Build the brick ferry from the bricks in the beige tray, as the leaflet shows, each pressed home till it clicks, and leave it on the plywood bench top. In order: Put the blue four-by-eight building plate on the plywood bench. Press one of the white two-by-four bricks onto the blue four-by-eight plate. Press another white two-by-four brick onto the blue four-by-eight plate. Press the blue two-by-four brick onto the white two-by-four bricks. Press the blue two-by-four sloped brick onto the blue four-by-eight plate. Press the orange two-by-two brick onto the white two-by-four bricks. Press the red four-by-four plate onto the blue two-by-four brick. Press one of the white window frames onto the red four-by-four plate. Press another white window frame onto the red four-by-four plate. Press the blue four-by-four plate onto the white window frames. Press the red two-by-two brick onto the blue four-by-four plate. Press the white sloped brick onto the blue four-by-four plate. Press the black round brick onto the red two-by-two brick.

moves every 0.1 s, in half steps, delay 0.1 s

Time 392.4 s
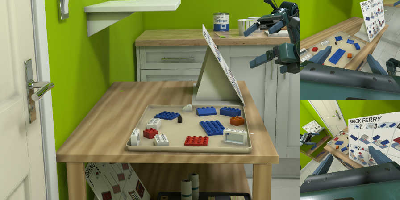C514 R596555729430535438438515577110e667591801 L580566608446541573584523549110e665592583

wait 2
L496500500498500502500
L492502502494502506500
L488502506490502510500
L482504508486504514500
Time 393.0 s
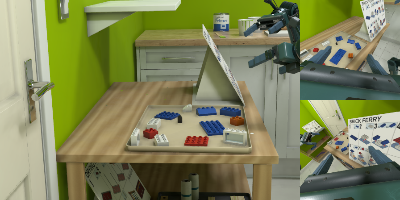C514 R596555729430535438438515577110e667591801 L579566609445542573584527547110e665592583

L478504508482504518500
L472504508478506522500
L468504509474506526500
L464504513469508529500
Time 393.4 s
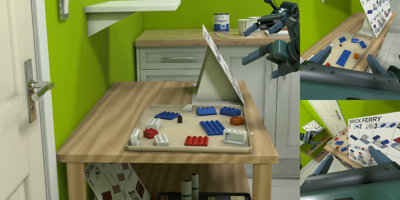C514 R596555729430535438438515577110e667591801 L574567610442544568580545539110e663591583

L462502515465510533500
L458500515459512537500
L456498517455514541500
L454494519451514545500
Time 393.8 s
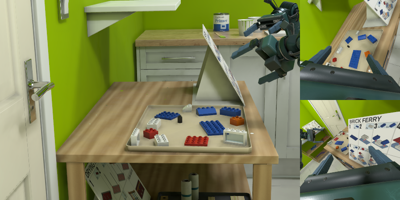C514 R596555729430535438438515577110e667591801 L565567614435546561567572517110e659591582

L452490521445516547500e474498500
L452486523441518551500e470498501
L452482527437520553500e472496500
L456476529431520557500e472494500
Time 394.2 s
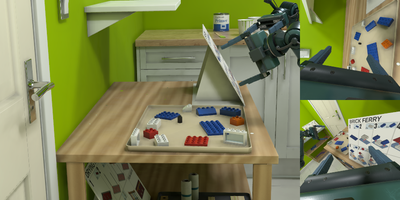C514 R596555729430535438438515577110e667591801 L555565618426544551537590477110e653590582

L457468533425520561500e472492500
L459462537423522563500e470492501
L461456541419522565500e470490499
L465448547413520569500e468488499
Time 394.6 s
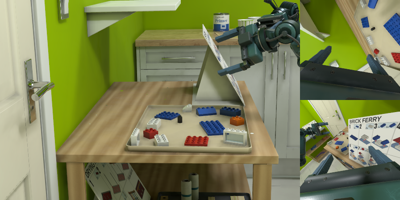C514 R596555729430535438438515577110e667591801 L546558626415533542492569429110e647588582

L469436553407518574500e464484499
L473422562405514580500e462482499
L479416564411510583500e462480499
L489414566423506581500e464478499
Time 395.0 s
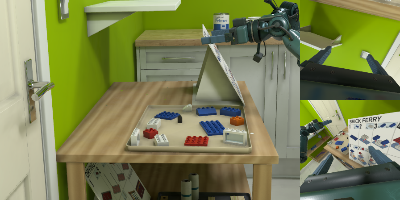C514 R596555729430535438438515577110e667591801 L539544638407509537463496407110e639585581

L499416568433504577500e466478499
L513422574437504575500e468476499
L527432582439506573500e470476499
L540444591439510573500e472474498
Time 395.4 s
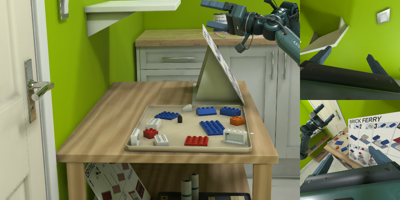C514 R596555729430535438438515577110e667591801 L540527653413477543481435426110e632580581

L550460593439512573500e476472498
L560476595437512573500e478470496
L566492595437514571500e480470496
L572510591439518567500e482466494
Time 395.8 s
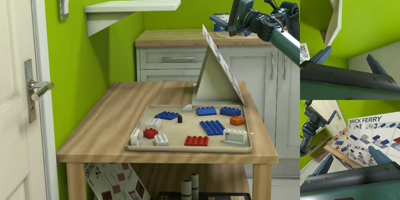C514 R596555729430535438438515577110e667591801 L552520673435460564520409463110e626574580

L573526583439520563500
L569544573437522559500
L561558559435522553500e490458490
L549572543435522547500e494460488
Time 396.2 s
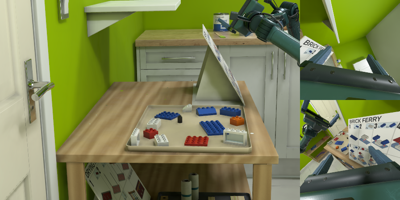C514 R596555729430535438438515577110e667591801 L567527690463471588558419498110e623566579

L538584525435518541500e496460492
L524590506437514537500
L512594492437510533500
L500592478440506529500
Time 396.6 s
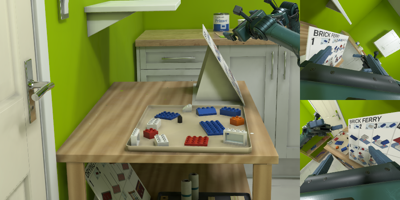C514 R596555729430535438438515577110e667591801 L574545694478506597580445522110e622558577

L491586466442504523500
L485576458448502519500
L481568452452498517500
L479560450456496515500
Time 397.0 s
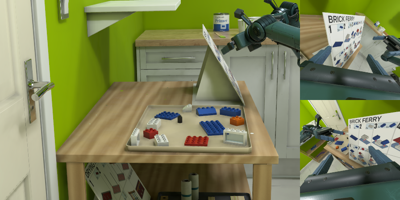C514 R596555729430535438438515577110e667591801 L572562686476541588588472537110e623552575

L481550452460496513500
L481540454466496511500e506482494
L483532458472496510500e508480492
L485524464478496508500
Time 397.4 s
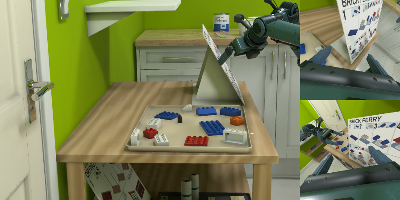C514 R596555729430535438438515577110e667591801 L567572676469560573589492545110e625548573

L488518472484496506500
L492510482490496502500
L496504490494498500500
hold
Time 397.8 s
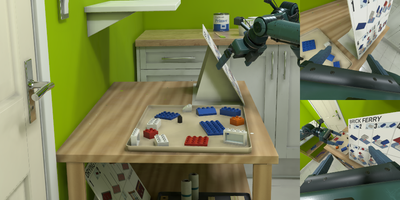C514 R596555729430535438438515577110e667591801 L565576671465567566588499548110e626546572

L500500500
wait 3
B499502499
B499506497
B498510495
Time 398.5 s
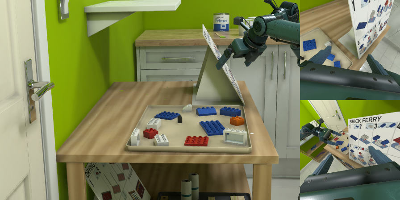C514 R596555729430535438438515577110e667591801 L565576671465567565588500548110e626546572

B498513493
B497516491
B496519489
B495522487
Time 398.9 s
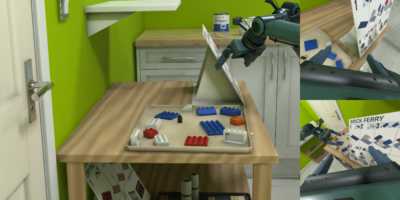C514 R596555725429535439440515579110e669591796 L564576668466567566589500546110e623546568

B495525486
B495528485
B494530483
B493532482
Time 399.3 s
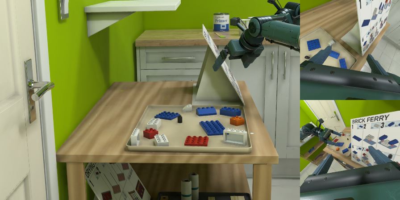C514 R596555719427535442443515581110e671591786 L562576663469567567591500542110e616546561

B493534481
B493536480
B493537479
B493539478
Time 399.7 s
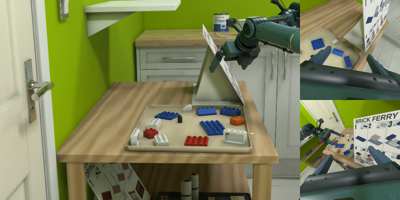C514 R596555709423535446448515584110e675591773 L558576655473567569593500537110e607546551

B493540478
B492540477
B492540477
B492540477
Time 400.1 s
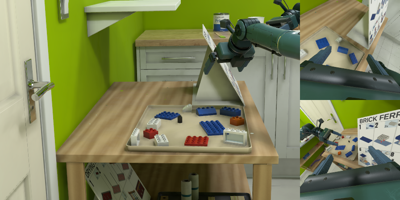C514 R595555699420535451453515587110e678591757 L554576647477567571595500531110e596546540

B492541478
B492540478
B493539478
B493537479
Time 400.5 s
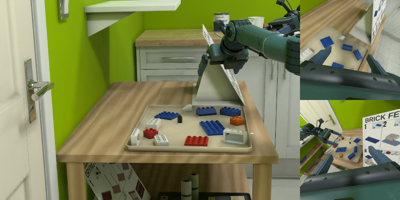C514 R593555688417535457459515590110e679591740 L549576639482567572597500525110e583546529

B493536480
B493534481
B494533482
B494530483
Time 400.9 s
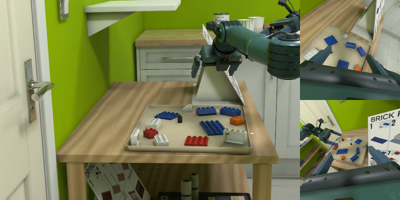C514 R591555678415535462465515592110e680591726 L543576633486567573598500519110e571546521

B495528485
B495525486
B495522487
B496519489
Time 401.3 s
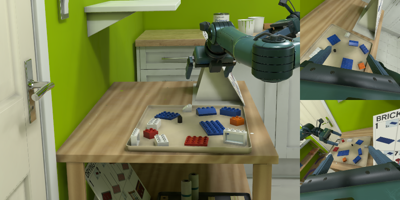C514 R588555671413535466469515594110e680591714 L539576628490567574599500514110e562546514

B497516491
B498513493
B498510495
B498506497
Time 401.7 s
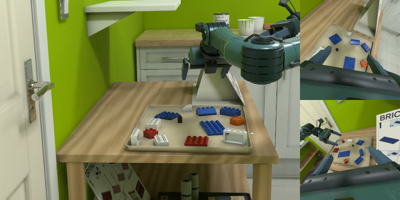C514 R587555667412535468472515595110e680591707 L536576625492567574599500511110e556546511

hold
hold
hold
hold
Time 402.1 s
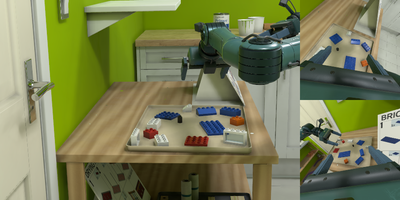C514 R587555666412535469472515595110e679591706 L536576624492567574599500511110e555546510

hold
R500504500 L500504500
R500516500e500516500 L500516500e500516500
R500534500e500534500 L500534500e500534500
R500546500e502546499 L500546500e500544500
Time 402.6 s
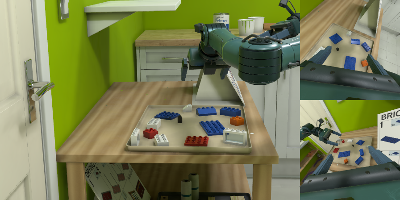C514 R587556666412535469472515595110e680592706 L536577624492567574599500511110e555547510

R500548500e504546499 L500548500e500544500
R500544500e502544499 L500544500e500542500
R500532500e494534502 L500532500e500538500
Re493518503 Le500522500
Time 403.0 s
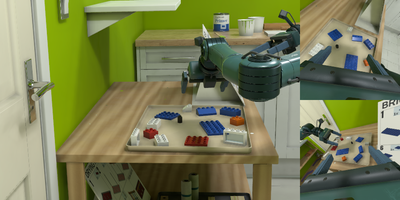C514 R587566666412535469472515595110e680602705 L536587624492567574599500511110e555556510

hold
hold
hold
hold
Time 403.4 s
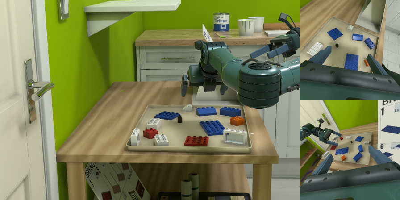C514 R587568666412535469472515595110e679604706 L536589624492567574599500511110e555559510

E503501
E520503
E545508
E565511
E565511
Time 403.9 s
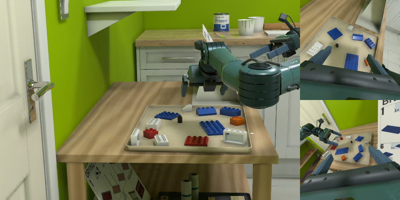C514 R587568666412535469472515595110e679604706 L536589624492567574599500511110e555559510

E545508
hold
hold
hold
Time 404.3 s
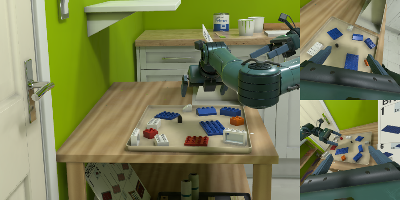C514 R587568666412535469472515595110e679604706 L536589624492567574599500511110e555559510

hold
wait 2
L504500496500500500495
L509504491500500500477
L521530484
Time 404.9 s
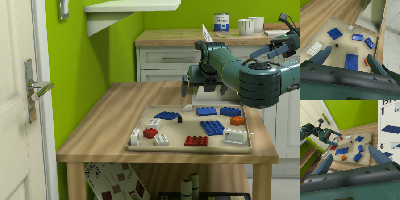C514 R587568666412535469472515595110e679604706 L536589624492567574599500511106e555559510

L528556478500500500482
L526558478
L521542484
L511522491
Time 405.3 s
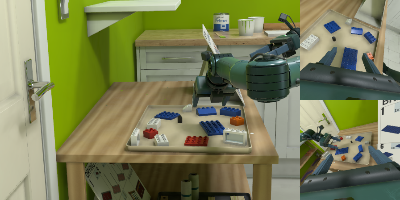C514 R587568666412535469472515595110e679604706 L541597620492567574599500511079e559555506

hold
hold
hold
hold
L502516500
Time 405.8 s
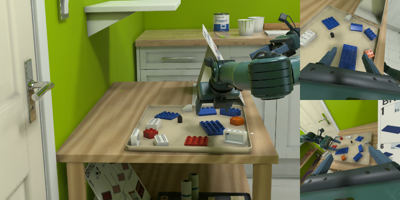C514 R587568666412535469472515595110e679604706 L542600619492567574599500511079e560554505

L504532500
L506546500498500500500
L504550500
L504544500
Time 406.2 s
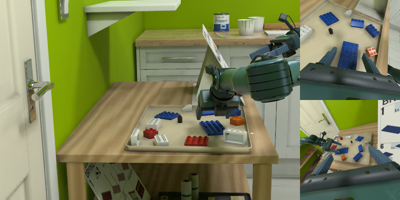C514 R587568666412535469472515595110e679604706 L543607619492567573599500511079e559555505

L502534500
L500518500
L500506500
hold
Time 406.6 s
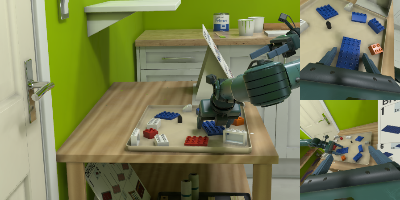C514 R587568666412535469472515595110e679604706 L543613619492567573599500511079e558558506

L500500500500500500460
L500500500500500500460
L500500500500500500460
L500500500500500500460
L500500500500500500490
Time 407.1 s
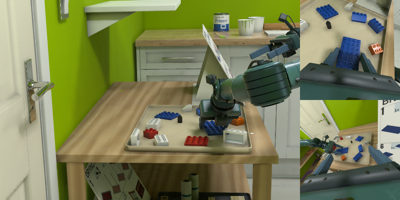C514 R587568666412535469472515595110e679604706 L543613619492567573599500511063e558558506

L500500500500500500490
L500500500500500500490
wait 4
L498482500
L492462501500498500500
L468452500500496500500
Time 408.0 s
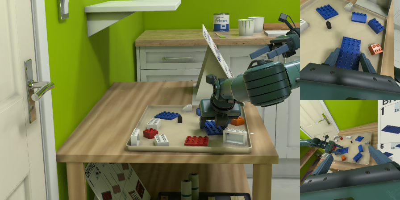C514 R587568666412535469472515595110e679604706 L543612619492567573599500511063e558557506

L438456503500492500500
L410472503500490500500
L398490504500488500500
L392498504500488500500
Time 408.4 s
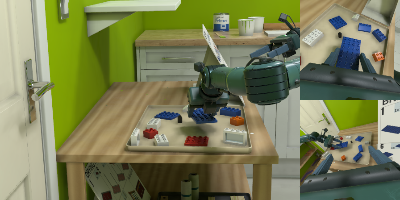C514 R587568666412535469472515595110e679604706 L532603619489568573599500516063e557558507

L390498502500486502500
L390498502500486502500
L390498502500486502500
L390498504500486502500
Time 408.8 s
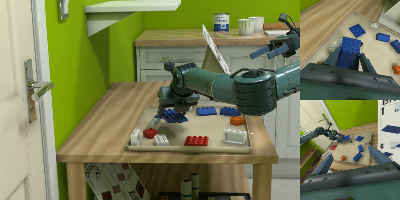C514 R587568666412535469472515595110e679604706 L509603620482567572597500524063e553565514

L390498502498486500500
L390498502498486500500
L390498502500486502500e471516564
L390498502500486502500
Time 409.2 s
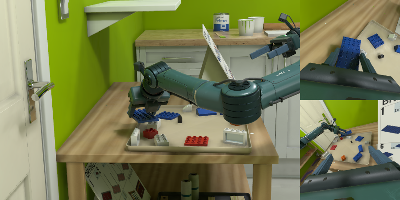C514 R587568666412535469472515595110e679604706 L485602621476568570594499533063e547572525

L394502502498486502500
L418522502498490502500
L448544500500492502500
L474552498
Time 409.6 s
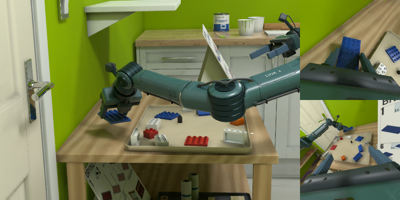C514 R587568666412535469472515595110e680604706 L465604621470568567591500541063e541574540

L490548499
L498534500
L502522500
L500510500
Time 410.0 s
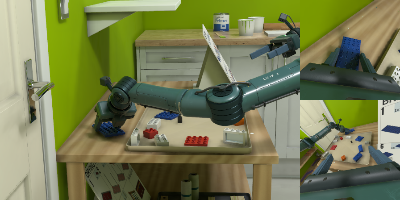C514 R587568666412535469472515595110e680604706 L461613621468567567590500543063e542578544

L500508500498500500500
hold
hold
L500504498
L500502500498500500511
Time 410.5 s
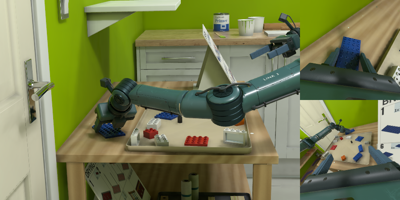C514 R587568666412535469472515595110e680604706 L461614621468567567590500543063e542578544

hold
hold
hold
hold
hold
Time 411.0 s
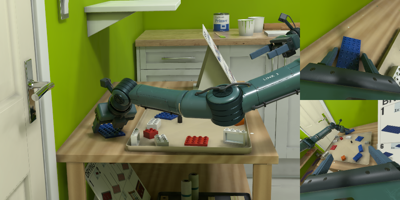C514 R587568666412535469472515595110e680604706 L461614621468567567590500543074e542578544

L500480500
L502458498
L506436494500502500500
L513430489500504500497
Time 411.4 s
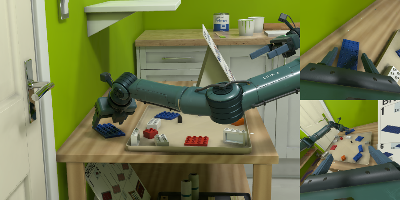C514 R587568666412535469472515595110e680604706 L462608621468567567590501543074e541576543

L524430476500506500500
L541440463502508500491
L556458446502512500500
L570482437502516498495
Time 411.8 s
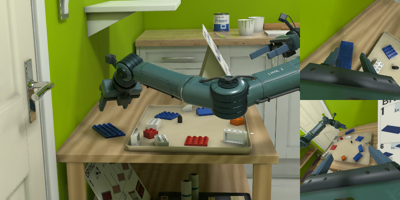C514 R587568666412535469472515595110e680604706 L468595615471567569592501538064e542571535

L575502430502518498500
L579516428502518500494
L581522426502518500500
L581524426502518500496
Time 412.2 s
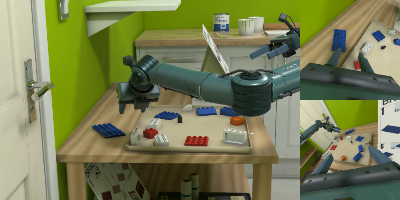C514 R587568666412535469472515595110e680604706 L484595600480566572596500527053e551565515

L577522428502516498500
L569520435502516498500
L552516448502512500500e538446473
L535512463502508500500
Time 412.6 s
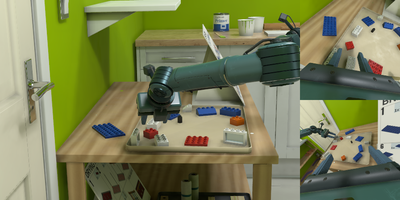C514 R587568666412535469472515595110e680604706 L500600586488565575599499516049e563546502

L519506481
L508504493500502500497
L500502500
hold
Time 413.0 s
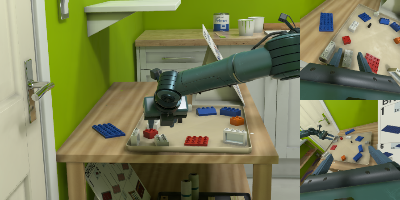C514 R587568666412535469472515595110e679604706 L503601583490564576599500514046e567542500

hold
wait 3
L500514502500502498500
L500530502
L500540502
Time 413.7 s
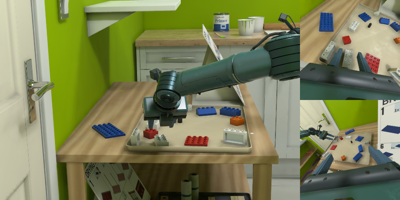C514 R587568666412535469472515595110e679604706 L503601583491565576599499513046e566543500

L500538502502500500500
L500532502
L500526500
L500516500
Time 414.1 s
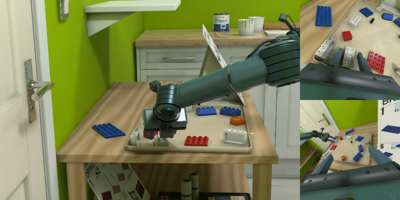C514 R587568666412535469472515595110e679604706 L503609584491564576599498513046e564546501

hold
hold
L500500500500500500460
L500500500500500500460
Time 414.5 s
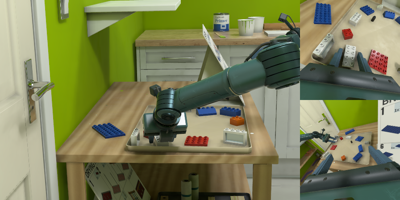C514 R587568666412535469472515595110e679604706 L503611584491564576599499513046e564547501

L500500500500500500460
hold
hold
hold
L500480500
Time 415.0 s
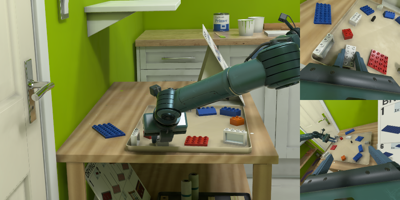C514 R587568666412535469472515595110e679604706 L503611584491564576599499513030e564547501

L498460500
L494440504500498500500
L489432513500496500500
L472434524500492500500
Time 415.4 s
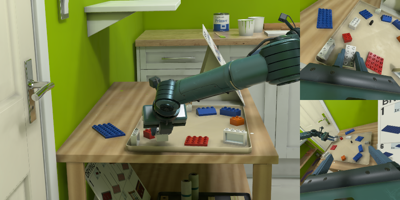C514 R587568666412535469472515595110e679604706 L503604584491564576599498513030e565545500

L455448537500488500500
L438476555500484500500
L428502563500480500500
L425524566500478500500
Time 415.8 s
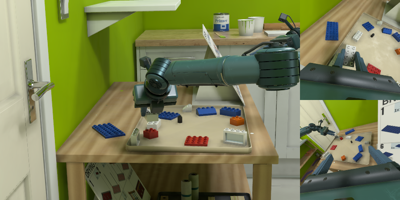C514 R587568666412535469472515595110e679604706 L494593591485565575598499521030e561551504

L425534566500478502500
L428538563500480502500
L434538559500480502500
L449530546500484502500
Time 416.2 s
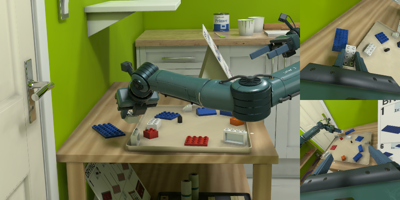C514 R587568666412535469472515595110e679604706 L478599605474565572594499535030e551569518

L466520531500490502500
L483510515
L494504506500498500500
hold
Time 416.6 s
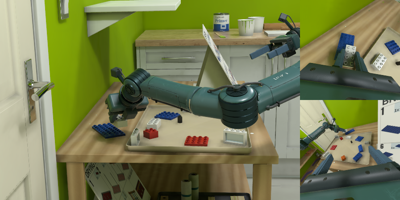C514 R587568666412535469472515595110e679604706 L470604612468564570591499542030e547575527

hold
hold
L493502515
L484506531
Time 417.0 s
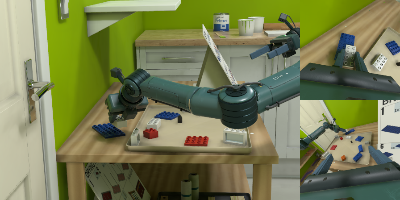C514 R587568666412535469472515595110e679604706 L470604612468564569590499543030e547575527

L479510546
L477512548
L481518538
L488522523500498500500
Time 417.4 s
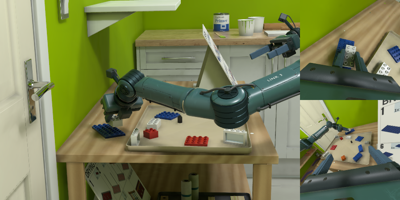C514 R587568666412535469472515595110e679604706 L466606621468564570591499542030e543577537

L495516510
hold
hold
hold
hold
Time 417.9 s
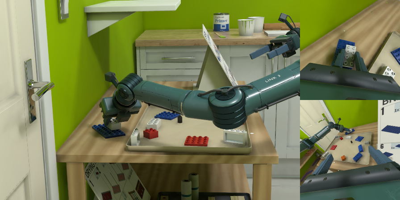C514 R587568666412535469472515595110e679604706 L465609623468564569590499543030e543579541

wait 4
L500502500
L500504500500502500500
L500504502
L500502502
L500502500
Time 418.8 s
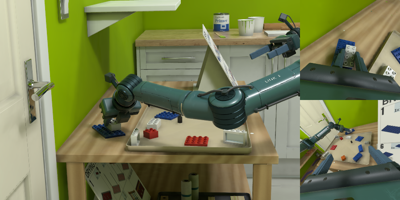C514 R587568666412535469472515595110e679604706 L465610624468564570591499542030e543579541

L500502498
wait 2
L500504500
L500506500
L500512500
L500518500498500500500
L500526502
L500528502498500498500
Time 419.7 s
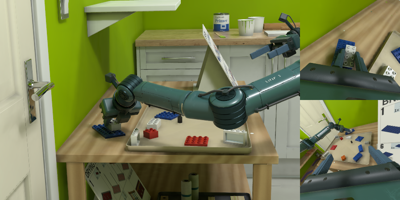C514 R587568666412535469472515595110e679604706 L465610623468564570591499543030e543579541

L500532502496500496500
L500534502
L500536502
hold
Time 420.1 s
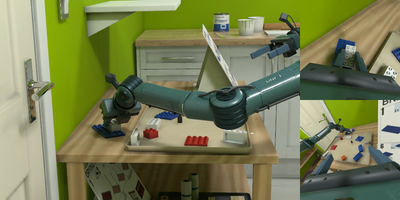C514 R587568666412535469472515595110e679604706 L465610623468564570590499543030e543580541

hold
L500516502496500498500
L500506500498500498500
L500502500
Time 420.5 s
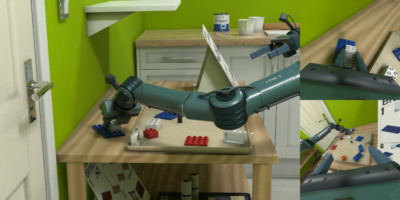C514 R587568666412535469472515595110e679604706 L465611623468564570590499543030e543580541

L500500500500500498511
hold
hold
hold
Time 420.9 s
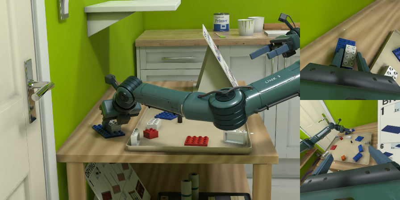C514 R587568666412535469472515595110e679604706 L465611623468564570590499543041e543580541

hold
hold
L500482502
L502464502500498500504
L512454501500488502500
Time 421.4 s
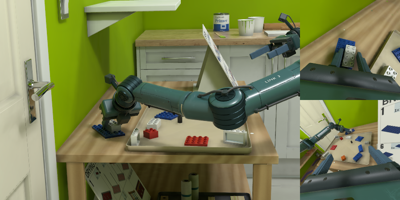C514 R587568666412535469472515595110e679604706 L465610624468564570590498543041e543579541

L524458502500478502505
L534472503500470500500
L538490505500466500506
L540500505500466500500
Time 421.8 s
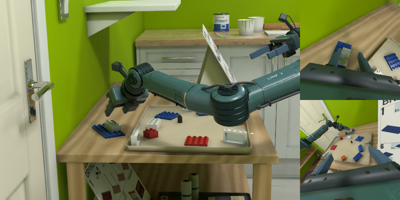C514 R587568666412535469472515595110e679604706 L469601624458564564583499555050e543575535

L542500505502466502505e505494484
L542500503502464502500e503498492
L542500503502464500506
L540500503502464500500
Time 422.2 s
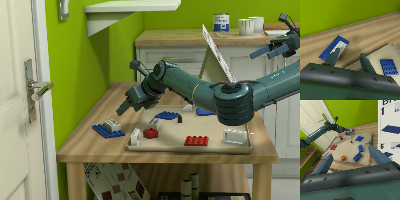C514 R587568666412535469472515595110e679604706 L478601625442564551567500574061e545574531

L540498505502462502505
L542498503500462502500
L542500503500464500505
L540500501502466500500
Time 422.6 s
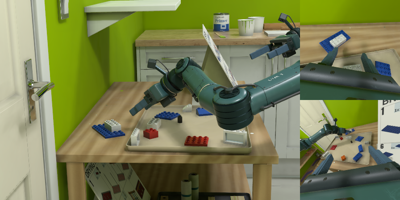C514 R587568666412535469472515595110e679604706 L487601625430563535544500590072e545578534

L536498501502470500500
L528498502500476500500
L520500501500484502500
hold
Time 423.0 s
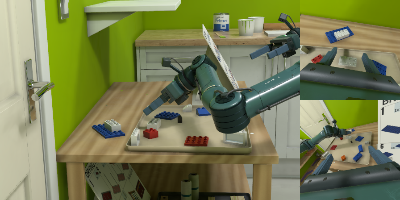C514 R587568666412535469472515595110e679604706 L494601625424562519524499597077e544582542

L502500500500498500500
hold
hold
hold
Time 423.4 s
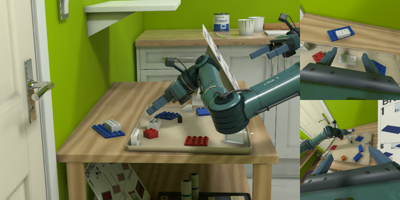C514 R587568666412535469472515595110e679604706 L496601625423562517521499598077e544583543

L500516500
L500530500
L500540500498500498500
L500538502
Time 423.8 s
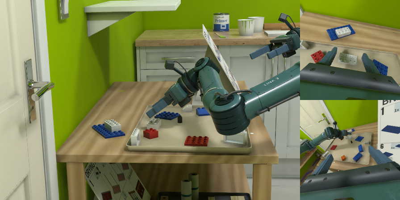C514 R587568666412535469472515595110e680604706 L496604625423562516521499598077e544584543

L500534500
L502528500
L500516500
hold
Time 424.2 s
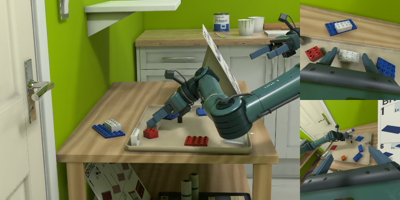C514 R587568666412535469472515595110e679604706 L496611625424562516520500598077e545586542

hold
L500500500500500500460
L500500500500500500460
L500500500500500500460
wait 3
L500498500500500500460
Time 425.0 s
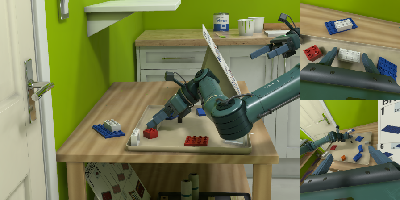C514 R587568666412535469472515595110e680604706 L496612625424562516520500598072e545586543

L500498500500500500460
L500500500500500500490
L500500500500500500490
L500500500500500500490
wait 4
L500480500
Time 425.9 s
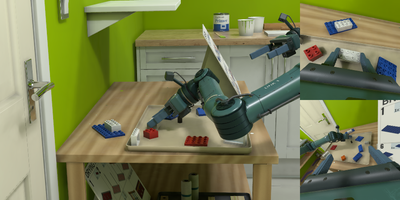C514 R587568666412535469472515595110e680604706 L496611625424562516521500598062e545586543

L498458498e490480503
L490434497500494500500e485474511
L478428498500486500500e484476525
L460444497500476500500e483478539
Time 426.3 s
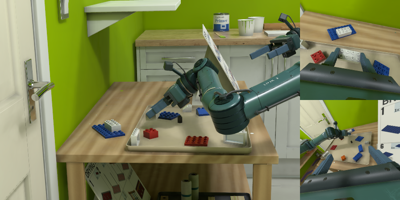C514 R587568666412535469472515595110e679604706 L494602625423562514518500598062e544583543

L447472494500468500500e483476545
L439498490500464500500e483470547
L435512491500462500500e485468547
L435520491500462500500e488470551
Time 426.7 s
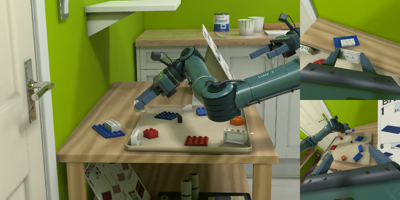C514 R587568666412535469472515595110e679604706 L483597623422563495494500600062e540578553

L437522493500462502500e490468557
L441520492500462502500e493466563
L445518492500466500500e497470564
L458514495500474500500e502478552
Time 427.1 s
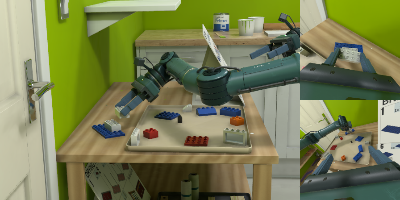C514 R587568666412535469472515595110e679604706 L470601622426562474467501594062e538571565

L472510496500482500500e503484540
L486506499
L496502500
hold
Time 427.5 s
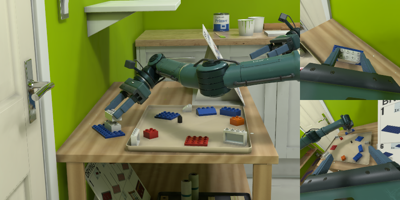C514 R587568666412535469472515595110e679604706 L464603621430563465456501590062e538567574

hold
hold
L487502493
L473502486e498484498
L462504481e498480500
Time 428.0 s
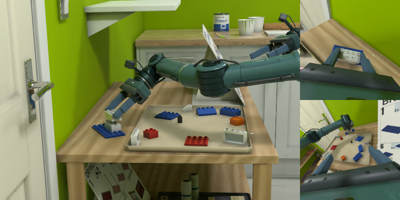C514 R587568666412535469472515595110e679604706 L464603621430563466457501590062e538567574

L460506479502500500500e498484502
L473516486e500492502
L488524495
L498526502
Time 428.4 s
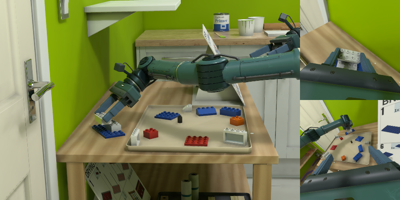C514 R587568666412535469472515595110e679604706 L456605617430563466456500590062e538564574

L502522502
L504512502
L502504500
hold
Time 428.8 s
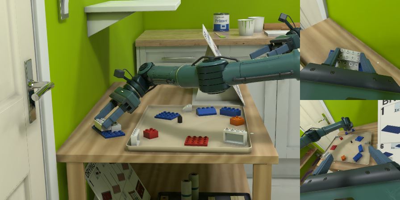C514 R587568666412535469472515595110e679604706 L456609617430563466457500590062e538566575

hold
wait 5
L500502500
L502504500
L500506500
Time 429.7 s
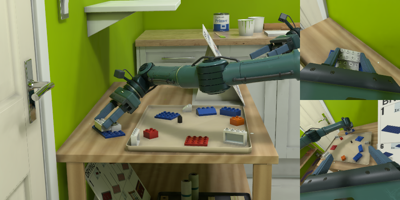C514 R587568666412535469472515595110e679604706 L456610617430563466457500590062e538566575

hold
L500502500
L502500500
L502502500
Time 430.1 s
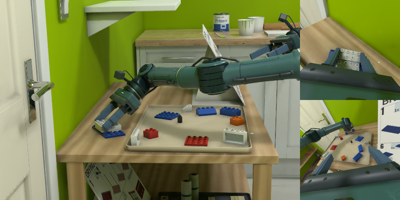C514 R587568666412535469472515595110e679604706 L456610617430563466457500590062e538566575

L500502502
hold
L500504500
L500510498
L500518498
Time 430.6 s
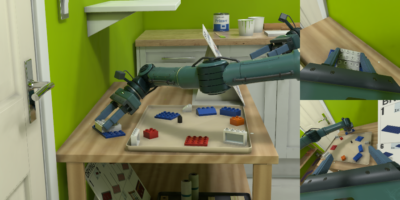C514 R587568666412535469472515595110e679604706 L457610617430563466457500590062e538566575

L498524498
L498530498502500496500
L498534498502500494500
L498532498
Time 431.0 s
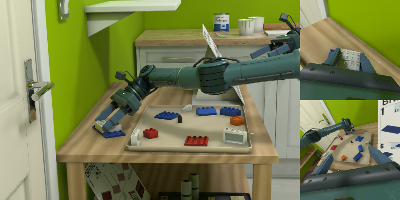C514 R587568666412535469472515595110e679604706 L457611617429562466456499590062e538567575

hold
L498530498
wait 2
L498518498
L500506498500500498500
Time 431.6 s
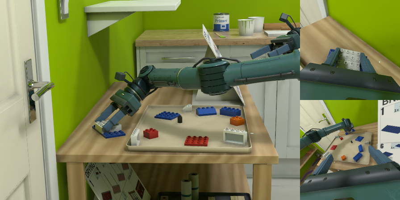C514 R587568666412535469472515595110e679604706 L457611617430562466456500590062e538567576

L500502498
L500500498500500500511
hold
hold
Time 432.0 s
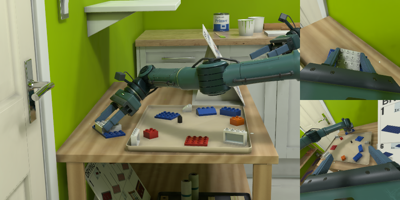C514 R587568666412535469472515595110e679604706 L457611617430562466457500590062e538567575

hold
hold
hold
hold
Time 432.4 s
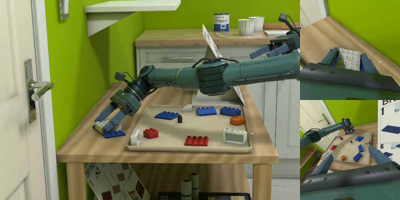C514 R587568666412535469472515595110e679604706 L457611617430563466456500590073e538567575

hold
L500480502
L502460504500504500500
L515452509500514500500
L531462516500524498500
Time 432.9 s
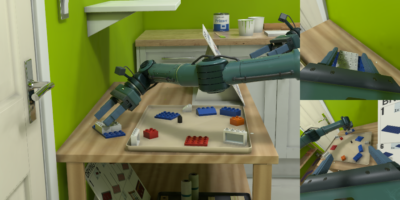C514 R587568666412535469472515595110e679604706 L457606617429562468459500591073e538565574

L540476521500532498500
L544492523500538500500
L546502523500540500500
L548502525500538498500
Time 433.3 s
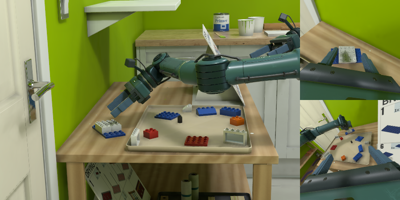C514 R587568666412535469472515595110e679604706 L466602622423563486482500598073e536563562

L548500527500538498500
L548500527500538500500
L548502525500538500500
L550502524500538498500
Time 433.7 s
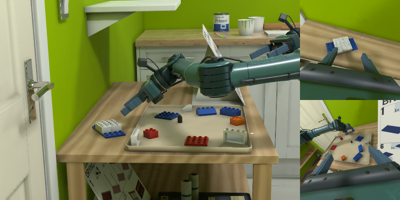C514 R587568666412535469472515595110e679604706 L476601627422563508510500600073e537563551

L550500524500538498500
L550500524500538500500
L550500524500538500500
L550500524500540498500
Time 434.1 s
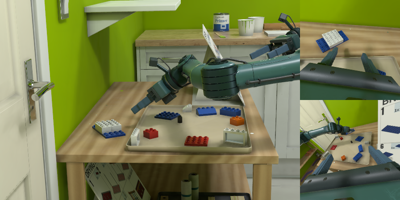C514 R587568666412535469472515595110e679604706 L487602632428563528537500593073e538562543

L552500524500540498500
L552500524500538498500e506490475
L552500524500538500500e506488475
L552500522500538500500
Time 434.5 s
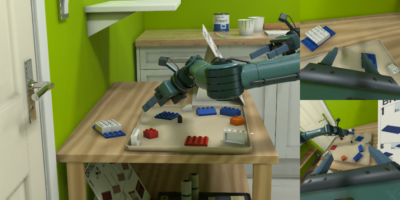C514 R587568666412535469472515595110e679604706 L498601637439564548562500579073e540561537

L554502520500538498500
L554500522500538498500
L554498522500538500500
L554500522500540500500
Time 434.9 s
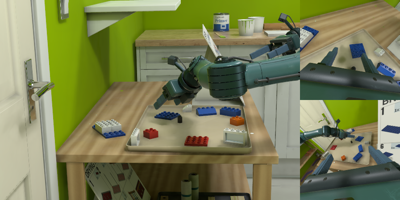C514 R587568666412535469472515595110e679604706 L509601642455564562581500559073e541560533

L556500522500540500500
L556500520500538500500
L556500520500538498500
L555500518500538498500
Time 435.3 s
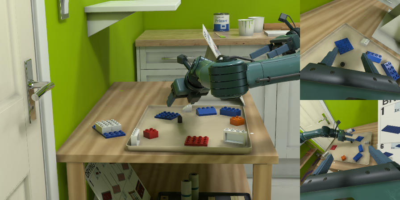C514 R587568666412535469472515595110e679604706 L521601646475564573594500533073e541559532

L555500518500538500500
L555500518500540500500
L555500518498540500500
L555500518498538500497
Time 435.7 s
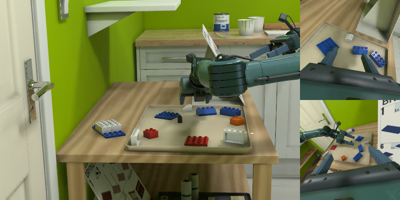C514 R587568666412535469472515595110e679604706 L532601650497564577600499505073e541559533

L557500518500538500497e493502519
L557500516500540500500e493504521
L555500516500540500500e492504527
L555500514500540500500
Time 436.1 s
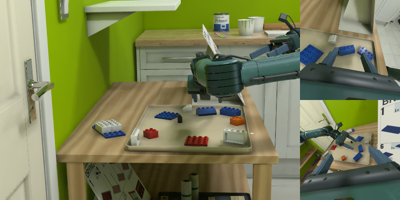C514 R587568666412535469472515595110e680604706 L544601654518564574597499477070e540559537

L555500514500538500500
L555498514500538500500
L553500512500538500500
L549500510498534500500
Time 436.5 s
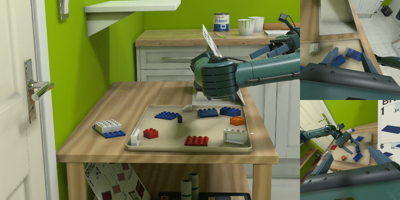C514 R587568666412535469472515595110e679604706 L556601657538564567587499451070e538561544

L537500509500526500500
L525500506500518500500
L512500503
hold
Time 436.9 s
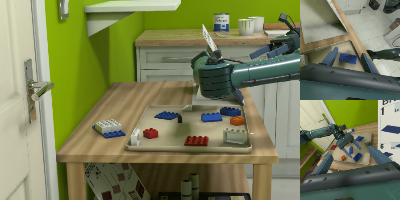C514 R587568666412535469472515595110e679604706 L563601658549564559577499436070e537563550

L500500500500500500500
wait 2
L500512500
L500526500
L500536500
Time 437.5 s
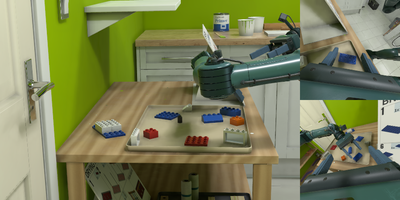C514 R587568666412535469472515595110e679604706 L563601658549564559577499436070e537564551

L500538500
L500534500
L500526500
L500514500
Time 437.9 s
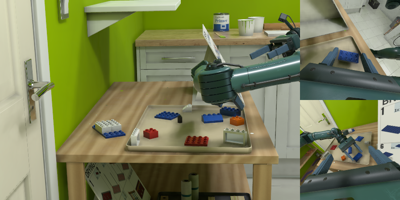C514 R587568666412535469472515595110e679604706 L563609658550564559577499436070e538567551

hold
hold
L500500498500500500460
L500500500500500500460
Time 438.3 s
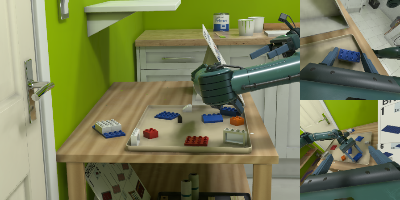C514 R587568666412535469472515595110e679604706 L563611658549564559577499436070e538568551

L500500500500500500460
L500500500500500500490
L500500500500500500490
L500500500500500500490
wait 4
L498482500
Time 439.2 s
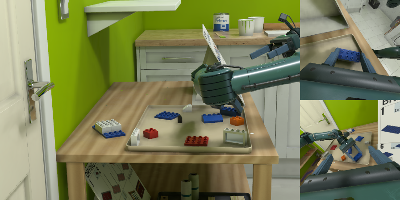C514 R587568666412535469472515595110e679604706 L563611658549564559577499436062e538568551

L492462497500498500500
L471452482500490500500
L443458466500480500500
L422476454500472500500
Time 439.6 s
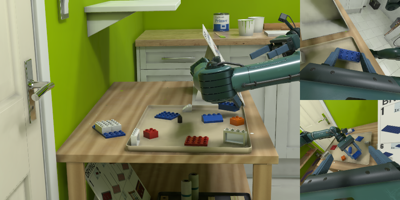C514 R587568666412535469472515595110e679604706 L561604657547564560579499439062e538565549

L410492447500468500500
L404500445500466500500e517482437
L402500443500466500500
L402500443500466500500
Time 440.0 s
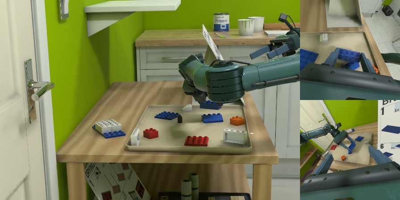C514 R587568666412535469472515595110e679604706 L543601646533564569591499458062e541562535

L404502443500466500500
L401502441500466500500
L401502441500466500500
L401500441500466500500
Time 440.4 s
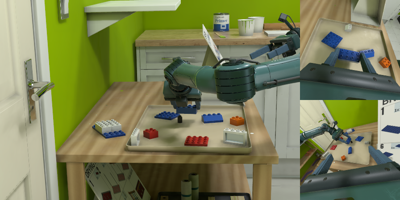C514 R587568666412535469472515595110e679604706 L522602634515564575598499481062e545560525

L401502441500466500500
L401502439498466502500
L401502439498466502500
L403500439500466500500
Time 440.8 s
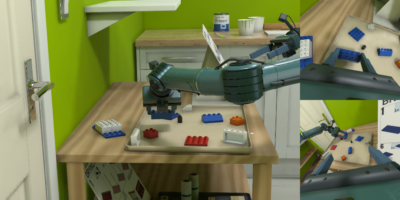C514 R587568666412535469472515595110e679604706 L501602622496564576600499506062e548559520

L403500439500466500500
L405500441500466500500
L416500448500470502500
L435502459500476502500e496496504
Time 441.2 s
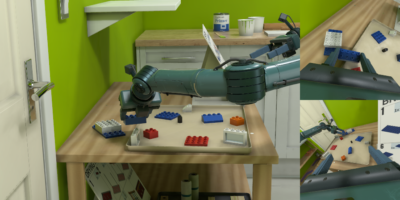C514 R587568666412535469472515595110e679604706 L481602609478564573595498530062e548559519

L456502471500484500500e494492506
L477500486500492500500e500496502
hold
L500500500
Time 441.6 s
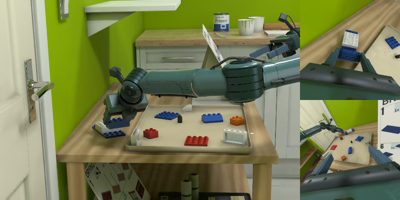C514 R587568666412535469472515595110e679604706 L470602602469564570591499542062e548558520

hold
hold
L491500519500498500500
L483504537
L483514541
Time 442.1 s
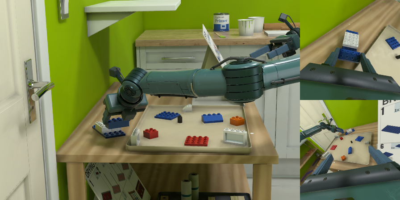C514 R587568666412535469472515595110e680604706 L470602603468564570591499542062e547559521

L486522531
L491526517
L497526508
L500518502
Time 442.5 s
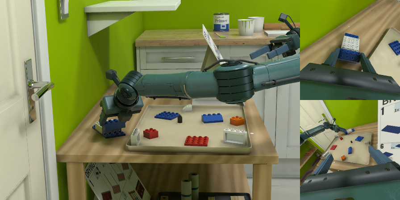C514 R587568666412535469472515595110e680604706 L467606610468564570591499542062e544561527

L500506500
hold
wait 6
L500502500
L500504502
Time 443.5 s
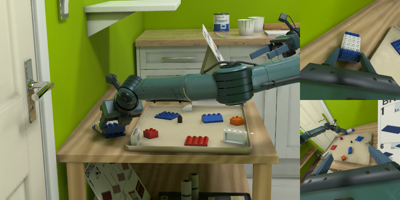C514 R587568666412535469472515595110e680604706 L467608611468564570590499543062e544562528

L500504502
L500504502
L500502500
L500502498
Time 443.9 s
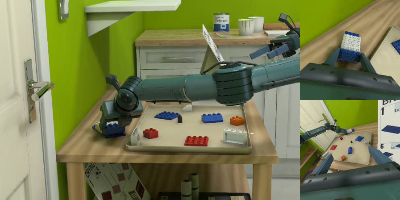C514 R587568666412535469472515595110e680604706 L467609611468564570590499543062e543562528

hold
L502502500
hold
L500502500
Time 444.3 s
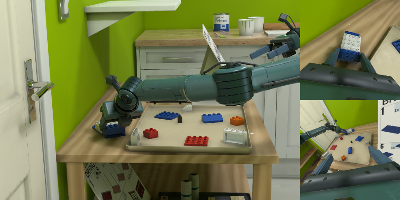C514 R587568666412535469472515595110e680604706 L467609611468564570590499543062e544562528

L498508500498500500500
L498516500
L500522500498500498500
L500526500
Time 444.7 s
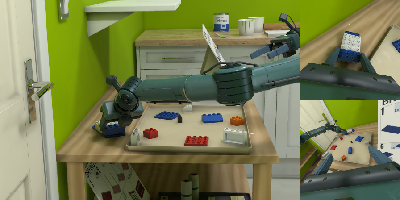C514 R587568666412535469472515595110e680604706 L467609611468564570590499543062e543562528

L500530502496500496500
L500532502494500496500
hold
hold
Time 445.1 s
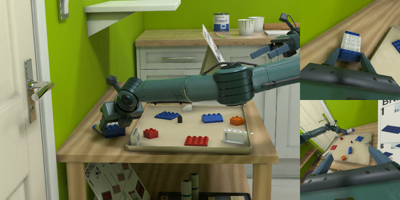C514 R587568666412535469472515595110e680604706 L467610611468564570590499543062e543563528

hold
L500514500498500498500
L500504500
L500502500
L500500500500500500511
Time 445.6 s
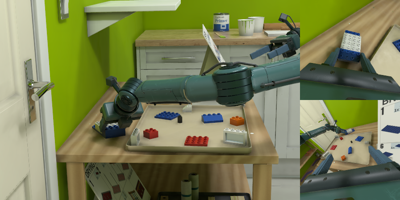C514 R587568666412535469472515595110e680604706 L467610611468564569590499543062e543563528

hold
hold
hold
hold
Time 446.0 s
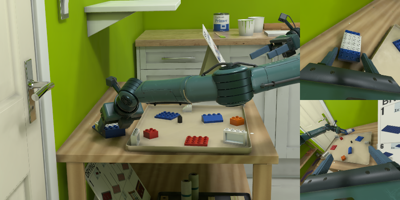C514 R587568666412535469472515595110e679604706 L467610611468564569590499543073e544563528

hold
L502480500
L508460503
L533452514500504500500
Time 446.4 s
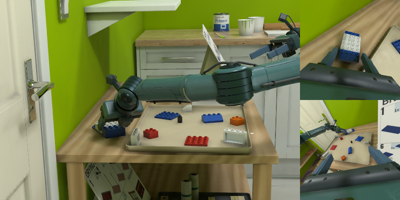C514 R586568666412535469472515595110e679604706 L467607611468564569590499543073e544562528

L562460524500506500500
L587478532500508500500
L599492537500510500503
L605500540502510500500
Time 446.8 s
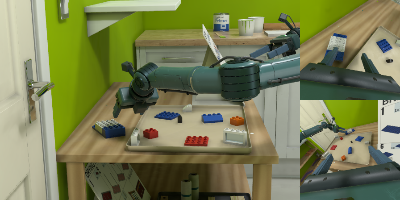C514 R587568666412535469472515595110e679604706 L481601616471565570592499539073e546558522

L607500542502510500500
L607502540500512498500
L605500540500512498500
L605500540502510500500
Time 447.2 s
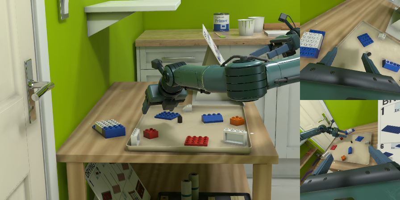C514 R587568666412535469472515595110e680604706 L503601624476565573595499532076e549558518

L605500540502510500500e496492502
L605502540500510500500e495498508
L603500540500510500503e489500515
L601502539502510498500
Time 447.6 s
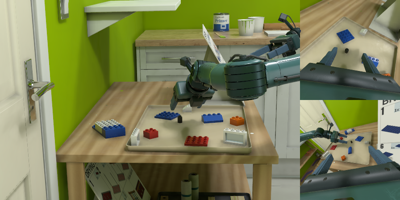C514 R587568666412535469472515595110e679604706 L526601633481564574597500525076e549557518

L593500535502510498500
L572500527500508500500
L549500518500506500500
L525500510
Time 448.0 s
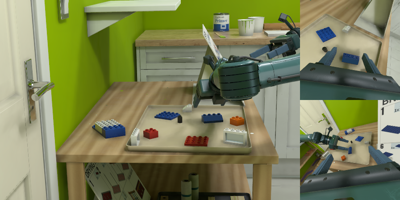C514 R587568666412535469472515595110e679604706 L543601639485564576598500519079e546558523

hold
hold
hold
hold
L498514500
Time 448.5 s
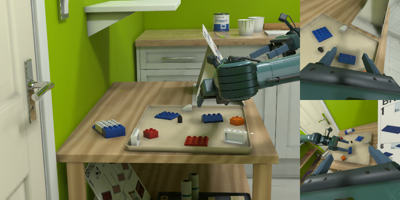C514 R587568666412535469472515595110e679604706 L545601640486564576598499519079e545559524

L498528500
L500538500500502500500
L500540500
L500536500
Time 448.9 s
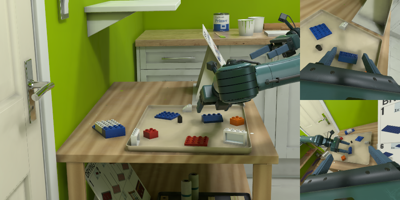C514 R587568666412535469472515595110e679604706 L545607640487563576598499518079e545560524

L500528500
L500514500
hold
hold
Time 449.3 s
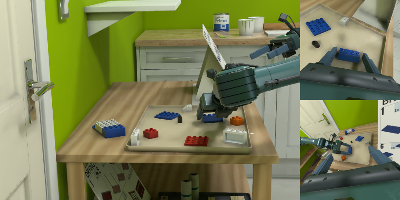C514 R587568666412535469472515595110e679604706 L545612640487563576598499518079e545562525

L500500500500500500460
L500500500500500500460
L500500500500500500460
L500500500500500500460
L500500500500500500490
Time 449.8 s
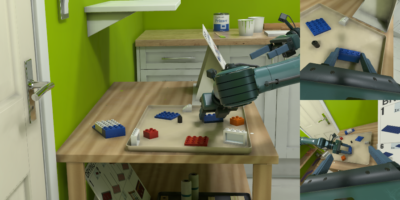C514 R587568666412535469472515595110e679604706 L545612640487563576598499518063e545562525

L500500500500500500490
L500500500500500500490
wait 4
L498480500
L496456500
L492436499500506500500
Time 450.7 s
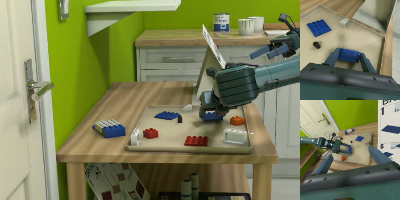C514 R587568666412535469472515595110e679604706 L544609640487563576598499518062e545562525

L484430495500514500500
L469444490498522500500
L457470485498530500500
L449494484500538500500
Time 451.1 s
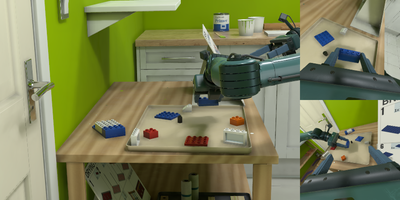C514 R587568666412535469472515595110e679604706 L540597639496564577600499506062e546557522

L447510484502540500500
L447518484500540500500
L447518482500538500500
L449518482500540500500
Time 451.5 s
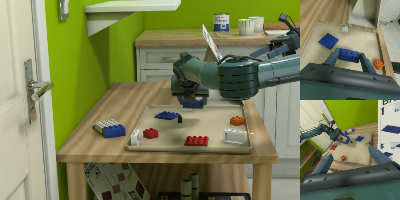C514 R587568666412535469472515595110e679604706 L528598635518564575597499478062e546558523

L448520480500540500500
L446520480500540500500e476510558
L444518480500538500500
L444518480500538502500
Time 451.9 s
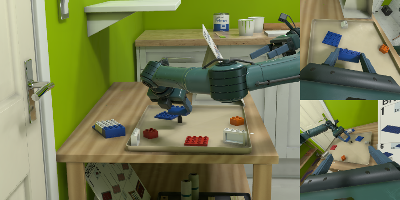C514 R587568666412535469472515595110e679604706 L517602631540563567587498451062e541561533

L450522480500534502500
L463532485500526500500
L479540492498514500500
L492538497498506500500
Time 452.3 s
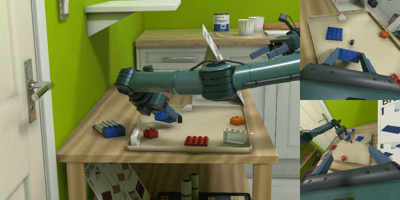C514 R587568666412535469472515595110e679604706 L508607627553562558574499433062e537564548

L496526498
hold
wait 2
L500504498
L500502498498500500511
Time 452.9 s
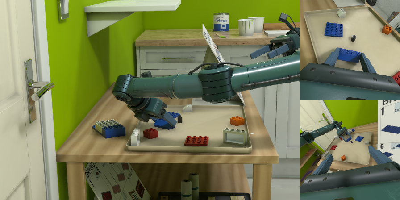C514 R587568666412535469472515595110e679604706 L507611627554562557573499432062e537566552

hold
hold
hold
hold
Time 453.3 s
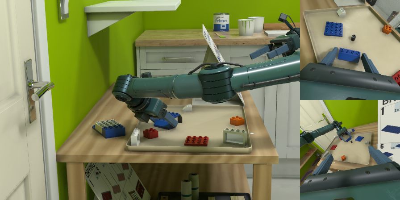C514 R587568666412535469472515595110e679604706 L507611627554562556573499431073e537566552

hold
L498480502500498500500
L498462502500494500500
L498466504500482500500
L498484504500472500500
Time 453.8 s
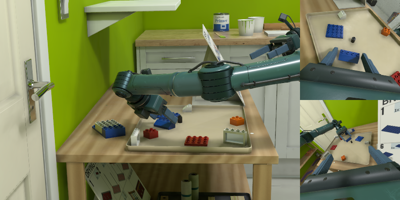C514 R587568666412535469472515595110e679604706 L507607627553563557574499433073e537565551

L496496504500464500500
L496496506500462500500
L496496506502462500500
L494498506502462500500
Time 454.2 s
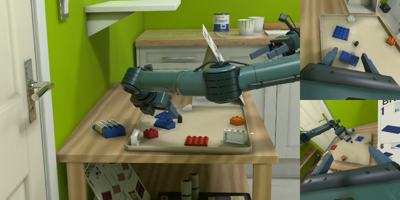C514 R587568666412535469472515595110e679604706 L507605628538563568588498452073e539563539

L494500504500462500500
L494498504500462500500
L494496504500462502500
L494496502500462502500
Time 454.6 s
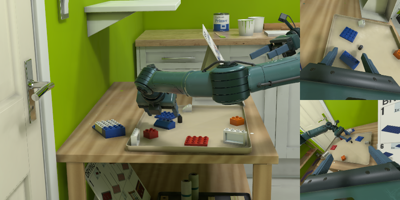C514 R587568666412535469472515595110e679604706 L506605630518563576598498479073e543562530

L496498502500462500500e512478471
L494500502500462500500
L494498502500462500500
L494498500500460500500
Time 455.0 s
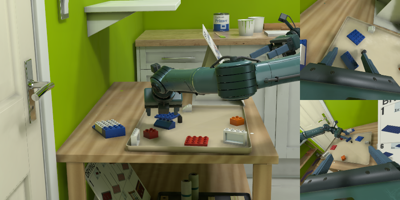C514 R587568666412535469472515595110e679604706 L504605630495563577600499507073e545558524

L494496500500460500500
L496496500500462500500
L496498500502462498500
L494498500502460498500
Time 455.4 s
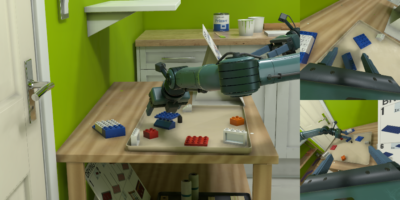C514 R587568666412535469472515595110e679604706 L503604630474564572594500534073e546556522

L494498500500460500500
L494496498500460502500
L494498496500460500500
L494496496502460500500
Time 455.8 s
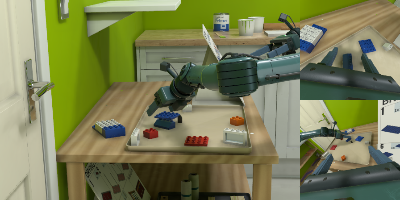C514 R587568666412535469472515595110e679604706 L502604630454564562580500559073e545557524

L498498498500462500500
L498498498500464500500
L498498498500478500500
hold
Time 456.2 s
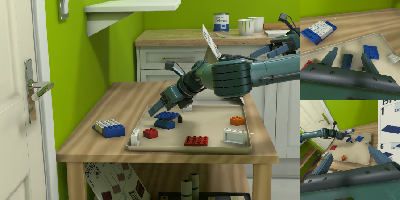C514 R587568666412535469472515595110e679604706 L501603630439564547561499579073e543558529

L500500498500498500500
hold
hold
L498500498500484500500
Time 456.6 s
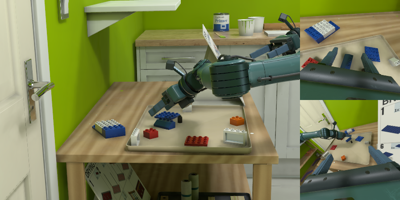C514 R587568666412535469472515595110e679604706 L501603629437563545558499582073e542559530

L498500496500470500500
L500498498500462500500
L500498496500462500503e484498551
Re502498500 L500498496500462500500
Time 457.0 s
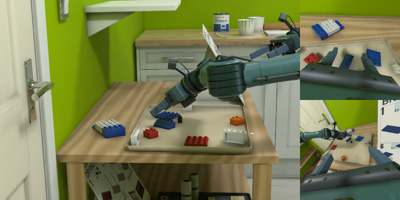C514 R587568666412535469472515595110e679604706 L501603629430563533543499591073e540560536

L500496496500462500500
L502498496500460500500
L502500494500460500500
L502498496500462500500
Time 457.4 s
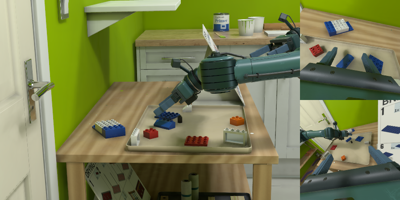C514 R587568666412535469472515595110e679604706 L501603628424563512515499599076e537559547

L502498494500462500500
L504498496498462500500
L504498496498462500500e498492554
L506498496500462500500e498472554
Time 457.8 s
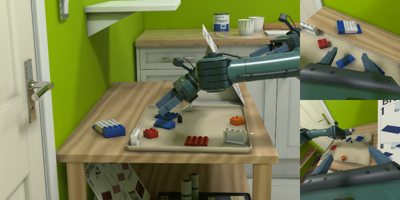C514 R587568666412535469472515595110e679604706 L501602627423563490487500599076e536561557

L504498496500462500500e500464552
L504498496500462500500e502468550
Re502498498 L506496496500462500500e506468552
L508498495500462500500e508470550
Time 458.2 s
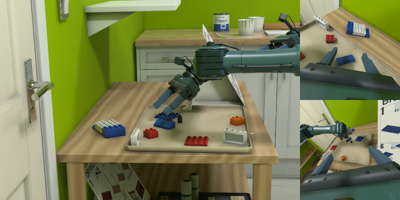C514 R587568666412535469472515595110e679604706 L502602626429563469460500592076e536555569

L508498495500462500500e510472549
L508498497500464500500e511476545
L506498498500466500503e511484541
L504498498500474500500e510486527
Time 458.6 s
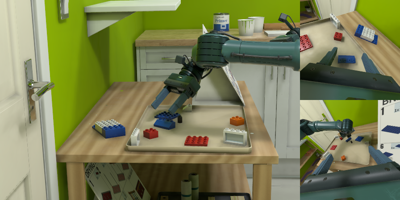C514 R587568666412535469472515595110e680604706 L504601625440563451437500578076e538549579

L504500498500482500500
L502500500
hold
hold
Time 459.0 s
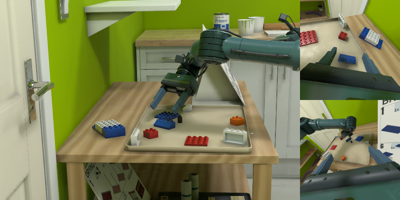C514 R587568666412535469472515595110e679604706 L505601624447563442426500568079e540547584

hold
hold
L500514498e502490504
L500528498500500498500e503494508
L500536498e503502508
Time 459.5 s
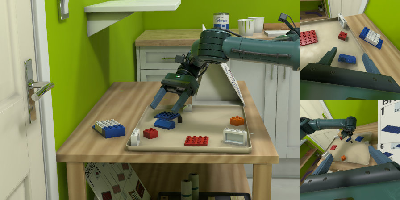C514 R587568666412535469472515595110e679604706 L505602624447563443427500568079e540547584

L500540498
L500536498
L500528500
hold
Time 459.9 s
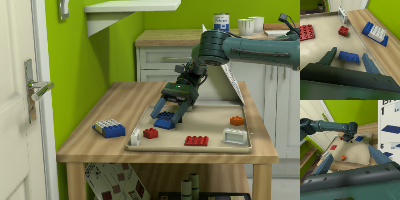C514 R587568666412535469472515595110e679604706 L505610624448563442426501568079e540549586

L500506500
hold
L500500500500500500460
L500500500500500500460
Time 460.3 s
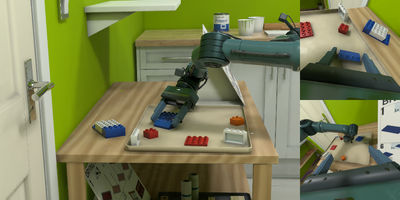C514 R587568666412535469472515595110e679604706 L505612624448563443427501568079e540550586

L500500500500500500460
L500500500500500500460
L500500500500500500490
L500500500500500500490
L500500500500500500490
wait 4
L500480500
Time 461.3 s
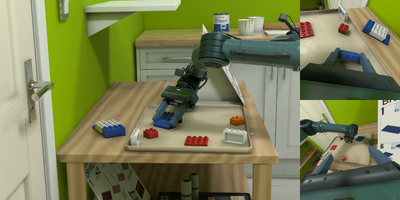C514 R587568666412535469472515595110e679604706 L505612624448563443427501568062e540550586

L498458500
L498436500502502500500e501452492
L494426500500506500500e505438490
L486422499500514500500
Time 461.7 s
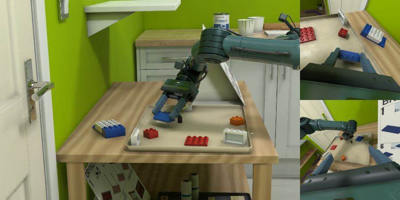C514 R586568666412535469472515595110e679604706 L504604624447563443427501568062e540545585

L478430500500522500500
L472452500500528500500
L468474500498534500500
L466494499500536500500
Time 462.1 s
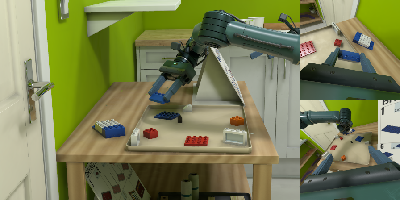C514 R587568666412535469472515595110e679604706 L500590624440564452438501578062e540535579

L466506499500538500500
L466510501500538500500e490510449
L466510503500538500500
L466512501500538500500
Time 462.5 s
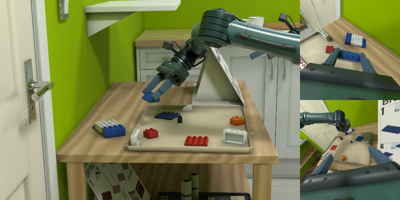C514 R587568666412535469472515595110e679604706 L493590624429564470461501592062e539535569

L466512501500538500500
L468510500502538500500
L470510500502538500500
L470510500500538502500
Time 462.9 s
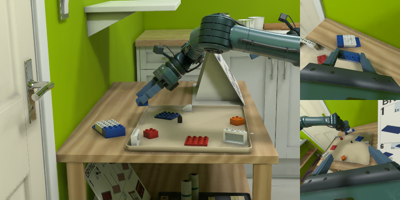C514 R587568666412535469472515595110e679604706 L486593624424564490488500599062e538537558

L470512502500538502500
L470512500500538500500
L470510500500536500500e507506455
L470510500500538500500e507506461
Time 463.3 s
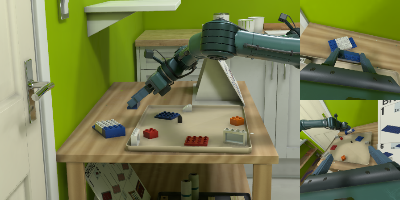C514 R587568666412535469472515595110e679604706 L480595624424564512516500599062e538539548

L472512502500538498500
L474512500500538498500
L474512500500538500500
L474512500500538500500e504524474
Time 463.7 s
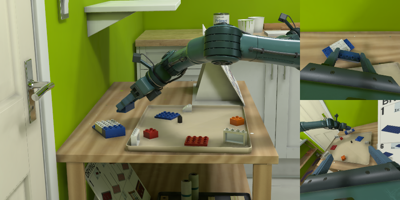C514 R587568666412535469472515595110e679604706 L474598625431564532542500591062e540541540

L474512498500536500500e503524480
L474510498500536500500
L476508500500538500500
L476510500500536500500
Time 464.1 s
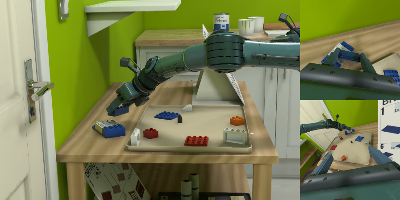C514 R587568666412535469472515595110e679604706 L468600625442564550565499576062e540545537

L478510500500534502500e496538502
L480510499500534502500
L480510495500534500500
L482506499500530500500
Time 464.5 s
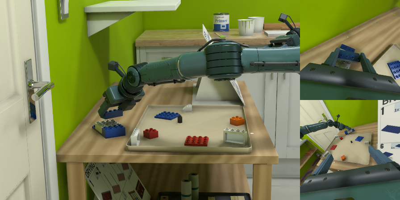C514 R587568666412535469472515595110e679604706 L463602625456564563582499558062e539551538

L488506501500522500500
L494502500500512502500
hold
L500500500500502500500
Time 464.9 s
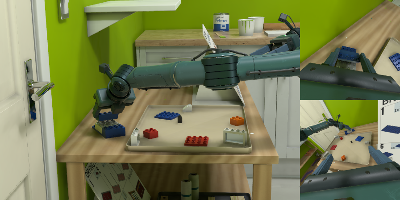C514 R587568666412535469472515595110e679604706 L460603624467563570590499543062e538557542

hold
hold
hold
L495500512
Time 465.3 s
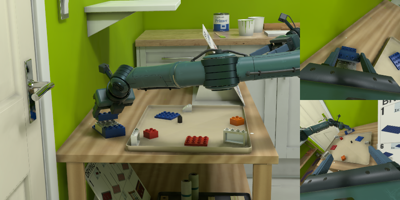C514 R587568666412535469472515595110e679604706 L460603624468563570591499542062e538557542

L488502527
L481504540
L479508542
L486516529
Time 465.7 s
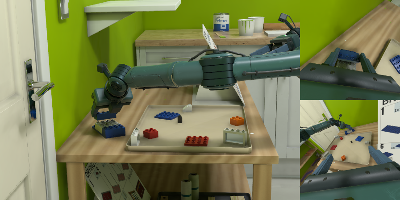C514 R587568666412535469472515595110e679604706 L458603629468563570591498542062e537558548

L493524513
L498526500
L502522496
L502512498
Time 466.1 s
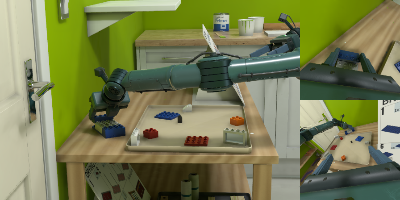C514 R587568666412535469472515595110e679604706 L456608633468563570591499542062e536561555

hold
hold
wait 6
L500502500
L500504498
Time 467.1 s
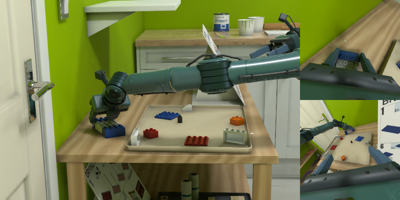C514 R587568666412535469472515595110e679604706 L456609633468563570591499542062e536561554

L500504500
L500504500
hold
L500502498
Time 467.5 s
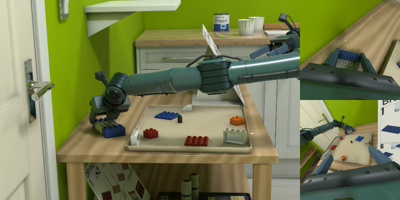C514 R587568666412535469472515595110e679604706 L456610633468563570591499542062e536562555

hold
L502502500
hold
L500504500
L498510500
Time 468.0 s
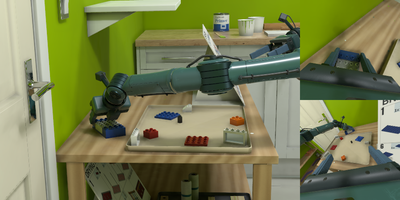C514 R587568666412535469472515595110e679604706 L457610633468563571591499542062e536562554

L498518500
L500524500498500498500
L500530500496500498500
L500534502
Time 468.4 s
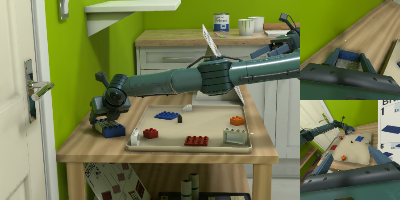C514 R587568666412535469472515595110e679604706 L456610633468562571590498543062e537563555

L500534502
L500530500
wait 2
L500518500
L500506500498502498500
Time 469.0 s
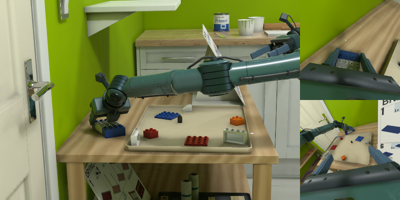C514 R587568666412535469472515595110e679604706 L456611633467562571590499543062e537563555

L500502500
L500500500498500498511
hold
L500500500500500500500
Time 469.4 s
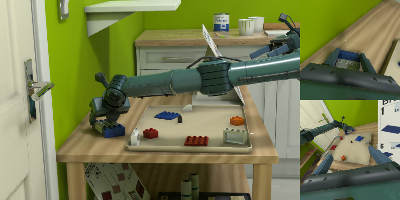C514 R587568666412535469472515595110e679604706 L456611633468563571591499542062e537563555

L500500500
hold
hold
L502480500
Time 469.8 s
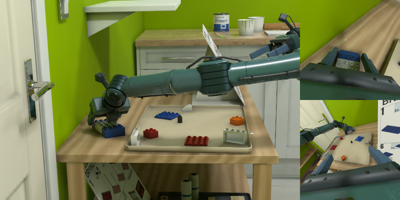C514 R587568666412535469472515595110e679604706 L456611633468563571591499542073e537563555

L508460499500502500497
L534452501500512500500
L564460501498524500497
L588474501498534500500
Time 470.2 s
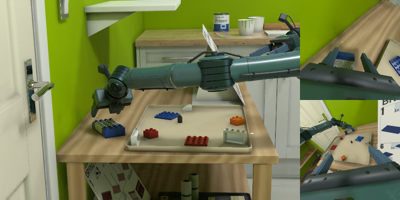C514 R587568666412535469472515595110e679604706 L461604633472563572593499537068e537559551

L598490501498538500496
L604498500500540500500
L604502500500540500497
L604500500498540500500e511492463
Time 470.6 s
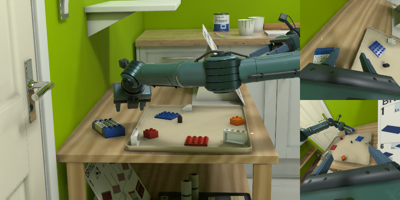C514 R587568666412535469472515595110e679604706 L482601633491564577599500511061e539557539

L604500500498540498496
L604500500498540498500
L604500498500540500497
L604500498500540500500
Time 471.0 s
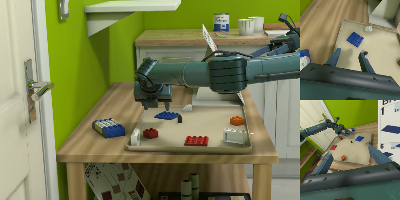C514 R587568666412535469472515595110e679604706 L503601633513565575599500483054e541557533

L604500498498540500496
L604500498498540498500
L604498496498540498497
L602500494498540500500
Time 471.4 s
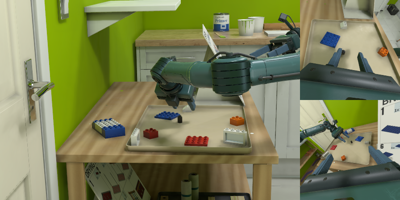C514 R587568666412535469472515595110e679604706 L525601632534565568590500456047e543557529

L600500495498540500496
L602500494500540500500e497498508
L600500497500538498497e495492510
L596500495498536500500e493494517
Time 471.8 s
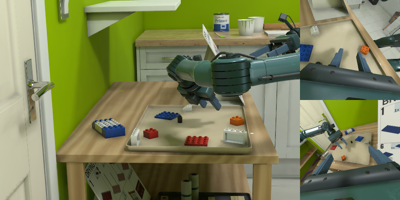C514 R587568666412535469472515595110e679604706 L547601631551566555574500432040e543557529

L588500496498534500500
L568498495498526500500
L546500497500518500500
L522500498500510500500
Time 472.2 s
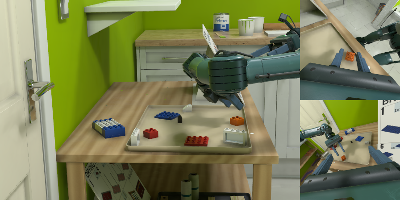C514 R587568666412535469472515595110e679604706 L563600630561567542557499418039e541557532

L508500499
hold
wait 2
L498512500
L500526500
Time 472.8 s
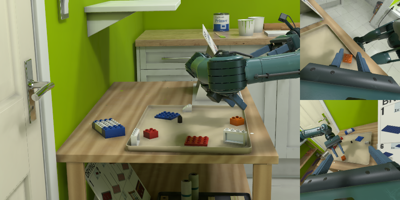C514 R587568666412535469472515595110e679604706 L565600629562567540555499416039e541557533

L500536500500500498500
L500538500
L500534500
L500526500
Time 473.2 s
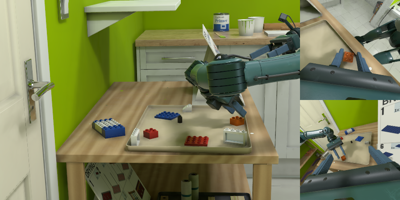C514 R587568666412535469472515595110e679604706 L565607630563566541555499416039e541559534

L500514500
hold
hold
L500500500500500500461
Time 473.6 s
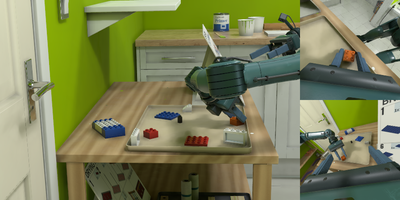C514 R587568666412535469472515595110e679604706 L565610630563566541555499416039e541560534

hold
hold
hold
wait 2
L496480500500498500500
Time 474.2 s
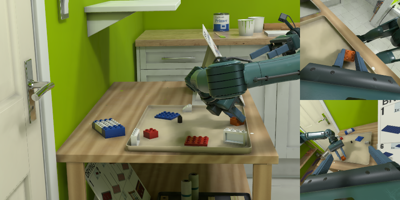C514 R587568666412535469472515595110e679604706 L565610630563566541555499416030e541560534

L488464499500494500500
L460466495500484500500
L431480493500472500500
L413490492500466500500
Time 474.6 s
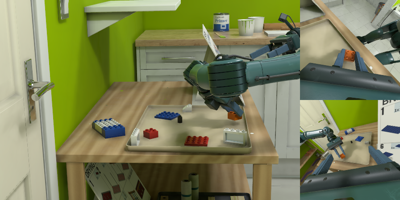C514 R587568666412535469472515595110e679604706 L561605629561566544559499420030e541559532

L411494493500464500500
L409494491500462500500
L407494491500460500500
L407494491500462502500
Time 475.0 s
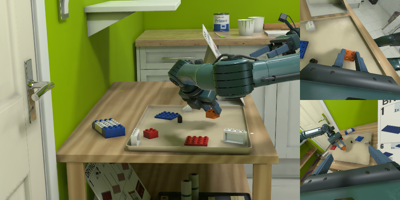C514 R587568666412535469472515595110e679604706 L543603628548566558578498438030e544558526

L407494491500462502500e505488488
L407494489500462500500
L405494489500462500500
L405496489500462500500
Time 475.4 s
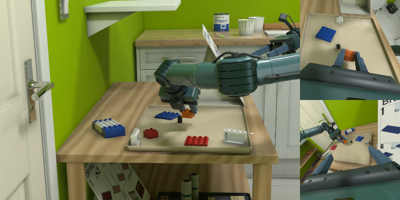C514 R587568666412535469472515595110e679604706 L523602626530566569592499462030e545556524

L405494489500462502500
L407494487500462502500
L407492487500462500500
L407494487500462500500
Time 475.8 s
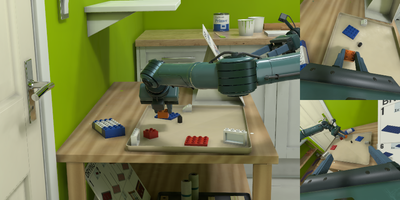C514 R587568666412535469472515595110e679604706 L503601623510566574599499488030e545556524

L407494487500462500500
L407494485500460502500
L407494485500462502500
L411494487500464500500
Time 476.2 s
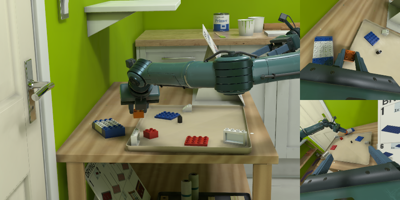C514 R587568666412535469472515595110e679604706 L483600620489566574599498516030e543556528

L417494486500466500500
L437496489500474500500
L457498493500482502500
L480500497498490502500
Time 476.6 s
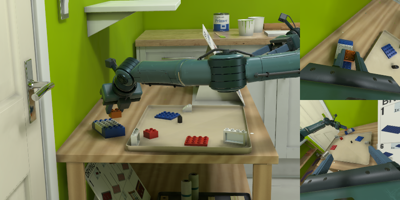C514 R587568666412535469472515595110e679604706 L466599618473567569592498539030e541556534

L494500498
hold
hold
L500500500
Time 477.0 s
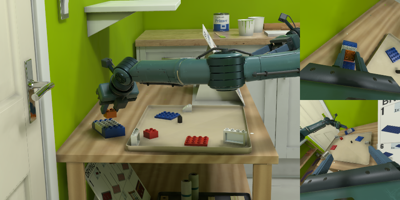C514 R587568666412535469472515595110e679604706 L464599617469567568590499543030e540555535

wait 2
L495504512e493494515
L488506525
L483510535
L483516535
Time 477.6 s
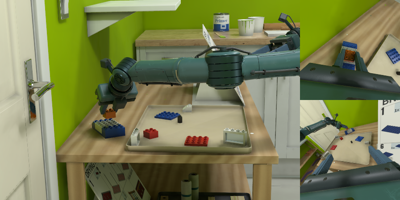C514 R587568666412535469472515595110e679604706 L463599620469567568590499543030e539555538

L488518529502500500500
L493520515
L496514504
hold
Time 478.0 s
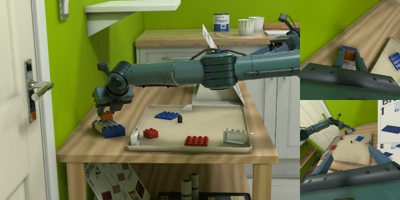C514 R587568666412535469472515595110e679604706 L460603625469566568591498542030e538557545

hold
hold
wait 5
L500502500500502500500
L500504502
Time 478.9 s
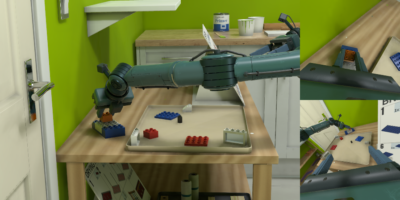C514 R587568666412535469472515595110e679604706 L460604625469566568591498542030e537557545

L500504502
hold
L500502500
L500502498
hold
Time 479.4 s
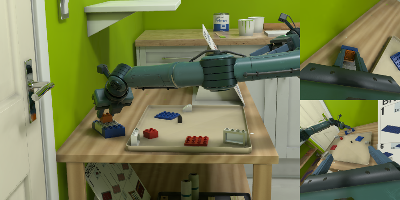C514 R587568666412535469472515595110e679604706 L460604626470566569591498542030e537558546

L502502500
hold
L500504500
L498510500
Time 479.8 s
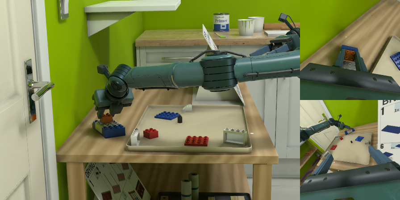C514 R587568666412535469472515595110e679604706 L460604626470566569591498542030e537558545

L498516500498500498500
L498522500
L500526500496500498500
L500528500
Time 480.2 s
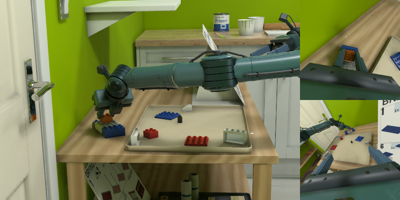C514 R587568666412535469472515595110e679604706 L460605626470566569591498542030e537558546

L500526500
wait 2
L500514500
L500506500498500498500
L500502500
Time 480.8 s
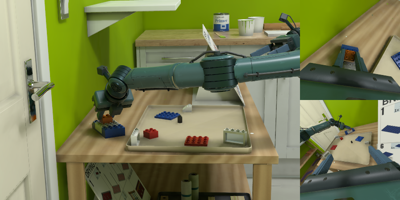C514 R587568666412535469472515595110e680604706 L460605626470566568591498542030e537559546

L500502500500500500511
hold
L500500500
hold
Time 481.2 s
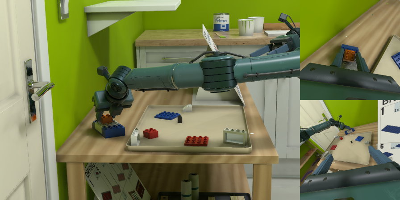C514 R587568666412535469472515595110e679604706 L460606626470566568591498542041e537559546

hold
hold
L500482498
L506464496500502500504
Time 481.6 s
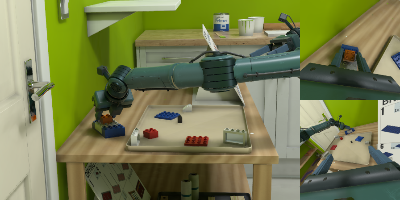C514 R587568666412535469472515595110e679604706 L460605626470566568591498542041e537558546

L527456484500508500500
L552462472500514500505
L575478458500518500500
L589496451500522500506
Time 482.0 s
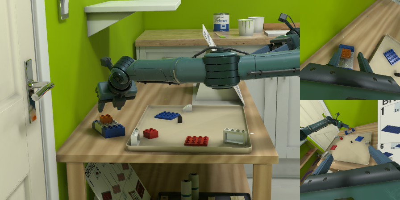C514 R587568666412535469472515595110e679604706 L465598623473567570593499537050e539555538

L594506449500524500500
L594508449500524498505
L596508449500524498500
L596506447500526498505
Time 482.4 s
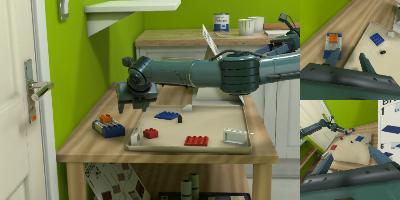C514 R587568666412535469472515595110e679604706 L484598612484567573598499522061e547555520

L596508447500526500500
L594508449500526500506
L594506449500524498500
L594506447500524498505
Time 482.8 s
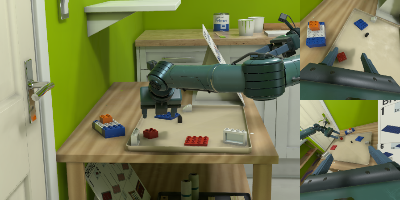C514 R587568666412535469472515595110e679604706 L504599601497567574600500504072e558555507

Re500502500 L591508449500524500500e557502454
L583508454500522500500
L564504465500518498500
L542504475500512498500
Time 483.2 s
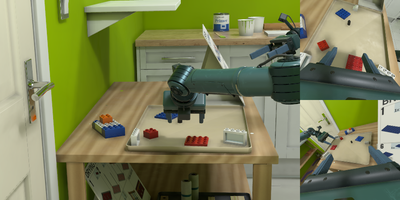C514 R587568666412535469472515595110e679604706 L523600591509567574599500488077e570554496

L521502488
hold
hold
hold
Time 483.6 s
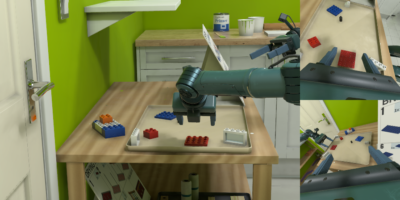C514 R587568666412535469472515595110e679604706 L529601587513567574599499483077e574554494

hold
L500516500
L500532500
L500542500
L500546500
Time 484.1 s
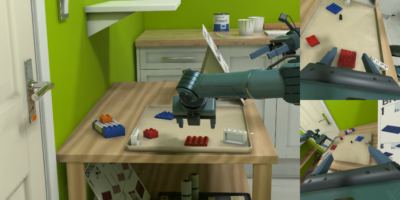C514 R587568666412535469472515595110e679604706 L529604587513566574599499483077e573554494

L500542500
L500532500
L502516498
hold
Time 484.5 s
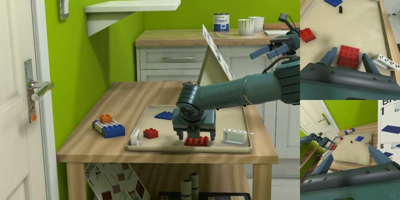C514 R587568666412535469472515595110e679604706 L529612588513566574599499483077e571554495

L500500500
L500500500498500500460
L500500500498500500460
L500500500500500500460
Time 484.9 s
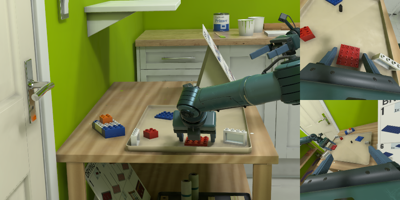C514 R587568666412535469472515595110e679604706 L529613587513567573599499483076e571554495

L500500500500500500460
L500500500500500500490
L500500500500500500490
L500500500500500500490
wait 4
L498482500
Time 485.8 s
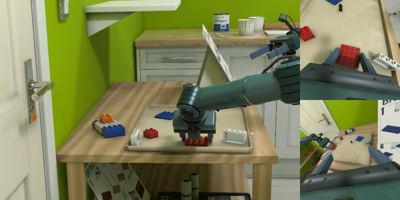C514 R587568666412535469472515595110e679604706 L529613587513567573599499483063e571554495

L496462502
L488442503500498500500
L478434506502494500500
L455440513502486500500
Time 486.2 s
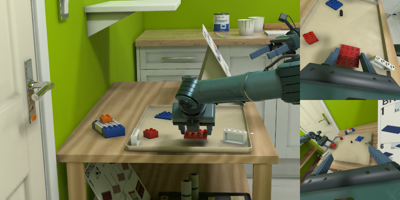C514 R587568666412535469472515595110e679604706 L528606588513567573599499484063e572554495

L431454521500480500500
L410474525500474500500
L400492527500470500500
L396506528500468500500
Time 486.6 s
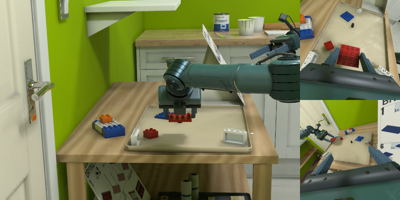C514 R587568666412535469472515595110e679604706 L514596591503567574600499497063e567554499

L394510528500466500500
L394510526500466502500
L394510526498468502500
L400510525498470502500e454500554
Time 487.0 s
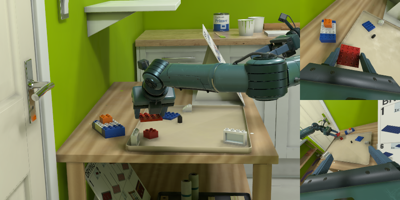C514 R587568666412535469472515595110e679604706 L492597597486567573598498520063e556555508

L409510523500472502500e460498551
L429506515500476502500e469498540
L453506510498484500500
L476504506
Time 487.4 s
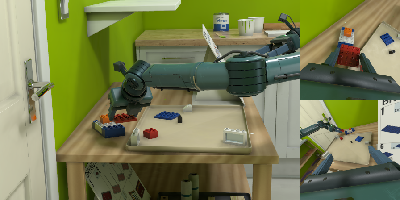C514 R587568666412535469472515595110e680604705 L474599602472567569592498539063e548555519

L492502501
L498502498500498502500
hold
L502500500500500500500
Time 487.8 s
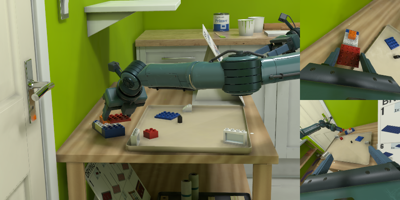C514 R587568666412535469472515595110e679604706 L470599603470568567591499542063e547555521

hold
hold
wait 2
L491502517
L484502533
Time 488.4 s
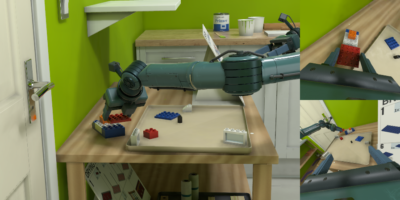C514 R587568666412535469472515595110e679604706 L471599603470568567591499542063e547555521

L479504548
L478504550
L481514540
L488524523
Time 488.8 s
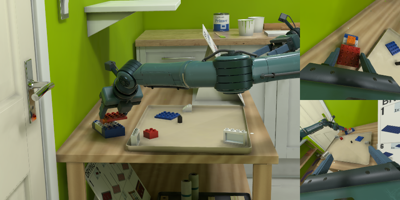C514 R587568666412535469472515595110e679604706 L467600611470568567591499542063e543556529

L495528508
L498524504
L500514502
hold
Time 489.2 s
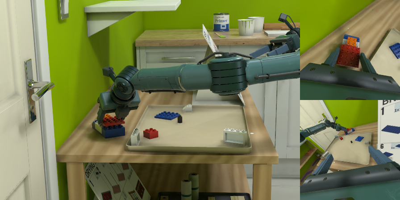C514 R587568666412535469472515595110e679604706 L465605614470568567591499542063e541557533

hold
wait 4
L498502500
L498504500500502500500
hold
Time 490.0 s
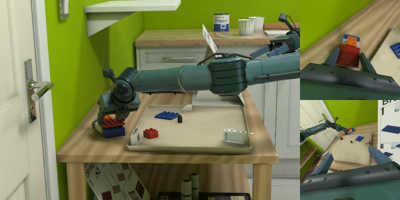C514 R587568666412535469472515595110e679604706 L465606615470568567591499542063e541558533

L500502500
L500502500
hold
hold
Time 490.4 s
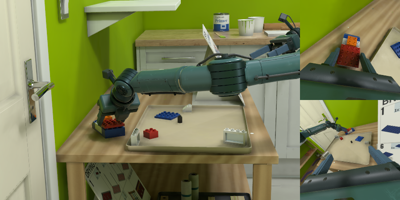C514 R587568666412535469472515595110e679604706 L465606615470568567591499541063e541558533

L502500500
L502502500
L500504500
L498508500
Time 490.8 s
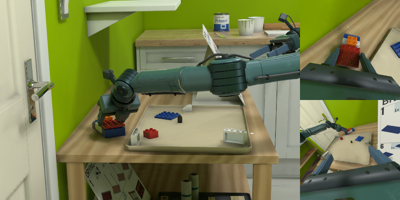C514 R587568666412535469472515595110e679604706 L465607615470567568591499541063e541558533

L498514500
L500518500498500498500
L500524500
L500526500496500498500
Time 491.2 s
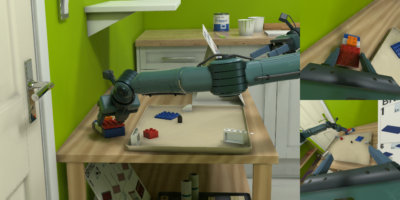C514 R587568666412535469472515595110e679604706 L465607615470567568591499541063e541559533

L500528500
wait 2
L500516500
L500506500496500498500
L500504500498500498500
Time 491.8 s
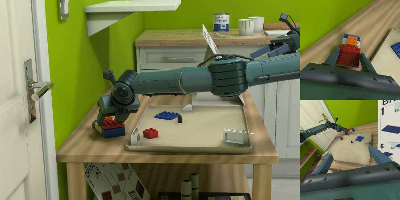C514 R587568666412535469472515595110e679604706 L465607615470567568591499542063e541559533

L500502500500500498511
hold
L500500500500500500500
hold
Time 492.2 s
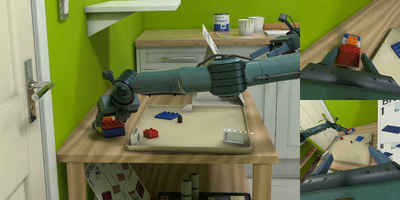C514 R587568666412535469472515595110e679604706 L465607615470568568591498542074e541559534

hold
hold
L500490500
L500482500
L500480500
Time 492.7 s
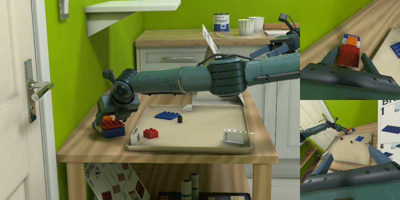C514 R587568666412535469472515595110e679604706 L465606615470568568591498541074e541558533

L500484500500500500464
L500490500
hold
hold
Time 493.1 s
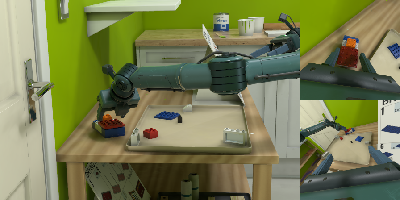C514 R587568666412535469472515595110e679604706 L465603615470568567591499541058e541557533

hold
L500508498
L500516500
L500526500
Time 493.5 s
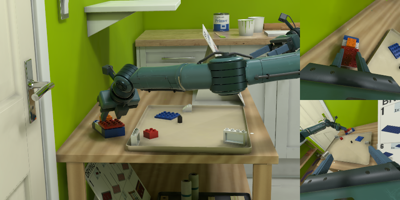C514 R587568666412535469472515595110e679604706 L465604614470568568591499542038e541557533

L500528500
L500534498
L502546498
L502556498
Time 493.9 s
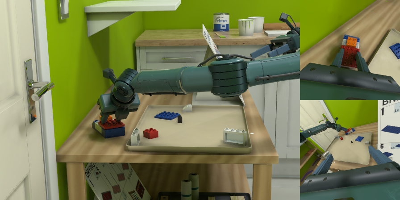C514 R587568666412535469472515595110e679604706 L465605615469565569591499542038e541559533

L502564498
L502566496
hold
L502566498487500493500
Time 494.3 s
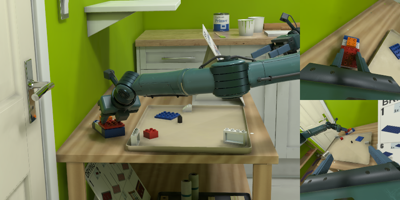C514 R588568666412535469472515595110e680604705 L465606615468563571591499542038e541560533

hold
hold
L500540498
L500518498e498484506
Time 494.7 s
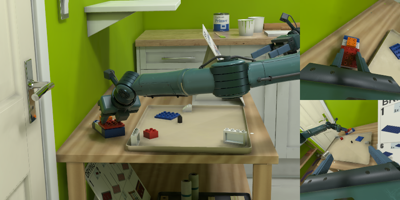C514 R588568666412535469472515595110e679604706 L465606615468563571591499542038e541560533

L502500496
L502486494
L507482485
L510488479
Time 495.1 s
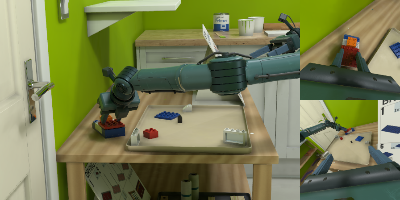C514 R586568666412535469472515595110e679604706 L465604614470567567591499542038e541557533

L509506481
L503514492
L502522498
L500524500
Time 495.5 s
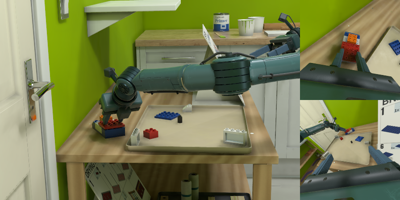C514 R587568666412535469472515595110e679604706 L467605611470568567591499542038e542557529

L500528500
L500538500
L500546500
L502552500
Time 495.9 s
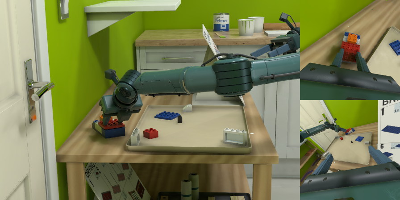C514 R587568666412535469472515595110e679604706 L466606611469565569591499542038e543558529

L502554500
L500552500
hold
hold
L500532500
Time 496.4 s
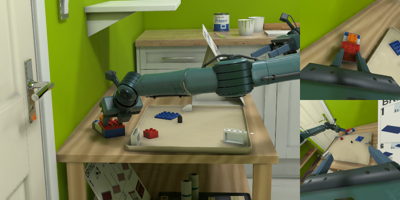C514 R587568666412535469472515595110e679604706 L467606611468564570591499542038e543559529

L500512500
L498496502
L497482508
L488480529
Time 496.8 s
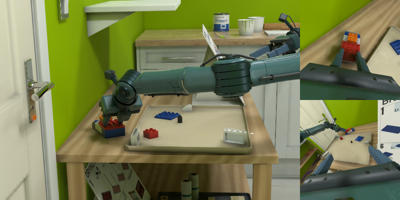C514 R587568666412535469472515595110e679604706 L466606611470567568591499542038e543558529

L481490544
L483506535
L491514517
L498520502
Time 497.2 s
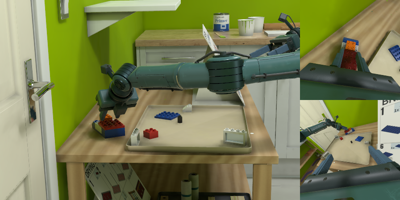C514 R587568666412535469472515595110e679604706 L463604618470568567591498542038e540557536

L500526500
L500528500
L500538498
L500548498
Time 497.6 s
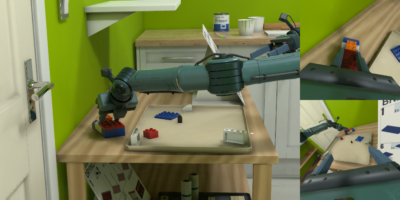C514 R587568666412535469472515595110e679604706 L463606618469566568591499542038e540559537

L500554498
L500552498
hold
hold
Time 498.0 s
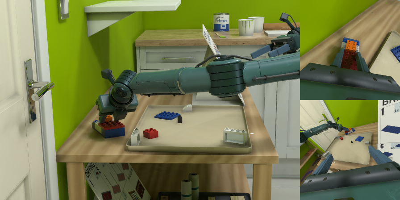C514 R587568666412535469472515595110e679604706 L463606618469564570591499542038e540560537

L500538498
L500524498
L500512498
L500502498
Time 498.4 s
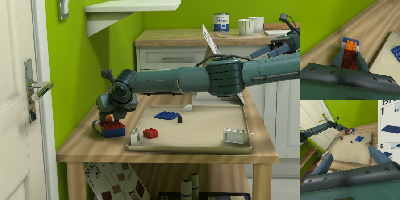C514 R587568666412535469472515595110e679604706 L463606618469566569591499542038e540560537

L500492498
L500482498
L500468498500498500500e502478494
L504462494500494500506
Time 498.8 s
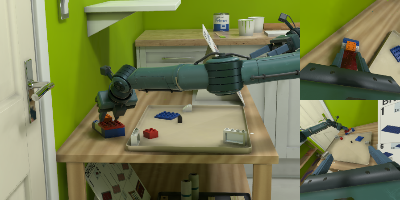C514 R587568666412535469472515595110e679604706 L463604618470568567591499542038e540558537

L510470479500482500500
L518486467500470502506
L521496458502464502500
L525498456502464502506
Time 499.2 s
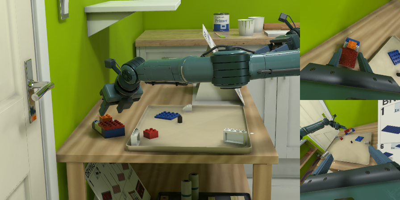C514 R587568666412535469472515595110e679604706 L466599613459567561583500556049e542553530

L525500454502462502500
L525500456502462502506
L525500456502460502500
L525500454502460502505
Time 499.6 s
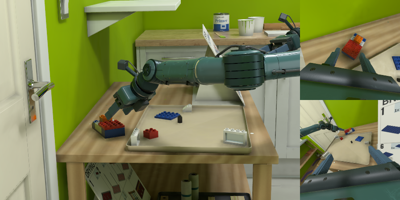C514 R587568666412535469472515595110e679604706 L471599603443566549565500576061e548552519

L525498452502460502500
L525498452502462502506
L525498452502462502500
L527500452500460500505
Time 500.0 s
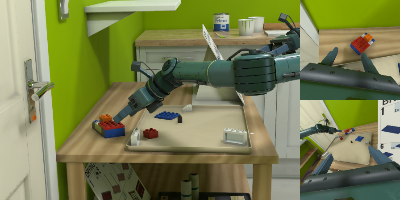C514 R587568666412535469472515595110e679604706 L476598593430564531541500591072e552553513

L527500454500462500500
L525500458502466502500
L518500469502474502500
L512500479500482500500
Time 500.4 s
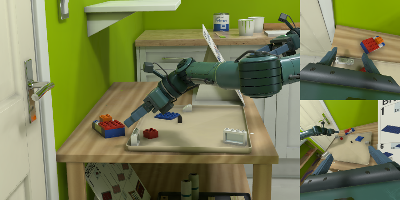C514 R587568666412535469472515595110e679604706 L482598584424563513516499599077e555554510

L507502489
L502502496500496500503
hold
hold
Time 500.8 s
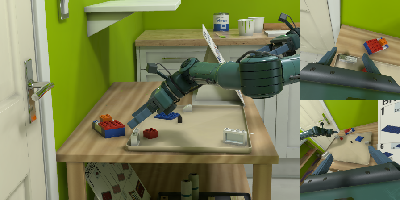C514 R587568666412535469472515595110e679604706 L483598582423563508509499600080e555554509

hold
L500514502
L500528502
L500536500
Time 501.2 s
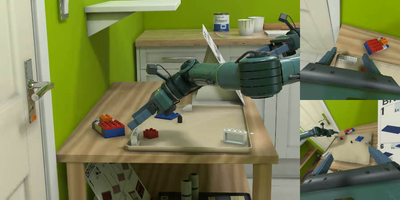C514 R587568666412535469472515595110e679604706 L483600582423563508509499600080e555554509

L500534500
L500532500
L500526500
L502516500
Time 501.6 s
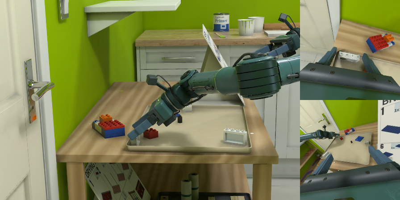C514 R587568666412535469472515595110e679604706 L483607582423563507509499600080e554555510

hold
hold
L500500500498502500460
L500500500498502500460
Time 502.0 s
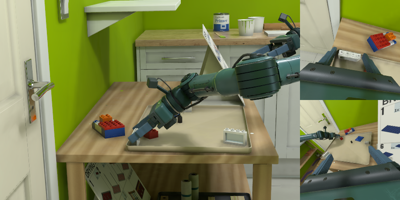C514 R587568666412535469472515595110e679604706 L483608582423563508509500600080e554555511

L500500500500500500460
L500500500502498500460
L500500500500500500490
L500500500500500500490
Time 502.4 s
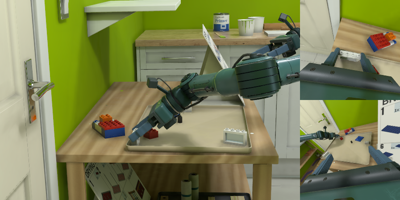C514 R587568666412535469472515595110e679604706 L483608582423563508510500600063e554555511

L500500500500500500490
hold
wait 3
L498482502
L496462506500498500500
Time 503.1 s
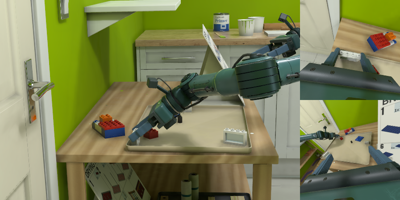C514 R587568666412535469472515595110e679604706 L483608582423563508510500600063e554555511

L486450521500488500500
Re500502500 L475452542500478500500e456480559
L462464561500470500500
L457478567500466500500
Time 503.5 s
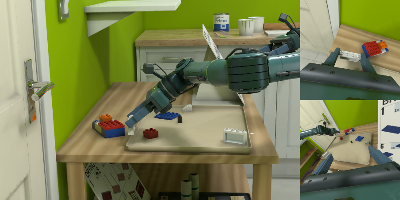C514 R587568666412535469472515595110e679604706 L479598588423563500499500600063e550553516

L457490571500464500500
L457490571500464500500
L459490569500464500500
L463492563500468500500
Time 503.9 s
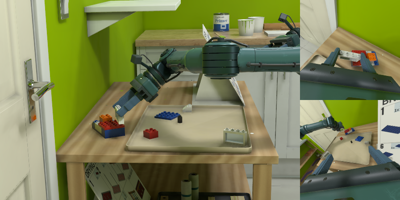C514 R587568666412535469472515595110e679604706 L470596603426564479473500596063e538550541

L473494548500476502500
L482494533500484502500
L491496515
L496500504500498500500
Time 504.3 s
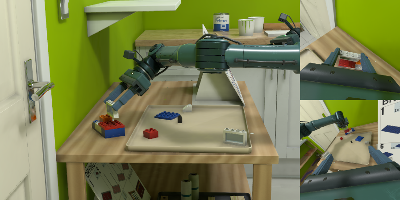C514 R587568666412535469472515595110e679604706 L465594612430564467458500591063e536550562

hold
hold
hold
L485500491
L473502484e500496500
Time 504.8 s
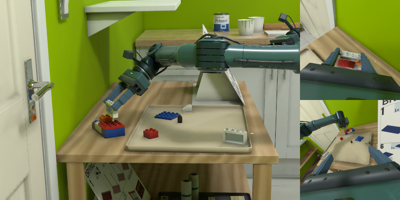C514 R587568666412535469472515595110e679604706 L464594612430564467457500591063e536550564

L466510480
L471518484
L483522491
L496522500
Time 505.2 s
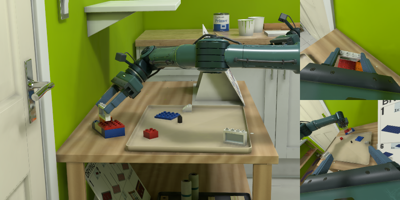C514 R587568666412535469472515595110e679604706 L458597609430564467457500590063e536551564

L500514504
hold
hold
hold
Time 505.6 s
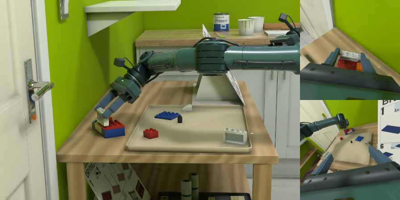C514 R587568666412535469472515595110e679604706 L458600609430564467458500591063e536552564

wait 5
L502502502498502500500
L502504502
L500506502
L500504500
hold
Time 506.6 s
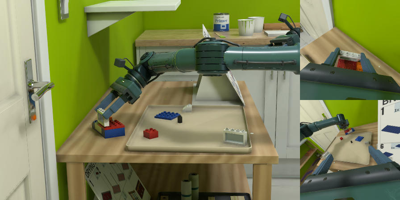C514 R587568666412535469472515595110e679604706 L458600609430563467458501591063e536553565

L502502500
hold
L500502502
hold
L500504500
L500510500
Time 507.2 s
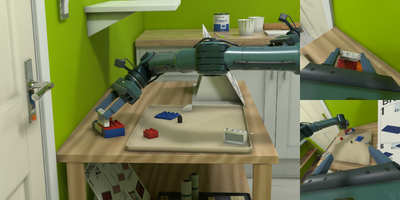C514 R587568666412535469472515595110e679604706 L458600609430563467458501591063e536553565

L500516500
L500520500502500498500
L498524498502500496500
L498522498
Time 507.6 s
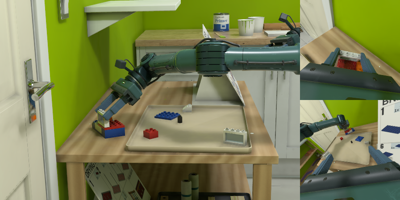C514 R587568666412535469472515595110e679604706 L458601609429563467458500591063e536553565

L498524500502500496500
hold
hold
L500514498502500498500
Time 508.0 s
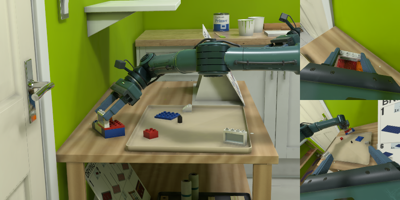C514 R587568666412535469472515595110e679604705 L458601609430563467458501591063e536553565

L500504500
L500502500502500500500
L500502500502500500511
hold
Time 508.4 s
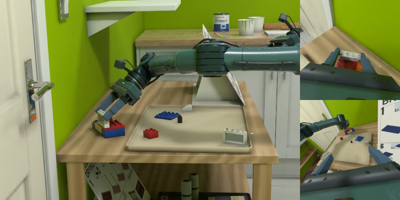C514 R587568666412535469472515595110e679604706 L458601609430563467458501591063e536553565

L498500500500500500500
hold
L500498500
hold
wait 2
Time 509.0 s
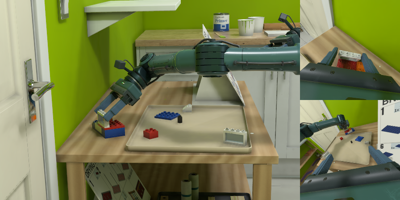C514 R587568666412535469472515595110e679604706 L458601609430563467458501591074e536553565

L500482500
L504462498
L521446492504496498500
L541442487506492494500
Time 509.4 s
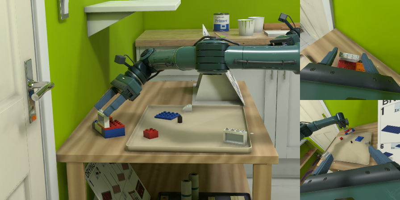C514 R587568666412535469472515595110e679604706 L459596609430564467458501591074e536552564

L567462479507488491500
L588488471509484489500
L600504467511480487500e506492443
L604512464513480485500e506496447
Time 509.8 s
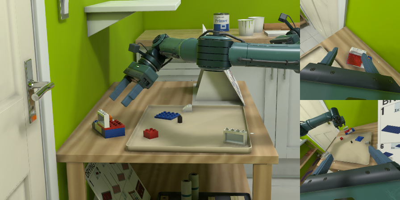C514 R587568666412535469472515595110e679604706 L474590604437570465450498587074e536548555

L606516464513480485500e508500447
L606516464511480485503
L606514466511480485500
L606516468513480483500
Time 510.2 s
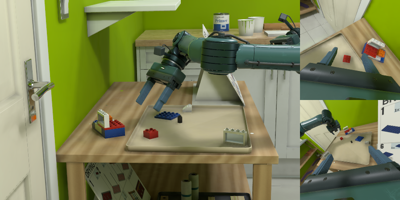C514 R587568666412535469472515595110e679604706 L496592597449578464438496579077e538547544

L606516466513480483500
L606516466513478485500
L608514466511478485500
L608514468511480483500
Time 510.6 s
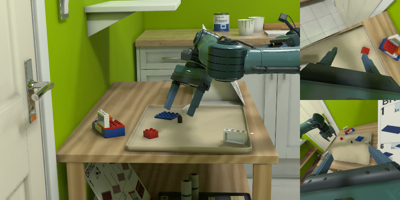C514 R587568666412535469472515595110e679604706 L518595590462586466427495569077e540549535

L606514468513480483500e517500461
L604516468513480485500
L602514468511480485500
L592512473509482485503
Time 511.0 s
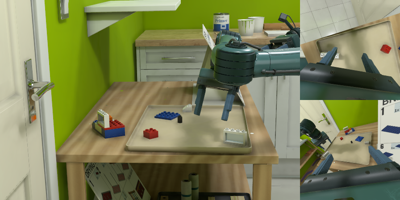C514 R587568666412535469472515595110e679604705 L540597583476592469419498558077e544550526

L573508481507486489500
L549508486505490492500
L525506492
L510502497
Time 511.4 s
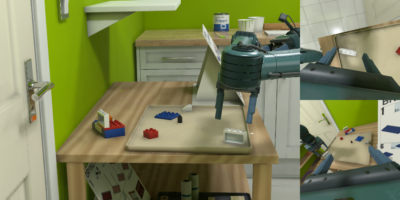C514 R587568666412535469472515595110e679604705 L553599579484595472414500550080e547551521

hold
hold
hold
L500514502
L502528502502500500500
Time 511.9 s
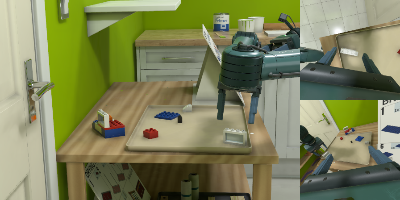C514 R587568666412535469472515595110e679604705 L554599579485595472414501550080e547551521

L504534502
L502534500
L500532500
L500526500
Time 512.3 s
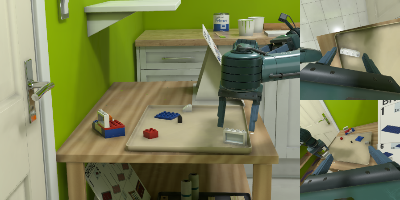C514 R587568666412535469472515595110e679604705 L554605579485595473414501550080e547553521

L500516500
hold
hold
L500498500500500500460
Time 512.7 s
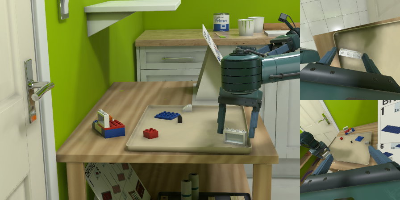C514 R587568666412535469472515595110e679604705 L554609579485595473414501550080e547554521

L500500500500500500460
L500500500500500500460
L500500500500500500460
L500500500500500500490
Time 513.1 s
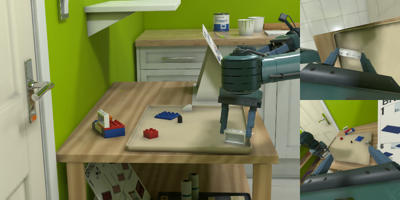C514 R587568666412535469472515595110e679604705 L554609579485595473414501550063e547554521

L500500500500500500490
L500500500500500500490
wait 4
L496480502500502500500
L486462507500504500500
L457462521500510500500
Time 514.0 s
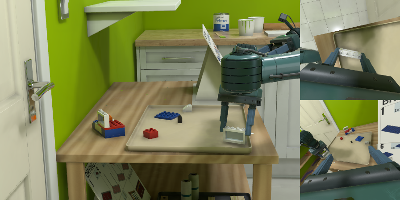C514 R587568666412535469472515595110e679604705 L554606579485595473414500551063e547554521

L426472536500516500500e488488525
L405478545500520500500e484486531
L399480550500522502500
L397482550500524502500
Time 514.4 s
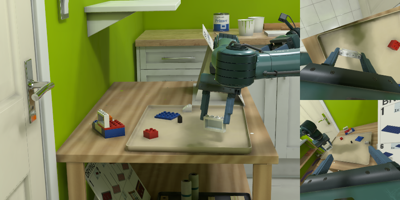C514 R587568666412535469472515595110e679604705 L538600587483595475420501561063e545551525

L397482550500524502500
L397482550500524502500
L397482550500524502500
L397482550500524502500
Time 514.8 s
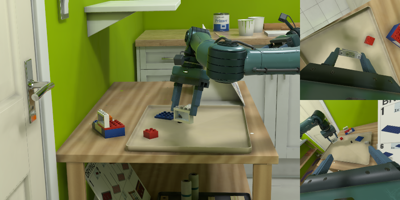C514 R587568666412535469472515595110e679604706 L517596598479595478432502573063e540550534

L397482550502524502500e486488555
L397482550502524502500e488484559
L397482550500524502500
L401484549500522502500
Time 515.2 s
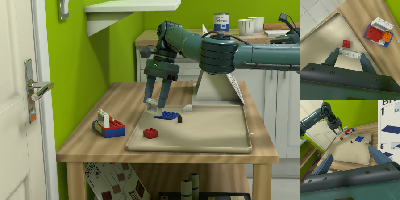C514 R587568666412535469472515595110e679604705 L495593608476596483445501584063e537548547

L409484545500520502500
L430488535500516502500
L452492524500512504500
L475496512
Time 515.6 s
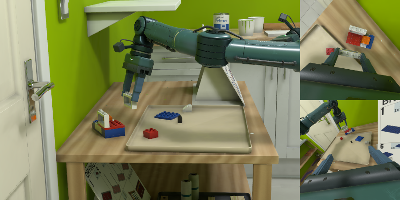C514 R587568666412535469472515595110e679604705 L479590617474596486457501590063e536546562

hold
L500500500500502500500
L500500500
hold
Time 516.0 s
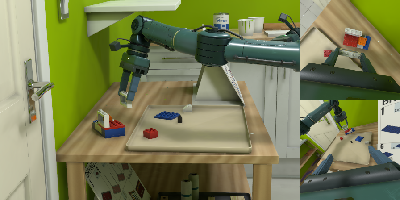C514 R587568666412535469472515595110e679604705 L477589618473595487459500591063e536546565

hold
hold
L483502491
L469506482
L471520484
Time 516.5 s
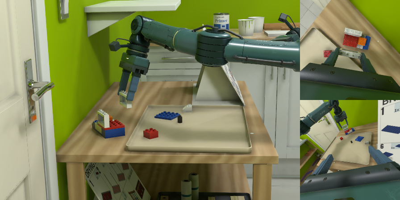C514 R587568666412535469472515595110e679604705 L475589617473595487459500591063e536546566

L483530493
L494534498
L498534498
L498532498
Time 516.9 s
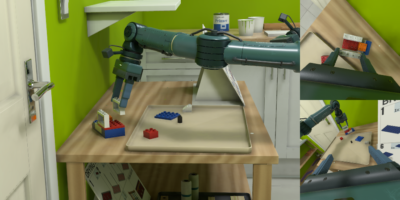C514 R587568666412535469472515595110e679604705 L471595615473595487459500591063e536548567

L496528502
L496518502
hold
hold
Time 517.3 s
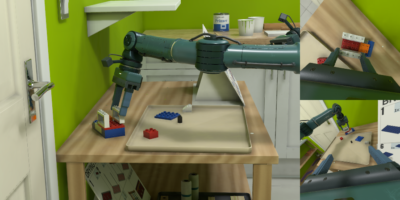C514 R587568666412535469472515595110e679604705 L470601615473595487459500591063e536551567

hold
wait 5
L500502500500498500500
hold
L500504500
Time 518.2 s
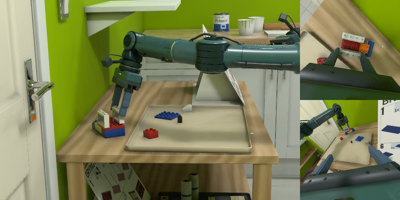C514 R587568666412535469472515595110e679604705 L470601615473595487458500591063e536551567

hold
hold
L502502500
hold
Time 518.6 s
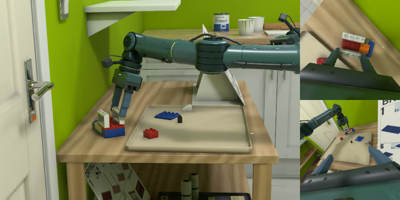C514 R587568666412535469472515595110e679604705 L470601615473595487458500591063e536551567

L500502500
hold
L500502500
L500508500
L500514500
L498518500
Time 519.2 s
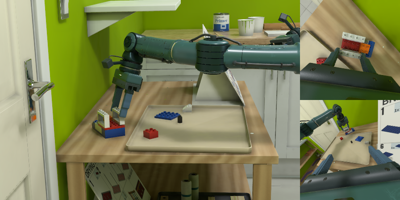C514 R587568666412535469472515595110e679604705 L471601615473595487458500591063e536551567

L498520500
L498520500
L498520500502500498500
hold
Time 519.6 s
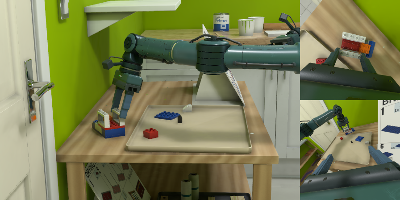C514 R587568666412535469472515595110e679604705 L471602615473595487458500591063e536552567

hold
L498512500
L500504500
L500502500500500500500
L500502500500500500511
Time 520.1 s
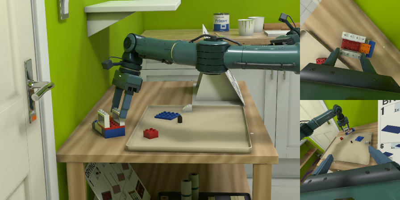C514 R587568666412535469472515595110e679604705 L471602615473596487458500591063e536552567

hold
hold
hold
hold
hold
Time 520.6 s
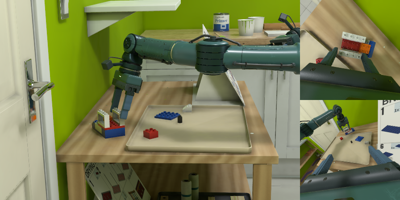C514 R587568666412535469472515595110e679604706 L471602615473596487458500591074e536552567

L500480500
L502460504500502502500
L513456517501512508500
L526466530501522514500
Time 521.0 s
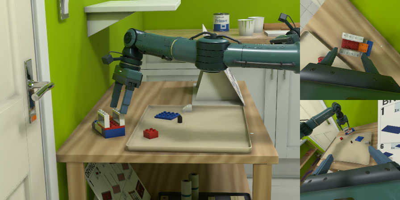C514 R587568666412535469472515595110e679604705 L471597616472595488459500591074e536550567

L537486539501528518500
L541502545501530520500
L542510547501532520500
L540510547501532520503
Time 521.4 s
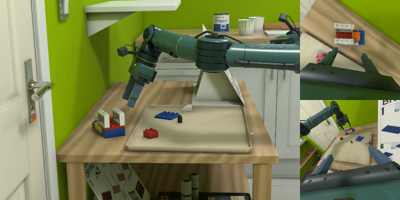C514 R587568666412535469472515595110e679604705 L479595624457590496479495598074e536549560

L542510549501532520500e501498486
L542512549501532520500e501498488
L544510549501532520500e500502496
L544510547501532520500e500508496
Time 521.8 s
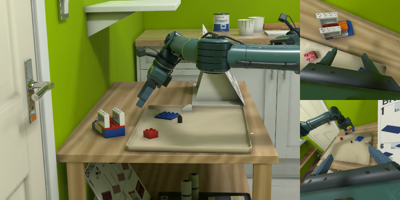C514 R587568666412535469472515595110e679604706 L488597634445583508504492600077e536549557

L544510549501532520500
L544510549501532520500
L544508551501532520500
L544508549502532522500
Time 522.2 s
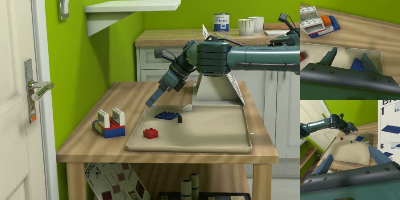C514 R587568666412535469472515595110e679604706 L497599644437574523527494596077e536551557

L544508547501530520500
L541508543501528518500
L533508534501522514500
L522506522501516510500
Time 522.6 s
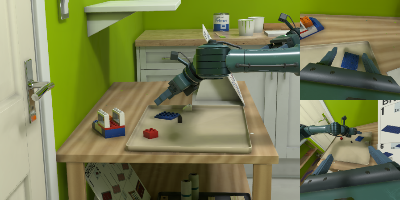C514 R587568666412535469472515595110e679604706 L506601654433564537548498588077e536553559

L511502511
hold
hold
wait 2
L498514500e500500502
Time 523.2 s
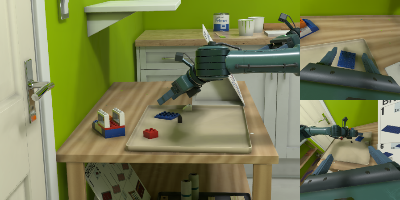C514 R587568666412535469472515595110e679604706 L508601656433562541552500585077e536554560

L498530500e500508504
L500544500e500516506
L500548500
L500540500
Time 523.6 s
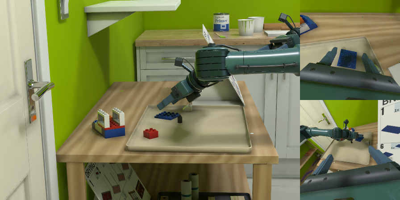C514 R587568666412535469472515595110e679604706 L507607656433562541552500586077e536556561

L500530498
L500516498
L500506500
hold
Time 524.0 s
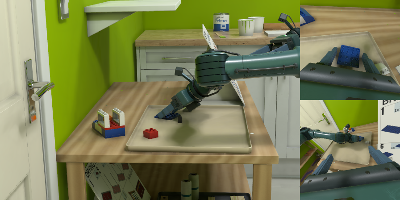C514 R587568666412535469472515595110e679604706 L507613656433562541552500586077e536559561

L500500500500500500460
L500500500500500500460
L500500500500500500460
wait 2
L500500500500500500460
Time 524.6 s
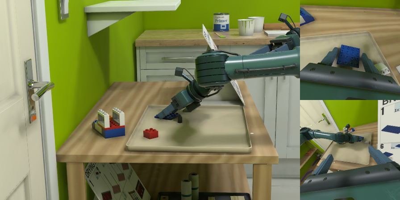C514 R587568666412535469472515595110e679604706 L507613656433562541552500586069e536559562

L500500500500500500460
L500500500500500500490
L500500500500500500490
L500500500500500500490
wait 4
L498482498
L494464494500496500500
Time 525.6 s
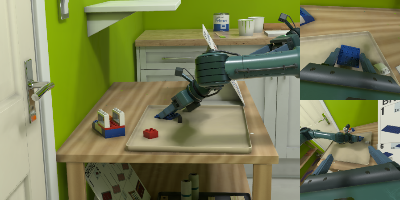C514 R587568666412535469472515595110e679604706 L507613656433562541552500586063e536559562

L480458479500484500500
L467468462500472500500
L458472453500466500500e500486494
L458476451500464500500e500486496
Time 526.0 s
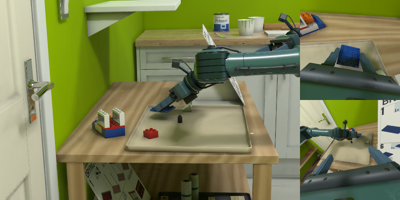C514 R587568666412535469472515595110e679604706 L502605651428562531540500592063e536557560

L456476449500462500500e498484500
L456476449500462500500
L458476449498462500500
L460476449498462500500
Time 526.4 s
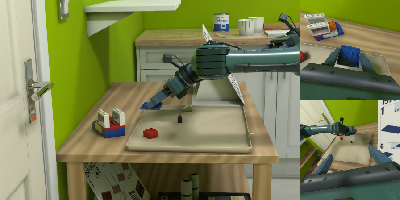C514 R587568666412535469472515595110e679604705 L493600640423562511514500599063e536554560

L460476449500464500500
L458476449500464500500
L458476447500462502500
L462476451500464502500
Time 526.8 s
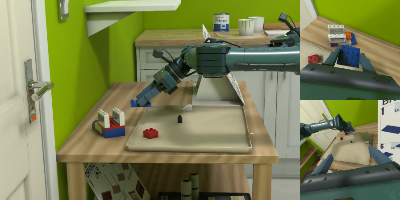C514 R587568666412535469472515595110e679604706 L485595629423562490487500599063e536553560

L464478452500466500500
L467480456500468500500
L473484466500474500500
L484490477500484500500
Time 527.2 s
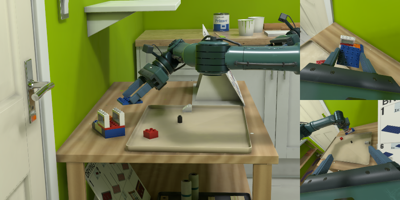C514 R587568666412535469472515595110e679604705 L477591619427562471463500593063e536551562

L493494488500492500500
hold
hold
hold
hold
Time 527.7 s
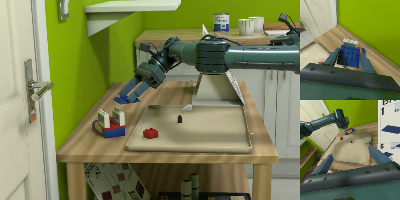C514 R587568666412535469472515595110e679604705 L476590617429562467458500591063e536551563

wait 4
L483504491
L465506485
L452510477
L450512478
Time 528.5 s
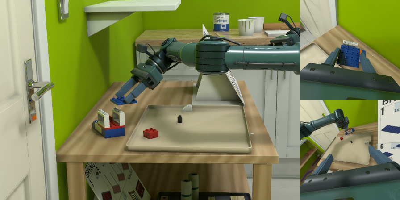C514 R587568666412535469472515595110e679604705 L472590616429562467458500591063e536551563

L461518483
L475524490498500502500e500502506
L490516495e498502506
L498504498500500500500e500500500
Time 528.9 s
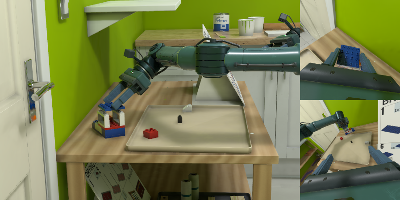C514 R587568666412535469472515595110e679604706 L464594612429562467458500591063e536553563

hold
L500500500
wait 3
L500502500
L500504500500498500500
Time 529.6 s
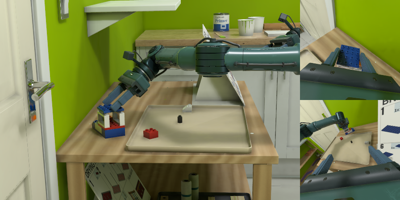C514 R587568666412535469472515595110e679604705 L464595612429562467458500591063e536553563

L500504500
L500504500
hold
hold
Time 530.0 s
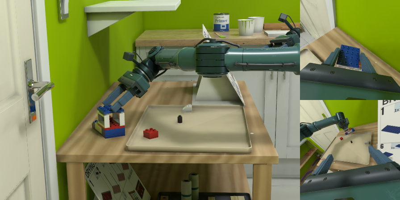C514 R587568666412535469472515595110e679604705 L464596612429562466457500590063e536553564

L500502502
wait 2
L500504500
L500510500
L500516500
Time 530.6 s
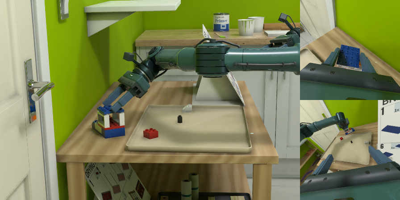C514 R587568666412535469472515595110e679604705 L464596612429562466457500590063e536553564

L500524500502500496500
L498528500
L498532498
L498532498
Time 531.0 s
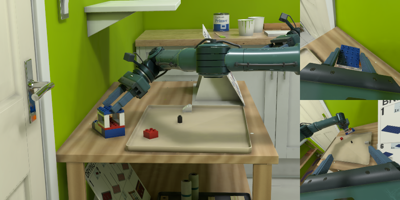C514 R587568666412535469472515595110e679604705 L464596612429562466457499590063e536554564

hold
hold
L498516498
L500506498500500496500
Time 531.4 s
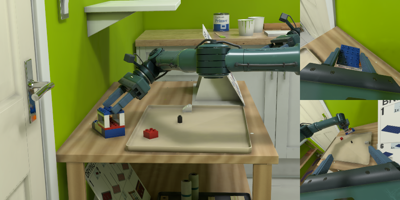C514 R587568666412535469472515595110e679604705 L464597612429561466457499590063e536554564

L500502500
L500502500498500498511
hold
hold
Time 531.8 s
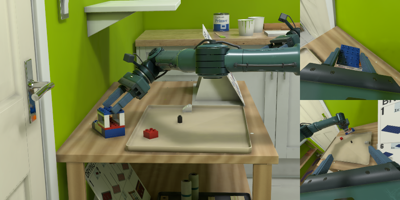C514 R587568666412535469472515595110e679604706 L464597612429562466457500590067e536554564

hold
L500498500
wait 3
L500490500
L500480500
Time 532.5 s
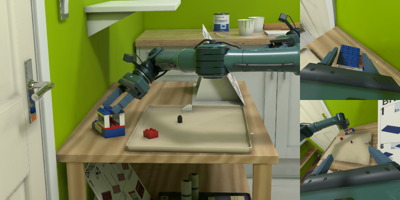C514 R587568666412535469472515595110e679604705 L464597612429562466457501590074e536554564

L500476498
L500480498500500500464
L500490500500502500500
hold
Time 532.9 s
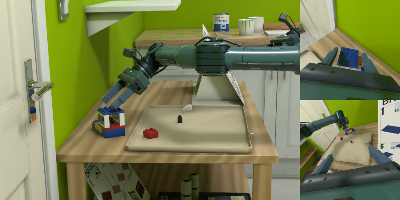C514 R587568666412535469472515595110e679604705 L464593612429562466457501590069e536552563

hold
hold
L500508500
L502516500
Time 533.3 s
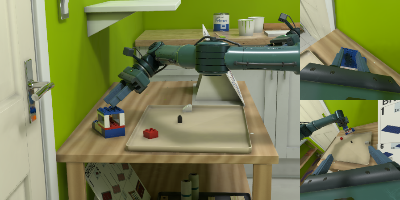C514 R587568666412535469472515595110e679604705 L464592612429562467458500591038e536552563

L502524500
L500526500
L500526500
L500534502
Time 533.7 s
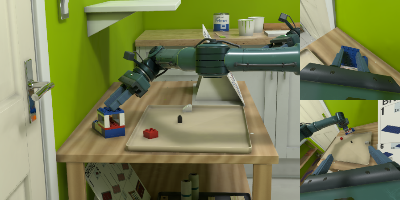C514 R587568666412535469472515595110e679604705 L464595612429562466458500591038e536553563

L500542502
L500548500
L500550500
hold
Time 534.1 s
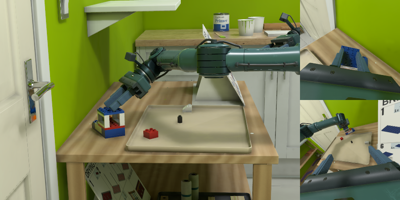C514 R587568666412535469472515595110e679604705 L464595612427559466457500590038e536554564

hold
L500536502503502492500
L500522502
L500512502
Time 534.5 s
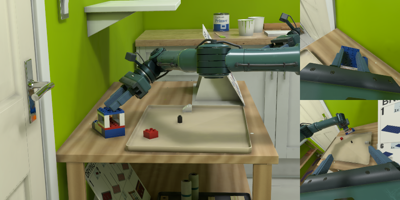C514 R587568666412535469472515595110e679604705 L464595612427559466457500590038e536554564

L500502502
L500492502
L500484502
L500468500
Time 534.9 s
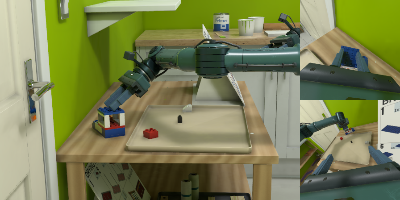C514 R587568666412535469472515595110e679604706 L464595612429562467458500591038e536553563

L508462497500498500503
L533474486500494500500
L562496473502488498505
L580522464502484498500e501502460
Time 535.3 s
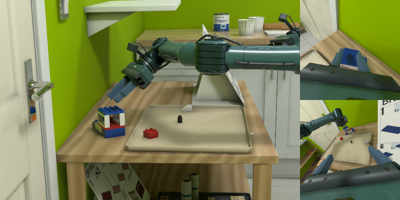C514 R587568666412535469472515595110e679604706 L469589610430562465456500590043e536551561

L587542461500482498500e501508466
L586552464500480498500
L580550466500482498503
L560536473500486498500e501508484
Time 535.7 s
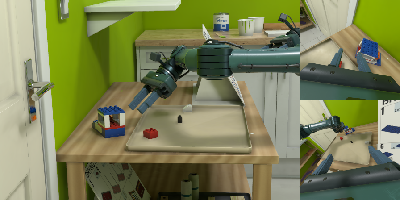C514 R587568666412535469472515595110e679604706 L486597603435563457445500583046e536553554

Re504498500 L541524481500490498500e502492494
L521514490
hold
L502502500
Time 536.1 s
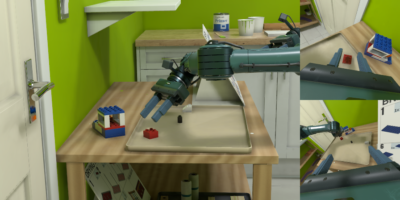C514 R587568666412535469472515595110e680604705 L494601599438563453440500580046e536553551

hold
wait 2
L500514500
L502530500
L502538500
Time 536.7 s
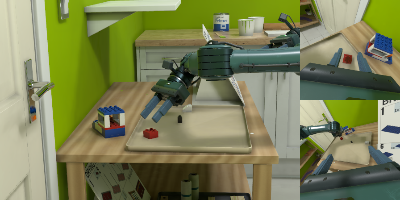C514 R587568666412535469472515595110e680604706 L494602599438563453440501580046e536553552

L500538500
L500534500
L500528500
L500516500
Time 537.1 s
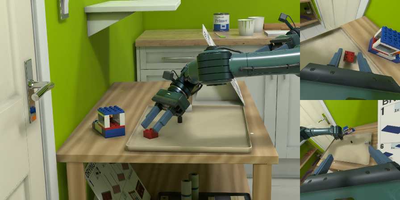C514 R587568666412535469472515595110e680604706 L494610599438563453440501580046e536556553

L500506500
hold
L500500500500500500460
L500500500500500500460
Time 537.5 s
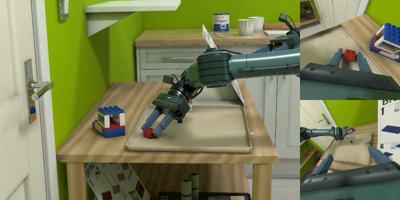C514 R587568666412535469472515595110e680604706 L494612599438563453440501580046e536557553

L500500500500500500460
L500500500500500500466
hold
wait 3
L500480500
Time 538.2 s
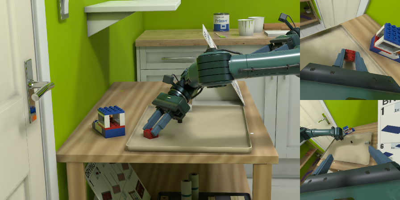C514 R587568666412535469472515595110e680604706 L494612599438563453440501580030e536557553

L498460502
L490438507500502500500
L481428511500504500500
L464426523500510500500
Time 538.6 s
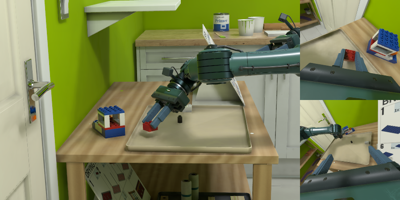C514 R587568666412535469472515595110e680604706 L493604600438563453440501580030e536555552

L446432532500516500500e499466518
L433446541500520500500
L429462543500520502500
L439478537500518502500
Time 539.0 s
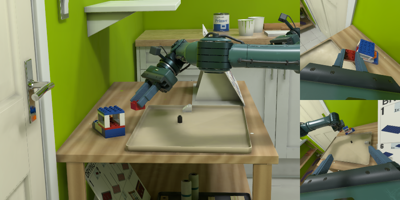C514 R587568666412535469472515595110e679604706 L483590606434564460449501586030e536548555

L456486527500514502500
L479492514
L494498504
hold
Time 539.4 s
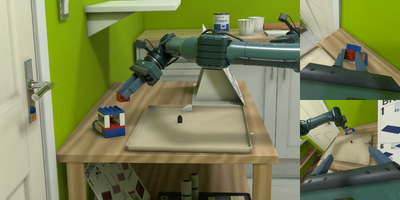C514 R587568666412535469472515595110e679604706 L473587612430563466457500590030e536547559

L500502500
hold
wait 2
L490504495
L477508490500502498500
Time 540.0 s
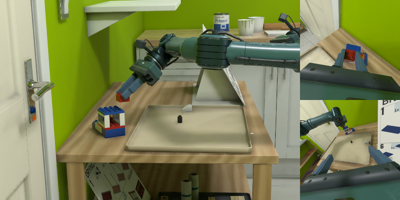C514 R587568666412535469472515595110e679604706 L473587612430563467457500590030e536547559

L467512484
L465516485
L473518488
L486520495
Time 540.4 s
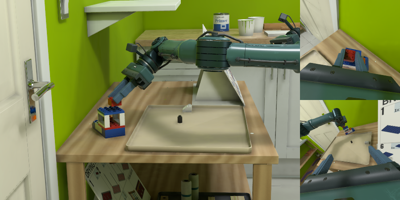C514 R587568666412535469472515595110e679604706 L467590609431564467458501591030e536548559

L496514498
hold
hold
hold
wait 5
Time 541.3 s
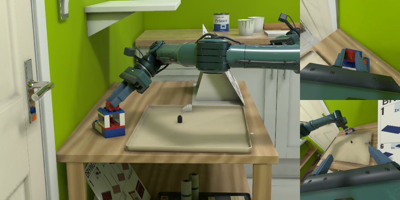C514 R587568666412535469472515595110e679604706 L466592609430564467458501591030e536550559

L500502500
L500504500500498500500
L498504498
hold
L500502500
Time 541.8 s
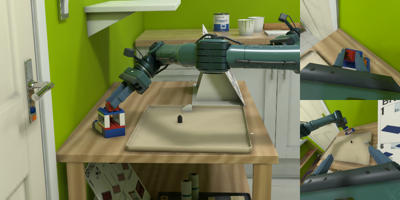C514 R587568666412535469472515595110e679604706 L465593608431564466457501590030e536550560

L502502500
L502502502
hold
L500502502
L500504500
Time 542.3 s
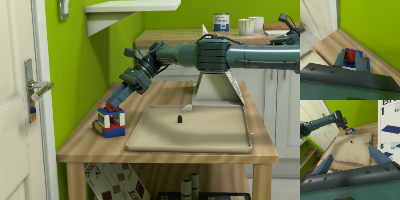C514 R587568666412535469472515595110e679604706 L466593608431564466457501590030e536550560

L500510500
L498516500
L498520500502500496500
L498524500
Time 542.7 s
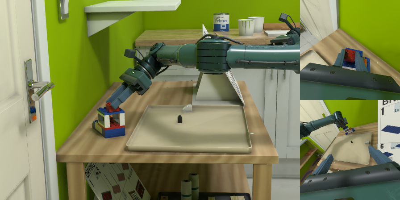C514 R587568666412535469472515595110e679604706 L466594608430563466457500590030e536550560

L498522498
L498524498
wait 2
L498514500
L500506500500500498500
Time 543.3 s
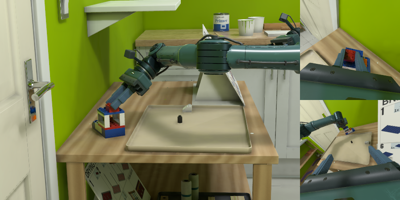C514 R587568666412535469472515595110e680604706 L466594608430563467457500590030e536551560

L500502500
L500502500500500498511
hold
hold
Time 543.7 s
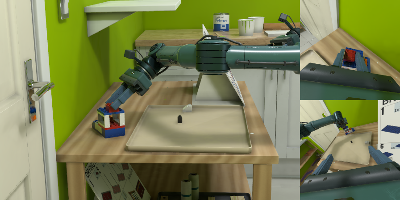C514 R587568666412535469472515595110e679604706 L466594609431564467457500590038e536551560

hold
hold
hold
L500480500
L506460506500502500503
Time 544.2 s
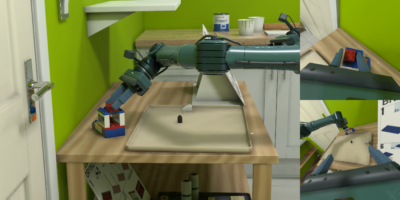C514 R587568666412535469472515595110e679604706 L466594608431564466457501590041e536551560

L528460530500508500500
L550474554500514500500e501480514
L568498573500518500500
L574512579500520502506
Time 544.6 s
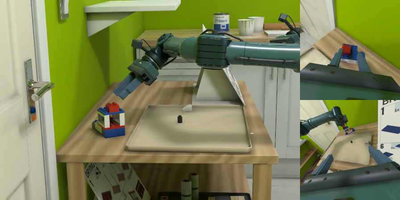C514 R587568666412535469472515595110e679604706 L473587616428564472463500593044e536547560

L578524582500522502500
L578524582500522500500
L578524582500520500503
L576522583500520500506
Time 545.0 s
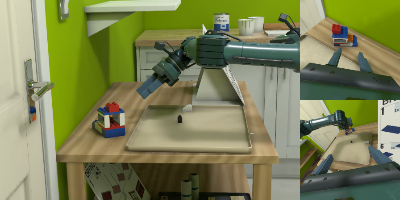C514 R587568666412535469472515595110e679604706 L489591633424563483478500598053e536548567

L578524582500520500500e508506554
L578522582500522500503e513500561
L578524582500522500500e514506559
L578524582500520500500
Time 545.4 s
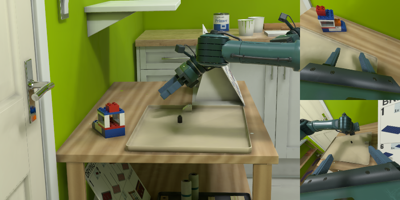C514 R587568666412535469472515595110e680604706 L506596651422563495493500600059e538549579

L576520579500520502500
L570520573500520502504
L552516556500514500500
L537510537500510500500
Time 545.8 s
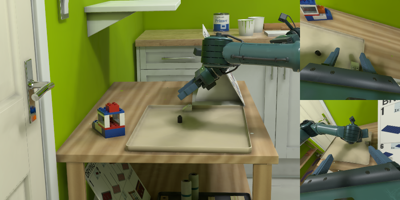C514 R587568666412535469472515595110e679604706 L521600667422562506508500600063e542552592

L519506519
hold
hold
hold
hold
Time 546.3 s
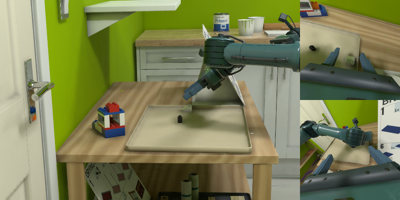C514 R587568666412535469472515595110e679604706 L524601670422562508510500599063e544553596

L502518500
L506534500
L506542500500502498500
L502534500
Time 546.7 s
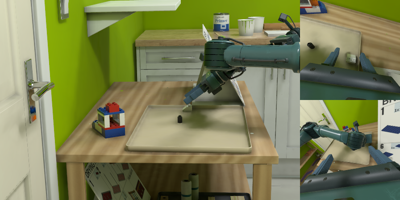C514 R587568666412535469472515595110e679604706 L525606670422562508511501599063e544555596

L500520498
hold
L500500500
L498500500500500500467
hold
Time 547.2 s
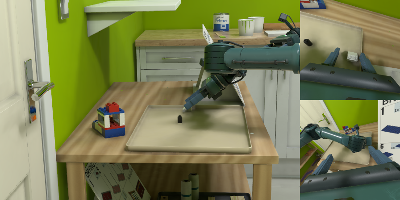C514 R587568666412535469472515595110e679604706 L525609670422563509511500599063e545558596

hold
hold
hold
hold
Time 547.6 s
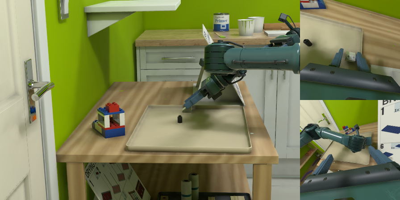C514 R587568666412535469472515595110e679604706 L525609670422563509511500599037e544558596

L500500500500500500511
hold
hold
hold
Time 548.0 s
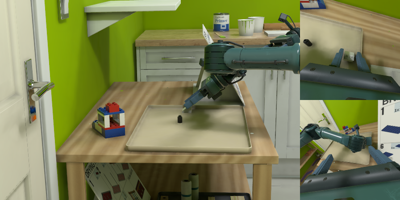C514 R587568666412535469472515595110e679604706 L525609670422563509511500599042e544558596

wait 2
L498504500
L496510500500500502500
L496512500
L498510500
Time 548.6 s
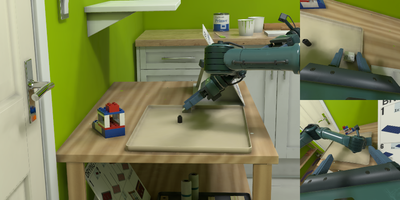C514 R587568666412535469472515595110e679604706 L524611670422562509511500599042e545558596

L498506500
hold
hold
L500500500500500500460
L500500500500500500460
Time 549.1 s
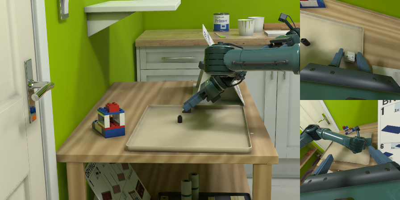C514 R587568666412535469472515595110e679604706 L524612670422562509511500599042e545559596

L500500500500500500460
L500500500500500500467
hold
hold
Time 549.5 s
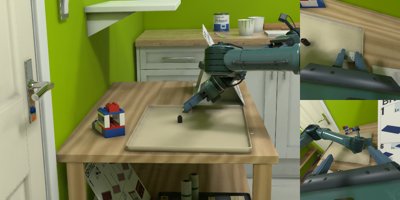C514 R587568666412535469472515595110e679604706 L524612670422562509511500599030e545559596

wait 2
L498480498500502500500
L491462493500504500500
L470456470500514500500e474464446
L448462450500524500500
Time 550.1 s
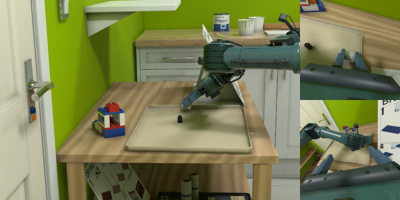C514 R587568666412535469472515595110e679604706 L523607669422562511514500599030e544557595

L433466435500532500500
L431468431500534500500
L430466427500536500500
L430466427500536500500
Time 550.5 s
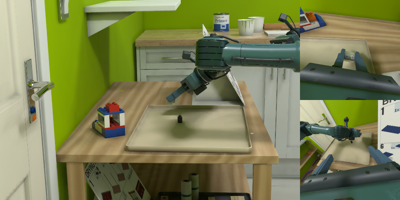C514 R587568666412535469472515595110e680604705 L509600655427562528536500593030e537551571

L431468429500534500500
L431468431500534500500e518490386
L431470429500534500500e525488398
L431470429500536498500
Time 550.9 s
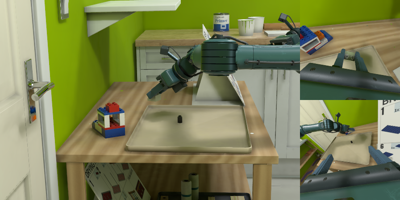C514 R587568666412535469472515595110e680604705 L495593640436562546559500581030e538548544

L435470429500536498500
L437468430500534500500
L437470432500532502500
L437470434500532502500
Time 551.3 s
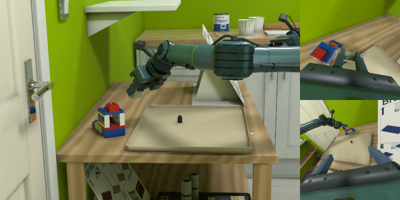C514 R587568666412535469472515595110e679604706 L481586626451562561577499564030e543548528

L439476434500532500500
L443484436500532500500
L461502455500524502500
L480522477500514502500
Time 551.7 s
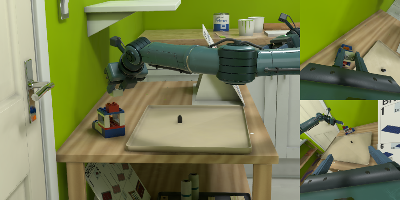C514 R587568666412535469472515595110e679604706 L468582612465562571589498545030e545549525

L494526494
hold
hold
L502500500
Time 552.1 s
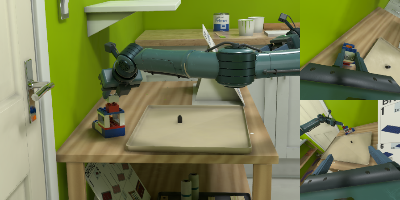C514 R587568666412535469472515595110e679604706 L467585611468561572591499542030e544551525

hold
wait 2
L495500512
L488502527
L483504539
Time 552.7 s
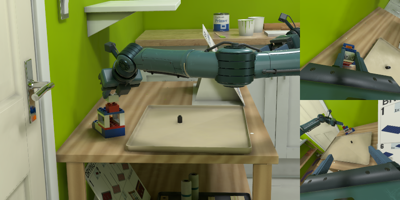C514 R587568666412535469472515595110e679604706 L466585612468561572591499542030e544551526

L481508544
L486516529
L495524512
L500526500500500500500
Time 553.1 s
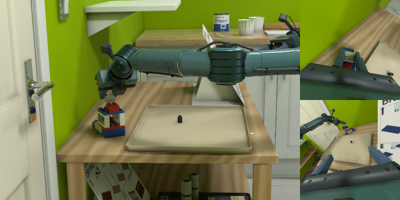C514 R587568666412535469472515595110e679604706 L463588619468561572591499542030e541552534

L502522498
hold
L500504498
hold
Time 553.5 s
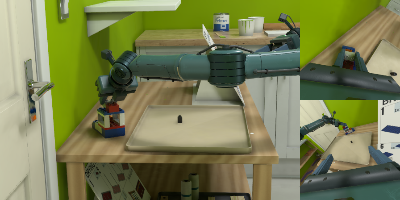C514 R587568666412535469472515595110e679604706 L463591619468561572591499542030e541553534

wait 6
L500502500
hold
L498504500
hold
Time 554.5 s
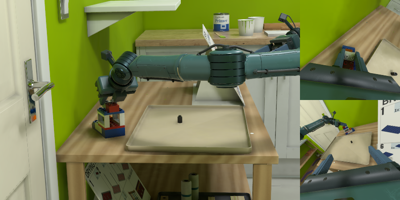C514 R587568666412535469472515595110e679604706 L463592619468562572591498542030e541553534

L500502500
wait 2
L502502500
L502504500
L500506500
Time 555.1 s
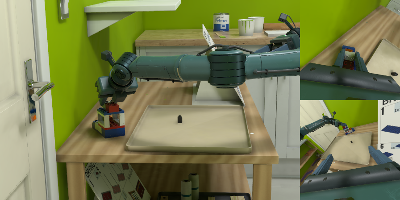C514 R587568666412535469472515595110e679604706 L463592619468561572591499542030e541553534

L500510500
L500516500498500498500
L500522500
L498526502496500498500
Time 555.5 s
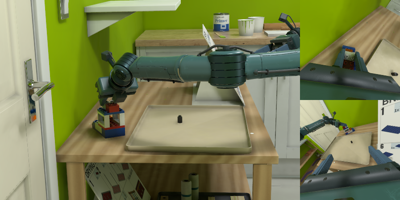C514 R587568666412535469472515595110e679604706 L463592619467561572591499542030e541554534

L498526502
L500526500
L500526500496500496500
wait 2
L500516500
L500506500498500498500
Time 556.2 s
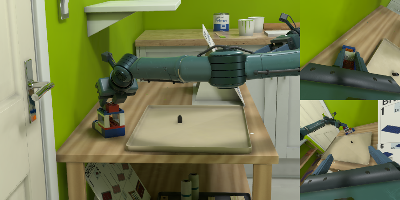C514 R587568666412535469472515595110e679604706 L463593619467561572591499542030e540554534

L500502500
L500502500498500498511
hold
L500500500
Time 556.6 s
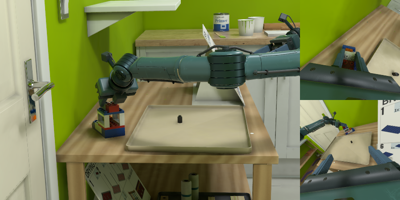C514 R587568666412535469472515595110e679604706 L463593619467562572591499542038e541554534

hold
hold
hold
Re500500500 L498488500e500488500
L498474500
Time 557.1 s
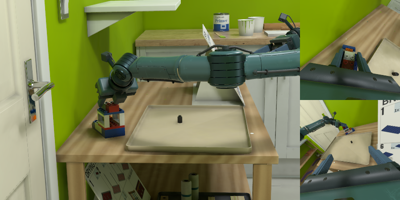C514 R587568666412535469472515595110e679604706 L463593619468562571591499542041e540554534

L500468500
L502474498500500500467
L504484494
L503494492
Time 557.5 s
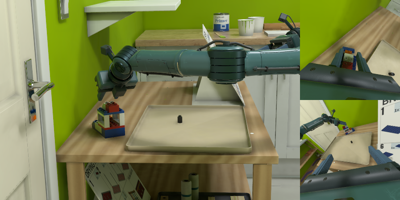C514 R587568666412535469472515595110e679604706 L463588619468562572591499542036e541551534

L503500490
L503502492
L504506496
L502512498
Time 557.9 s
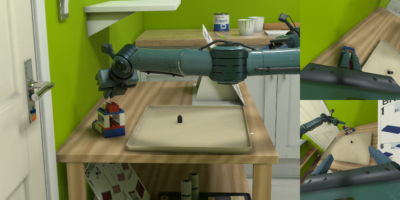C514 R587568666412535469472515595110e679604706 L464587617468562572591499542007e541551532

L500518500
L500520500
L500522500
L500530500
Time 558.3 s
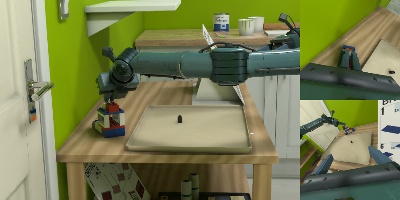C514 R587568666412535469472515595110e679604706 L464589617467561572591499542007e541552532

L500536498
L502542498
hold
hold
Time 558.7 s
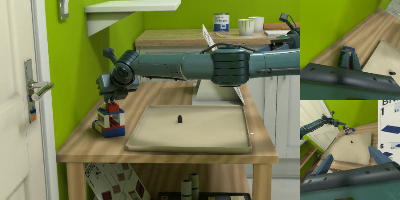C514 R587568666412535469472515595110e680604706 L464589617466559573590499543007e542553531

hold
L502532498
L500520498
L500510500
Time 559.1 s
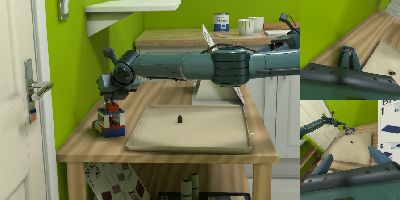C514 R587568666412535469472515595110e680604706 L464589617466559573591499542007e542553531

L500502500
L500498502
L500490502
L504476504
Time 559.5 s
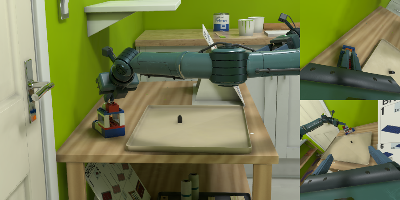C514 R587568666412535469472515595110e679604706 L464589617468562572591499542007e541552532

L514466505500500500504
L543484517
L572510531500500500506
L591528537
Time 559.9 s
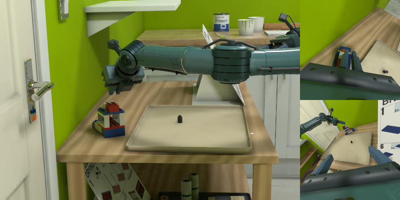C514 R587568666412535469472515595110e679604706 L470585620467562571591499542015e542550530

L595530539500500500505
L597532541498498498500e511492481
L597534541498498498504e505488492
L597532541e502498496
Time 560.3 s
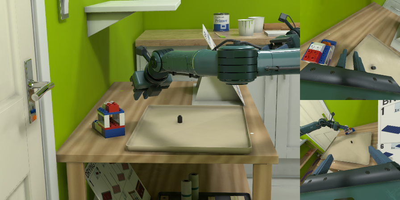C514 R587568666412535469472515595110e679604706 L490592628467563570590499543024e545550524

L595532539500500498505e498504502
L591532539e493504513
L585530536
L566522527
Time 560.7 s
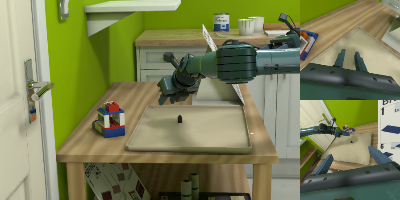C514 R587568666412535469472515595110e679604706 L510598636467563570590499544029e545549525

L544514519500498500500
L521508510
hold
hold
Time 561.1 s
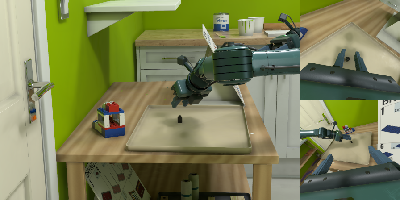C514 R587568666412535469472515595110e679604706 L518601639466563569589500545029e543551528

hold
hold
L500514500
L500528498
L500538498
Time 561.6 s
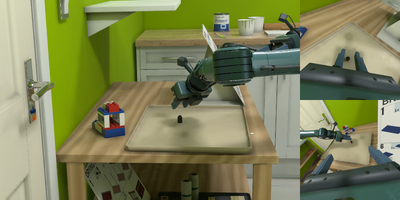C514 R587568666412535469472515595110e680604706 L518603639466563569589499545029e543551528

L500538500
L500534500
L500528500
L500516500
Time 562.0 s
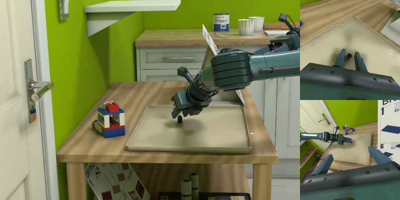C514 R587568666412535469472515595110e680604706 L518610639466563569589499545029e543554529

hold
hold
L502500500500502500471
hold
hold
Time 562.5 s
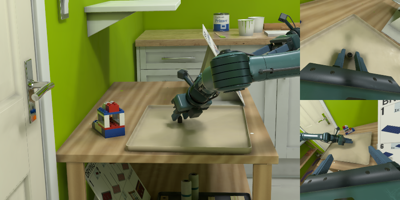C514 R587568666412535469472515595110e680604706 L518612639466563570590499544026e543555529

hold
hold
hold
Re498500500 L496482498500498500500e500486498
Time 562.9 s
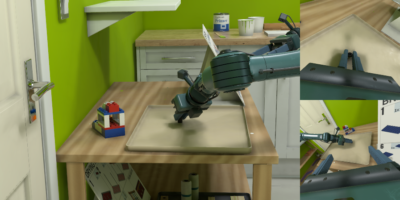C514 R587568666412535469472515595110e679604706 L518612639466563570590499544014e543555529

L489462493
L468452474500494500500
L444454454500492500500
L426454443500488500500
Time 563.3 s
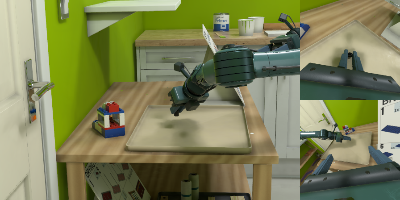C514 R587568666412535469472515595110e679604706 L513604635464563569588499547014e544552527

L419454440500488500500
L419456436500486500500
L419456436500486500500
L419456436500486500500
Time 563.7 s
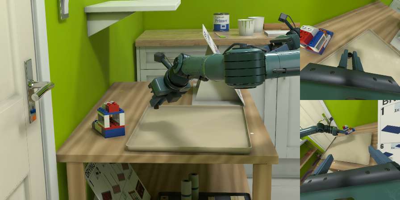C514 R587568666412535469472515595110e679604706 L497595622458563565584499554014e548551519

L419456438500488500500
L423458439500488500500
L430462445500488500500
L445472456498490500500e502492500
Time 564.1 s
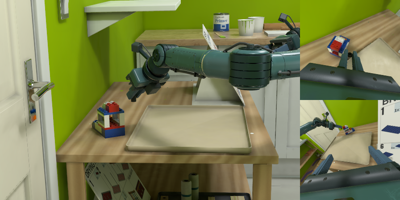C514 R587568666412535469472515595110e679604706 L480586610453563562579498561014e550551515

L462480471498494502500e500488502
L481488485
hold
hold
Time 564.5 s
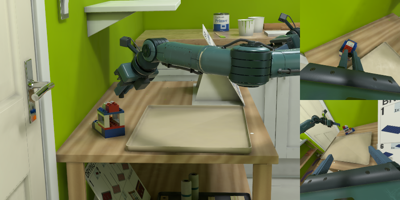C514 R587568666412535469472515595110e679604706 L474582604451563560577499564014e551549515

hold
hold
L487506515
L476514528
L474524532500500498500
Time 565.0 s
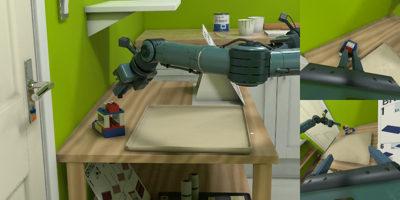C514 R587568666412535469472515595110e679604706 L472583606451563560577499564014e550549516

L482526521
L491518511
hold
hold
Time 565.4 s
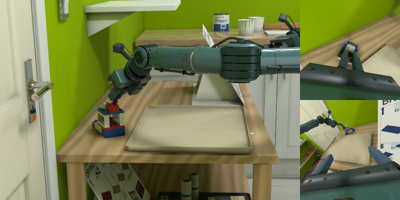C514 R587568666412535469472515595110e679604706 L469587610451564560577499564014e546548522

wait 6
L500502500
L500504500
L500504500
L500504500
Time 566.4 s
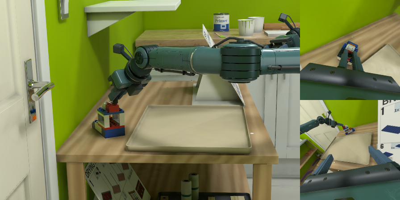C514 R587568666412535469472515595110e679604706 L469587610451564560577499564014e546548522

hold
L500502498
hold
L502502500
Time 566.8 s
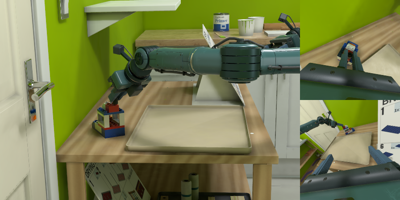C514 R587568666412535469472515595110e679604706 L469588610451563560577499564014e546548522

L500502502
hold
L498508500
L500512500
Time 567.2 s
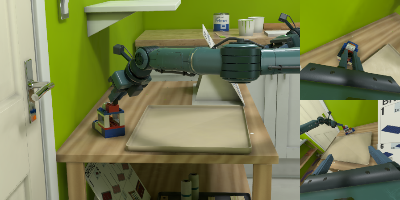C514 R587568666412535469472515595110e679604706 L469588610451563560577499564014e546548522

L500514500
L500512502
L500512500
hold
hold
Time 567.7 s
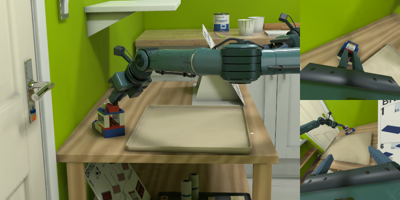C514 R587568666412535469472515595110e679604706 L469589610450563560577499564014e546549522

L498508500
L498504500
L500502500
L500502500500500500511
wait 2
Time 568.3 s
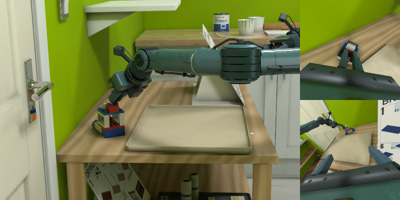C514 R587568666412535469472515595110e679604706 L469589610451563560577499564014e546549522

hold
hold
hold
hold
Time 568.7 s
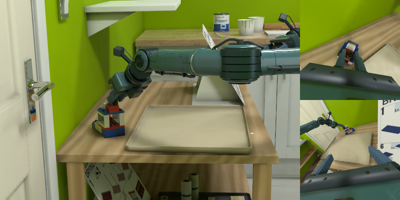C514 R587568666412535469472515595110e679604706 L469589610451563560577499564025e546549522

hold
L500478500
L508460497500498500507
L535454487500488500500
L566464475500480500514
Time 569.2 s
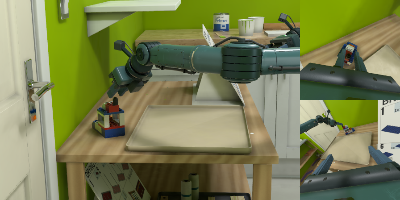C514 R587568666412535469472515595110e679604706 L470584610450563559576499565031e547548521

L588474467500474500500
L596482463500472500509
L600484463500472500500
L600486463500472500507
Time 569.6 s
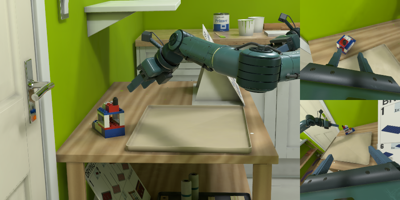C514 R587568666412535469472515595110e679604706 L488578602439563548562500578050e554551510

L596488465500472500500
L588490467500474498503
L568492475500480498500
L547494483500486498500
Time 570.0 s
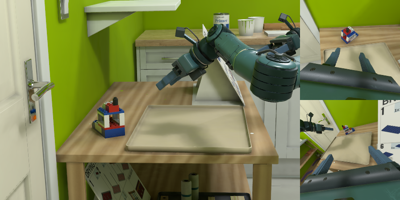C514 R587568666412535469472515595110e679604706 L508576595431563536546499589060e561554504

L525498490
hold
hold
L498502500498500500500
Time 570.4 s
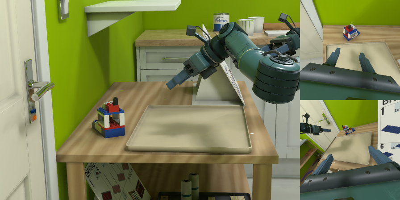C514 R587568666412535469472515595110e679604706 L512575593430563533542499591060e562555502

hold
L500500500
hold
hold
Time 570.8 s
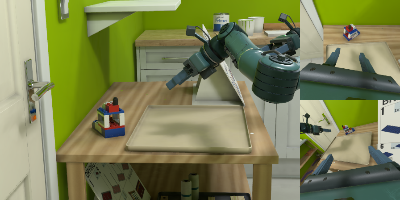C514 R587568666412535469472515595110e679604706 L512575593430563532542500591060e562554503

hold
hold
hold
hold
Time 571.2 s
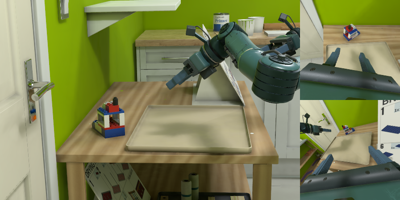C514 R587568666412535469472515595110e679604706 L512575593430563532542500591060e562554503

hold
hold
hold
hold
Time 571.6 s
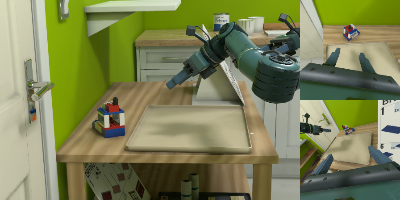C514 R587568666412535469472515595110e679604706 L512575593430563532542500591060e562554503

done
